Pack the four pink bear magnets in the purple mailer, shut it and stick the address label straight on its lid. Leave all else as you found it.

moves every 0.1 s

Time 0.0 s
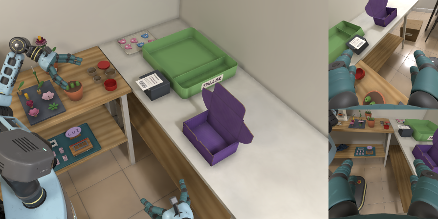C549 R502713342464543583590491544112t519434631i519566631m481566631r481434631e492746254 L405704475584550482468520408112t519566631i519434631m481434631r481566631e331729436

R499500499 L499499499
R499498499 L499498499
R499495499e500495500 L499494499e500495500
R500489499e500489500 L499489499e500490500
R500483499e500483500 L499483499e500483499
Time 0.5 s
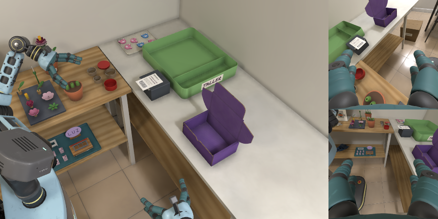C549 R502711342464543583590491544112t519434631i519566631m481566631r481434631e492744254 L405703475584550482468520408112t519566631i519434631m481434631r481566631e331727436

R500477499e500478500 L499477499e500478500
R499472499e501474501 L500472499e501474501
R499467499e502470502 L500466499e502471503
R499467499e502470502 L500467499e502470502
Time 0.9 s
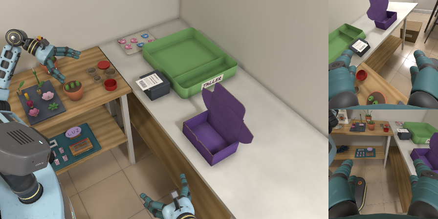C549 R502703342464543583590491543112t519434631i519566631m481566631r481434631e493736255 L405694475584550482468520408112t519566631i519434631m481434631r481566631e332719437

R499469499e501471501 L499469499e501471501
R499472499e500473500 L499472498e499472499
R499472498e500473500 L499472498e500473500
R499472498e500473500 L499471498e500473500
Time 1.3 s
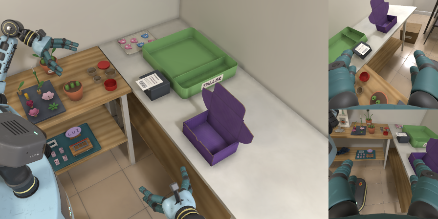C549 R502693342464543583590491544112t519434631i519566631m481566631r481434631e493726255 L404684475584550482468520408112t519566631i519434631m481434631r481566631e332710437

R500473499e500473499 L500472499e500473500
R500475499e500474500 L499474499e500474500
R499475499e499475499 L499475499e499475499
R499474499e499474500 L499474499e500474500
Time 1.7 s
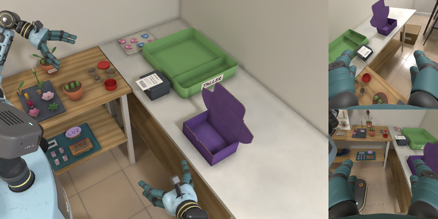C549 R502684342464543583590491544112t519434631i519566631m481566631r481434631e493717255 L405675475584550482468520408112t519566631i519434631m481434631r481566631e332701437

R499472499e500473500 L499472499e500472500
R500473499e500473500 L500473499e500473500
R499473499e500474500 L500473499e500473500
R499473499e500474500 L500473499e500474500
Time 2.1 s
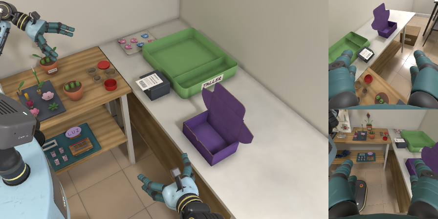C549 R502675342464543583590491544112t519434631i519566631m481566631r481434631e493708255 L405667475584550482468520408112t519566631i519434631m481434631r481566631e332692437

R499473498e500474500 L499472498e500474500
R499473498e500474500 L499473498e500474500
R499473498e500474500 L499473498e500474500
R499474499e500474500 L499473499e500474500
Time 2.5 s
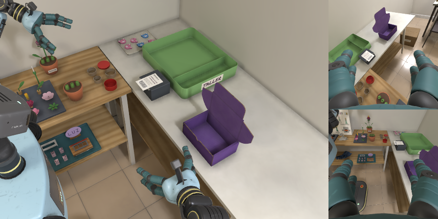C549 R502666342464543583590491543112t519434631i519566631m481566631r481434631e493700255 L405658475584550482468520408112t519566631i519434631m481434631r481566631e332683437

R499475499e499475500 L499474499e500474500
R500474499e499473499 L499473499e500473499
R499474499e498473499 L499474499e499473498
R499477499e497474497 L499477499e497474497
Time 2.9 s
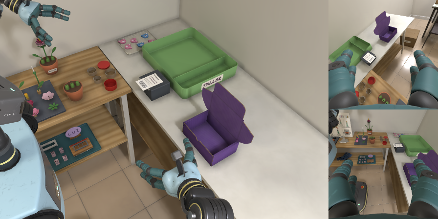C549 R502657342464543583590491544112t519434631i519566631m481566631r481434631e493691255 L405649475584550482468520408112t519566631i519434631m481434631r481566631e332674437

R499483499e498481498 L499482499e498480497
R500489498e499488499 L499489498e499487498
hold
hold
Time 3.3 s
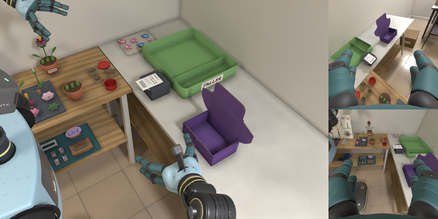C549 R502653342464543583590491544112t519434631i519566631m481566631r481434631e492686254 L405644475584550482468520408112t519566631i519434631m481434631r481566631e331669436

hold
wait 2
L500498498499500500500
R499499499 L501497497497500500500
L504495494493500501500
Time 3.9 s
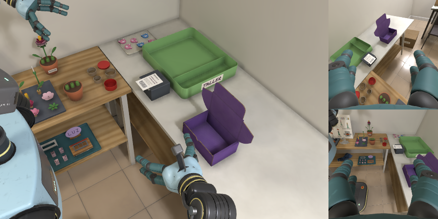C549 R502653342464543583590491544112t519434631i519566631m481566631r481434631e492686254 L405644475584550481468519407112t519566631i519434631m481434631r481566631e331668436

L507493490489500501500
L510491486484500502500e502489504
L513489483478500503500e502486504
L515487479473500505500e504483506
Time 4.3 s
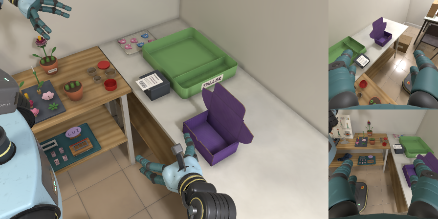C549 R502653342464543583590491543112t519434631i519566631m481566631r481434631e492686255 L408642471583548473468503405112t519566631i519434631m481434631r481566631e332666437

L517485476468501507500e506484508
Re499498499 L519483473463502510500e508483509
L521481471458502513500e510482509
L522479470453503516500e514482513
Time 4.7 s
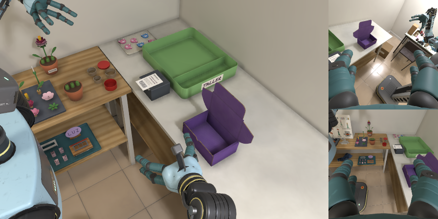C549 R502653342464543583590491544112t519434631i519566631m481566631r481434631e492685254 L414636463578542453468462413112t519566631i519434631m481434631r481566631e334660440

L524477470448504520500e516482513
L524475471444506524500e518483514
L523473473440508529500e520485515
L522471478437511534500e522490516
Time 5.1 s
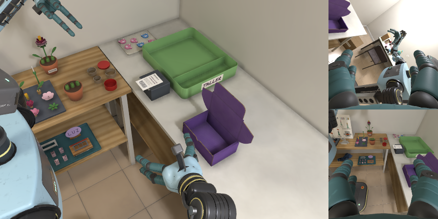C549 R502653342464543583590491543112t519434631i519566631m481566631r481434631e492686254 L422628453566523428482412455112t519566631i519434631m481434631r481566631e340654445

L521470484434515538500e525491517
L520471493432520542500e525496516
L519472504430525545500e526501516
L517474516428531548500e528506517
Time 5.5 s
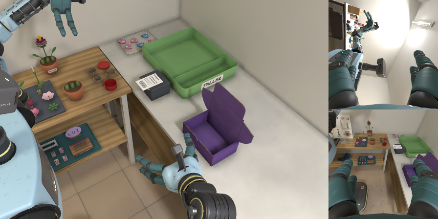C549 R502653342464543583590491543112t519434631i519566631m481566631r481434631e492685254 L429618449547485413526408529112t519566631i519434631m481434631r481566631e348652450

L515479530427538548500e528511516
L513486545427544546500e525518514
L512494560426552541500
Re500500500 L512502571424561530500e527543512
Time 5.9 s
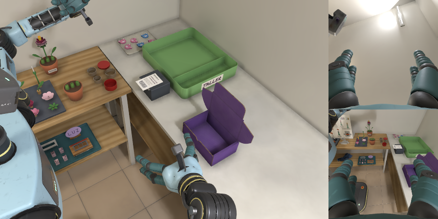C549 R502653342464543583590491543112t519434631i519566631m481566631r481434631e492685254 L433611462529435430583480553112t519566631i519434631m481434631r481566631e357657455

L508509576423566514500e530563508
L502518579425566500500e529580499
L497525579429564495500e521588486
L495527572437562497500e512584475
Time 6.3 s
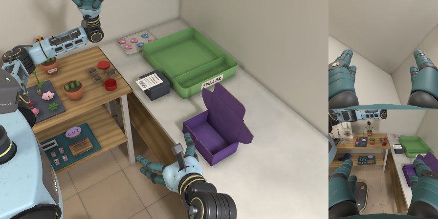C549 R502653342464543583590491543112t519434631i519566631m481566631r481434631e492685254 L435614490505400492598507480112t519566631i519434631m481434631r481566631e366680456

L494526560446561501500e501574467
L493522544456556505500e493560465
L494516527465549510500e488545467
L498511511472541515500e485532471
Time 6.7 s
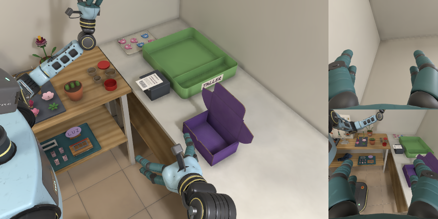C549 R502653342464543583590491544112t519434631i519566631m481566631r481434631e492685254 L434622508521411540565482426112t519566631i519434631m481434631r481566631e365701446

L501510501477533520500e484522475
L503519498478524525500e483515478
L505536502477516531500e481511480
L506560511475507537500e480507482
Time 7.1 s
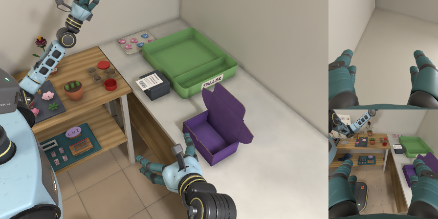C549 R502653342464543583590491544112t519434631i519566631m481566631r481434631e492685254 L436629509556433549544474414112t519566631i519434631m481434631r481566631e359707438

L504582518474501543500e479504484
L497599523474496546500
L485607523474493546500
L473605519474491544500e481497488
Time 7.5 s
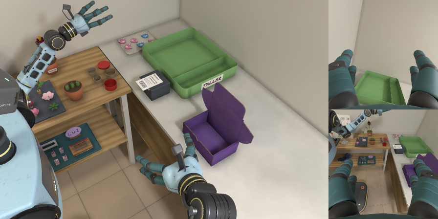C549 R502653342464543583590491544112t519434631i519566631m481566631r481434631e492685254 L437660516576484563558475423112t519566631i519434631m481434631r481566631e351708432

L462598513475490541500e484497489
L455587507476489538500e486496490
L451576502478489534500e486495492
L451564498480490530500e487494494
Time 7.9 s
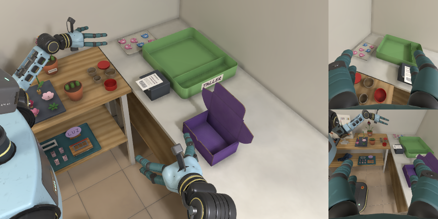C549 R502653342464543583590491544112t519434631i519566631m481566631r481434631e492685254 L423692520564535568576485437112t519566631i519434631m481434631r481566631e346707428

L453553496482490526500e489495495
L457542494485491522500
L463532493487492518500
L470523493490494513500
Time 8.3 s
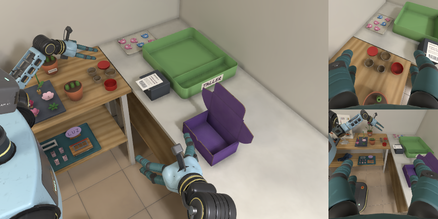C549 R502653342464543583590491544112t519434631i519566631m481566631r481434631e492685254 L407709519544562565585496447112t519566631i519434631m481434631r481566631e342706426

L479515495493496509500
L488508497
L495503498498499503500
hold
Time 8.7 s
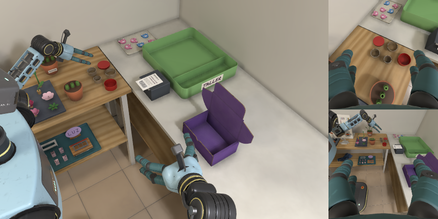C549 R502653342464543583590491544112t519434631i519566631m481566631r481434631e492685254 L402713517536569562587500450112t519566631i519434631m481434631r481566631e341705425

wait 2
L499499499
hold
L498499499
L498499498
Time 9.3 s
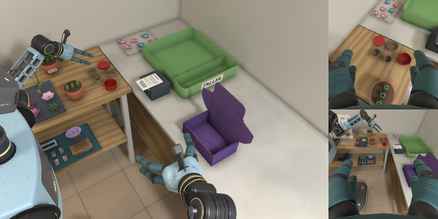C549 R502653342464543583590491544112t519434631i519566631m481566631r481434631e492685254 L401713517536570562587500450112t519566631i519434631m481434631r481566631e341705425

hold
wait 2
L500499499
R498499499501500501500
R497496501502501506500
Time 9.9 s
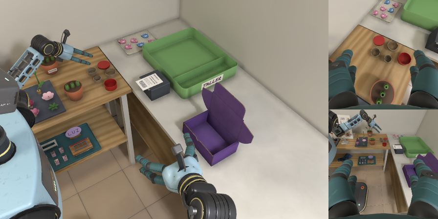C549 R502652342464542583590491543112t519434631i519566631m481566631r481434631e492685254 L401713517536570562587500450112t519566631i519434631m481434631r481566631e341705425

R494492503503502513500
R490486506505503523500e497505499
R488480507506504534500e495507497
R487472507507505545500e493508495
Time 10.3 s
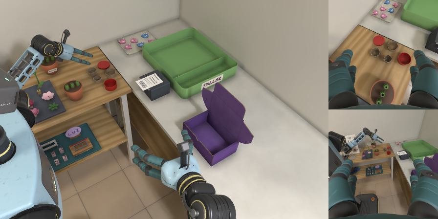C549 R499647345457527586590515540112t519434631i519566631m481566631r481434631e491687254 L401713517536570562587500450112t519566631i519434631m481434631r481566631e341705425

R490465506507504556500e491511494
R495459503507502567500e490512494
R504455499506499578500e488514493
R517453494505495589500e486515492
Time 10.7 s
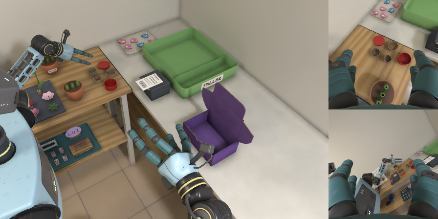C549 R498633346455486588556572541112t519434631i519566631m481566631r481434631e488690252 L401713517536570562587500450112t519566631i519434631m481434631r481566631e341705425

R533456490504489599500e484516491
R550465486505483607500
R566481483507477614500
R580503482510473619500
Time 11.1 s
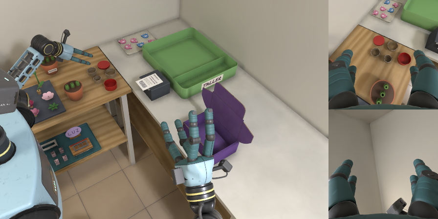C549 R515621342487442580445571543112t519434631i519566631m481566631r481434631e483694248 L401713517536570562587500450112t519566631i519434631m481434631r481566631e341705425

R587529484515469623500
R588557486520469625500
R579585490525470626500
R563609493529475626500e477512489
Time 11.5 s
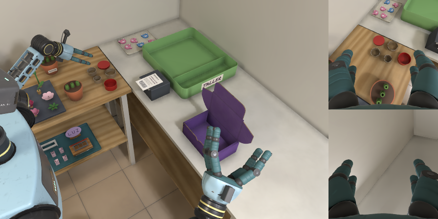C549 R545640337546451574419443513112t519434631i519566631m481566631r481434631e476698244 L401713517536570562587500450112t519566631i519434631m481434631r481566631e341705425

R540628495531481625500e477510489
R516638492531491624500e477506488
R495637484527500619500e478503487
R481618470518508606500e481500488
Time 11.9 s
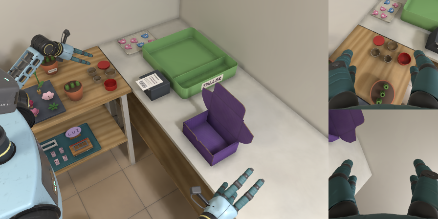C549 R552686334566515574544413478112t519434631i519566631m481566631r481434631e468701240 L401713517536570562587500450112t519566631i519434631m481434631r481566631e341705425

R475586455508510587500e484497488
R474551446501507567500e488495489
R472524445499502551500e491494491
R470506451499497539500e493493491
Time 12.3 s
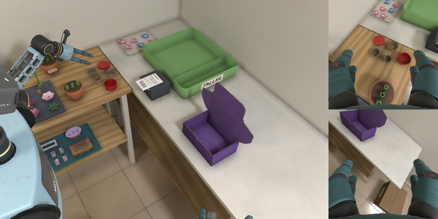C549 R543706317542557571591470471112t519434631i519566631m481566631r481434631e463700236 L401713517536570562587500450112t519566631i519434631m481434631r481566631e341705425

R469496459501494531500
R471490467502493523500
R476489474502493517500
R482490482501495511500
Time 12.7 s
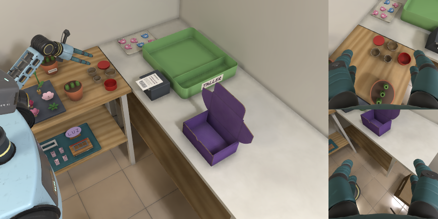C549 R533703307519564574597496478112t519434631i519566631m481566631r481434631e460699234 L401713517536570562587500450112t519566631i519434631m481434631r481566631e341705425

R490493489500496506500
R496496495500498503500
hold
hold
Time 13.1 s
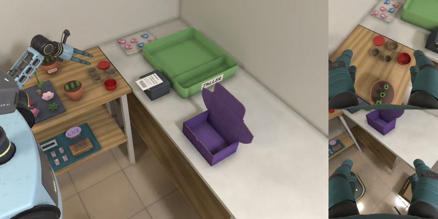C549 R531702305515564575598501480112t519434631i519566631m481566631r481434631e460698233 L401713517536570562587500450112t519566631i519434631m481434631r481566631e341705425

hold
hold
hold
R499499499
hold
hold
R499499499
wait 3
B501501500
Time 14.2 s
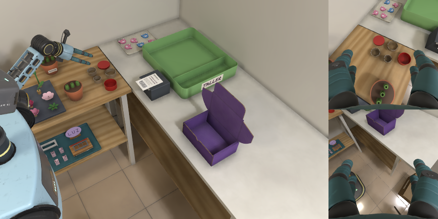C549 R531702305515564575598500480112t519434631i519566631m481566631r481434631e460698233 L401713517536570562587500450112t519566631i519434631m481434631r481566631e341705425

B506505499
B514512499
L500501502 B523519498
B531526497
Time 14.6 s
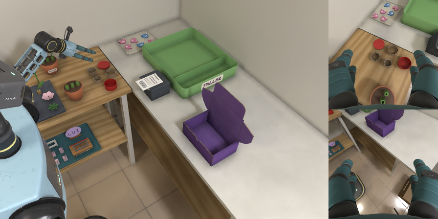C549 R534702311515564575598500480112t519434631i519566631m481566631r481434631e462698239 L405713524536569562587500450112t519566631i519434631m481434631r481566631e344705431

B539532496
B545537496
B549540495
B553543495
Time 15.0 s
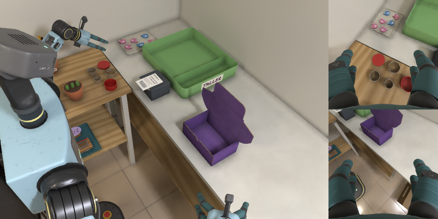C549 R544702332516564575598500478112t519434631i519566631m481566631r481434631e471698259 L418713546537570562586500449112t519566631i519434631m481434631r481566631e354705453

B555545495
B556545495
B554544495
B552543495
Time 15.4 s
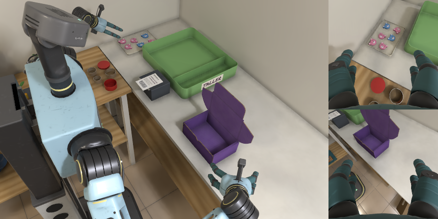C549 R556702357517565574597500477112t519434631i519566631m481566631r481434631e482698284 L433714573537570561585500448112t519566631i519434631m481434631r481566631e368705480

B548540495
B543536496
B537531497
B530525497
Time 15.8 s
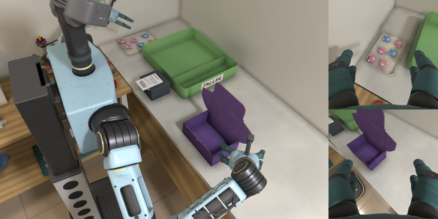C549 R565702375518565574597500476112t519434631i519566631m481566631r481434631e490698305 L445714593538570560585500447112t519566631i519434631m481434631r481566631e379705501

B522518497
B513511498
hold
hold
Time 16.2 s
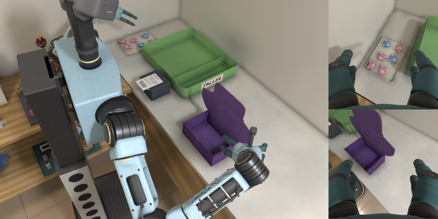C549 R568702380518565574597500476112t519434631i519566631m481566631r481434631e493698312 L448713598538570560584500446112t519566631i519434631m481434631r481566631e383705509

hold
hold
hold
hold
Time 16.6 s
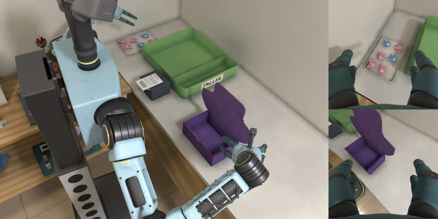C549 R568702380518565574597500476112t519434631i519566631m481566631r481434631e494698311 L448713598538570560584500446112t519566631i519434631m481434631r481566631e383705509

hold
hold
L498509499502503498500t500498500i500502500m500502500r500498500
L498520500504507496500t500488500i500512500m500512500r500488500
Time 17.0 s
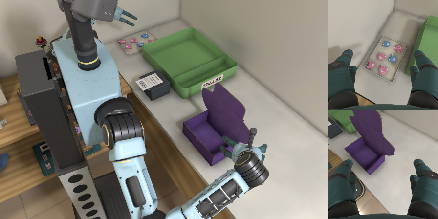C549 R568702380518564574597500476112t519434631i519566631m481566631r481434631e494698312 L448715598540569560583500445112t519564631i519435631m481435631r481565631e383705509

L497534500506512494500t500488500i500512500m500512500r500488500
L497542500507515493500t500489500i500511500m500511500r500489500
L496547500508517492500t500489500i500511500m500511500r500489500
L496549500509517491500t500489500i500511500m500511500r500489500
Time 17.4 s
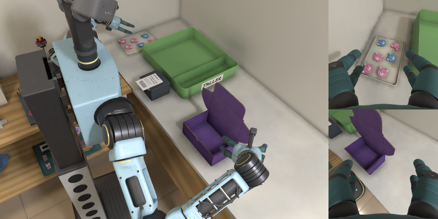C549 R568702380518564574597500476112t519434631i519566631m481566631r481434631e494698312 L448728598556561557572498431082t519548631i519450632m481450632r481550631e383710501

L495548500509516491500t500489500i500511500m500511500r500489500
L495547500509515492500t500489500i500511500m500511500r500489500
L496539500508513493500t500489500i500511500m500511500r500489500
L497530501506511495500t500496500i500510500m500510500r500490500
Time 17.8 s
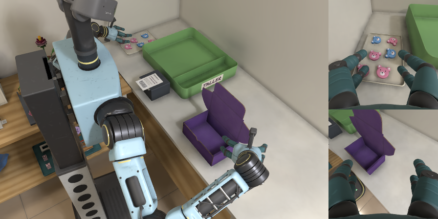C549 R568702380518564574597500476112t519434631i519566631m481566631r481434631e494698312 L447743598570549552560499420055t519535631i519463632m481463632r481537632e385714496

L499518500504507497500t500496500i500505500m500504500r500495500
Li500501499m500501499r500499499
L500502499t500492498i500509498m500509498r500491498
L499500499500500500500t500499500i500501500m500501500r500499500
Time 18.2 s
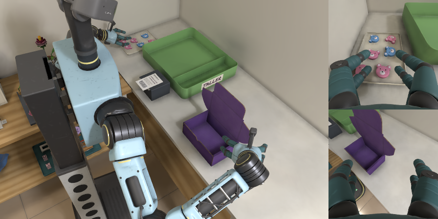C549 R568702380518564574597500476112t519434631i519566631m481566631r481434631e494698312 L447746598573547550556500417044t519529631i519470631m481469631r481530631e388716497

Lt500501500i500501500m500501500r500499500
Li500498501r500502501
Li500499500m500499500r500501500
hold
L499500501
hold
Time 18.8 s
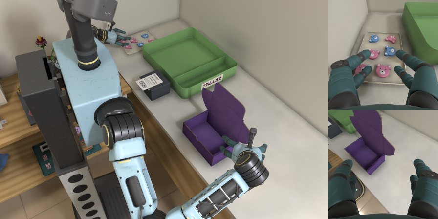C549 R568702380518564574597500476112t519434631i519566631m481566631r481434631e494698312 L447747598573547550556500417047t519532631i519468631m481468631r481532631e388716497

hold
hold
hold
L502509501
L504518502
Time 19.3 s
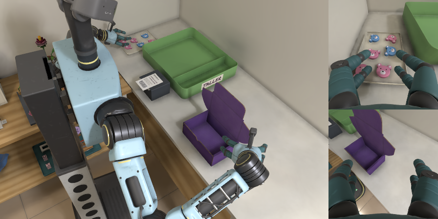C549 R568702380518564574597500476112t519434631i519566631m481566631r481434631e494698312 L447748598573547550556500417047t519532631i519468631m481468631r481532631e388716497

L506525503
L506526503
L505523503
L503518502
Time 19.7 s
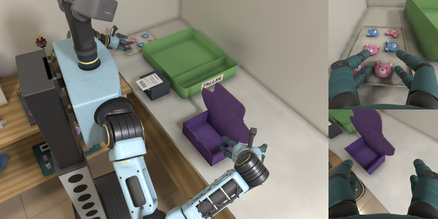C549 R568702380518564574597500476112t519434631i519566631m481566631r481434631e494698312 L449756599573547550556500417047t519532631i519468631m481468631r481532631e393718498

L502511501
hold
hold
hold
hold
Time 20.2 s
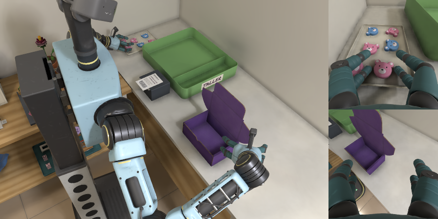C549 R568702379518564574597500476112t519434631i519566631m481566631r481434631e494698312 L450758600573546550556500417047t519532631i519468631m481468631r481531631e394719499

L499502500500500500500t500490500i500510500m500511500r500490500
L499501500t500498500i500503500m500503500r500497500
Lt500498500i500503500m500504500r500496500
Lt500498499i500503499m500504499r500495499
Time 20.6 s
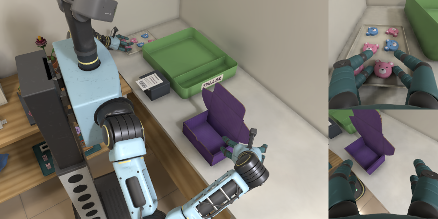C549 R568702379518564574597500476112t519434631i519566631m481566631r481434631e494698312 L450758599573546550556500417039t519528631i519473631m481472631r481528631e394719499

L499501501499500501500
L500501500499500502500t500498500
L500501500498500502500r500497500
L500500500499500502500i500501500r500497500
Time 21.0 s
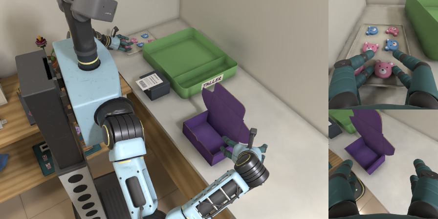C549 R568702379518564574597500476112t519434631i519566631m481566631r481434631e494698312 L450758600573548549556500417033t519525631i519476630m481473631r481526631e394718499

L499499500499500502500
L499496500e493495502
L499491500499500502500
L500485500498500502500
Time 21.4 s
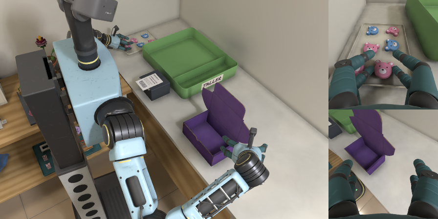C549 R568702380518565574597500476112t519434631i519566631m481566631r481434631e494698312 L450756600572550549556500417033t519525631i519476630m481473631r481526631e392717500

L501479500497500503500
L501475500497500504500
L501475500498500504500
L500478500498500503500
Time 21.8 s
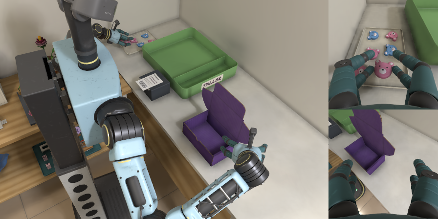C549 R568702380518564574597500476112t519434631i519566631m481566631r481434631e494698312 L450749600569555547556500417033t519525631i519476630m481473631r481526631e388713502

L500486500
hold
hold
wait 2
L507494493498500501500
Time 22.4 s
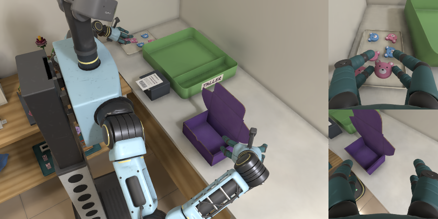C549 R568702380518564574597500476112t519434631i519566631m481566631r481434631e494698312 L450746600569556546556500417033t519525631i519476630m481473631r481526631e387712503

L516488487495500502500
L528480478491501504500
L538476472488502505500
L546474466486504506500
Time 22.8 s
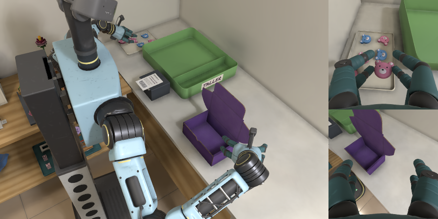C549 R568702380518564574597500476112t519434631i519566631m481566631r481434631e494698312 L458741594567562541556495417033t519525631i519476630m481473631r481526631e385709504

L550475463485505506500
L552478461485508506500
L552481460485510506500e514484532
L552483458486512505500e517483533
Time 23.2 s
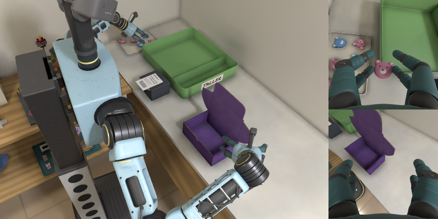C549 R568702380518565574597500475112t519434631i519566631m481566631r481434631e494698312 L475734582564572525550485415033t519525631i519476630m481473631r481526631e388705513

L551486456486513505500
L549488453488514505500
L547490451489514505500
L544492448491514505500
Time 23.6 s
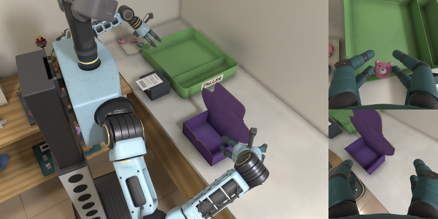C549 R568702380518565574597500475112t519434631i519566631m481566631r481434631e494698312 L492730566562579505539475411033t519525631i519476630m481473631r481526631e394700523

L541493446492514504500
L538494443494514504500
L536495441495513503500
L533496438497512503500
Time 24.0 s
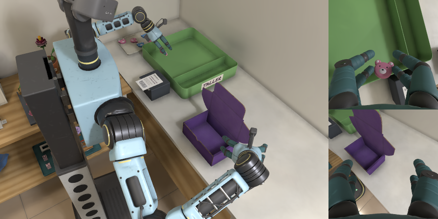C549 R568702380518565574597500475112t519434631i519566631m481566631r481434631e494698312 L506729548557582490527470408033t519525631i519476630m481473631r481526631e403696530

L530496437497511503500
L527496435499511503500
L525497434500510503500
L523498433501509502500
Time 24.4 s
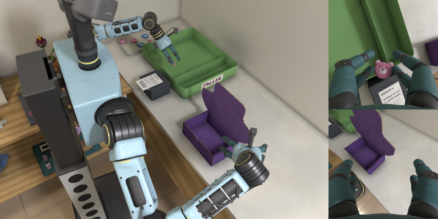C549 R568702380518565574597500475112t519434631i519566631m481566631r481434631e494698312 L516728526551584483518470406033t519525631i519476630m481473631r481526631e413698531

L521498432502508502500
L519498432503508502500
L518499432504508501500
L517499432504507501500
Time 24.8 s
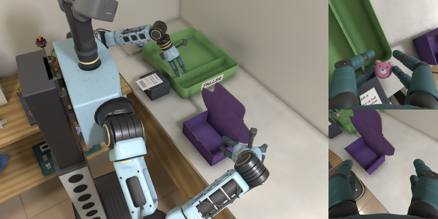C549 R568702380518565574597500475112t519434631i519566631m481566631r481434631e494698312 L523728504547586481510474404033t519525631i519476630m481473631r481526631e425704528

L516500432505506500500
L516500432505506500500
L516500431506506500500
L516500432506506499500
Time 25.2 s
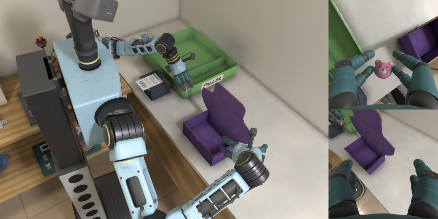C549 R568702379518565574597500475112t519434631i519566631m481566631r481434631e493698312 L529728481545588484503480402033t519525631i519476630m481473631r481526631e441710521

L517501432506505498500e546507467
L518502433506506497500e544504465
L521503434506506497500e543501463
L524504436506507496500e541499461
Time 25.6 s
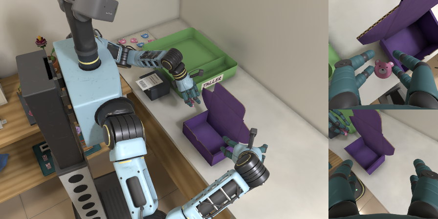C549 R568702379518564574597500475112t519434631i519566631m481566631r481434631e493698312 L536729458546588488497488401033t519525631i519476630m481473631r481526631e456712509

L528505438505507495500
L532506441505509493500
L536506444504509492500
L537506449503510491500
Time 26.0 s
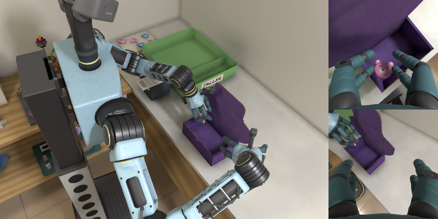C549 R568702379518564574597500475112t519434631i519566631m481566631r481434631e493698312 L547731438550586490487496401033t519525631i519476630m481473631r481526631e469710495

L536506455502510492500e523488468
L530505466501508493500
L523504476501506494500
L513503487500504496500
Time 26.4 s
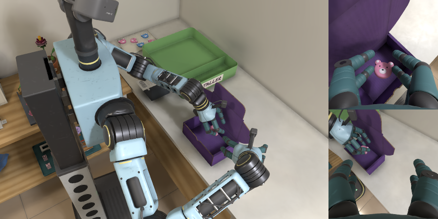C549 R568702379518564574597500475112t519434631i519566631m481566631r481434631e493698312 L558733424556582487477500403033t519525631i519476630m481473631r481526631e476707485

L506501495
hold
hold
hold
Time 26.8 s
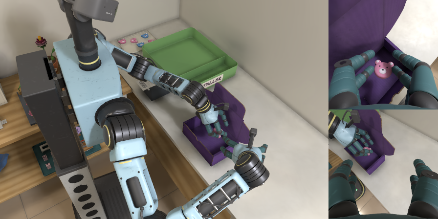C549 R568702379518564574597500476112t519434631i519566631m481566631r481434631e493698312 L560733423557581486476500403033t519525631i519476630m481473631r481526631e476706484

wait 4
L499499501
hold
L499500501
L499508501
L499519501
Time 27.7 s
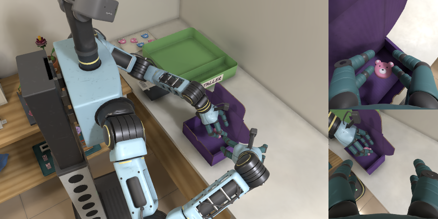C549 R568702379518564574597501476112t519434631i519566631m481566631r481434631e493698312 L560735423557581486476500403033t519525631i519476630m481473631r481526631e476707484

L499533501
L500542501
L500546500e492510496
L500544500e493508495
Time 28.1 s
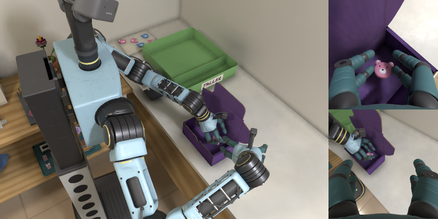C549 R568702379518564574597500476112t519434631i519566631m481566631r481434631e493698312 L560748423557581486476500403033t519525631i519476630m481473631r481526631e473710483

L499536500500499499500e495506496
L499527501
L498516501
L498508501
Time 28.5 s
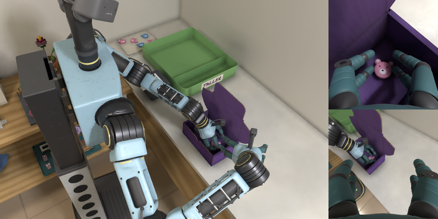C549 R568702379518564574597500476112t519434631i519566631m481566631r481434631e493698312 L560757423557581486476500403033t519525631i519476630m481473631r481526631e472712482

hold
hold
hold
hold
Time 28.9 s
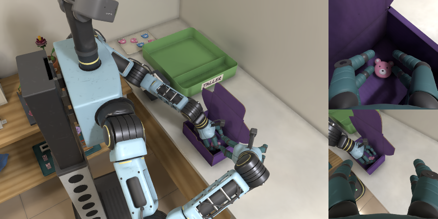C549 R568702379518564574597501476112t519434631i519566631m481566631r481434631e493698312 L560758423557581486476500403033t519525631i519476630m481473631r481526631e471712482

L499498500
Li500499500m500501500r500499500
L499497500t500503500i500496501m500499500r500502500
L499496501t500505500i500494501m500497500r500504500
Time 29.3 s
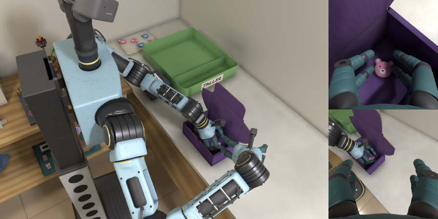C549 R568702379518564574597501476112t519434631i519566631m481566631r481434631e493698312 L560758423557581486476500403036t519527631i519474631m481473631r481526631e471712482

L499488501m500496500
L498477500i500496500r500503500
L497461499
L495449500
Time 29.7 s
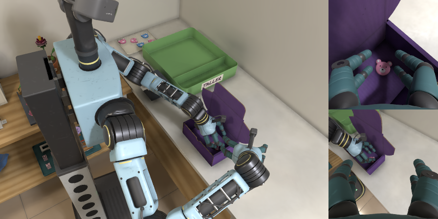C549 R568702379518564574597501476112t519434631i519566631m481566631r481434631e493698312 L560749423557581486476500403044t519530631i519470631m481470631r481530631e472711483

L488443508499500502500e507489514
L479444519497500504500e502491524
L469455534495500506500e492498535
L461469546493500508500e481504541
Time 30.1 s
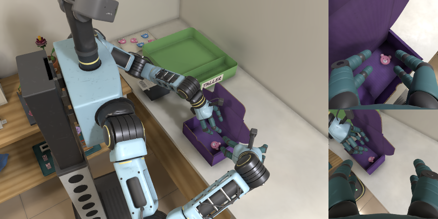C549 R568702379518564574597501476112t519434631i519566631m481566631r481434631e493698312 L553732429554582483477495403044t519530631i519470631m481470631r481530631e473709490

L457480553493500509500e472507545
L456485557493499510500e467506545
L457487558493499509500e464503544
L459488560493499509500
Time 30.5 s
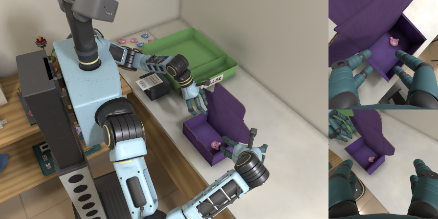C549 R568702379518564574597501476112t519434631i519566631m481566631r481434631e493698312 L539727448546585476478484404044t519530631i519470631m481470631r481530631e462711505

L461489561493499508500
L463490563494499508500
L465492565495499507500
L468494566495499505500
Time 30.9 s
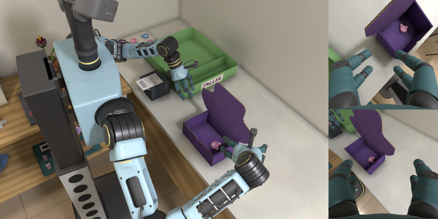C549 R568702379518564574597501476112t519434631i519566631m481566631r481434631e493698312 L526723468540587470481476405044t519530631i519470631m481470631r481530631e447710518

L472495568496498504500
L475497569497498502500
L477498570498497501500
L479499571498497499500
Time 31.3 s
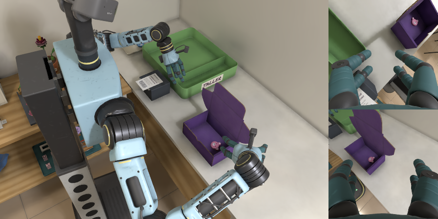C549 R568702379518564574597501476112t519434631i519566631m481566631r481434631e493698312 L518722491539586467484472405044t519530631i519469631m481470631r481530631e431705528

L481500571499496498500
L483501572500495496500
L484503571501494494500
L485504571502492493500
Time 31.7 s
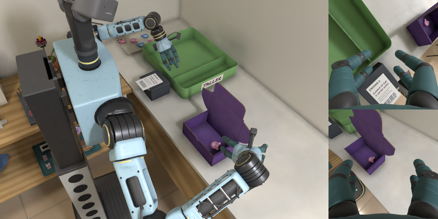C549 R568702380518564574597501476112t519434631i519566631m481566631r481434631e493698312 L513723515545584469488471405044t519530631i519469631m481470631r481530631e416698532

L484505570504491491500
L483505570505490490500
L481506569506489488500
L479506568507487487500
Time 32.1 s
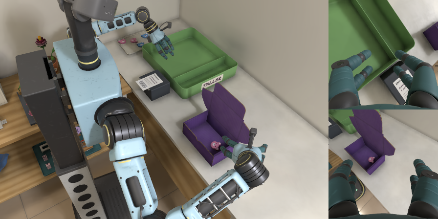C549 R568702380518564574597500476112t519434631i519566631m481566631r481434631e493698312 L507724538558579478495477403044t519530631i519469631m481470631r481530631e404694531

L475508566508485486500
L471508565508483486500
L466509563509482486500
L462510561509481486500
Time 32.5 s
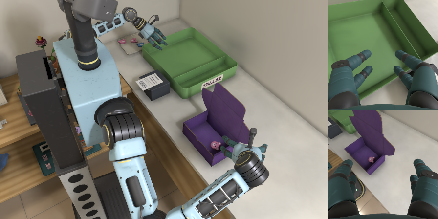C549 R568702380518564574597500476112t519434631i519566631m481566631r481434631e494698312 L498726560573569497510485402044t519530631i519469631m481470631r481530631e396701523

L458512558509481487500
L456513556509481488500
L454515554509482489500e489516473
L453517553508482491500
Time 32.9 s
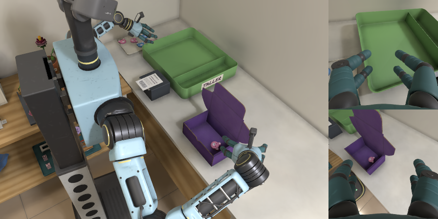C549 R568702380518564574597500476112t519434631i519566631m481566631r481434631e494698312 L484730580580557519528492404044t519530631i519469631m481470631r481530631e391708513

L452520551507484492500
L453522550506485494500
L454524550506486496500
L456526549505487497500
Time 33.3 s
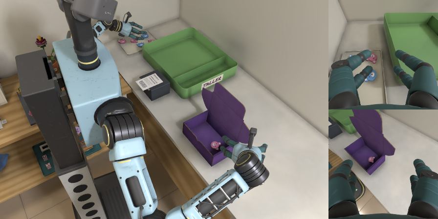C549 R568702380518564574597500476112t519434631i519566631m481566631r481434631e494698312 L468737597579549536543496410044t519530631i519469631m481470631r481530631e391711509

L459526547504489499500
L463526543503490499500
L470521535503492500500
L478517526502494500500
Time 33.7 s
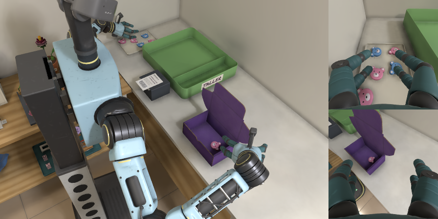C549 R568702380518564574597500476112t519434631i519566631m481566631r481434631e494698312 L456744612576547545552499414044t519530631i519469631m481470631r481530631e396712512

L487511515
hold
hold
L500500499
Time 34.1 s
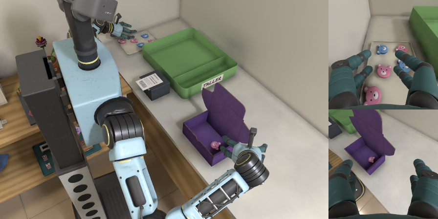C549 R568702380518564574597500476112t519434631i519566631m481566631r481434631e494698312 L454746614575547547553500416044t519530631i519469631m481470631r481530631e398711514

hold
hold
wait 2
L500499498
hold
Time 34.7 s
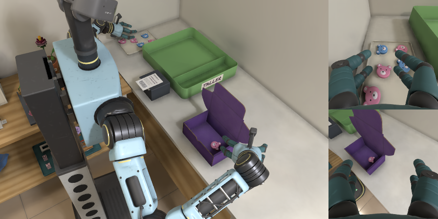C549 R568702380518565574597500476112t519434631i519566631m481566631r481434631e494698312 L454746614575547547554500416044t519530631i519469631m481470631r481530631e398712514

hold
hold
L501509500
L503518502
L505525502
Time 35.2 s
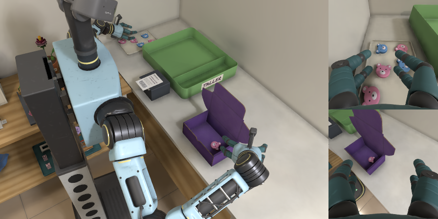C549 R568702380518564574597500476112t519434631i519566631m481566631r481434631e494698312 L455748614575547547554500416044t519530631i519469631m481470631r481530631e399712514

L505525503
L505522502
L504517501
L502510500
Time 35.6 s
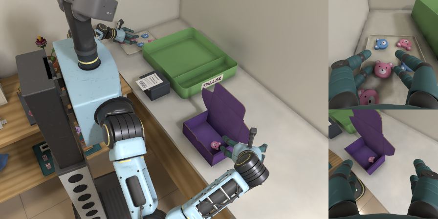C549 R568702380518565574597500476112t519434631i519566631m481566631r481434631e494698312 L457757615575547547553500416044t519530631i519469631m481470631r481530631e405713516

hold
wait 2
Lm500500501
hold
Lt500495500i500505500m500504500r500495500
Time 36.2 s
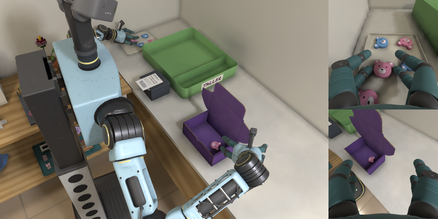C549 R568702380518564574597500476112t519434631i519566631m481566631r481434631e494698312 L457758615575547547554500416044t519530631i519470631m481470631r481530631e405713516

L499501500501500499500m500505500
Lt500495500i500505500
L499501500500500500500t500495500i500505500m500505500r500495500
L499501500499500501500i500505500m500505500
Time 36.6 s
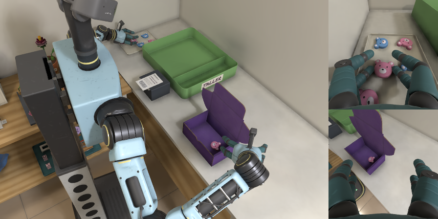C549 R568702379518564574597500476112t519434631i519566631m481566631r481434631e494698312 L457758615575546548554500416031t519523631i519476631m481473631r481526631e406713516

L499501500499500502500t500500501i500501500m500501500r500499500
L500501500499500502500t500500499i500501499m500503499r500497499
L500501500499500502500t500500499
L500500500498500502500
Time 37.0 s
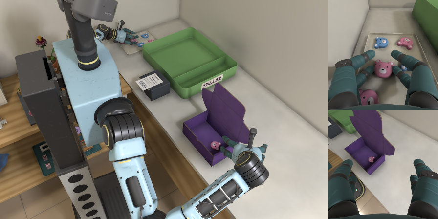C549 R568702380518564574597500476112t519434631i519566631m481566631r481434631e494698312 L457758615574548547554500416029t519522630i519477630m481474631r481526631e405713516

L499498500
L499494500499500502500
L499488500499500502500
L500481500499500503500
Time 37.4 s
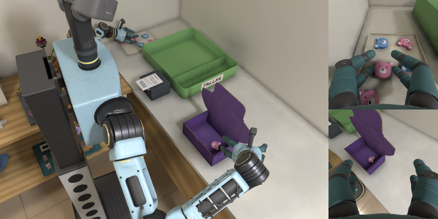C549 R568702380518565574597500476112t519434631i519566631m481566631r481434631e494698312 L457756616573551546554500416028t519522630i519478630m481474631r481526631e404712516

L500475500498500504500e484489504
L500474500497500504500
L500475500
L500482499498500502500
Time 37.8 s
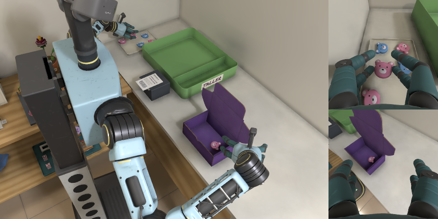C549 R568702380518564574597500476112t519434631i519566631m481566631r481434631e494698312 L457748616570555545554500416028t519522630i519478630m481474631r481526631e399709518

hold
hold
hold
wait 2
L502492490498502501500
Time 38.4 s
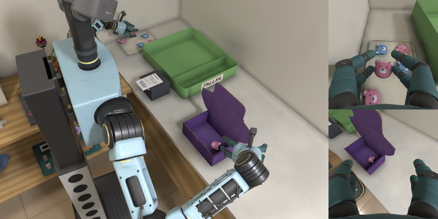C549 R568702380518565574597500476112t519434631i519566631m481566631r481434631e494698312 L457746616570556545554500416028t519522630i519478630m481474631r481526631e398708518

L505485479496504502500
L512478465492507504500
L520475455489510504500
L529476448487513504500
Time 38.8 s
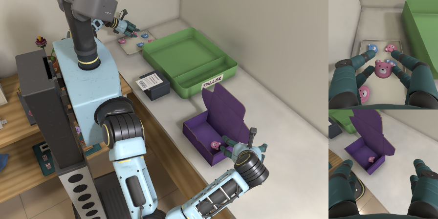C549 R568702380518565574597500476112t519434631i519566631m481566631r481434631e494698312 L461741606570561536549495413028t519522630i519478630m481474631r481526631e392706516

L536479445487515504500e491489504
L539483445487516503500e496489508
L541487444487516503500
L542489444487516503500
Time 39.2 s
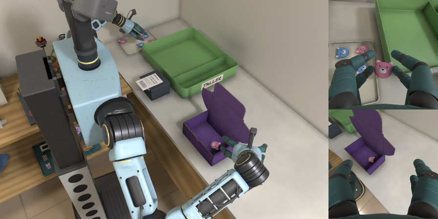C549 R568702380518565574597500476112t519434631i519566631m481566631r481434631e494698312 L473735588572568515534484407028t519522630i519478630m481474631r481526631e390702518

L543490443488516504500
L542491443489515504500
L542492443491515504500
L540493441492514503500
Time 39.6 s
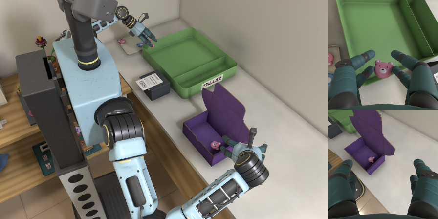C549 R568702380518565574597500475112t519434631i519566631m481566631r481434631e494698312 L488732569569572494519474406028t519522630i519478630m481474631r481526631e393700522

L539493440493513504500
L536494439494512504500e514491514
L535495438496512505500
L533495437497511505500
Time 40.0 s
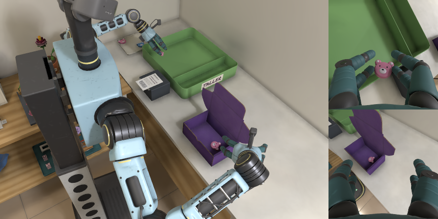C549 R568702380518565574597500475112t519434631i519566631m481566631r481434631e494698312 L499731552564574481509469406028t519522630i519478630m481474631r481526631e398698526

L531495435498510505500
L529495434500509505500
L527496433501509505500
L525496433503508505500
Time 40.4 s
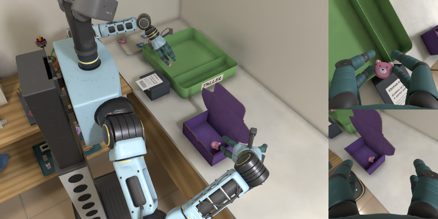C549 R568702380518565574597500475112t519434631i519566631m481566631r481434631e493698312 L511730527555579473500468405028t519522630i519478630m481474631r481526631e405696531

L522496432504507505500
L521496431506506505500
L520497430507505505500
L519497430508504504500
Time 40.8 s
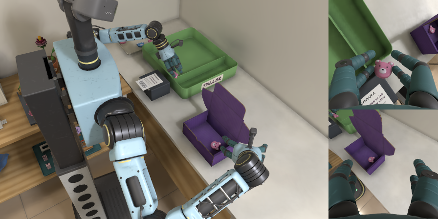C549 R568702380518565574597500475112t519434631i519566631m481566631r481434631e493698312 L519729505548584475495474404028t519522630i519478630m481474631r481526631e419701530

L518498430508504504500
L517498430509503503500
L518499430509503502500
L520500431509503500500
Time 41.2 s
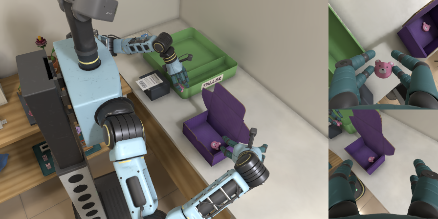C549 R568702380518565574597500475112t519434631i519566631m481566631r481434631e493698312 L525729481543588482492484402028t519522630i519478630m481474631r481526631e438709523

L522502432508504499500
L525503434507504497500
L527504435506505495500
L531505438505505492500
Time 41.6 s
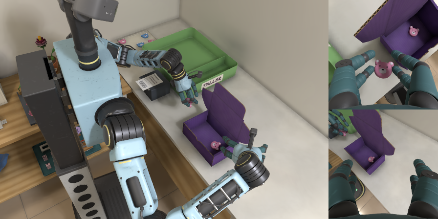C549 R568702379518565574597500475112t519434631i519566631m481566631r481434631e493698312 L534730459544589489488493401028t519522630i519478630m481474631r481526631e455712510

L534506440503506491500e535499462
L536506446502507490500e530497466
L534507452501507490500e524496470
L529506462500506491500e517497475
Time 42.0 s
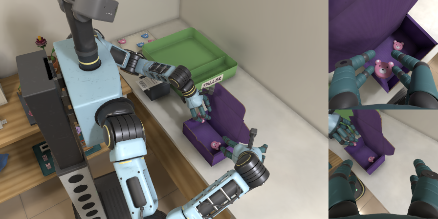C549 R568702379518564574597501475112t519434631i519566631m481566631r481434631e493698312 L546732440552585489480499402028t519522630i519478630m481474631r481526631e467711497

L521504472499505493500e511497481
L512502484499503495500e506499490
hold
hold
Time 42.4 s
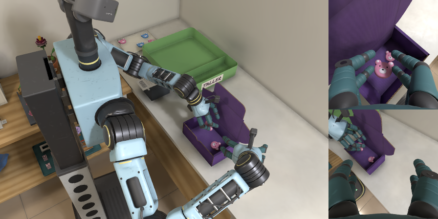C549 R568702379518564574597501476112t519434631i519566631m481566631r481434631e493698312 L552733432557581487476501403028t519522630i519478630m481474631r481526631e470711493

hold
hold
L499500501
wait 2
L499500502
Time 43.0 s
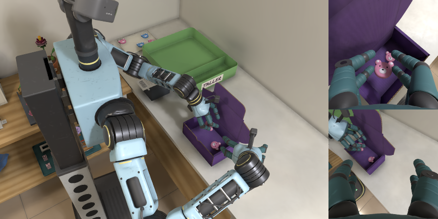C549 R568702379518564574597501476112t519434631i519566631m481566631r481434631e494698312 L552733432557581486476500403028t519522630i519478630m481474631r481526631e470711493

hold
hold
hold
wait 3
L499510501
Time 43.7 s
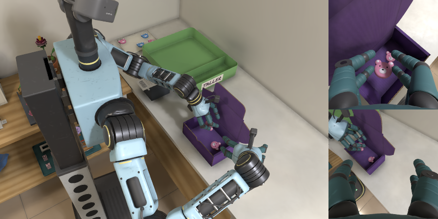C549 R568702379518564574597501476112t519434631i519566631m481566631r481434631e494698312 L552734433557581486476500403028t519522630i519478630m481474631r481526631e470711493

L500521501
L500535502
L501542502
L501545502
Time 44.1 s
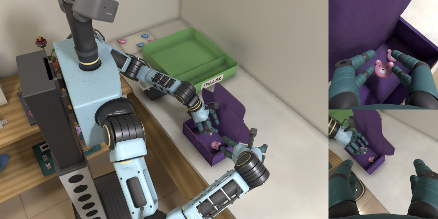C549 R568702379518564574597501476112t519434631i519566631m481566631r481434631e494698312 L553745433557581486476500403028t519522630i519478630m481474631r481526631e467713492

L501542502e492507497
L500534501e494504498
L499524501
L498513501
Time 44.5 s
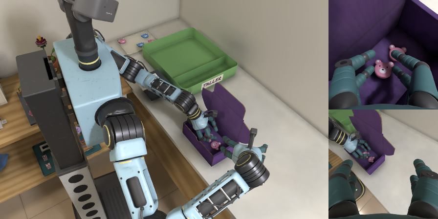C549 R568702379518564574597500476112t519434631i519566631m481566631r481434631e493698312 L554756433557581486476500403028t519522630i519478630m481474631r481526631e465715491

hold
hold
L499500500
hold
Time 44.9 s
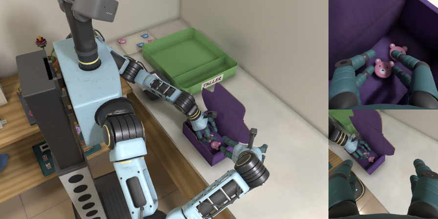C549 R568702379518564574597501476112t519434631i519566631m481566631r481434631e493698312 L553757433557581486476500403028t519522630i519478630m481474631r481526631e464716491

hold
hold
Lr500498500
L499498501t500503501i500497501m500501500r500501500
Lt500506501i500494501m500497500r500503500
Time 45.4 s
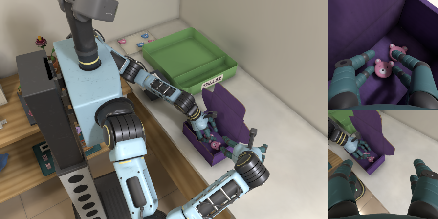C549 R568702379518564574597501476112t519434631i519566631m481566631r481434631e493698312 L553757433557581486476500403031t519524631i519476630m481474631r481527631e464716491

L499496501t500507501i500493501m500496500r500504500
L498488500t500505500r500503500
L498477500
L497461499
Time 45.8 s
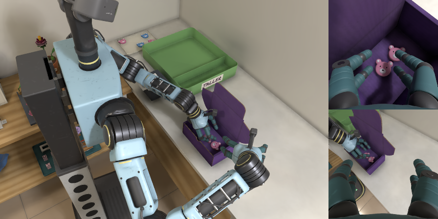C549 R568702379518564574597501476112t519434631i519566631m481566631r481434631e493698312 L553753433557581486476500403043t519530631i519471631m481470631r481530631e464715492

L496448501499499500500
L489441509498498501500e509489511
L482442520497496503500e504490518
L473451535495493504500e493494527
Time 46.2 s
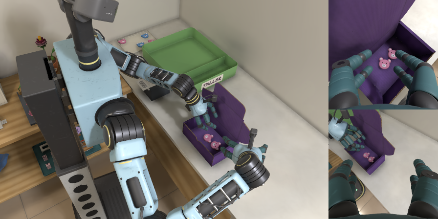C549 R568702379518564574597501476112t519434631i519566631m481566631r481434631e493698312 L550734437556581486479498402043t519530631i519471631m481470631r481530631e467712495

L468463548494491505500e482498532
L464472556493490506500e474500536
L463477560494490507500
L464479561494490507500
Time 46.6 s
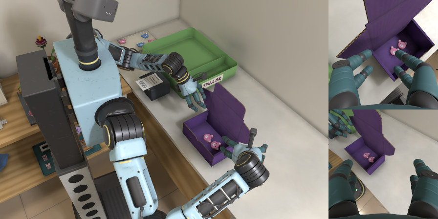C549 R568702379518564574597501476112t519434631i519566631m481566631r481434631e493698312 L540725452554583485489490401043t519530631i519470631m481470631r481530631e459712507

L464480561495489507500
L465481562495489507500
L465481562496489506500e464489532
L465483563497490506500
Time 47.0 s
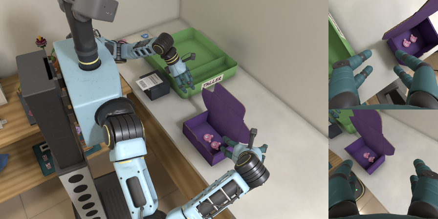C549 R568702379518564574597501476112t519434631i519566631m481566631r481434631e493698312 L527718475549586486503482402043t519530631i519470631m481470631r481530631e447711517

L466485564497490506500
L467488565498490506500
L469490566499489505500
L470491567501489504500
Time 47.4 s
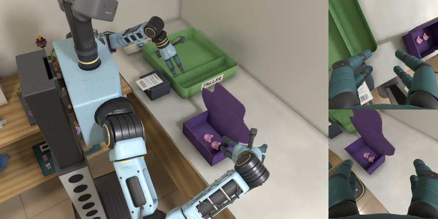C549 R568702379518564574597501476112t519434631i519566631m481566631r481434631e493698312 L516714496545588489515480403043t519530631i519470631m481470631r481530631e433706526

L471493568501489504500
L472494568502490503500
L473496568502490503500
L473498568503489502500
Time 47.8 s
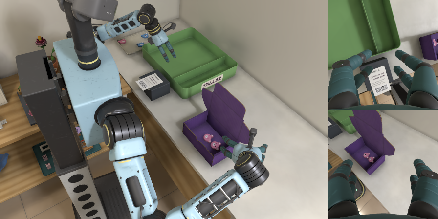C549 R568702380518564574597501476112t519434631i519566631m481566631r481434631e493698312 L507712519543590495527482405043t519530631i519470631m481470631r481530631e418700531

L474500569504489501500
L474503569506488500500
L475505569507488500500
L476507569507488499500
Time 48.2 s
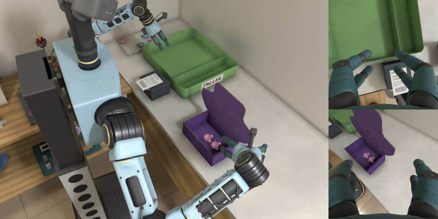C549 R568702380518564574597500476112t519434631i519566631m481566631r481434631e493698312 L498713541544590506539487409043t519530631i519470631m481470631r481530631e407697530

L476509569508488499500
L476511568509487498500
L476513568510486497500
L475515567510484496500
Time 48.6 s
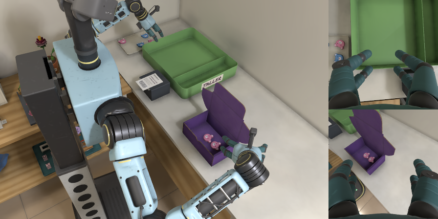C549 R568702380518564574597500476112t519434631i519566631m481566631r481434631e493698312 L491716564544587520551493414043t519530631i519470631m481470631r481530631e402699527

L475517567511483495500
L474520566512482494500e490510488
L474522564513482493500
L473523560514481493500
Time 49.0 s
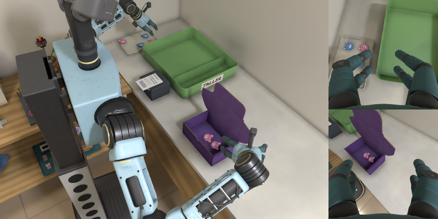C549 R568702380518564574597500476112t519434631i519566631m481566631r481434631e493698312 L483723586545581539567499425043t519530631i519470631m481470631r481530631e399702524

L473523555514480492500
L473524549513479492500
L474524543512479491500
L475523536511478491500e503518483
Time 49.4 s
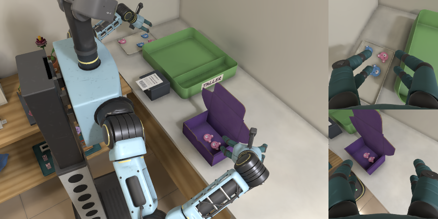C549 R568702380518564574597500476112t519434631i519566631m481566631r481434631e494698312 L474730603541570559582501443043t519530631i519470631m481470631r481530631e399708518

L475522531510478492500
L475521525509477492500
L475520520508477492500
L475518515506476493500
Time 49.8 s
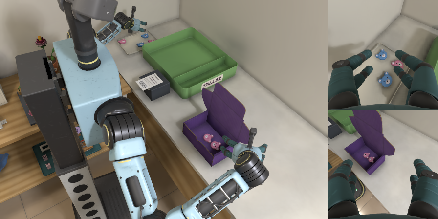C549 R568702380518565574597500476112t519434631i519566631m481566631r481434631e494698312 L466737612530560574594497465043t519530631i519470631m481470631r481530631e402714513

L476517511504476494500
L476514508502475495500
L477513505501475495500e522514488
L477510503500474496500e522511492
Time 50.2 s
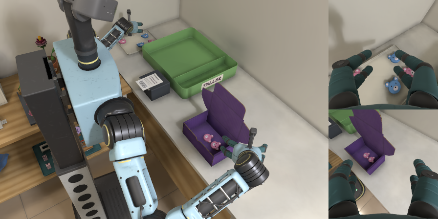C549 R568702380518565574597500476112t519434631i519566631m481566631r481434631e494698312 L458741615512557581599491492043t519530631i519470631m481470631r481530631e409720508

L478508501498475498500
L479506499496475499500
L480505498495475500500
L481504497494475501500
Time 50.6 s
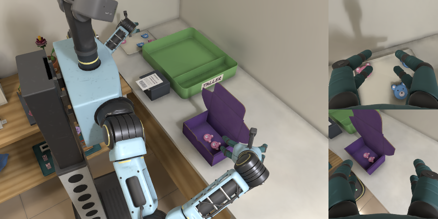C549 R568702380518565574597500475112t519434631i519566631m481566631r481434631e494698312 L451743615490561579597490521043t519530631i519470631m481470631r481530631e416722507

L482502497494475502500
L482501497493476502500
L482501497492476502500
L482500497492476503500e522488518
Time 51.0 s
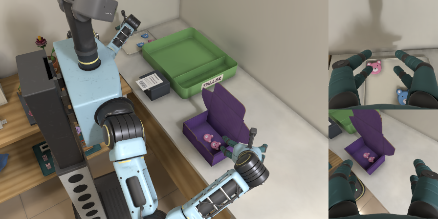C549 R568702380518564574597500475112t519434631i519566631m481566631r481434631e494698312 L445744613468567567588494547043t519530631i519470631m481470631r481530631e425721510

L483500497492477503500
L488499497494484503500
hold
hold
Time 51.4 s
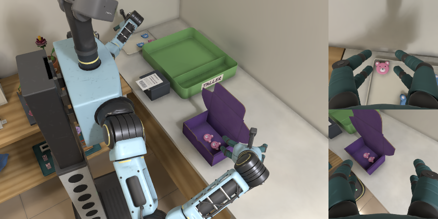C549 R568702380518564574597500476112t519434631i519566631m481566631r481434631e493698312 L441744612455570556579500562043t519530631i519470631m481470631r481530631e430718515

L499499499500499500500
hold
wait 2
L499500500
Lt500495500i500505500m500505500r500495500
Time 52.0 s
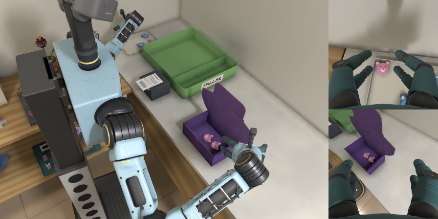C549 R568702380518564574597500476112t519434631i519566631m481566631r481434631e493698312 L441744612455569556578500562043t519530631i519470631m481470631r481530631e430717515

L499502500
L499505501t500495500i500505500
L499507501t500495500i500505500m500505500r500495500
L498508501i500504500r500495500
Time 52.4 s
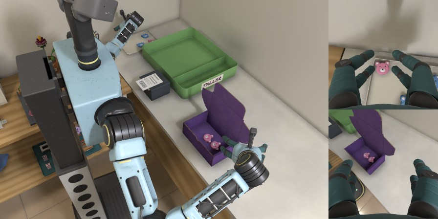C549 R568702380518564574597500476112t519434631i519566631m481566631r481434631e494698312 L441745613455569556578500562032t519524631i519476631m481475631r481525631e430717515

L498507500t500496499i500506499m500506499r500494499
L498507500t500489497i500518495m500517495r500483495
L499507501t500496499i500506498m500505499r500495499
L499509501t500503501i500496501m500497501r500504501
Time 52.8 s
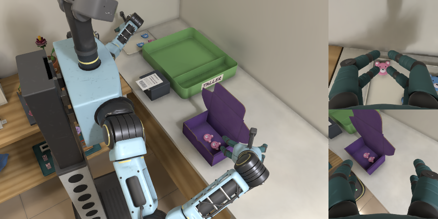C549 R568702380518564574597500476112t519434631i519566631m481566631r481434631e493698312 L440748613455569556578500562011t519515629i519488629m481486628r481513628e430718515

L498514502
L497520502
L496521503
L497518502
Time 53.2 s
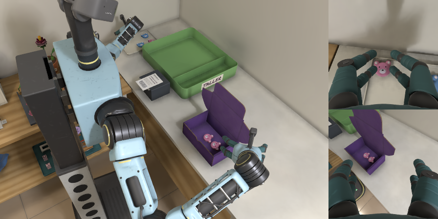C549 R568702380518564574597500476112t519434631i519566631m481566631r481434631e493698312 L440754614455569556578500562025t519521631i519480631m481480631r481521631e430718514

L498511501
L499505500500501500500
L502502501500504500500
L504501502500508500500
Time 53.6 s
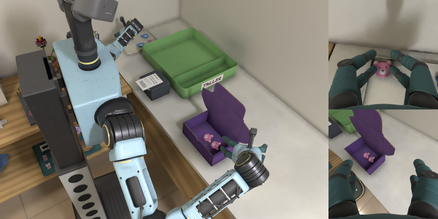C549 R568702379518564574597500476112t519434631i519566631m481566631r481434631e493698312 L440756614456569557579500562026t519521631i519479631m481479630r481521631e430717514

L507501504500513500500m500499501
L509501505500516500500
L511501505500518500500
L511501505500518499500
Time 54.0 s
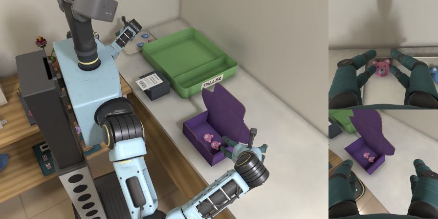C549 R568702379518564574597500476112t519434631i519566631m481566631r481434631e494698312 L443756616465569563588501548026t519521631i519479631m481478631r481521631e428719513

L510501505500516499500
L508501505500514499500e488500499
Lm500501500e491500500
Lm500502500
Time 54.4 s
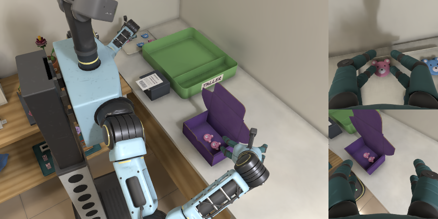C549 R568702379518564574597500476112t519434631i519566631m481566631r481434631e494698312 L446756617476570568594500533026t519521631i519479631m481478631r481521631e424719512

L500498501
L500494500
L500490499503501500500
L500487497506501501500
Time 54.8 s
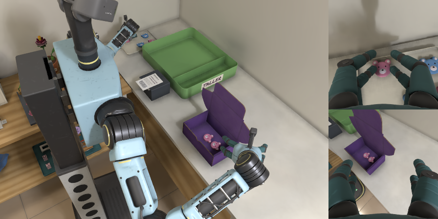C549 R568702380518565574597500476112t519434631i519566631m481566631r481434631e494698312 L447755618477569568595500532026t519521631i519479631m481479631r481521631e423719512

L501486494511501503500
L502487491515501505500m500499500
L503488490518501506500
L502489490518501506500
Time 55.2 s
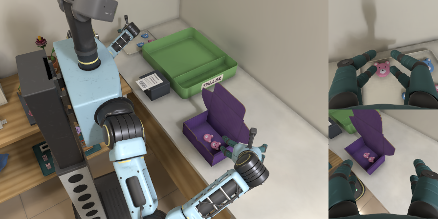C549 R568702380518564574597500476112t519434631i519566631m481566631r481434631e494698312 L447750616475557578595500531026t519521631i519479631m481479631r481521631e421722508

L501493493513501504500
L500496496
hold
hold
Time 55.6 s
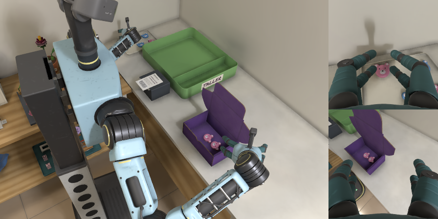C549 R568702380518564574597500476112t519434631i519566631m481566631r481434631e494698312 L448748614474547584595500530026t519521631i519479631m481478631r481521631e419724504

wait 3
L499499499
hold
hold
L499500499
hold
hold
L499501500t500511500i500489500m500489500r500511500
L499503501
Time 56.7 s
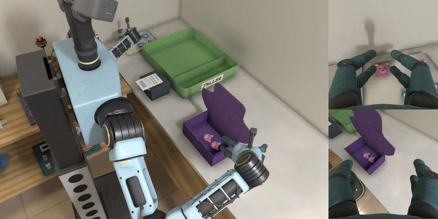C549 R568702380518564574597500476112t519434631i519566631m481566631r481434631e494698312 L448748614474547584595500530030t519524631i519477631m481476631r481523631e419724504

L499505502
L499506502r500504500e499498503
L499506502i500498500m500499500
L498506502
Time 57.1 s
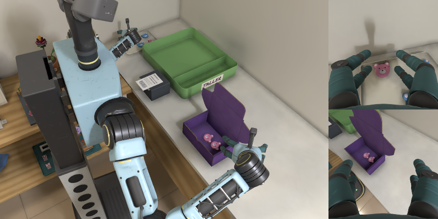C549 R568702380518564574597500476112t519434631i519566631m481566631r481434631e494698312 L448750614474547584595500530047t519532631i519469631m481468631r481532631e419723505

L498506501
L498506502
L498510503e507501499
L497515504e512502497
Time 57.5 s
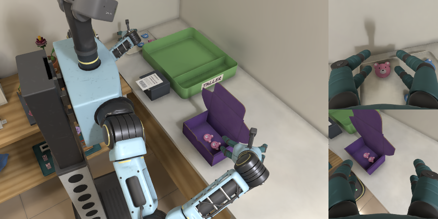C549 R568702380518564574597500476112t519434631i519566631m481566631r481434631e494698312 L447753615474547584595500530048t519532631i519468631m481468631r481532631e419723505

L498516504
L498515503
L499509502
hold
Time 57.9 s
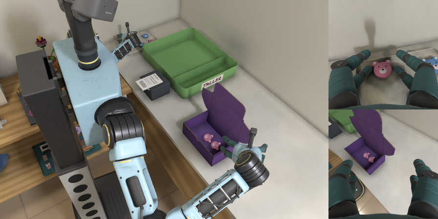C549 R568702380518564574597500476112t519434631i519566631m481566631r481434631e493698312 L447757617473547584595500530048t519532631i519468631m481468631r481532631e423724505

hold
hold
hold
L499501500501500500500t500489500i500510500m500510500r500490500
Lt500498500i500503500m500504500r500497500e505502496
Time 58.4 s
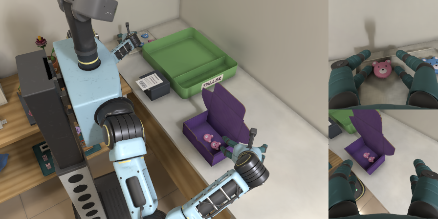C549 R568702379518564574597500476112t519434631i519566631m481566631r481434631e493698312 L447757617473547584595500530043t519530631i519470631m481469631r481530631e423724505

Lt500498500i500504500m500505500r500496500
L499501500499500499500t500499500i500504500m500505499r500496500e509503495
Li500504499
L499501500498500499500
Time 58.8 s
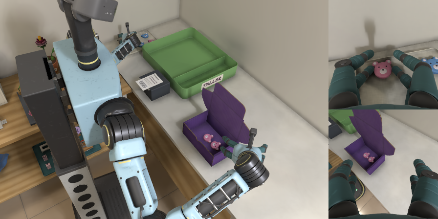C549 R568702379518564574597500476112t519434631i519566631m481566631r481434631e494698312 L447757617474547584595500530034t519526631i519476631m481473631r481526631e425724503

L499501500498500499500t500498499
L499500500497500499500t500499500m500504499
L499499500
L499496500
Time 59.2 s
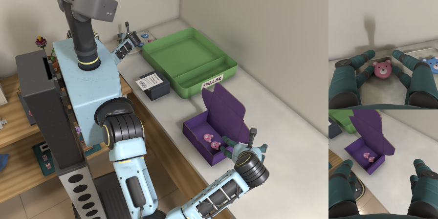C549 R568702380518564574597500476112t519434631i519566631m481566631r481434631e494698312 L447757617474549583595500530032t519525631i519477630m481474631r481526631e425724504

L499491500498500499500
L499485501497500499500r500497499
L499479501496500499500
L499474501496500499500
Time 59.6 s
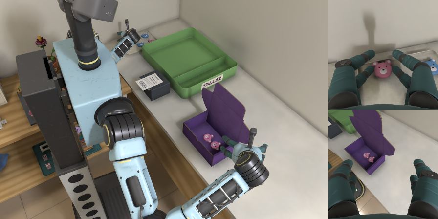C549 R568702380518564574597500476112t519434631i519566631m481566631r481434631e494698312 L446754617474552582595500530032t519525631i519477630m481474631r481526631e425724504

L499475500496500499500
L499478500496500499500
L499486500
hold
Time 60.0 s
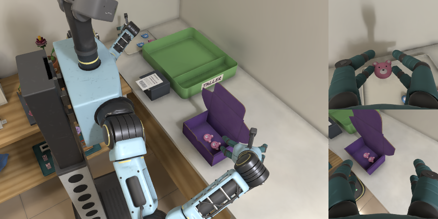C549 R568702380518564574597500476112t519434631i519566631m481566631r481434631e494698312 L446746617475556579595500530032t519525631i519477630m481474631r481526631e426723506

hold
hold
hold
L500496501500507500500
L501493502499515500500
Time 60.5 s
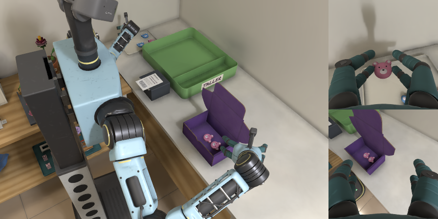C549 R568702380518564574597500476112t519434631i519566631m481566631r481434631e494698312 L447746617476556579596501529031t519525631i519477630m481474631r481526631e425723506

L503490503499522499500e471498500
L504489503498524499500e468496502
L505489502498524499500e468494505
L507488501497524500500e470492507
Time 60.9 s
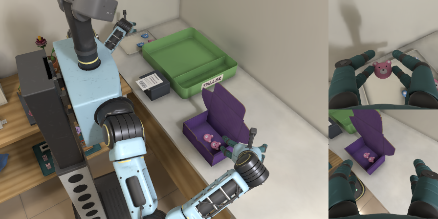C549 R568702380518564574597500476112t519434631i519566631m481566631r481434631e493698312 L448743618497558582600500503031t519525631i519477630m481474631r481526631e416722506

L510487499497524500500e471489508
L513487497496524499500e473487510
L517486494496524499500e476486511
L520486491494524499500e479485513
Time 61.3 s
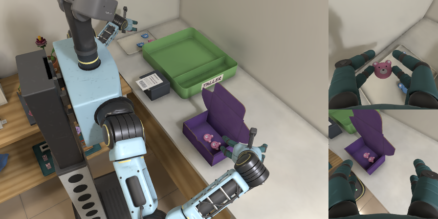C549 R568702380518564574597500476112t519434631i519566631m481566631r481434631e494698312 L453739618519561577597500476031t519525631i519477630m481474631r481526631e407719509

L524485487493524499500e484485514
L527485483492523499500e488485514
L531484479492523498500e493486514
L535484475491523498500e497487515
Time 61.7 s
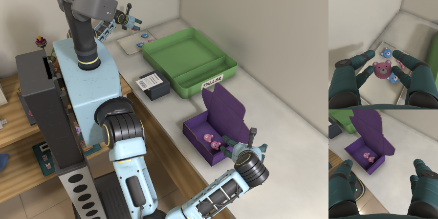C549 R568702380518564574597500476112t519434631i519566631m481566631r481434631e494698312 L462734612538566564588496452031t519525631i519477630m481474631r481526631e402714513

L538484471490523499500
L541484466489522499500
L542484461489522500500
L543485456488521500500
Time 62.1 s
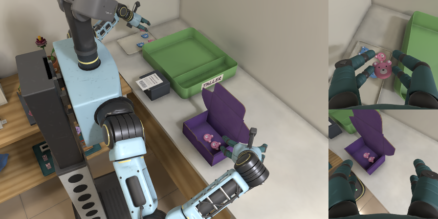C549 R568702380518565574597500476112t519434631i519566631m481566631r481434631e494698312 L476729602553572545573489432031t519525631i519477630m481474631r481526631e403710518

L544486452489521500500
L543487448489520500500
L541488445490519501500e511494510
L539490443491518502500
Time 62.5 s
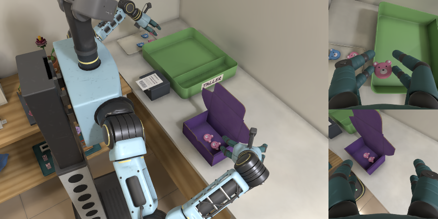C549 R568702380518565574597500476112t519434631i519566631m481566631r481434631e494698312 L491725585560576523556480419031t519525631i519477630m481474631r481526631e407709521

L536491441492517502500
L533493439492516502500
L530495437493516502500
L528497436495515503500
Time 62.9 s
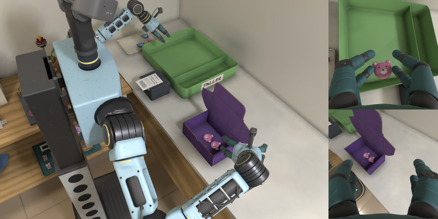C549 R568702380518565574597500475112t519434631i519566631m481566631r481434631e494698312 L503723565561579505540475412031t519525631i519477630m481474631r481526631e410708523

L526498434496514503500
L524498434497514504500
L521499433497513504500
L519500432498513504500
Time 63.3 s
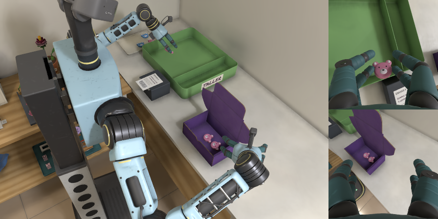C549 R568702380518565574597500475112t519434631i519566631m481566631r481434631e493698312 L512722543557582493527473408031t519525631i519477630m481474631r481526631e415709523

L516502431499512504500
L515504431500512504500
L513504431501511504500
L513505431502511504500
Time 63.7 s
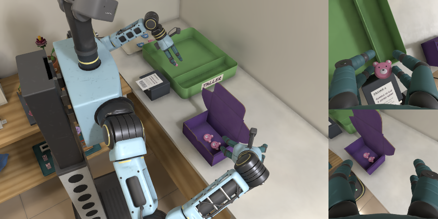C549 R568702380518565574597500475112t519434631i519566631m481566631r481434631e493698312 L517724520551585486515474405031t519525631i519477630m481474631r481526631e421711522

L512505430502511504500
L513506431503511503500
L513506431503510502500
L513507431503509502500
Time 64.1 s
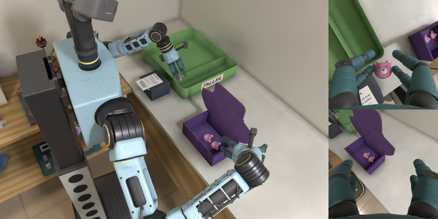C549 R568702380518565574597500475112t519434631i519566631m481566631r481434631e493698312 L522726497546587483505479402031t519525631i519477630m481474631r481526631e431714518

L513507431504509502500
L515507432504509501500
L518507433504508500500
L520507433504508498500
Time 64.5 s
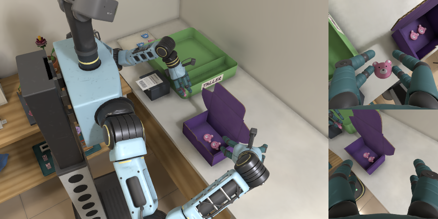C549 R568702379518565574597500475112t519434631i519566631m481566631r481434631e493698312 L527729474542589483495484401031t519525631i519477630m481474631r481526631e443717510

L523507435504507497500e538501469
L526506436504507495500e537499468
L530506438504506494500e537496467
L533505440504506493500
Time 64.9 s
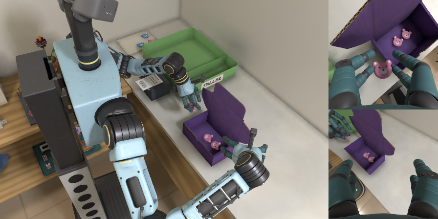C549 R568702379518564574597500475112t519434631i519566631m481566631r481434631e493698312 L536731452544588485487489401031t519525631i519477630m481474631r481526631e456718500

L537505442504505492500
L539504444504505491500
L539503449503504490500
L537502454503504491500
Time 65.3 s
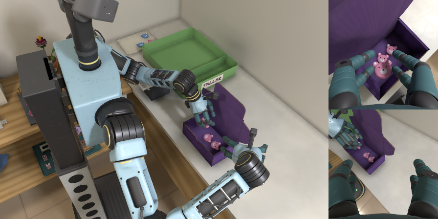C549 R568702379518564574597500475112t519434631i519566631m481566631r481434631e493698312 L550733433551585486480496402031t519525631i519477630m481474631r481526631e467714487

L530501464502503492500e520487474
L522501473502503493500
L513500485
hold
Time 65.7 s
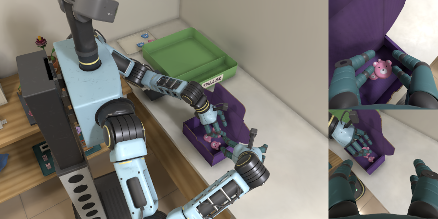C549 R568702379518564574597501475112t519434631i519566631m481566631r481434631e493698312 L559733422557581487477501403031t519525631i519477630m481474631r481526631e473711479

L501499499499500499500
hold
hold
hold
hold
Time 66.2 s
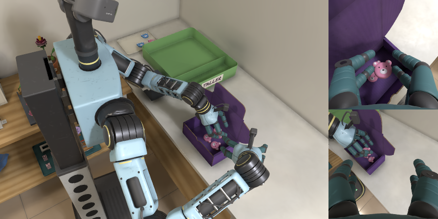C549 R568702379518564574597501476112t519434631i519566631m481566631r481434631e494698312 L559733422557581486477500403031t519525631i519477630m481474631r481526631e473711479

L499499502
hold
L499499502
hold
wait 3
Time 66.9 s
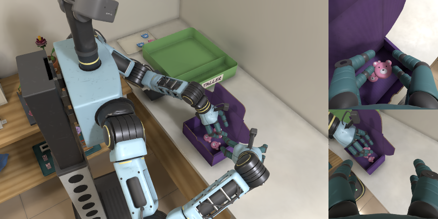C549 R568702379518564574597501476112t519434631i519566631m481566631r481434631e494698312 L559733422557581486477500403031t519525631i519477630m481474631r481526631e473711479

L499509501
L500520501
L501533502
L501539502
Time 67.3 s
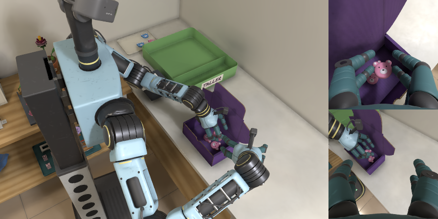C549 R568702379518564574597501476112t519434631i519566631m481566631r481434631e494698312 L560739423557581487477500403031t519525631i519477630m481474631r481526631e472712479

L500541502
L500538502
L499530501e496503499
L499522501
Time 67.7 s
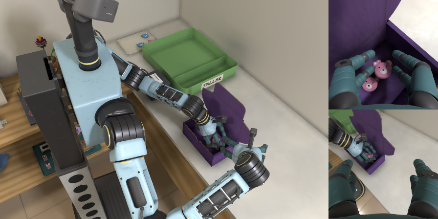C549 R568702379518564574597500476112t519434631i519566631m481566631r481434631e494698312 L560753423557581487477500403031t519525631i519477630m481474631r481526631e469715478

L499512501
L499506501
hold
hold
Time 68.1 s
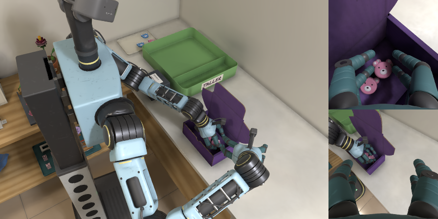C549 R568702379518564574597501476112t519434631i519566631m481566631r481434631e493698312 L560755423557581486477500403031t519525631i519477630m481474631r481526631e469715478

hold
hold
L499498500
Lt500501500i500499501m500502500r500499500
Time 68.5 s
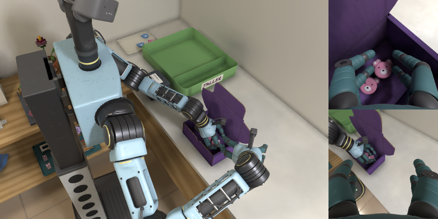C549 R568702379518564574597501476112t519434631i519566631m481566631r481434631e493698312 L560755423557581486477500403032t519525631i519477630m481474631r481526631e469715478

L499497500t500503500i500496501m500499500r500502500
L498496501t500505500i500494501m500497500r500504500
L498488501i500494500m500496500
L498478501m500497500
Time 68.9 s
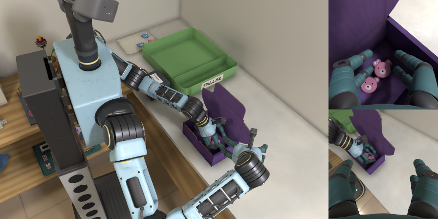C549 R568702379518564574597501476112t519434631i519566631m481566631r481434631e493698312 L560753423557581486477500403042t519529631i519471631m481471631r481529631e469715478

L497462500
L494450500
L487443505499501500500e507492510
L479441513498501500500e504495517
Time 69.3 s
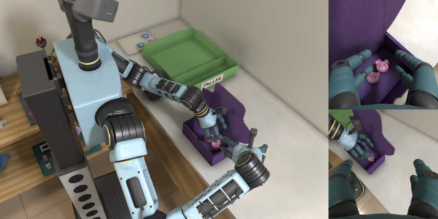C549 R568702379518564574597501476112t519434631i519566631m481566631r481434631e493698312 L558737424557581486476500403043t519530631i519470631m481470631r481530631e471713479

L471446525497501500500e496500527
L466452536496501500500e488504531
L464457544495501500500e483505535
L465460549495501500500e481504536
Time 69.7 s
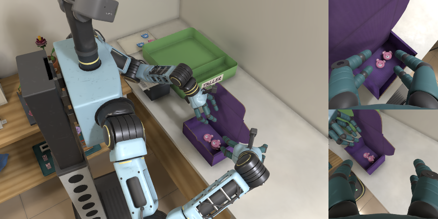C549 R568702379518564574597501476112t519434631i519566631m481566631r481434631e493698312 L547721435558579481475495403044t519530631i519470631m481470631r481530631e467714490

L470462552494501500500e481501535
L477463556494500499500e481499534
L484466560494500499500e481497533
L489469564494499498500e481495532
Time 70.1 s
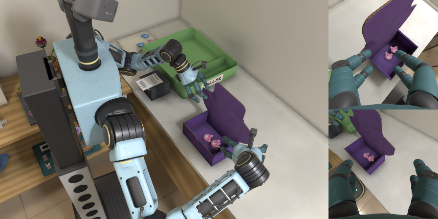C549 R568702379518564574597501476112t519434631i519566631m481566631r481434631e493698312 L540709453559577475475488404044t519530631i519470631m481470631r481530631e460714501

L494472566494499498500
L497475568495498498500
L499479569495498498500
L500482570496497498500
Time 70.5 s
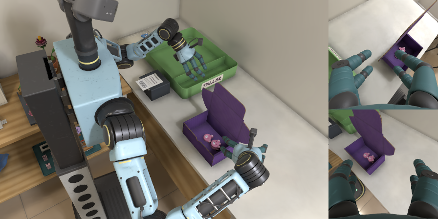C549 R568702379518564574597501476112t519434631i519566631m481566631r481434631e493698312 L539701476561574471476482405044t519530631i519470631m481470631r481530631e454712511

L499484570496497498500
L497486570
L494489570498497499500
L491492570499497500500
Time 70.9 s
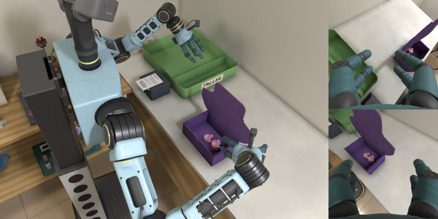C549 R568702379518564574597501476112t519434631i519566631m481566631r481434631e493698312 L538696499563572470478479405044t519530631i519470631m481470631r481530631e449709518

L487494569500496500500
L483497568501496501500
L479499567502496501500
L475502566503496502500
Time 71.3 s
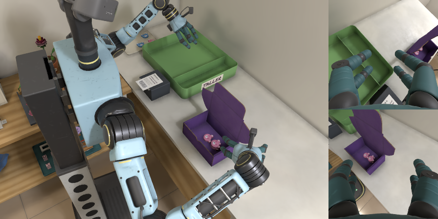C549 R568702380518564574597501476112t519434631i519566631m481566631r481434631e493698312 L533695522563573473482479404044t519530631i519470631m481470631r481530631e442706524

L471504564503496502500
L468506562504495503500
L465509560504495503500
L464511559505494503500
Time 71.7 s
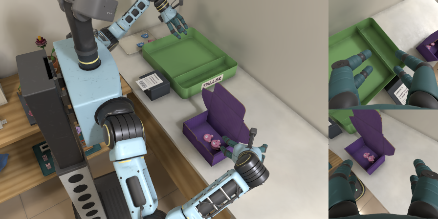C549 R568702380518564574597500476112t519434631i519566631m481566631r481434631e493698312 L522697543562575478487482402044t519530631i519470631m481470631r481530631e434703529

L462514557505494503500
L461517556506493502500
L460520555506493502500
L460523554506492502500
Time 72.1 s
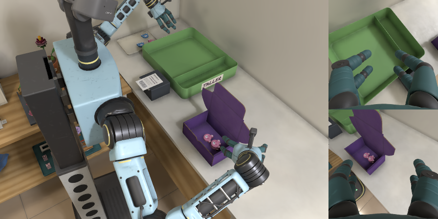C549 R568702380518564574597500476112t519434631i519566631m481566631r481434631e493698312 L509703562562577487495488401044t519530631i519470631m481470631r481530631e424702530

L462526552506491502500
L463530551506490501500
L466534551506489500500
L468538550506488499500
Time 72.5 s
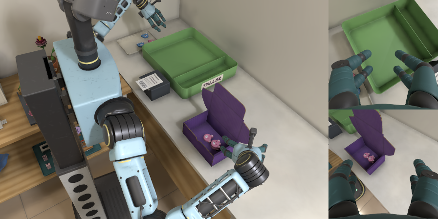C549 R568702380518564574597500476112t519434631i519566631m481566631r481434631e493698312 L497713580563578499506494400044t519530631i519470631m481470631r481530631e417702529

L471541549505488498500
L473544548505487497500
L476547548505486496500
L480549546504485496500
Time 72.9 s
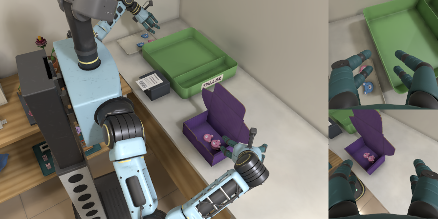C549 R568702380518564574597500476112t519434631i519566631m481566631r481434631e493698312 L489727597566575512520498402044t519530631i519470631m481470631r481530631e415705527

L484549543504485495500
L487545539504486495500
L491537531503488496500
L493528523502491497500
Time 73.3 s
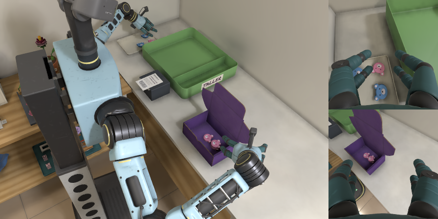C549 R568702380518564574597500476112t519434631i519566631m481566631r481434631e493698312 L484741610567570524534499406044t519530631i519470631m481470631r481530631e418707526

L496517513
L498509505501497500500
hold
hold
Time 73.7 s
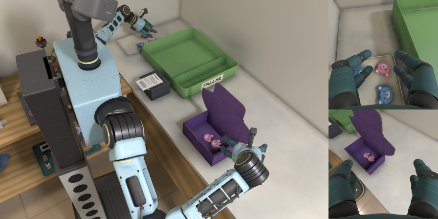C549 R568702380518564574597500476112t519434631i519566631m481566631r481434631e493698312 L484744612567570527537500407044t519530631i519470631m481470631r481530631e420707526

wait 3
L500499499
L500499498
hold
hold
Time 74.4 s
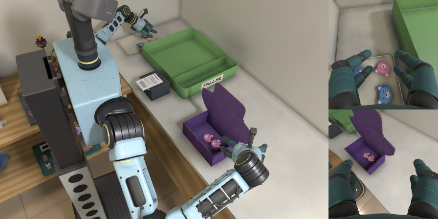C549 R568702380518565574597500476112t519434631i519566631m481566631r481434631e493698312 L484745612566570527537500407044t519530631i519470631m481470631r481530631e419707526

hold
L500502499t500495500i500505500m500505500r500495500
L501506500
L502508500t500495500r500495500
L502509500t500499500i500501500m500501500r500499500
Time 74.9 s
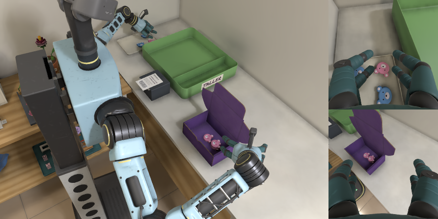C549 R568702380518564574597500476112t519434631i519566631m481566631r481434631e493698312 L484746612567570527537500407035t519525631i519474631m481474631r481526631e420707526

L501509500t500493498i500512497m500511497r500488497
L501510500t500499500i500503500m500503500r500498500
L502515501t500493499i500510498m500510498r500490498
L504520501t500502501i500497501m500497501r500503501
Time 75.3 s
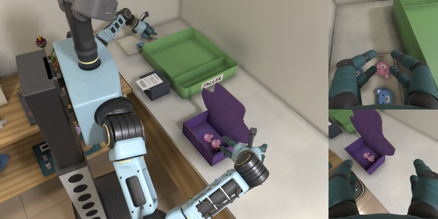C549 R568702380518564574597500476112t519434631i519566631m481566631r481434631e493698312 L485750612567570527537500407024t519521630i519480630m481480630r481520630e422707526

L504522501
L504518501
L502511500
L500505500
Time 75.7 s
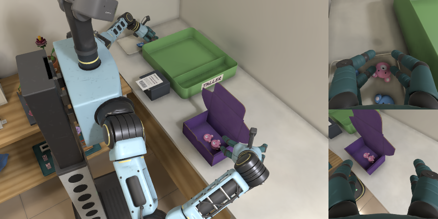C549 R568702380518565574597500476112t519434631i519566631m481566631r481434631e493698312 L487756613567570527537500407029t519523631i519477631m481477631r481522631e425707526

L497501500501496500500
L494501500500492500500
L490501500500487500500
L487500500500484500500m500500501
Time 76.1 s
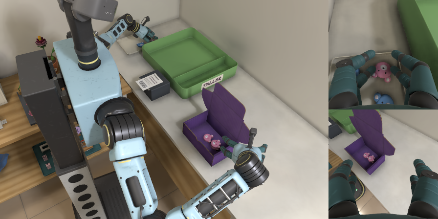C549 R568702380518564574597500476112t519434631i519566631m481566631r481434631e493698312 L485757613564570531544500410030t519523631i519477631m481477631r481523631e424709525

L486500501500482499500
L486500501500482499500
L487500501500484499500
L489500500500486500500
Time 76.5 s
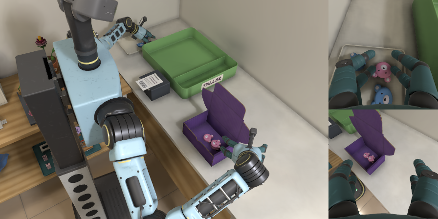C549 R568702380518564574597500476112t519434631i519566631m481566631r481434631e493698312 L481757614557569544561500420030t519523631i519477631m481477631r481523631e419713520

L493501500
L496500500500495500500
L498497500
L498492500501500499500r500500501
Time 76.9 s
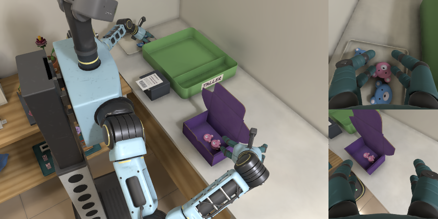C549 R568702380518564574597500476112t519434631i519566631m481566631r481434631e494698312 L479756614554569548567500425030t519523631i519477631m481477631r481523631e418715518

L497488499502502497500
L496484498505505494500
L494485496507508490500r500500499
L492486495509511487500r500500499
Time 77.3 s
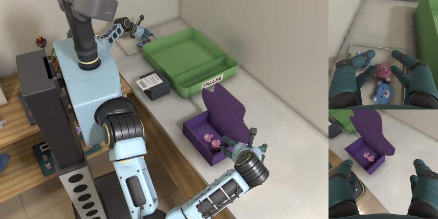C549 R568702380518564574597500476112t519434631i519566631m481566631r481434631e493698312 L478752613559564548563500423030t519523631i519477631m481477632r481523632e415715516

L491488494510512486500
L491489495510512486500
L494492497508508490500
hold
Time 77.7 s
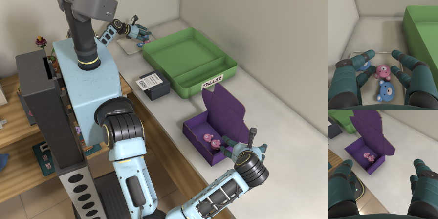C549 R568702380518564574597500476112t519434631i519566631m481566631r481434631e494698312 L476748612574549546553500415030t519523631i519477631m481477632r481523631e413717514

L499498499
hold
L499499499500500499500
hold
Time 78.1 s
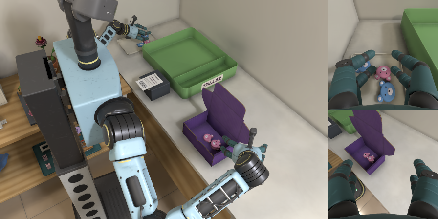C549 R568702380518564574597500476112t519434631i519566631m481566631r481434631e494698312 L476748612575547546552500414030t519523631i519477631m481477632r481523631e413717513

hold
hold
L500501500t500509500i500491500m500491499r500509500
L501503500
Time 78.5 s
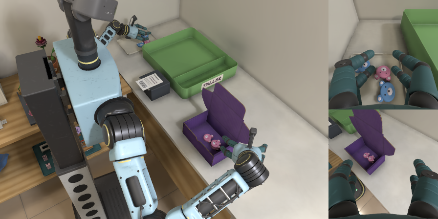C549 R568702380518564574597500476112t519434631i519566631m481566631r481434631e494698312 L476748612576547546552500414038t519528631i519473631m481473631r481527631e413717513

L501505500
L501506500m500497500
L500506500
L501506500
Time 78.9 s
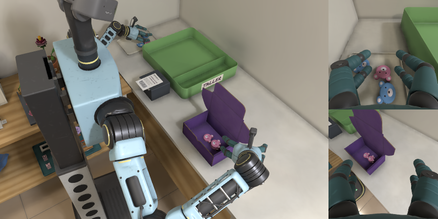C549 R568702380518564574597500476112t519434631i519566631m481566631r481434631e494698312 L476750612576547546552500414047t519532631i519469631m481468631r481532631e414718513

L501506500
L501506500
L502510501
L503515501
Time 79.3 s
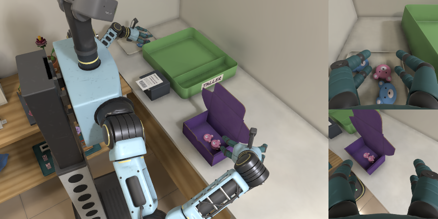C549 R568702380518564574597500476112t519434631i519566631m481566631r481434631e494698312 L477753612576547546552500414047t519532631i519468631m481468631r481532631e415717514

L504516501
L503514501
L501509501
L500504500
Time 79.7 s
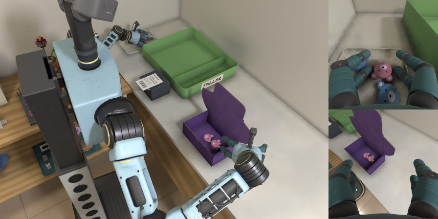C549 R568702380518564574597500476112t519434631i519566631m481566631r481434631e494698312 L478758613576547546552500414047t519532631i519468631m481468631r481532631e418717515

hold
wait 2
Lt500490500i500510500m500510500r500490500
L499501500501501499500t500498500i500503500m500503500r500497500
Lt500498500i500503500m500504500r500496500
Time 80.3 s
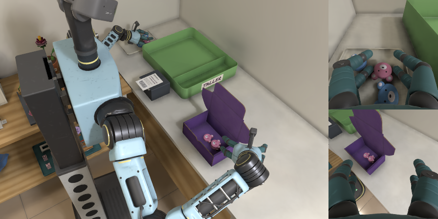C549 R568702380518564574597500476112t519434631i519566631m481566631r481434631e494698312 L478758613576546546551500414037t519526631i519473631m481472631r481528631e418717515

L499501500500500500500t500498500i500503500m500504500r500496500
L500500500499500502500
hold
L500501500499500502500t500498499i500503499m500504499r500496499
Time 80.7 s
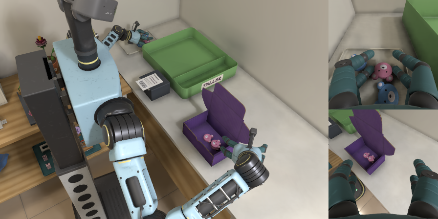C549 R568702380518564574597500476112t519434631i519566631m481566631r481434631e494698312 L478757613576547545551500414033t519525631i519476631m481474631r481526631e418717515

L499500500499500502500i500502500m500504499
L499499500499500502500t500499500
L499496500
L500491500499500502500
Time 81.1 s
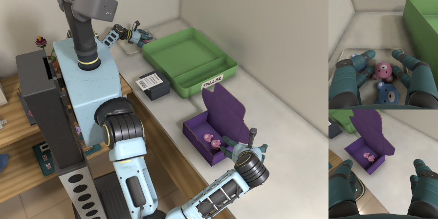C549 R568702380518564574597500476112t519434631i519566631m481566631r481434631e494698312 L478757613575549545551500414030t519523631i519478631m481474631r481526631e418717515

L500485500499500502500
L500478500498500504500
L500474500497500504500
L500474500497500504500e488492507
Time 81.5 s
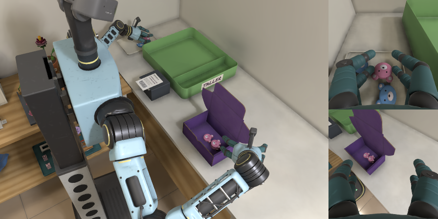C549 R568702380518564574597500476112t519434631i519566631m481566631r481434631e493698312 L479752613573553544551500414029t519523631i519478631m481474631r481526631e415716516

L500478500498500503500
L500486499
hold
hold
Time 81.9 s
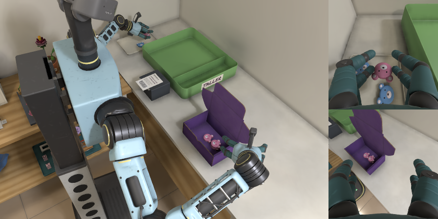C549 R568702380518564574597500476112t519434631i519566631m481566631r481434631e494698312 L479746613571556543551500414029t519523631i519478631m481474631r481526631e413714518

hold
L503492491500501502500
L507484482499501504500
L514475468498503507500
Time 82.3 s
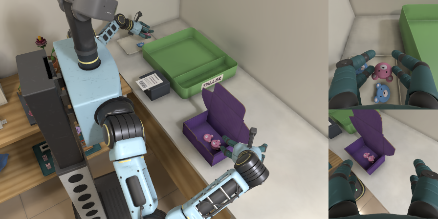C549 R568702380518565574597500476112t519434631i519566631m481566631r481434631e494698312 L480743610570558542551501414029t519523631i519478631m481474631r481526631e411714517

L520470458497504508500
L527469450496508508500
L532471445494511507500
L535476443493514507500
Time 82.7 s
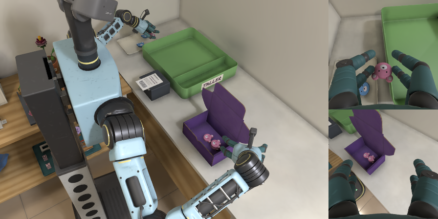C549 R568702380518565574597500476112t519434631i519566631m481566631r481434631e494698312 L489734593567566533543501410029t519523631i519478631m481474631r481526631e408714515

L536482441492517506500
L534487439491519506500
L532490437490520505500
L528491434490520505500
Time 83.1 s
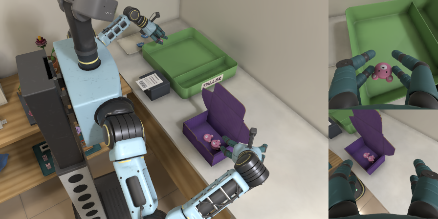C549 R568702380518565574597500476112t519434631i519566631m481566631r481434631e494698312 L501729573567573513524495403029t519523631i519478631m481474631r481526631e409713517

L525493433491519506500
L521494431491518507500
L518495430492517507500
L514495430492515507500
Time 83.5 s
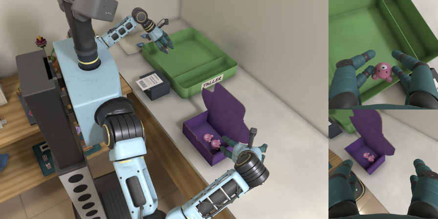C549 R568702380518565574597500476112t519434631i519566631m481566631r481434631e494698312 L508728550562578493506487401029t519523631i519478631m481474631r481526631e412713518

L512495429493514507500
L511495428493513508500
L511496428494512508500
L511496428495510507500
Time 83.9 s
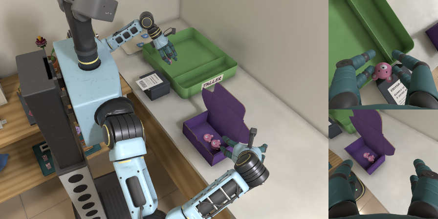C549 R568702380518565574597500475112t519434631i519566631m481566631r481434631e494698312 L512727526552583480494480402029t519523631i519478631m481474631r481526631e416714518

L511496428496509506500
L512497428497508505500
L513498429498507505500
L515499429499506504500
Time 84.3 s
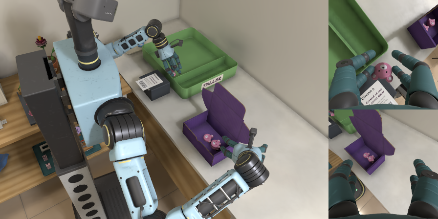C549 R568702380518565574597500475112t519434631i519566631m481566631r481434631e494698312 L517726502545585474487477403029t519523631i519478631m481474631r481526631e424716516

L517499429500506502500
L520501429501505500500
L523502431502504499500
L526503432503503498500
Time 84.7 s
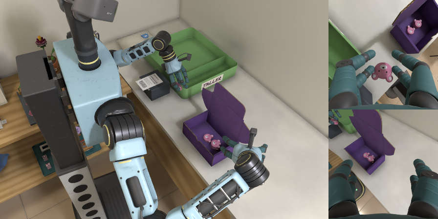C549 R568702379518565574597500475112t519434631i519566631m481566631r481434631e494698312 L524727479543586474483479404029t519523631i519478631m481474631r481526631e436719511

L528504433504503497500
L531506434505503495500
L533507436506503493500
L536508438506502492500
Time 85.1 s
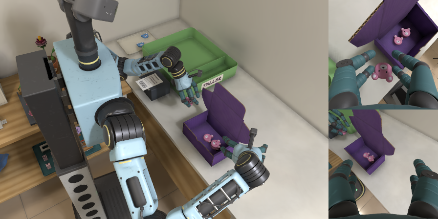C549 R568702379518565574597500475112t519434631i519566631m481566631r481434631e493698312 L535729457546586478479486403029t519523631i519478631m481474631r481526631e449721501

L537509440507502491500e535495467
L537509443507502491500e533493468
L535509448507502491500e529491469
L528507458506501492500e523492473
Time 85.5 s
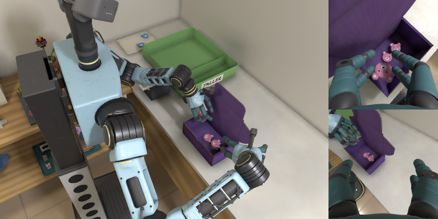C549 R568702379518564574597500475112t519434631i519566631m481566631r481434631e493698312 L548732439553583484477496403029t519523631i519478631m481474631r481526631e461719490

L521505469504501494500
L512503482503501496500
hold
hold
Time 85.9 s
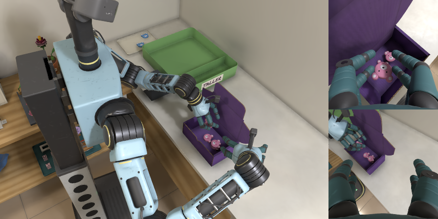C549 R568702379518564574597501476112t519434631i519566631m481566631r481434631e493698312 L552733432557581487476501403029t519523631i519478631m481474631r481526631e465717484

hold
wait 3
L498500502
hold
hold
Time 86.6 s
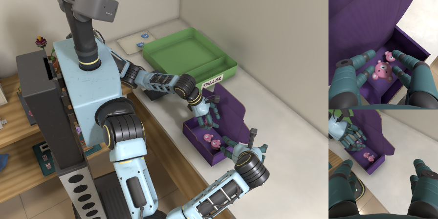C549 R568702379518564574597501476112t519434631i519566631m481566631r481434631e493698312 L552733433557581486476501403029t519523631i519478631m481474631r481526631e465717484

hold
hold
L500508501
L500519501
L501532502
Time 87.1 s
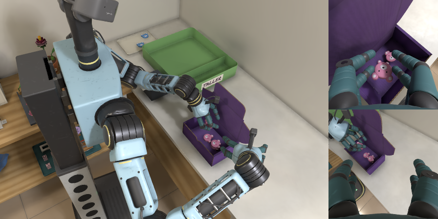C549 R568702379518564574597501476112t519434631i519566631m481566631r481434631e493698312 L553736433557581487476501403029t519523631i519478631m481474631r481526631e464717484

L502538502
L502539502499500499500
L501536501
L500529501
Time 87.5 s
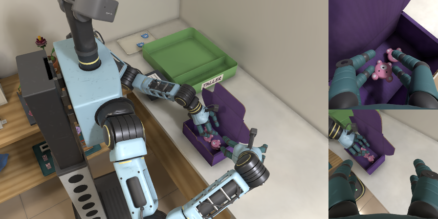C549 R568702379518564574597501476112t519434631i519566631m481566631r481434631e493698312 L554749433557581486476500403029t519523631i519478631m481474631r481526631e460720484

L499522501
L499512501
hold
hold
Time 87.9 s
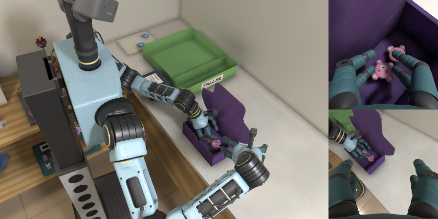C549 R568702379518564574597501476112t519434631i519566631m481566631r481434631e493698312 L554754433557581486476500403029t519523631i519478631m481474631r481526631e459721484

hold
Rt500506500i500494500m500494500r500506500
Rt500512500i500488500m500488500r500512500 Lt500502500i500498500m500502500r500498500
Rt500512500i500489500m500488500r500512500 L499498500t500505500i500495500m500498500r500501500
Rt500511500i500489500m500489500r500511500 L499496500t500506500i500493500m500496500r500504500e504498502
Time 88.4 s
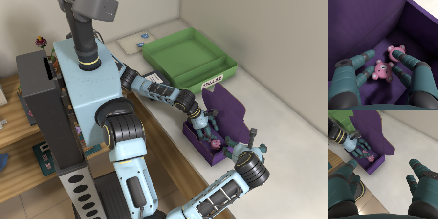C549 R568702379518564574597501476095t519445631i519556632m481556632r481444631e493698312 L554754433557581486476500403033t519525631i519476631m481473631r481527631e459721484

Rt500511500i500489500m500489500r500511500 L498488500i500494500e505497503
Rt500511500i500489500m500489500r500511500 L498478500
Rt500511500i500489500m500489500r500511500 L497463500
Rt500511500i500490500m500489500r500511500 L494452501
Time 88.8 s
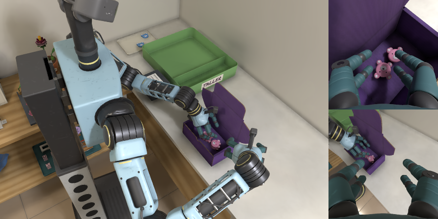C549 R568702379518564574597501476069t519458631i519544632m481544632r481456631e494698312 L553748433557581486476500403043t519530631i519470631m481470631r481530631e461720485

Rt500511500i500489500m500489500r500511500 L487444507499505499500
Rt500505500i500489500m500490500r500511500 L479443516498509498500e499495523
Rt500505500i500496500m500495500r500505500 L470448526496515496500e488497537
Rt500501499i500499499m500499499r500501499 L465455535495519495500
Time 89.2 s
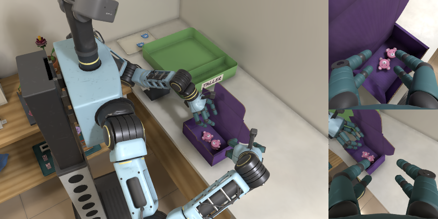C549 R568702379518564574597501476049t519468631i519533632m481533632r481468632e493698312 L548730437558579479468499405043t519530631i519470631m481470631r481530631e460718491

Rt500507498i500491498m500491498r500509498 L465458540495522495500
Rt500501500i500499500m500499500r500501500 L470458543496523495500
Rt500506500i500491499m500491499r500509499 L479455545498523496500
Rt500498501i500501501m500502501r500498501 L489453547500523496500
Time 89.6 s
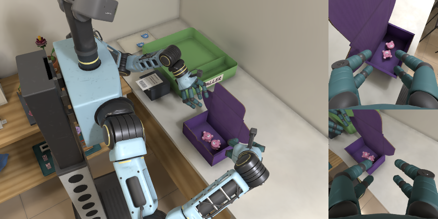C549 R568702379518564574597500476041t519472631i519529631m481528631r481472631e493698312 L538716450555574462446497416043t519530631i519470631m481470631r481530631e453716505

Ri500501500m500502500r500498500 L501453550502521497500
L511456553503519497500
Ri500502500r500498500 L518461556503517498500
L521467559503515498500
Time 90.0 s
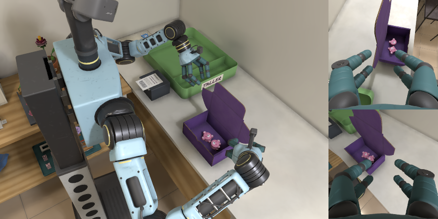C549 R568702379518564574597500476043t519470631i519529631m481530631r481470631e493698312 L540702467547574452428501431043t519530631i519470631m481470631r481530631e457707515

L520473562502513498500
L518479565502512498500
L517483567502512499500
L517485566503513501500
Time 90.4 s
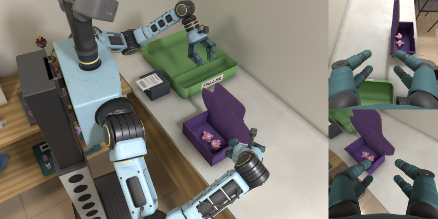C549 R568702379518564574597500475044t519470631i519530631m481530631r481470631e493698312 L546694488540574447418504443043t519530631i519470631m481470631r481530631e462697520

L519485562505513503500
L520486555506512505500
L519487544506510506500
L515489532505507505500
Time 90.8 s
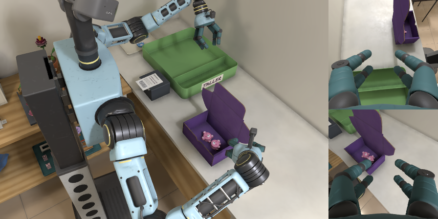C549 R568702380519564574597500475044t519470631i519530631m481530631r481470631e493698312 L553689508528578444410501456043t519530631i519470631m481470631r481530631e471681521

L508493519504504503500
hold
L500499503502500501500
L499500501
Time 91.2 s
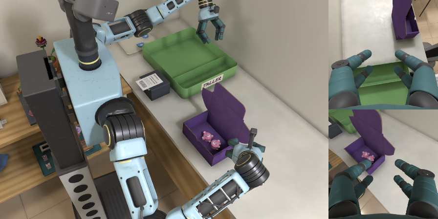C549 R568702379518564574597500476044t519470631i519530631m481530631r481470631e493698312 L555687512524581446408500460043t519530631i519470631m481470631r481530631e475673520

hold
hold
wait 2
R498499501
L498500499
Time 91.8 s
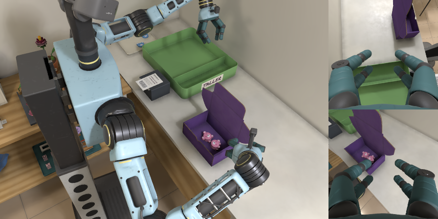C549 R568702379518564574597500476044t519470631i519530631m481530631r481470631e493698312 L555687512523581446408500460043t519530631i519470631m481470631r481530631e475673519

hold
hold
R498499500 L498499500
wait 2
B498497501
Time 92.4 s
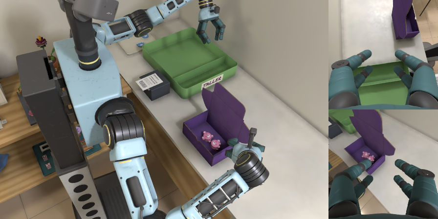C549 R568702380518564574597500476044t519470631i519530631m481530631r481470631e493699312 L555687512523581446408500460043t519530631i519470631m481470631r481530631e475673519

B494488506
B487475512
B481462519
B476452523
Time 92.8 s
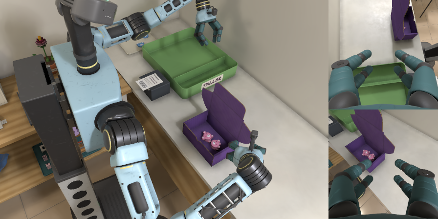C549 R568702375516565574598500478044t519470631i519530631m481530631r481470631e495699304 L551688507525581447410500457043t519530631i519470631m481470631r481530631e471673511

B473445526
B472443527
B473445527
B475450524
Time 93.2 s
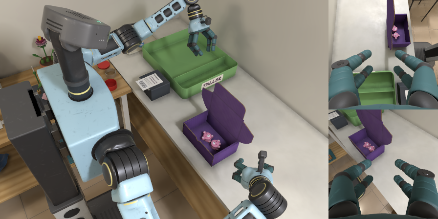C549 R570702358511564576599501486044t519470631i519530631m481530631r481470631e503698284 L543687489529581449413500450043t519530631i519470631m481470631r481530631e463673488

B479459520
B485470515
B492483508
hold
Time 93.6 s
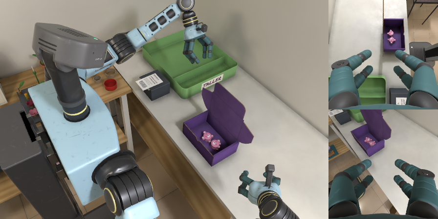C549 R571702350507564576600501490044t519470631i519530631m481530631r481470631e508698272 L539687479531581451416500446043t519530631i519470631m481470631r481530631e459673475

hold
hold
hold
hold
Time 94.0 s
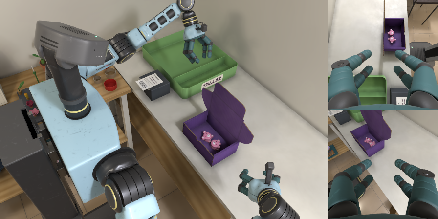C549 R571702351507565576600500490044t519470631i519530631m481530631r481470631e508698272 L539688480531581450416500446043t519530631i519470631m481470631r481530631e459673475

hold
hold
hold
hold
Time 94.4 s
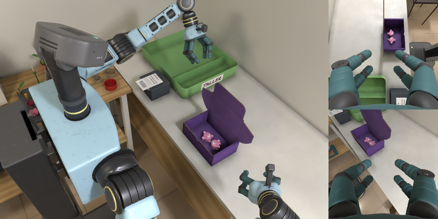C549 R572702350507564576600501490044t519470631i519530631m481530631r481470631e508699272 L539687479531581451416500446043t519530631i519470631m481470631r481530631e459673475

hold
hold
R503499511499496499500 L500509497
R509499524497491499500 L502520495
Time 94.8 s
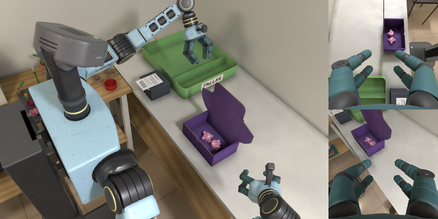C549 R572702352506565576600500492044t519470631i519530631m481530631r481470631e509698272 L539689479531581451416500446043t519530631i519470631m481470631r481530631e459673475

R515499538495485499500 L504533492
R520500545493483499500e554467523 L506540490
R523500548493481498500e556483544 L507544489
R524499552493479497500 L507545488
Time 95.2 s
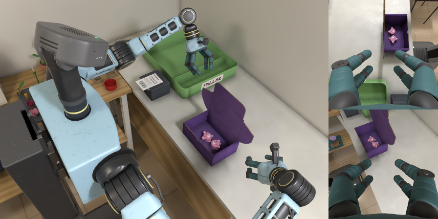C549 R579703366491570571599500513044t519470631i519530631m481530631r481470631e525688279 L542702476531581451416500446043t519530631i519470631m481470631r481530631e458680473

R524498557492478497500 L505540490
R523497560491477496500 L504533491
R522498562491477496500 L501521495
R520501563492477496500
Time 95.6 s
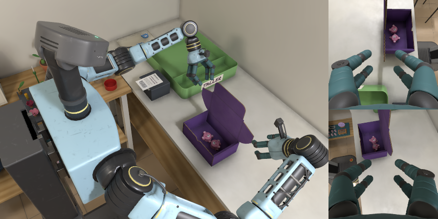C549 R587703385476577559592499538044t519470631i519530631m481530631r481470631e541688306 L544713473531581450415500447043t519530631i519470631m481470631r481530631e458686471

R512510559493481497500
R504520553494485497500
R496525540
R492525528498496498500
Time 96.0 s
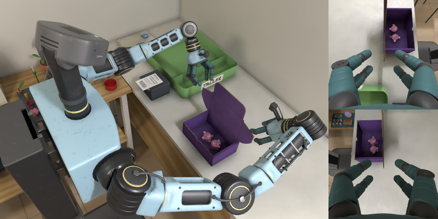C549 R588709402468581550585501553044t519470631i519530631m481530631r481470631e545681329 L544713473531581450416500446043t519530631i519470631m481470631r481530631e457687471

R493517515
R495509506
hold
L499499499
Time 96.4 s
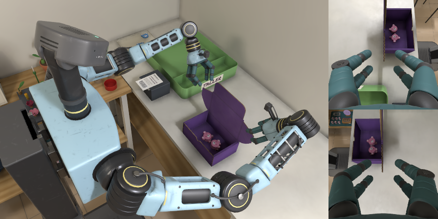C549 R587713405469581550584500554044t519470631i519530631m481530631r481470631e544682332 L544713473531581450416500446043t519530631i519470631m481470631r481530631e457687471

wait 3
R498503502t500504500i500497500m500497500r500503500 L500503496t500497500i500503500m500504500r500497500
R497508505500499500500t500505500i500495500m500495500r500505500 L502508493500499499500t500495500i500505500m500505500r500495500
R495513508t500505500 L505513490m500505500
R493516510t500505500i500495500m500495500r500505500 L506516489t500495500i500505500m500506500r500495500
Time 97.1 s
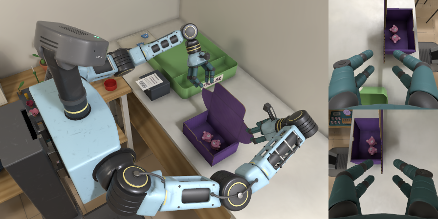C549 R587715406468581549584500554036t519475631i519526631m481527631r481474631e544683333 L545715472532581451416500446036t519526631i519474631m481474631r481527631e458688471

R492517510t500505500i500495500m500495500r500505500 L506517488t500495500i500504500m500506500r500495500
R492517510t500505500i500495500m500495500r500505500 L505516488500500500500t500496500i500504500m500506500r500495500
R493514508t500506500i500495500m500495500r500505500 L504513490t500496500i500504500m500506500r500495500
R494510506t500505500i500495500m500495500r500505500 L502510493t500496500i500504500m500506500r500495500
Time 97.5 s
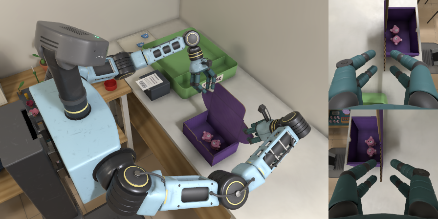C549 R585721410468581549584500554024t519481631i519521631m481521631r481479631e543685335 L547721468532581451416500446026t519520631i519478631m481481631r481521631e459690468

R495506503500502500500t500506500i500495500m500496500r500505500 L500507495500498500500t500496500i500504500m500506500r500495500
R495503501500503500500t500506500i500495500m500495500r500505500 L499504496500497500500t500496500i500504500m500506500r500495500
R496501499500506500500t500506500i500495500m500496500r500505500 L497501497500494500500t500496500i500504500m500506500r500495500
R496499498500508500500t500506500i500495500m500496500r500505500 L496499497500492500500t500496500i500504500m500506500r500495500
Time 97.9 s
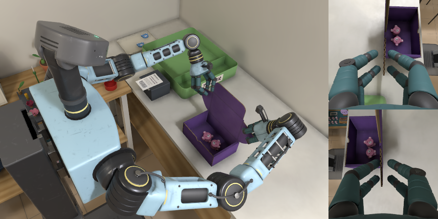C549 R584723411469581550585500552011t519488631i519515631m481516631r481485631e542687333 L548723467533581452418500443016t519515631i519483631m481488631r481515631e458692468

R494499497500512500500t500506500i500495500m500496500r500505500 L495499496500488500500t500496500i500504500m500506500r500495500
R493499496500516500500t500506499i500495500m500496500r500505500 L494499495500484500500t500496500i500504500m500506500r500495500
R491500496501520500500i500495500m500496500r500505500 L493500494500481500500t500496500i500504500r500495500
R491499496501522500500t500501500i500495500m500501500r500505500 L492500494500479500500t500501500i500504500m500501499r500495500
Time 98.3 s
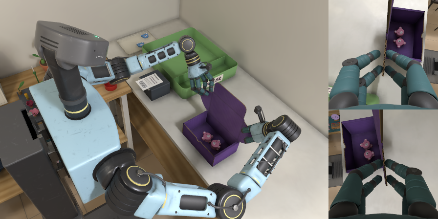C549 R582723410478581554593500537001t519493631i519510631m481513631r481491631e541692326 L546723466541581458428500430007t519511631i519488631m481492632r481510631e452697469

R490500497501522500500i500500499m500501500r500505500e494512473 L493500492499478500500t500501500i500504500r500495500
R490500498500522500500t500504498i500496498m500494498r500503498 L493499492499477499500i500504500m500501499r500501500
R489500499500522500500t500508496i500492496m500487495r500506496 L494499491499477499500i500504500r500501500e482514500
R489499499500523500500t500510495i500487494m500482492r500510494 L494499491500477499500i500504500
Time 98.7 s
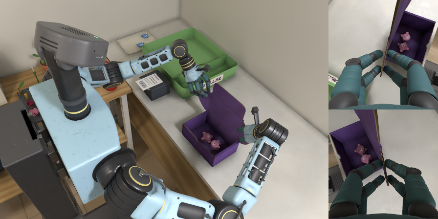C549 R580723409494581558599499512000t518493631i519509631m481513631r481496629e539696317 L544722464551581470449500414005t518513631i519492631m481490632r481508631e445703469

R489499499501523501500m500484494r500508496 L495499490500478500500t500498499i500501500m500505498r500497499
R489499500501523501500m500487495 L496500490500478500500t500494498i500505498m500510496r500492497
R489499501501523501500 L497500490499477500500t500491497i500509495m500516493r500488495
R489499502500523500500 L497500490499477500500t500491497i500510495m500517492r500488495
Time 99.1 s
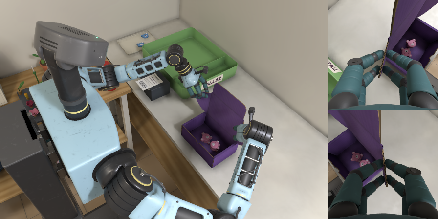C549 R577723409509581558599500485000t518494631i519508631m481511631r481497629e537699312 L543722461557581484472500404000t518511631i519495630m481490632r481505630e441707468

R490499503500523500500 L498499490499477500500m500517492r500490495
R490499504500522500500 L499499490500477500500
R490500505501522500500 L499500490500477500500i500509495m500516493
R490500505500522500500 L500500489500477500500
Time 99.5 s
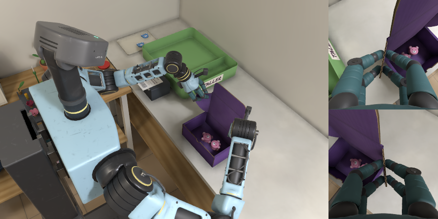C549 R574723410524581554592500460000t518494631i519509631m481511631r481497629e535701312 L543722458559581499499500400000t518510631i519495630m481490632r481504630e441710465

R490499505501523500500 L500499490500477500500
R490499505501523499500 L501499489500477499500
R489501505502523497500 L499501488501477497500
R487502504504523495500 L498503487503478495500
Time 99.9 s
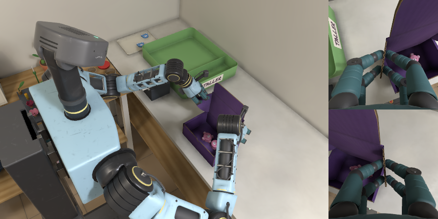C549 R572723411538580546578500437000t518495631i519509631m481511631r481497629e533704315 L543722456558580515526500403000t518509630i519495630m481491632r481505630e444712460

R486503503505523494500 L496504486504478493500e502509485
R485503503506522493500 L496504486504478492500e503509484
R486504504507522493500 L497504485503477491500t500495498i500511495r500488494e504509482
R486505504507521493500 L498505486503478490500
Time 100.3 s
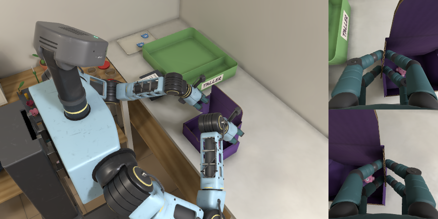C549 R568724412555574539559500419000t518495631i519509631m481511630r481496629e530709319 L542724452558574533550500413000t518509630i519494630m481491632r481505630e444716455

R487505502508516492500 L496505488504484490500
R488507499508510491500t500507497i500486494r500509495e490510497 L494507490505490489500i500511495
R487510496509505487500e488510484 L490510491508495486500r500489495
R486514493511502483500e480514476 L487514491511498483500i500511494r500489494
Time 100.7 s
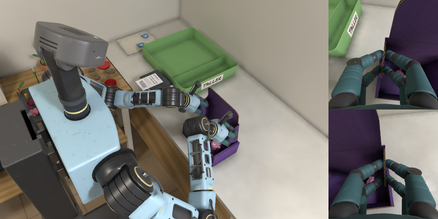C549 R565726412567564537546503411000t519495630i519510631m481511630r481496629e526713318 L541725449561564546563497422000t518509630i519494630m481491632r481505630e442719451

R485517492512500480500e468521473 L486518490513500480500
R485519492513500479500e458525473 L486520491514501480500e460516491
R486520493512500479500e455524477 L488521492514501480500e460517483
R488521493512500479500e456520480 L489522493514500480500i500511495e463517477
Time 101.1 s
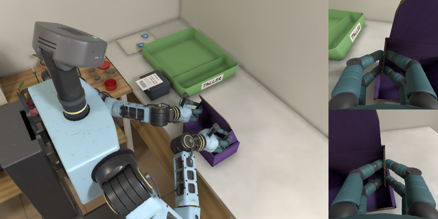C549 R560730409580541544546506411000t519495630i519510631m481511630r481496629e514720309 L536730446573541554562494422000t518509630i519495630m481491632r481505630e429724449

R489520494512500480500e456518485 L490522494513500481500e468514476
R490519496511499481500e449519491 L492521494512500483500e472512473
R493515497507499487500e457514497 L494516495509501488500e481508478
Le489504486
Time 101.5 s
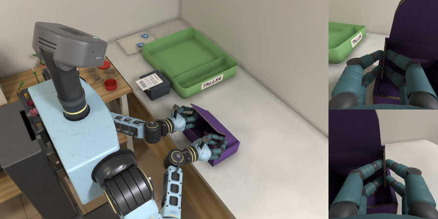C549 R558736407586518548547509412000t519495631i519510631m481511630r481496629e499726305 L534736444579518559561492421000t518509630i519494630m481491632r481506630e419728441

R497504499500500497500
Lm500515493r500487494
hold
hold
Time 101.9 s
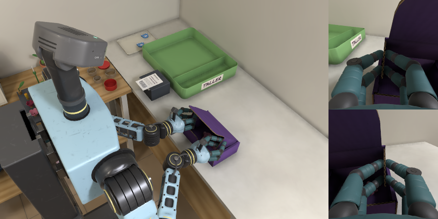C549 R557737407586515548548508412000t519496630i519510631m481510630r481496629e496726305 L533736444580515558560492420000t518509630i519494630m481492631r481506630e418729439

Rm500490496r500510495 Lt500498499i500505498m500507497r500494497
L499501499t500499500i500501500m500499500r500500499e498502493
Lt500502500i500498500m500498500r500502500e497503490
L496500498501500502500t500504500i500496500m500496500r500504500
L488495493504502505500t500511500i500489499m500489499r500512500
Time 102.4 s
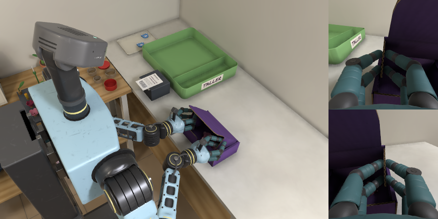C549 R557737407586515548548508412000t519495631i519510631m481511631r481496629e496727305 L533736443580516558560492420004t518511630i519491631m481488632r481508630e417729437

L478487487507504508500i500486500m500488499r500513501
L471479482511507512500
L470474478514508514500i500495500m500497499
L478470472516509516500i500499500
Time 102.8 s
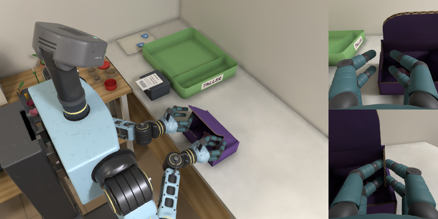C549 R557737407586515548548508412000t519495631i519509631m481511631r481496629e496727305 L525731438581519555555507416026t518520631i519478631m481477631r481520631e411729438

L488467466516509516500m500502500
L499464460516509517500
R500501500 L507463458516510516500
L511467463516510516500
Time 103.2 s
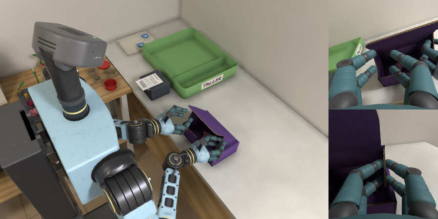C549 R557737407586516548548507412000t519495631i519509631m481511631r481496629e496727305 L523720426583526550542532415026t518521631i519479631m481479631r481520631e415730434

L511474471516510516500e535500488
L509483482516510517500e530498496
L507489490516510517500
L506493497516510517500
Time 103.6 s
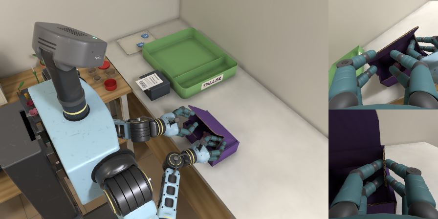C549 R557737407586515548548507412000t519495631i519509631m481511631r481496629e496727305 L527713418582533546524554419026t518521631i519479631m481479631r481520631e426730431

L506494499516510516500
L505495501516510516500
L505496502516510516500
L505497503516509517500
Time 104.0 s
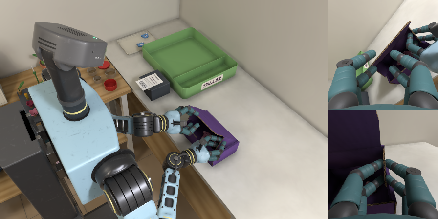C549 R557737407586515548548507412000t519495631i519509631m481511631r481496629e496727305 L529711418581540544503571430026t518521631i519479631m481479631r481521631e432728433

L505497503515509517500e521493508
L505497503515509517500
L505498503515510516500
Rt500506497i500485493 L506498504516510516500
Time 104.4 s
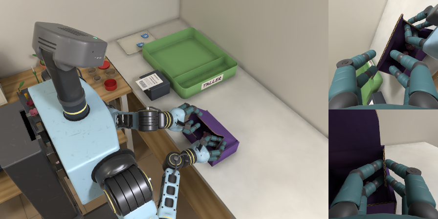C549 R557737407586515548548507412000t519495631i519509631m481511631r481496629e496727305 L531711419577548543481581444026t518521631i519479631m481479631r481521631e439726435

L506498504516510516500
L507499504516509517500
L507501505515509516500
L509505506511506512500
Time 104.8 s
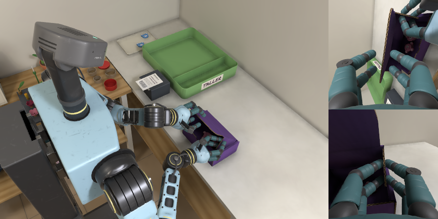C549 R557737407586515548548507412000t519495631i519509631m481511631r481496629e496727305 L533711420572554544460584463026t518521631i519479631m481479631r481521631e445723437

L510509507506504507500
L508508506
hold
hold
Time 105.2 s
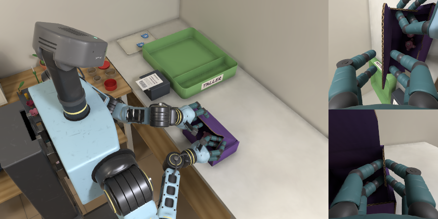C549 R557737407586515548548507412000t519495631i519509631m481511631r481496629e496727305 L536713422570556545453583469026t518521631i519479631m481479631r481521631e447722438

hold
hold
R499500500t500504498i500493497m500495498r500505497 Lt500496500i500504500m500505500r500495500
R498500500t500501500i500501500m500501500r500501500e493502501
Rt500498500i500502500m500502500r500498500e489503502 Lt500496500m500505500r500495500
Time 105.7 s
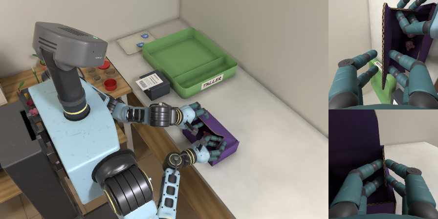C549 R557737407586516548548507412000t519494631i519510631m481513631r481496629e496727305 L536713422570556545453583469019t518517631i519482631m481483631r481517631e447722438

R496500499t500496500i500504500m500504500r500496500 Lt500496501i500504501m500505500r500495500
R488498494t500491500i500505500m500505500r500492501e480503497 Lt500496501m500505500r500495500
R481495488500499501500i500505500m500505500r500492502e473502490 Lt500495500i500504500m500501500r500495500
R484492480501497503500i500502500m500504499e473498479 Lt500494500i500505500m500499500r500495500
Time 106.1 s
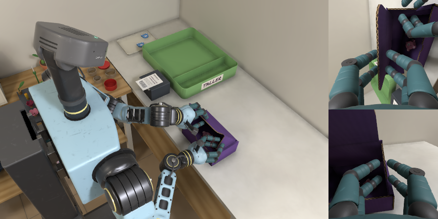C549 R553736405586517549548508413014t519486631i519515631m481518631r481489630e489728304 L536713422570556545453583469010t518512631i519485631m481486631r481511631e447722438

R495488475501493507500m500500499r500496501e483492471 Lt500494500i500506500r500495500
R522488476501490510500m500497500e504488471 Lt500495500i500501500r500495500
R546488481502487513500r500498500e528485475 Lt500498499i500502499m500502499r500499499
R563488487502485515500r500499500e551480480 Lt500497498i500507497m500507497r500495497
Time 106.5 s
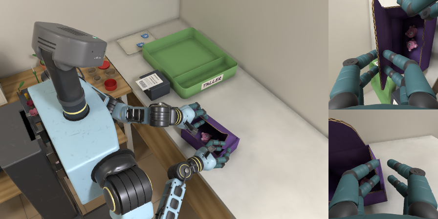C549 R561733398577526559557515419015t519485631i519515631m481516631r481484631e489724295 L536713422570556545453583469005t518507631i519486632m481486631r481508631e447722438

R567487493502485516500m500498500e570470482 Lt500493496i500515494m500514495r500489494
R561487507500488518500m500499500e578466496 Lt500490495i500522490m500518492r500482491
R550489523496493520500e575469517 Li500521490r500482491
R535492541492498522500e563481545 Lr500482490
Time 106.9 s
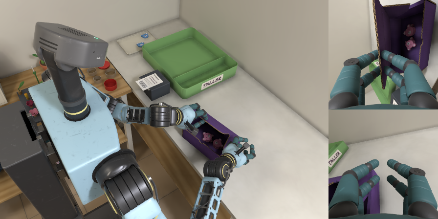C549 R581730401562540568562527427014t519485631i519515631m481515631r481485631e512715293 L537713422570556545453583469000t518503629i519489631m481493629r481507630e447722438

R521495554489502522500e549490565 L498500501501500499500i500519491
R509499562488502522500 L498501501504500494500
R501502565487501521500 L497501500508500489500
R492507561487498520500 L497502499511500484500e486502515
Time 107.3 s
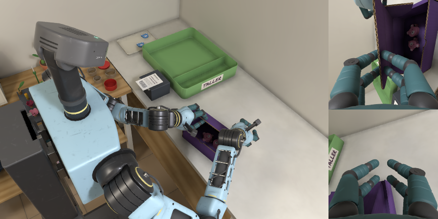C549 R585731421550563560553532422014t519485631i519515631m481515631r481485631e526712316 L536714422573548548460588473000t518503629i519489631m481492629r481507630e445722439

R484512555487494518500 L497503498513500481500
R478517549488491516500 L497504498513500480500
R475520544489489515500 L496505498513501480500
R475522541490489514500 L497505499513501480500
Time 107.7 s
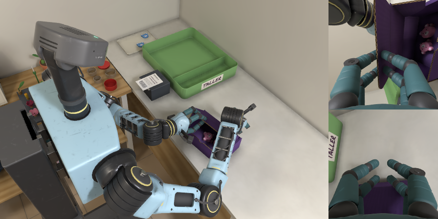C549 R578737437531578554555531423014t519485631i519515631m481515631r481485631e529707337 L536714422581523553481597487000t518502628i519489631m481491629r481506630e440723444

R476522537491490513500 L497505499514501480500
R477520526494492510500 L497506498514500480500t500494497m500516492r500484492
R480517513496495507500 L496507497514500480500e497499507
R487511503 L496508497513500480500e501498505
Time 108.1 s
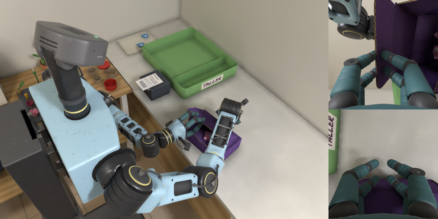C549 R571744446517585550558532425014t519485631i519515631m481515631r481485631e527703349 L535716421584496555504600502000t518502628i519488632m481490630r481506629e437723446

L497509497513500480500
L498509498511501483500
L499510499508501487500
L499511500
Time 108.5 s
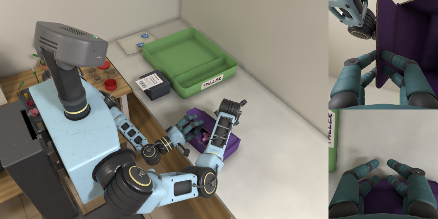C549 R570745445516585549558532425014t519485631i519515631m481515631r481485631e527704350 L534719421581475553521597514000t518503628i519489631m481490630r481505629e437723447

L499513500
L499517500500500500500m500518490r500486493
L499520500499500503500
L501522501497500505500
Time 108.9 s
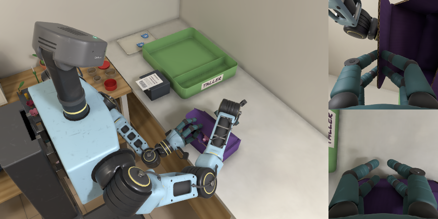C549 R570745445516585550558532425014t519485631i519515631m481515631r481485631e527704350 L534724421581474552522597514000t518503628i519490631m481489630r481504629e437723446

L503521503497500505500i500518491r500489495
L506519504497500504500
L507517505i500515492
Rm500500501 L509516506
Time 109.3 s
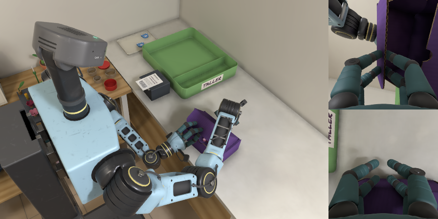C549 R570745445516585549558532425014t519485631i519515631m481515631r481485631e527703350 L535730422582478553518598512000t518506630i519492630m481490629r481504630e437724444

L509514506t500489495i500513494
L509512505
Rm500499500 L508509504t501488494i500511495m500517492
L506507503
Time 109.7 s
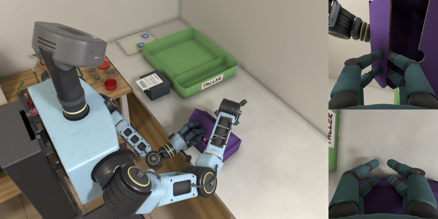C549 R570744445516585549559532426014t519485631i519515631m481516632r481485631e527703350 L538733423582477553519597513000t518508631i519492629m481489629r481505630e438724443

hold
L504504502
Rm500498499
hold
hold
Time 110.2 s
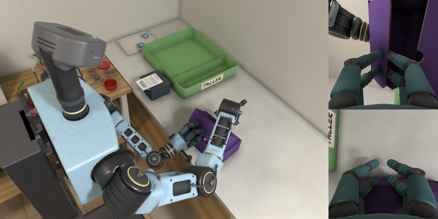C549 R570744445516585550559532426014t519485631i519515631m481515632r481485631e527703350 L538733423581477553519597513000t518508631i519491629m481488629r481505630e439724443

Rm500498499 L503507499495499506500t500493497i500506498m500510497r500494497
L503510497492498510500t500501500i500501500m500501500r500501500
L503511495489497515500t500502500i500498500m500498500r500502500
Rm500499499 L502509494487497518500t500504500i500498500m500498500r500503500e498502495
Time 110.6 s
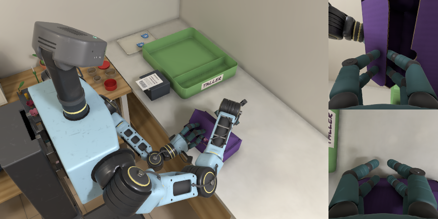C549 R570744445516585549559532426014t519485631i519515631m481515631r481485631e527703350 L538736423582488557509599507009t518511632i519485631m481482630r481508631e438724441

L500506493486497519500t500511499i500492499m500492500r500513499
L498505492486497519500t500517498i500486499m500485500r500520498
L498503492486496519500t500514499i500485499m500484500r500518499
L497501492486496519500t500506500i500488500m500486500r500509500
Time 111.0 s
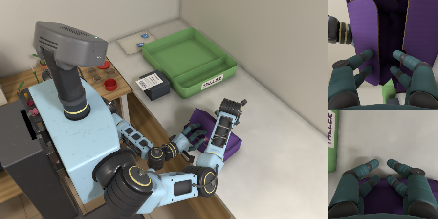C549 R570744445516585549559532425014t519485631i519515631m481514630r481485631e527703350 L538738421579514560489599491040t518527630i519470630m481467630r481524630e438725439

L498501493486496518500i500492500m500491500
L498501494486496518500i500497500
Rm500501501 L499502496486497518500r500503501
L499502497486499518500i500503501m500502501r500502501
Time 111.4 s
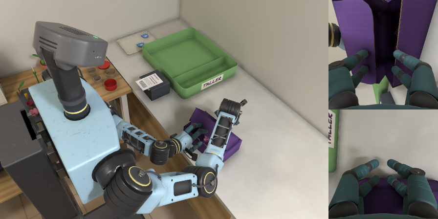C549 R570744445516585549559532426014t519485631i519515631m481514631r481485631e527703350 L537739419571539559471592475047t518527631i519463630m481460630r481526631e439726434

L500502498486500517500i500506501m500506501r500501501
L500501500487501516500i500508501m500507501r500499500e509497495
L501501501488500515500i500507500m500509500
L501500501489500513500i500506500m500508500
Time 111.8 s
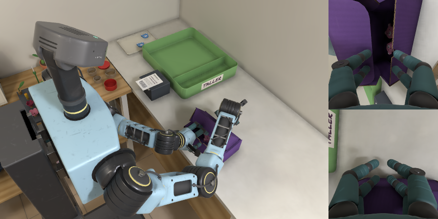C549 R570744445516585549559532425014t519485631i519515631m481515631r481485631e527703350 L537740419562558552455581463040t518527631i519470631m481465631r481526631e441725432

R498498499 L501499501m500507500
R497495500500499500500m500501500 L500497500m500505500
R491490501500493500500 L499498500
R486486502501488500500 L498501499499501501500m500501500
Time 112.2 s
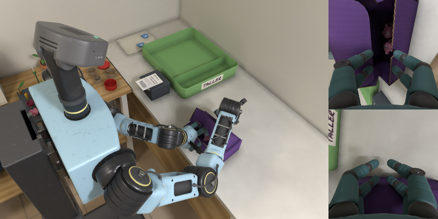C549 R569743446514586550561532428014t519485631i519515631m481515631r481485631e527703350 L537739419559564549451577459037t518527631i519474631m481471631r481526631e443725431

R482482497501489500500e506500491 L497504498
R481481490 L497506498498500502500m500499500
R482484486 L497508498498500502500m500498500
R484490485 L497510498498500503500m500498501
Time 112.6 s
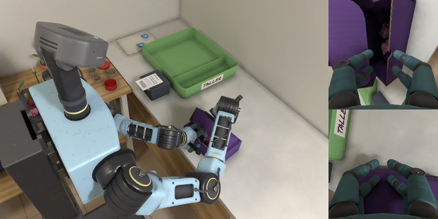C549 R563737443511585552567532433014t519485631i519515631m481516631r481485631e529704345 L537742418558566548450575458037t518527631i519474631m481470631r481526631e442725430

R487496487 L496513497498500503500m500497501
R488501489 L496513497498500502500
R490505492 L496511497t500501500m500505500
R492507494 L496509498499500501500t500496500i500507499m500508499r500493499
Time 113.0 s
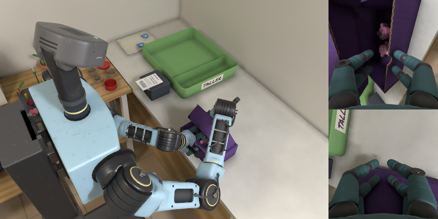C549 R560737440510585552567532433014t519485631i519515631m481515631r481485631e529706341 L535746416557568547448574457037t518527631i519474631m481470631r481526631e441726430

R494508496 L494504496t500494499i500509498m500510498r500491498
R495509497m500500501 L490499493t500494499i500508498r500492498
R496509497 L483491488t500495499i500505499m500506499r500493499
R497509498 L477483483t500495499m500505499r500494499e495502496
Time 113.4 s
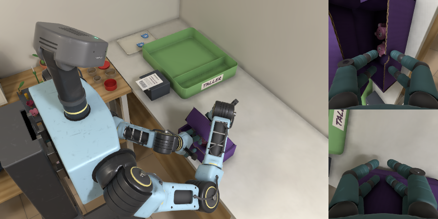C549 R559739439510585551567532433014t519485631i519515631m481512630r481485631e528708340 L532745414557568546448573456021t518520630i519483629m481479630r481517629e439727429

R498509498m500504502 L474474480499500501500t500499500i500500499r500499500e497501494
R498510499500500500500 L475469480t500506502i500490502m500494502r500510502
R498508499 L480470484498500502500m500493502
Rm500503500 L486477489499499502500
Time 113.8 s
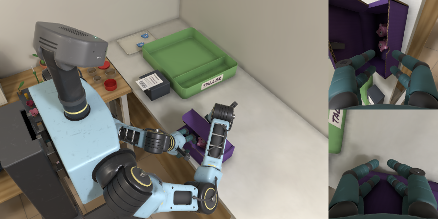C549 R558742438510585551567532433014t519485631i519515631m481515632r481485631e527709339 L524736407556570545447572455033t518525631i519476631m481476631r481524631e438727427

R499493499 L492486494499499502500
R500481497 Li500499500
R501469490
R502462482m500499500
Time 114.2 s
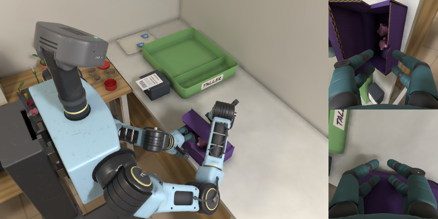C549 R559736437510585551567532433014t519485631i519515631m481517632r481485631e528708339 L523734406554571545446571455035t518525631i519474631m481474631r481526631e439727425

R503461475
R504462472e512491481
R504469474
R503475479
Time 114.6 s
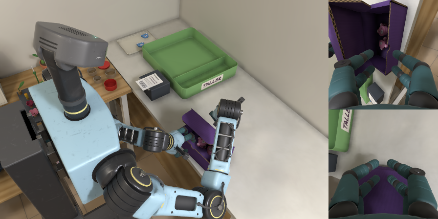C549 R560724428510585552567532433014t519485631i519515631m481516632r481485631e532706333 L523733406554571545446571455035t518525631i519474631m481474631r481526631e439727425

R501485488
R500492495
hold
hold
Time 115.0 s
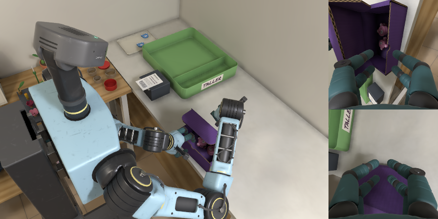C549 R561721426510585551567532433014t519485631i519515631m481516632r481485631e533705331 L523734406554571545446571455035t518525631i519474631m481474631r481526631e439727425

hold
R502506505497499504500t500494500i500506500m500506500r500494500 L495489497501501499500t500506500i500495500m500495500r500505500
R505514511495498508500t500482500i500518500m500518500r500482500 L492477495501501498500e503499493
R508521517492498512500t500480500i500521500m500520500r500479500 L491461495502501497500e510496493
R509525519491497513500 L495452500502501497500e522491502
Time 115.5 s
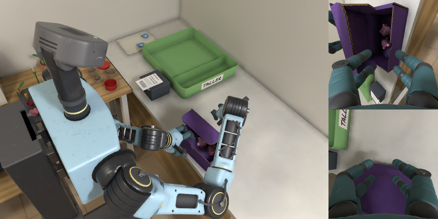C549 R562725428503588547566534433043t519470631i519529632m481529632r481471631e533703336 L521727405556569545447572456045t518531631i519470631m481470631r481530631e440727424

R509527519490497514500m500508499 L505449510503501496500e530486510
R508529519491497513500 L516453520503502497500m500499500
R506530516492498511500t500499500 L524461528503501497500
R504530513494498509500 L527470530
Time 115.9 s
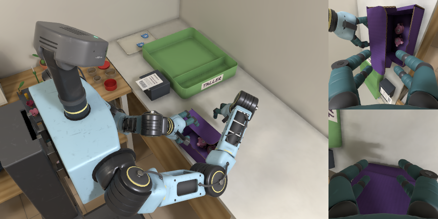C549 R565735435487592537562537431057t519464631i519537631m481537631r481463631e533696350 L525712410559566546448575459046t518531631i519469631m481470631r481531631e449722427

R502529507495499506500 L527484528
R499528503 L525497523
R497526500499500501500 L519508516
R496524498 L511515509
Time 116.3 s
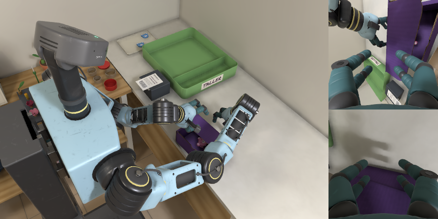C549 R565745437481592533561537430058t519463631i519537631m481537631r481463631e531693356 L534709419560565547449576460046t518531631i519469631m481469631r481531631e453720429

R495518496500500500500 L503516503
R494513495 L499515500
R494508496 L497515498499501501500
L497515498498501502500
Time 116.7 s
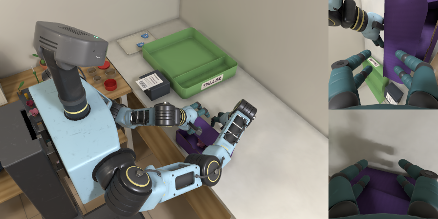C549 R564750435481592533561538430058t519463631i519537631m481537631r481463631e530696355 L535714419560565547449576460045t518530631i519469631m481469631r481531631e450721430

L497516498497500504500t501501500
L498516499497500504500
L498515499497500504500r500501500
L499514500497500504500t500502500
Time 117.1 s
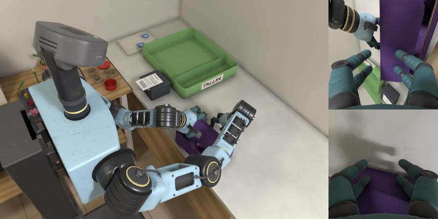C549 R564751435481592533561537430058t519463631i519537631m481537631r481463631e529696355 L534719419557569544446572457044t519530631i519469631m481469631r481530631e449722429

L499513500497500504500e499501501
L500512500497500503500
L500508500498500502500t500502500
Lr500502500
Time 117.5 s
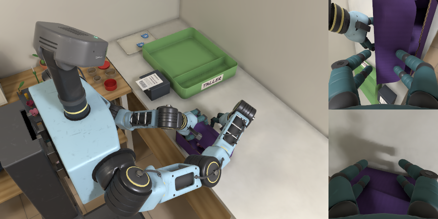C549 R564751435481592533561538430058t519463631i519537631m481537631r481463631e529696355 L534723419554573542443569455046t519532631i519469631m481469631r481530631e448722429

Lt499500500
Lt500499500
L499500500
hold
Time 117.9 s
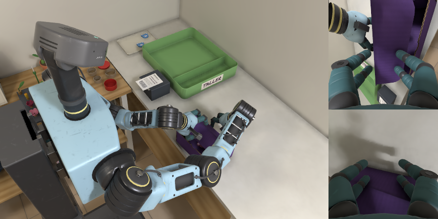C549 R564751435481592533561538430058t519463631i519537631m481537631r481463631e529696355 L534723419554573542443568455046t519531631i519469631m481469631r481532631e448722429

Lr500500501
L500500501499500502500r500499500
L501501501495500506500
L502501502492500510500
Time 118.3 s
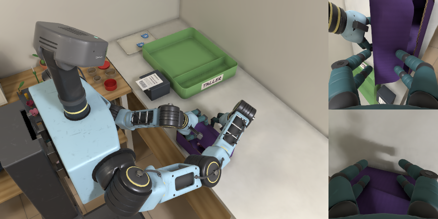C549 R564751435481592533561537430058t519463631i519537631m481537631r481463631e529696355 L535724419551576540440565453045t519531631i519469631m481469631r481531631e449722429

L502502502491500512500e515492495
L501503501492500510500
R499499499 L499505500e506496503
L496508498500500500500
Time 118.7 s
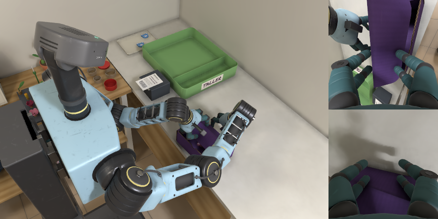C549 R564751435481592533561538430058t519463631i519537631m481537631r481463631e529696355 L535725419542584533434554448046t519531631i519469631m481469631r481531631e453720427

L495511497505500494500
L493513496509500489500
L493514496511500486500
L494513497510500487500t499500500
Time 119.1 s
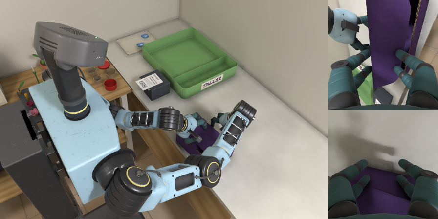C549 R564751435481592533561538430058t519463631i519537631m481537631r481463631e529696355 L533729418552575541441566453046t519531631i519469631m481469631r481531631e448723430

hold
L498504499503500496500
hold
hold
hold
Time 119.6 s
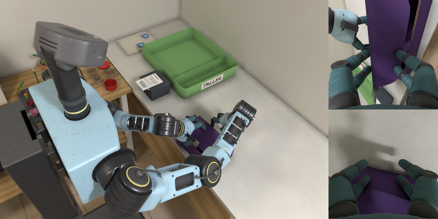C549 R564751435481592533561538430058t519463631i519537631m481537631r481463631e529696355 L533730418555571543444570456046t518531631i519468631m481468631r481531631e444724431

L499502500502500497500t501495500r500495500
L499504500503501495500
L497508499506501492500
L496511498508500490500i500505499m500506499r500497499
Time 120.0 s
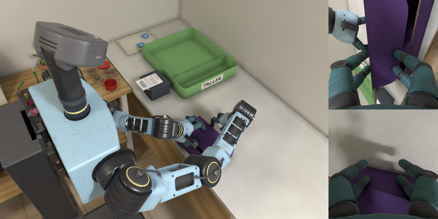C549 R564751435481592533561538430058t519463631i519537631m481537631r481463631e529696355 L533731418559567545447574459044t519528631i519467631m481467631r481528631e442725432

L495514497508500489500t500494498i500514497m500514497r500489497
L495514497507500490500t500489497i500521495m500521495r500482495
L495512497504500495500t500489497i500520495m500520495r500483495
L495509497500500501500t500490498i500518495m500519495r500483495
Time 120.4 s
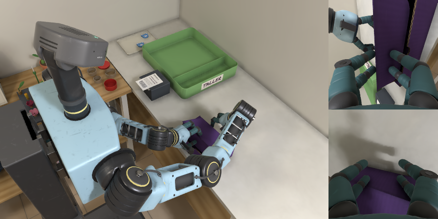C549 R564751435481592533561538430058t519463631i519537631m481537631r481463631e529696355 L531735417565557550455582465022t519519629i519480629m481480629r481518628e438726434

L495507497495500507500t500497500i500507499m500507499r500493499
L496506497491500512500t500503502i500498502m500498501r500501502
L496506497488500515500
L496507497488501516500t500504502i500496501m500497501r500504502
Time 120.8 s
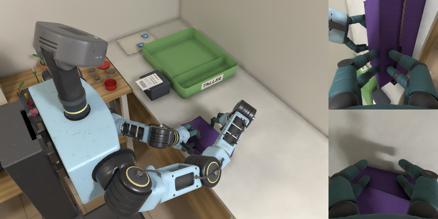C549 R564751435481592533561537430058t519463631i519537631m481537631r481463631e529696355 L530738416558568545447574458020t519518630i519481630m481481630r481516629e439726431

L496510497489501514500t500503500m500497500r500504501e508498494
L496512497491500512500t500506501i500493501m500493502r500509502
L497513498494500508500m500493502
L498510499496500505500i500494502r500505501
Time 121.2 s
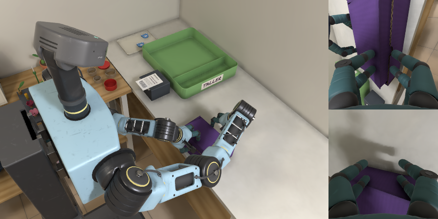C549 R564751435481592533561537430058t519463631i519537631m481537631r481463631e529696355 L529742414547580537437560451032t519524631i519475631m481475631r481523631e441726429

Lm500497501
Li500498501
hold
L499499500i500501500m500501500
hold
Li500502499
Li500503499m500502499
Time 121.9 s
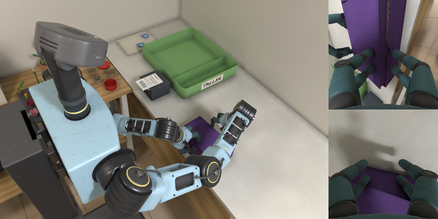C549 R564751435481592533561538430058t519463631i519537631m481537631r481463631e529696355 L528743414546582535436558450035t519525631i519473631m481473631r481525631e441726429

Lm500503499
L499501500i500503499
L499504500
L499508500500500501500m500503500
L498512500i500503500
L498513500
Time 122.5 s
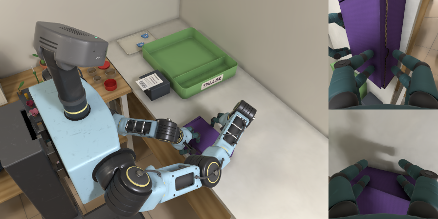C549 R564751435481592533561538430058t519463631i519537631m481537631r481463631e529696355 L528745414545582535435558450034t519525631i519474631m481474631r481525631e440726429

L498512500m500503499
L498509500
L499506500
L499501500500500499500
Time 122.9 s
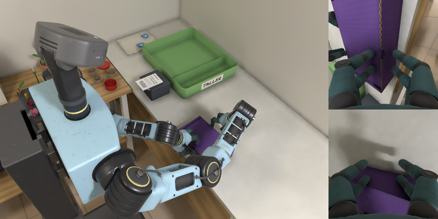C549 R564751435481592533561538430058t519463631i519537631m481537631r481463631e530696355 L528748414545582535435558450034t519525631i519474631m481475631r481525631e439727429

L499496500501500498500
L500492499502500497500i500503500
L502489496504500495500
L504489494504500494500i500501500m500500501
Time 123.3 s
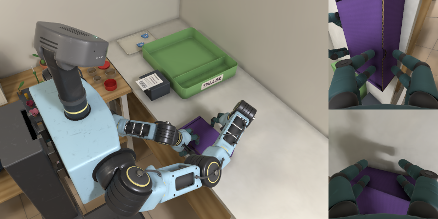C549 R564751435481592533561538430058t519463631i519537631m481537631r481463631e529696355 L529746414548580537437561451032t519525631i519476631m481477630r481525631e439727429

L503492494i500499500m500499501
hold
L500499499501500499500m500499500
Li500499500
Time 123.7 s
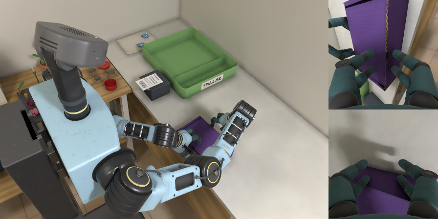C549 R564751435481592533561538430058t519463631i519537631m481537631r481463631e529696355 L530745413551577539439564453033t519525631i519476631m481476631r481525631e439727429

hold
L499499500
hold
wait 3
R500489501 L501502499501499499500
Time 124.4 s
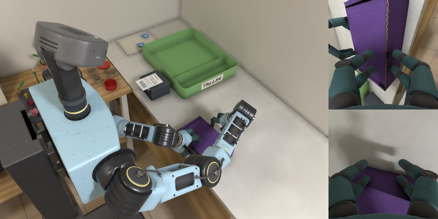C549 R564751435481592533561538430058t519463631i519537631m481537631r481463631e529696355 L530745413551576539440565453033t519525631i519475631m481475631r481525631e439727429

R502478501 L502504497502499497500
R502465500501498499500 L503504496503499496500
R500459497503496498500 L503502496504500495500
R499463494506491496500 L503500497504500495500
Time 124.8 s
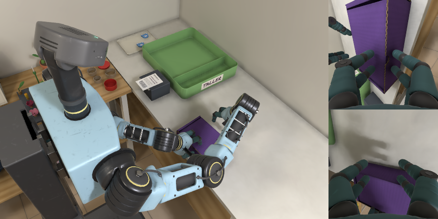C549 R565740435481592534563538432058t519463631i519537631m481537631r481463631e531694354 L531746412554573543443569455033t519525631i519475631m481475631r481525631e439727428

R500473491509486495500 L503499498504500495500
R501483489511483494500 L504499501
R502488489512481493500 L505500503
R502492489512481493500 L507500506
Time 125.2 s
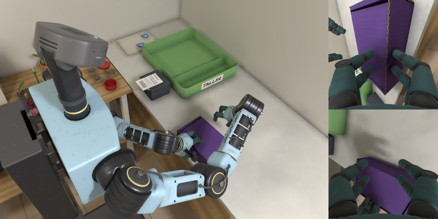C549 R565733432481589542577540451058t519463631i519537631m481537631r481463631e533697347 L533746412556569545445572457034t519525631i519475631m481475631r481525631e440726428

R502493489512481493500 L509499507
R501494489512481493500 L510499509
R502494489512481493500 L511499509
R502494489512481493500 L510500509
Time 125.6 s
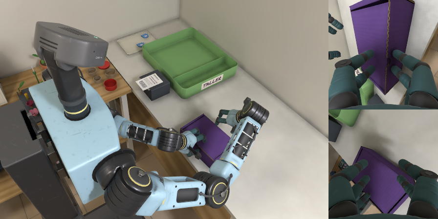C549 R566731429478584549589538475058t519463631i519537631m481537631r481463631e534699341 L536746415556570545445572457034t519525631i519475631m481475631r481525631e442726429

R502494490512481493500 L509499508
R502495490512481493500 L508499507t499500500
R502495491512482493500 L506499505
R501496493 L503499503
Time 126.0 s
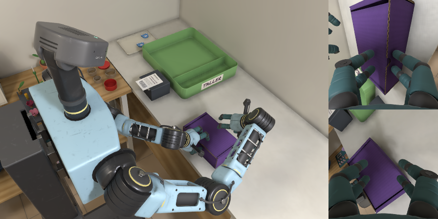C549 R567730425473579555595532500058t519463631i519537631m481537631r481463631e534701337 L539746417556570545445572457034t518525631i519475631m481475631r481525631e443725429

R499497496504494498500
R498499499501498499500
Lt501500500
hold
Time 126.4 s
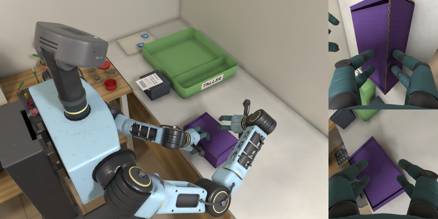C549 R567729425472578556595531504058t519463631i519537631m481537631r481463631e534701336 L540745418556569545445572457034t519525631i519475631m481475631r481525631e444725430

R499499500 L499500500
R499498496502497499500t500512500i500488500m500488500r500512500 L496496498t500498499i500503499m500503499r500496499
R499496490506491497500 L491489494t500494499i500509498m500509498r500490498e500500502
R499495483510485495500t500512500i500488500m500488500r500512500 L487476493t500494499i500509498m500509498
R499494480512482493500t500502500i500495500m500495500r500505500 L485462495501500499500t500494499i500509498m500509498r500491498
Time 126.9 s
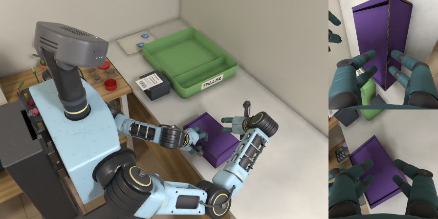C549 R567729422470576558595528513036t519475631i519526631m481526631r481473631e534702334 L537742416556569545445572457023t519521630i519482630m481481630r481518630e443725430

R499494479512480492500t500505499i500493498m500493498r500507498 L479461506504500496500t500499501i500498501m500498501r500502501
R499494479512480492500t500505500i500495500m500495500r500505500 L470474524509501491500t500498500i500503500m500503500r500497500
R499494480512480493500i500495500 L460492540513501487500t500502501i500496502m500496502r500505502
R499494480512481493500t500502500i500496500m500497500r500503500 L455505549514501485500e440503553
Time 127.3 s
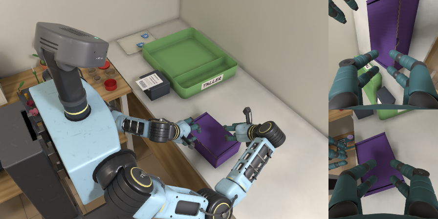C549 R568727415463570561591516538024t519480631i519520631m481520631r481479631e535703329 L529733421562561549451579463019t519518630i519484630m481484630r481516630e437726436

R498494480512481493500t500507498i500488497m500489497r500512497 L452512551514501485500r500504501e434495555
R499494479512481493500t500501500i500500501m500499500r500501500 L452514550513501485500e432486553
R499495483510484494500t500499501i500503501 L452515550512502486500e432477549
Rt500497501i500505501 L451514549510502488500e435469546
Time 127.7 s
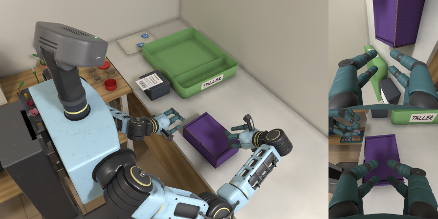C549 R567725409455565561582502558018t519482631i519517631m481517630r481483630e535702326 L514737438572542555465591477023t519520631i519481631m481481631r481520631e414723454

R499498496 L451514549507502490500e440461543
L451513549504502493500e446454540
R499499500500499500500 L452512550502503495500e452446538
L453510551501503497500e459439536
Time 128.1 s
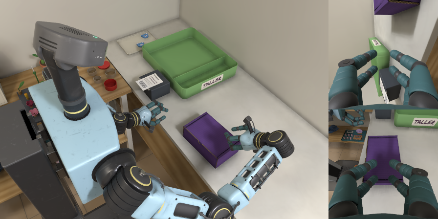C549 R567724408454564561579500561022t519481631i519519631m481518631r481481631e535702325 L497741455577531555474595483023t519520631i519481631m481481631r481520631e394708468

L454507552500503499500
L456503554499503501500
L456500554499503503500
L455498553498502504500
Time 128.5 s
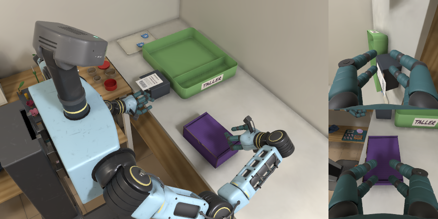C549 R567724408453564561579500561022t519481631i519519631m481518631r481481631e535702326 L482743473580531551473595484023t519520631i519481631m481481631r481520631e384685479

L455495550497501505500
L457493546496500506500
L462492539496499506500
L469493530496499505500
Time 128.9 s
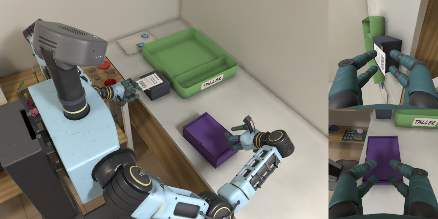C549 R567724408453564561579500561022t519481631i519519631m481518631r481481631e535702326 L468741489579538548467592480023t519520631i519481631m481481631r481520631e382660482

L478495520
L488496510499499502500
hold
L499499500
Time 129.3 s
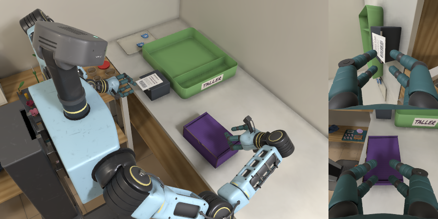C549 R567724408453564561579500561022t519481631i519519631m481518631r481481631e535702326 L462740494577542548464591478023t519520631i519481631m481481631r481520631e383651482

hold
hold
hold
R500499498
R500500498 L500499498
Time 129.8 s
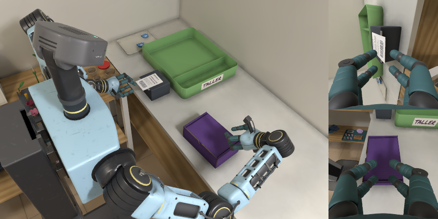C549 R567724408453564561579500561022t519481631i519519631m481518631r481481631e535702326 L462740494577542548464591478023t519520631i519481631m481481631r481520631e383652482

hold
R500500498
hold
hold
L505506501
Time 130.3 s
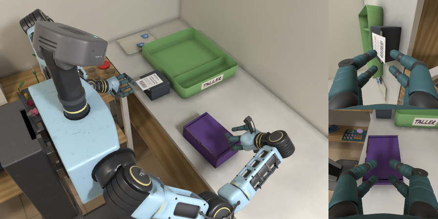C549 R567724408453564561579500561022t519481631i519519631m481518631r481481631e535702326 L463740494577542548464591478023t519520631i519481631m481481631r481520631e383652482

L510511504
L516514508
L518513509
L517509509
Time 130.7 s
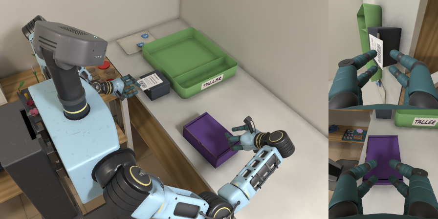C549 R567724408453564561579500561022t519481631i519519631m481518631r481481631e535702326 L468745496577542548464591478023t519520631i519481631m481481631r481520631e383659482

L515505508
L513502508500499500500
L512501507
L508500504
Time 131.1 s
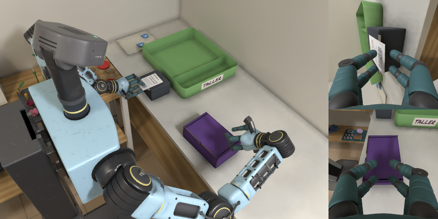C549 R567724408453564561579500561022t519481631i519519631m481518631r481481631e535702326 L473746499576542549465591477023t519520631i519481631m481481631r481520631e383664482

hold
L501499500
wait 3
Lt500495500i500505500m500505500r500495500
hold
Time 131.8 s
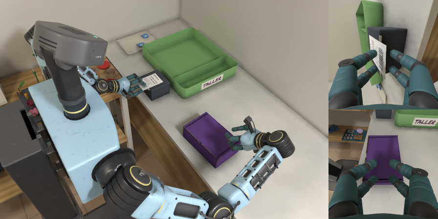C549 R567724408453564561579500561022t519481631i519519631m481518631r481481631e535702326 L473746500576542549465591477022t519519631i519481631m481481631r481519631e383665482

L500499499t500495500i500505500m500505500r500495500
Lt500495500i500505500m500505500r500495500
L500499500t500495500i500505500m500505500r500495500
L500499500t500495500i500505500m500505500r500495500
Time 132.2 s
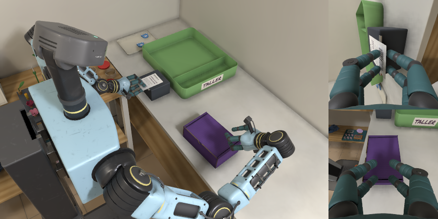C549 R567724408453564561579500561022t519481631i519519631m481518631r481481631e535702326 L473746500576542549465591477008t519512631i519488631m481488631r481513631e383665482

Lt500495500i500505500m500505500r500495500
Lt500495500i500505500m500505500r500495500
L501499499t500495500i500505500m500505500r500495500
Lt500498499i500503499m500503499r500497499
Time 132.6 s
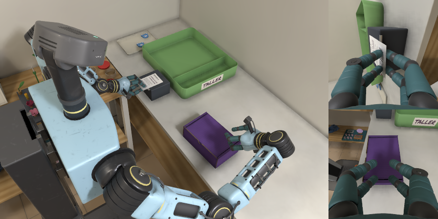C549 R567724408453564561579500561022t519481631i519519631m481518631r481481631e535702326 L473746500576542549465591477000t519508632i519492632m481492632r481508632e383664482

L501495500t500496497i500508496m500508496r500493496
L501491500t500493496i500513493m500512493r500488494
L502485500t500492496m500512494r500488494
L502480500t500493497
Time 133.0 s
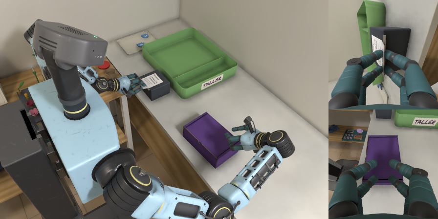C549 R567725408453564561579500561022t519481631i519519631m481518631r481481631e535702326 L474744500576542549465591477000t519506630i519493631m481493631r481506630e383663482

L502476500
L502474500r500490495
L503474501500501500500
L503473502
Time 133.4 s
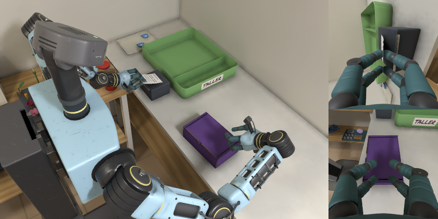C549 R567724408453564561579500561022t519481631i519519631m481518631r481481631e535702325 L475736501576542549464591477000t519506630i519494631m481494631r481506630e383655482

L503471502
L502469501
L501469500
L500471499
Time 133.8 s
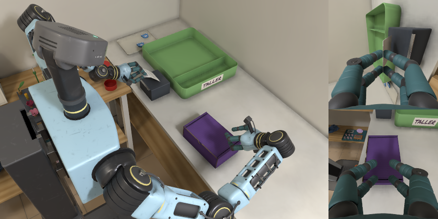C549 R567724408453564561579500561022t519481631i519519631m481518631r481481631e535702326 L476726501576543548464590477000t519506630i519494631m481493631r481506630e383645480

L500479499
hold
hold
hold
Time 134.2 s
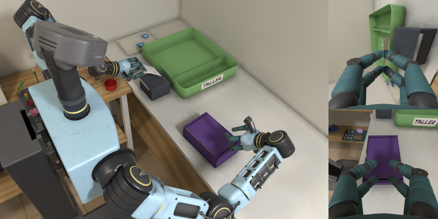C549 R567724408453564561579500561022t519481631i519519631m481518631r481481631e535702326 L476721501577542548464591477000t519506630i519494631m481493631r481506630e383640478

hold
hold
L508500493500502500500
L518501486500506500500
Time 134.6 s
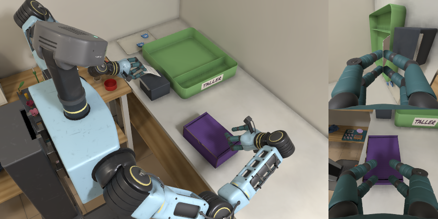C549 R567724408453564561579500561022t519481631i519519631m481518631r481481631e535702326 L476721501577542548464591477000t519506630i519494631m481493631r481506630e383641479

L531501477500510501500
L540501470500514501500
L546500463499518502500
L548500459499521502500
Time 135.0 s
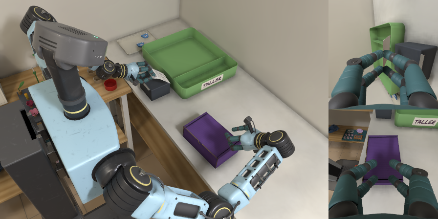C549 R567724408453564561579500561022t519481631i519519631m481518631r481481631e535702326 L489722493582544537460590482000t519506630i519494631m481493631r481506630e384651482

L545498458499523502500
L542497459499524502500
L538495460499524502500
L535494460499524502500
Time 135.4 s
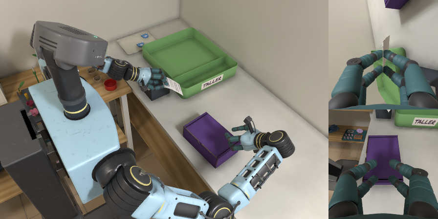C549 R567724408453564561579500561022t519481631i519519631m481518631r481481631e535702325 L503722479587547515453588492000t519506630i519494631m481494631r481506630e385669483

L533493458499525501500
L531494458499525502500
L530495458500525502500
L530496459500524502500
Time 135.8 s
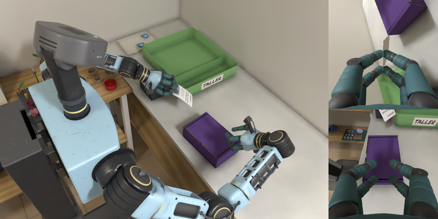C549 R567724408453564561579500561022t519481631i519519631m481518631r481481631e535702325 L515720465587549490451587505000t519506630i519494631m481494631r481506630e392681484

L532498459501524501500
L535500459501524500500
L539503459501524499500t500495498m500512494r500491496
L542504460500524499500
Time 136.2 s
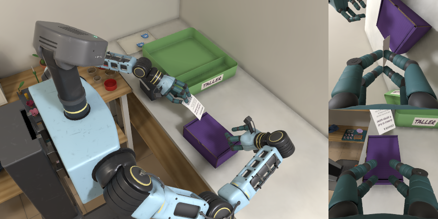C549 R567724408453564561579500561022t519481631i519519631m481518631r481481631e535702325 L526720452580550468454587519000t519506630i519494631m481494630r481506630e407689485

L540505463500524498500
L537504467499523498500
L532504471498523497500
L528503475497523496500
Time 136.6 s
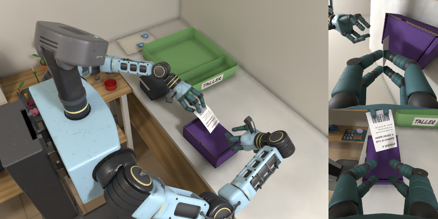C549 R568725408453564561579500561022t519481631i519519631m481518631r481481631e535702325 L540722440570548446462588529000t519506630i519494631m481494630r481506630e425697481

L524502479496522496500
L520501482496520496500
L513500488498514498500
L506500493
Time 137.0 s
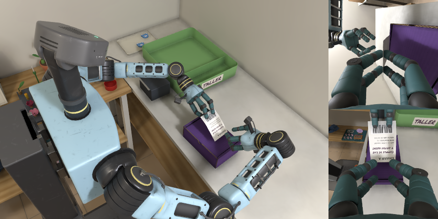C549 R568725407453564561579500561022t519481631i519519631m481518631r481481631e535702325 L547723433556542429473591533000t519506630i519494631m481494630r481506630e439700474

L501499498500502499500
hold
hold
hold
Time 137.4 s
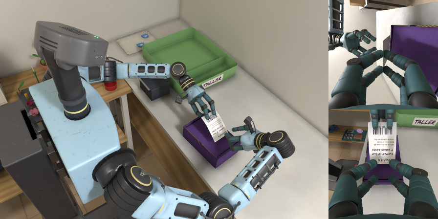C549 R567724407453564561579500561022t519481631i519519631m481518631r481481631e535702325 L547723433555542428474591533000t519506630i519494631m481494630r481506630e440701474

R494505505 L500509498501500501500
R489510510501500501500 L500518497
R484516515 L499525498502500502500
R484518518502501501500 L498526500503500502500
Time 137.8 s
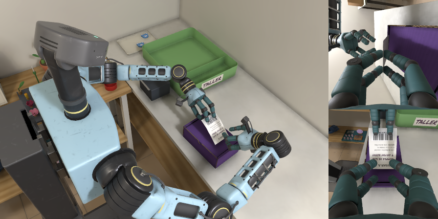C549 R565727410453563561579500561022t519481631i519519631m481518631r481481631e534704326 L548727432555543428473590534000t519506630i519494631m481494630r481506630e441702473

R484519518 L497523503505500503500
R485518518501500501500 L495521504507500504500
R487518515501500501500 L495518505509500506500
R489516512 L495517505511500508500
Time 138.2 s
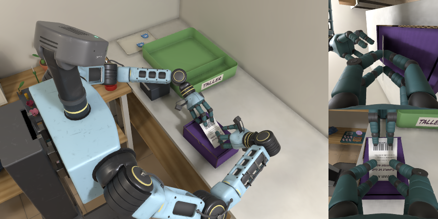C549 R560734416452562562579500561022t519481631i519519631m481518631r481481631e531706329 L547735434553550431470586540000t519506630i519494631m481494630r481506630e441702472

R492514508 L496515504512500510500
R494512505 L496513503512500510500
R496514502 L497509502509500507500
R498515501
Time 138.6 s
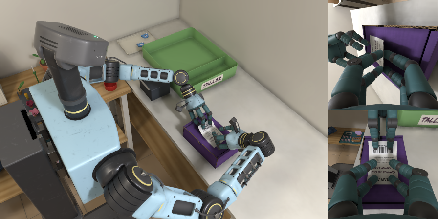C549 R558739419452562562579500561022t519481631i519519631m481518631r481481631e530708330 L545740435546564439461577551000t519506630i519494630m481494630r481506630e443699473

R499511500
L499499500501500500500
Rm500502501
R499506499 L500500500
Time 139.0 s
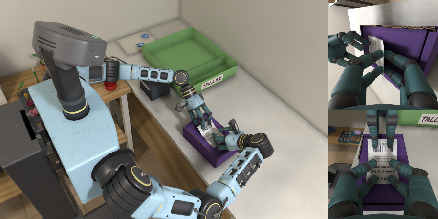C549 R558740419453561563579499561022t519481631i519519631m481517630r481481631e529708331 L545741435546565440460576552000t519506630i519494630m481494630r481506630e444699473

Rm500503502
hold
hold
Rm500504502
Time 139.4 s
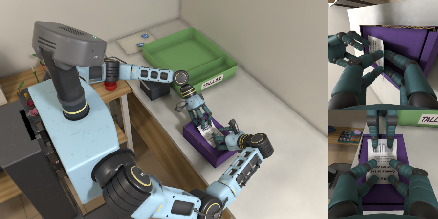C549 R558740419453561563579499561022t519481631i519519631m481517630r481481631e529708331 L545741435546565440460576552000t519506630i519494630m481494630r481506630e444699473

Rr500500501 L500500501
Rm500505503
hold
Rm500505503
hold
Rm500506502
hold
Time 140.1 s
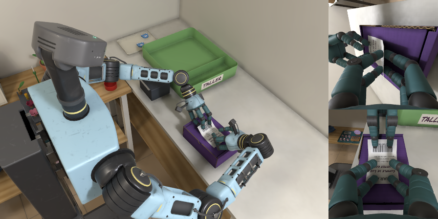C549 R558740419453561563579499561022t519481631i519519631m481517631r481481632e529708331 L545741435546565440460576552000t519506630i519494630m481494630r481506630e444699473

R498500499m500507502 Lt500497499i500506497m500506497r500495498
R499489499 Lt499500500i500501500m500500499r500499500
R495483504m500507502r500499499 Lt500502500i500498500m500498500r500502500
R488485514m500504501r500500499e503497505 Lt500504500i500496500m500496500r500504500
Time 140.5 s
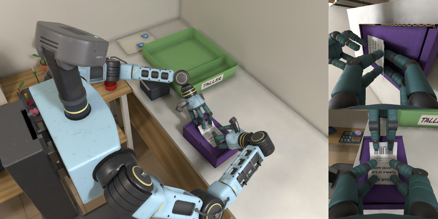C549 R558737420452562562579500561022t519481631i519519631m481523633r481481631e530708331 L546741436546566440460576552000t519507630i519492631m481492630r481507630e444699473

R484498517m500498499 Lt500511500i500489500m500489500r500512500
R488513512m500496498 Lt500513500r500514500
R495519505 Lt500512500i500492500r500513500
R499515500 Lt500508500r500510500
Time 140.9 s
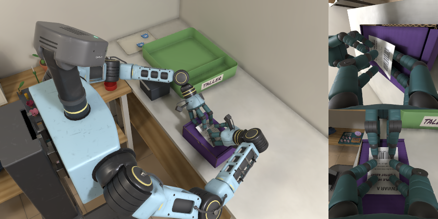C549 R555740424452561563579500561022t519481631i519519631m481520631r481481631e529709332 L545741435546565440460576552021t519520630i519482631m481482630r481518630e444699473

Lt500506501m500498501
R499506498 Lt500501500i500504499m500503499r500500501
Rm500499501 Lt500495500i500510498m500508498r500492499
Lt500492499i500514496m500513496r500487497
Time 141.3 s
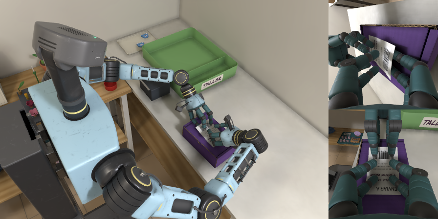C549 R554740424453561563579499561022t519481631i519519631m481519630r481481631e529709332 L545741436546565440460576552015t518518630i519487630m481486629r481516630e444699473

Lt500493498
L499499500501500501500t500495499r500493498
L499498501t500500501i500498501m500499501r500502502e501494503
L498498503502500502500i500496502m500497502r500504502
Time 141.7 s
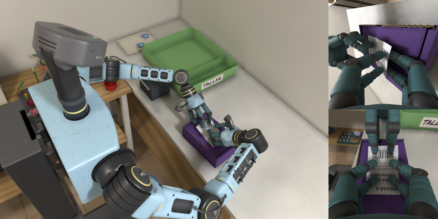C549 R555740424453561563579498561022t519481631i519519631m481519630r481481631e529709332 L545741436545566440460575553003t518513629i519494628m481492628r481510629e444699474

L497498505503500502500i500497502r500503502
Rm500500502 L495497506503500502500i500498502
L493497508503499502500m500498501
L492497510i500499501
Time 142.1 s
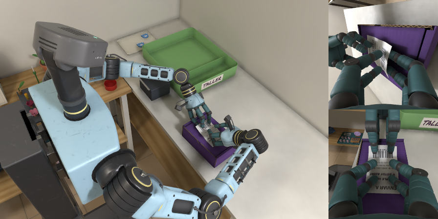C549 R554740424452561563579498561022t519481631i519519631m481518631r481481631e529709332 L544740437544569443458572555006t518514630i519491630m481490629r481512631e444697475

L491497512m500499501
L491497514t500501501m500499501
L491496513r500501500
Rm500503501 L494497510500500500500
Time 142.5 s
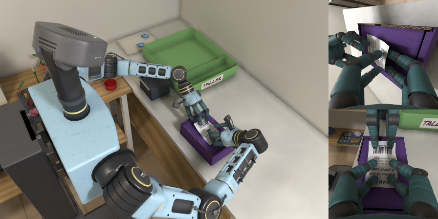C549 R554740424452561563579498561022t519481631i519519631m481516631r481481631e529709333 L542740439544569443458572555007t518514631i519491630m481489630r481512631e441696476

Rm500504501 Lt500504500i500491501m500493501r500507500
Lt500505500i500490501m500492501
Rm500505501
L500500499m500497500
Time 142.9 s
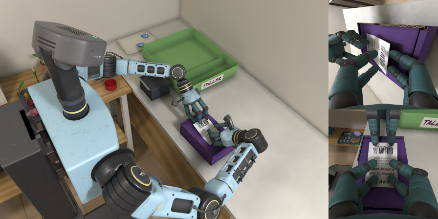C549 R554740424452561563579499561022t519481631i519519631m481517631r481481631e529708333 L541739441544569443458572555021t518519631i519482631m481481631r481518631e440696477

Rm500506501 Lt500502500i500497500m500497500r500503500
Rm500506502 L496497505t500512500i500488500m500488500r500512500
Rm500506502 L492493511501501501500
R501496497m500507502 L486488519502502502500
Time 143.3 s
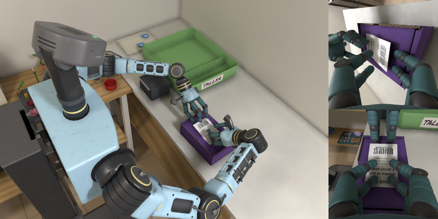C549 R554740424452561563579499561022t519481631i519519631m481517630r481481631e529708333 L539738443543570443458572556041t518529631i519472631m481472632r481528631e439695478

R501482497 L482484525503503502500
R496479503499501501500m500507502 L481478527503502502500
R487485511500503501500m500501500 L480472526503502502500
R484505513500503500500m500497499 L479468525503501502500
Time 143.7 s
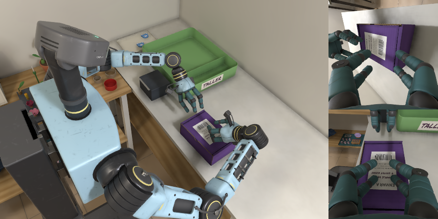C549 R553735426453562563580500559022t519481631i519519631m481523632r481481631e529708332 L533731452540573445457569559045t518531631i519469631m481469631r481530631e434691482

R489523508m500496499 L480466525503500502500
R496525502 L481466524502500502500
L483466524502500502500
R500497497 L485470521502501502500
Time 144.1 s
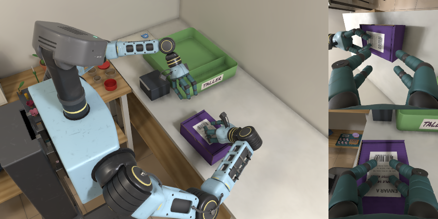C549 R551740427454561564581499559022t519481631i519519631m481520631r481481631e527710333 L526719461539575447456566561045t518531631i519469631m481469631r481530631e429686485

R500482497 L488476517502501502500
R496479505497500500500 L493484511
R488485516496500498500m500499500 L496491504501500501500
R485505517496500497500
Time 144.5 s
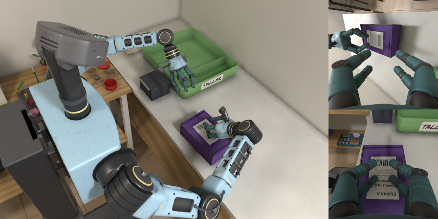C549 R549735430455564562581500559022t519481631i519519631m481519631r481481631e528709334 L524714465538577448455564562045t518531631i519469631m481469631r481530631e427683487

R489523511
R496525503
R499515499
R500497497
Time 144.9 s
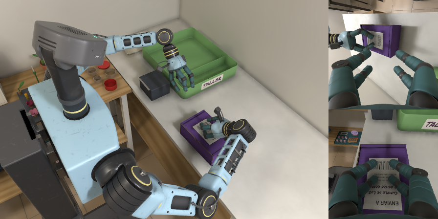C549 R547740432456565562581499559022t519481631i519519631m481519630r481481631e527710336 L523714465538577448455564562045t518531631i519469631m481469631r481530631e427683487

R500482497m500501501
R496479505497500500500
R488485515496500498500
R485505517495500497500
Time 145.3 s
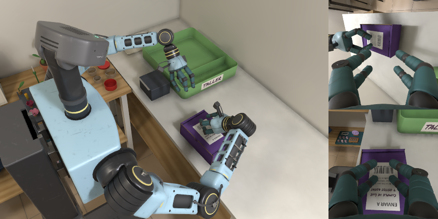C549 R546735435457568560581500559022t519481631i519519631m481519631r481481631e528709337 L524714465538577448455564562045t518531631i519469631m481469631r481530631e427683487

R490522511
R496525503
hold
R500497497
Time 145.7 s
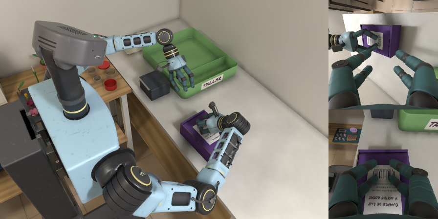C549 R544740437458569559581499559022t519481631i519519631m481519630r481481631e526709340 L523714465538577448455564562045t518531631i519469631m481469631r481530631e427683487

R500482497
R496479505498500500500 L501500500
R489485515496500498500
R486504516496500497500
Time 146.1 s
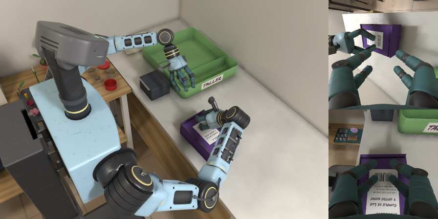C549 R542735439459572556581500559022t519481631i519519631m481519631r481481631e527708341 L524714465538577448455564562045t518531631i519469631m481469631r481530631e427683487

R490520510
R496523503
R499516499
hold
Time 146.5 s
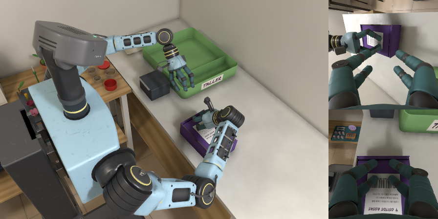C549 R541740441461573556581499559022t519481631i519519631m481518630r481481631e526708344 L524714465538577448455564562045t518531631i519469631m481469631r481530631e427683487

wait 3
R500507497m500501502
hold
Rm500502502
Rm500502502 L501500498
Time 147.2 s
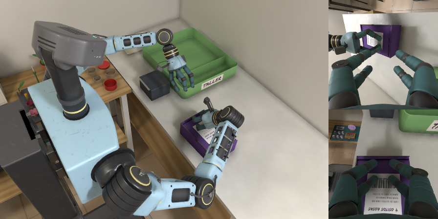C549 R541740441461573556581498559022t519481631i519519631m481518630r481481631e526708343 L524714465538577448455564562045t518531631i519469631m481469631r481530631e428683487

hold
hold
Rm500503502
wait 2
R500495497t500491500i500509500m500513502r500491500
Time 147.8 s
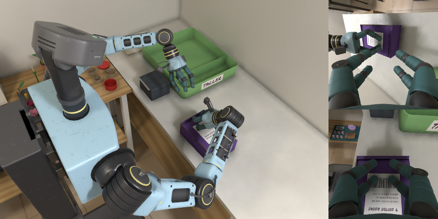C549 R541740441461573556581498559022t519481631i519519631m481518630r481481631e526708343 L524714464538577448455564562045t518531631i519469631m481469631r481530631e428683487

R500484497t500488500i500512500m500518502r500488500
R504473494498500501500i500510500m500519502
R507467489498500500500m500508500
R513465478498500499500t500499500m500499499r500498500e515488489
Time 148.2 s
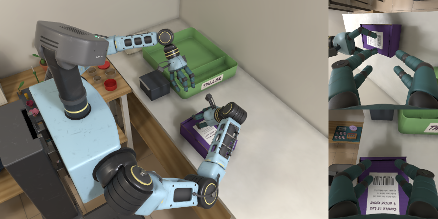C549 R542734440461574555581500558044t519469631i519530631m481535633r481470631e528706343 L524714465538577448455564562045t518531631i519469631m481469631r481530631e428683487

R519465469498500499500m500496499 Le501497501
R526464461498500499500
R529464458
R530463456498499499500
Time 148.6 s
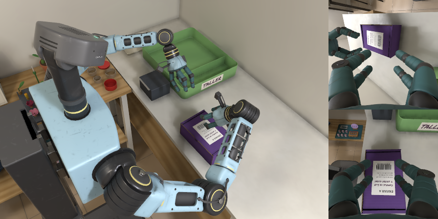C549 R550722429462575553581500558045t519469631i519530631m481532632r481470631e533703336 L524714465538577448455564562045t518531631i519469631m481469631r481530631e427682487

R528465458
R520474470
R510486484
hold
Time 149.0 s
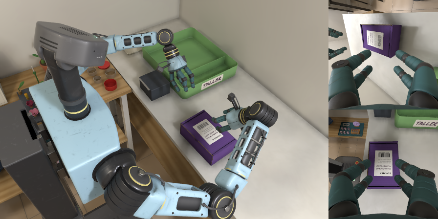C549 R557713418462576552581500559045t519469631i519530631m481531632r481470631e537699331 L524714464538577448455564562045t518531631i519469631m481469631r481530631e427682487

hold
hold
hold
L499499499
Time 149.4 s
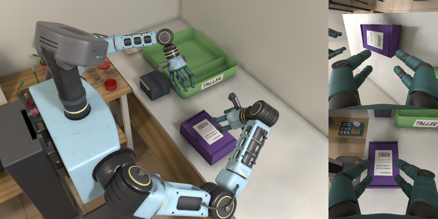C549 R557713418462576552581500559045t519469631i519530631m481531632r481470631e537699331 L524714465538577448455564562045t518531631i519469631m481469631r481530631e427682487

hold
hold
hold
hold
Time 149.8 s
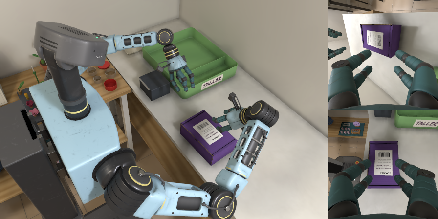C549 R557713418462576552581500559045t519469631i519530631m481531632r481470631e537699331 L524714465538577448455564562045t518531631i519469631m481469631r481530631e427682487

hold
hold
hold
hold
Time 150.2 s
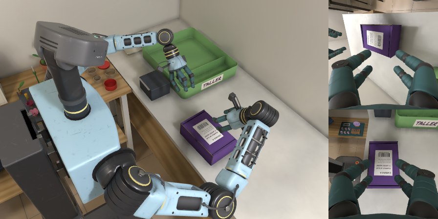C549 R557713418462576552581500559045t519469631i519530631m481531632r481470631e537699331 L524714465538577448455564562045t518531631i519469631m481469631r481530631e427682487

done
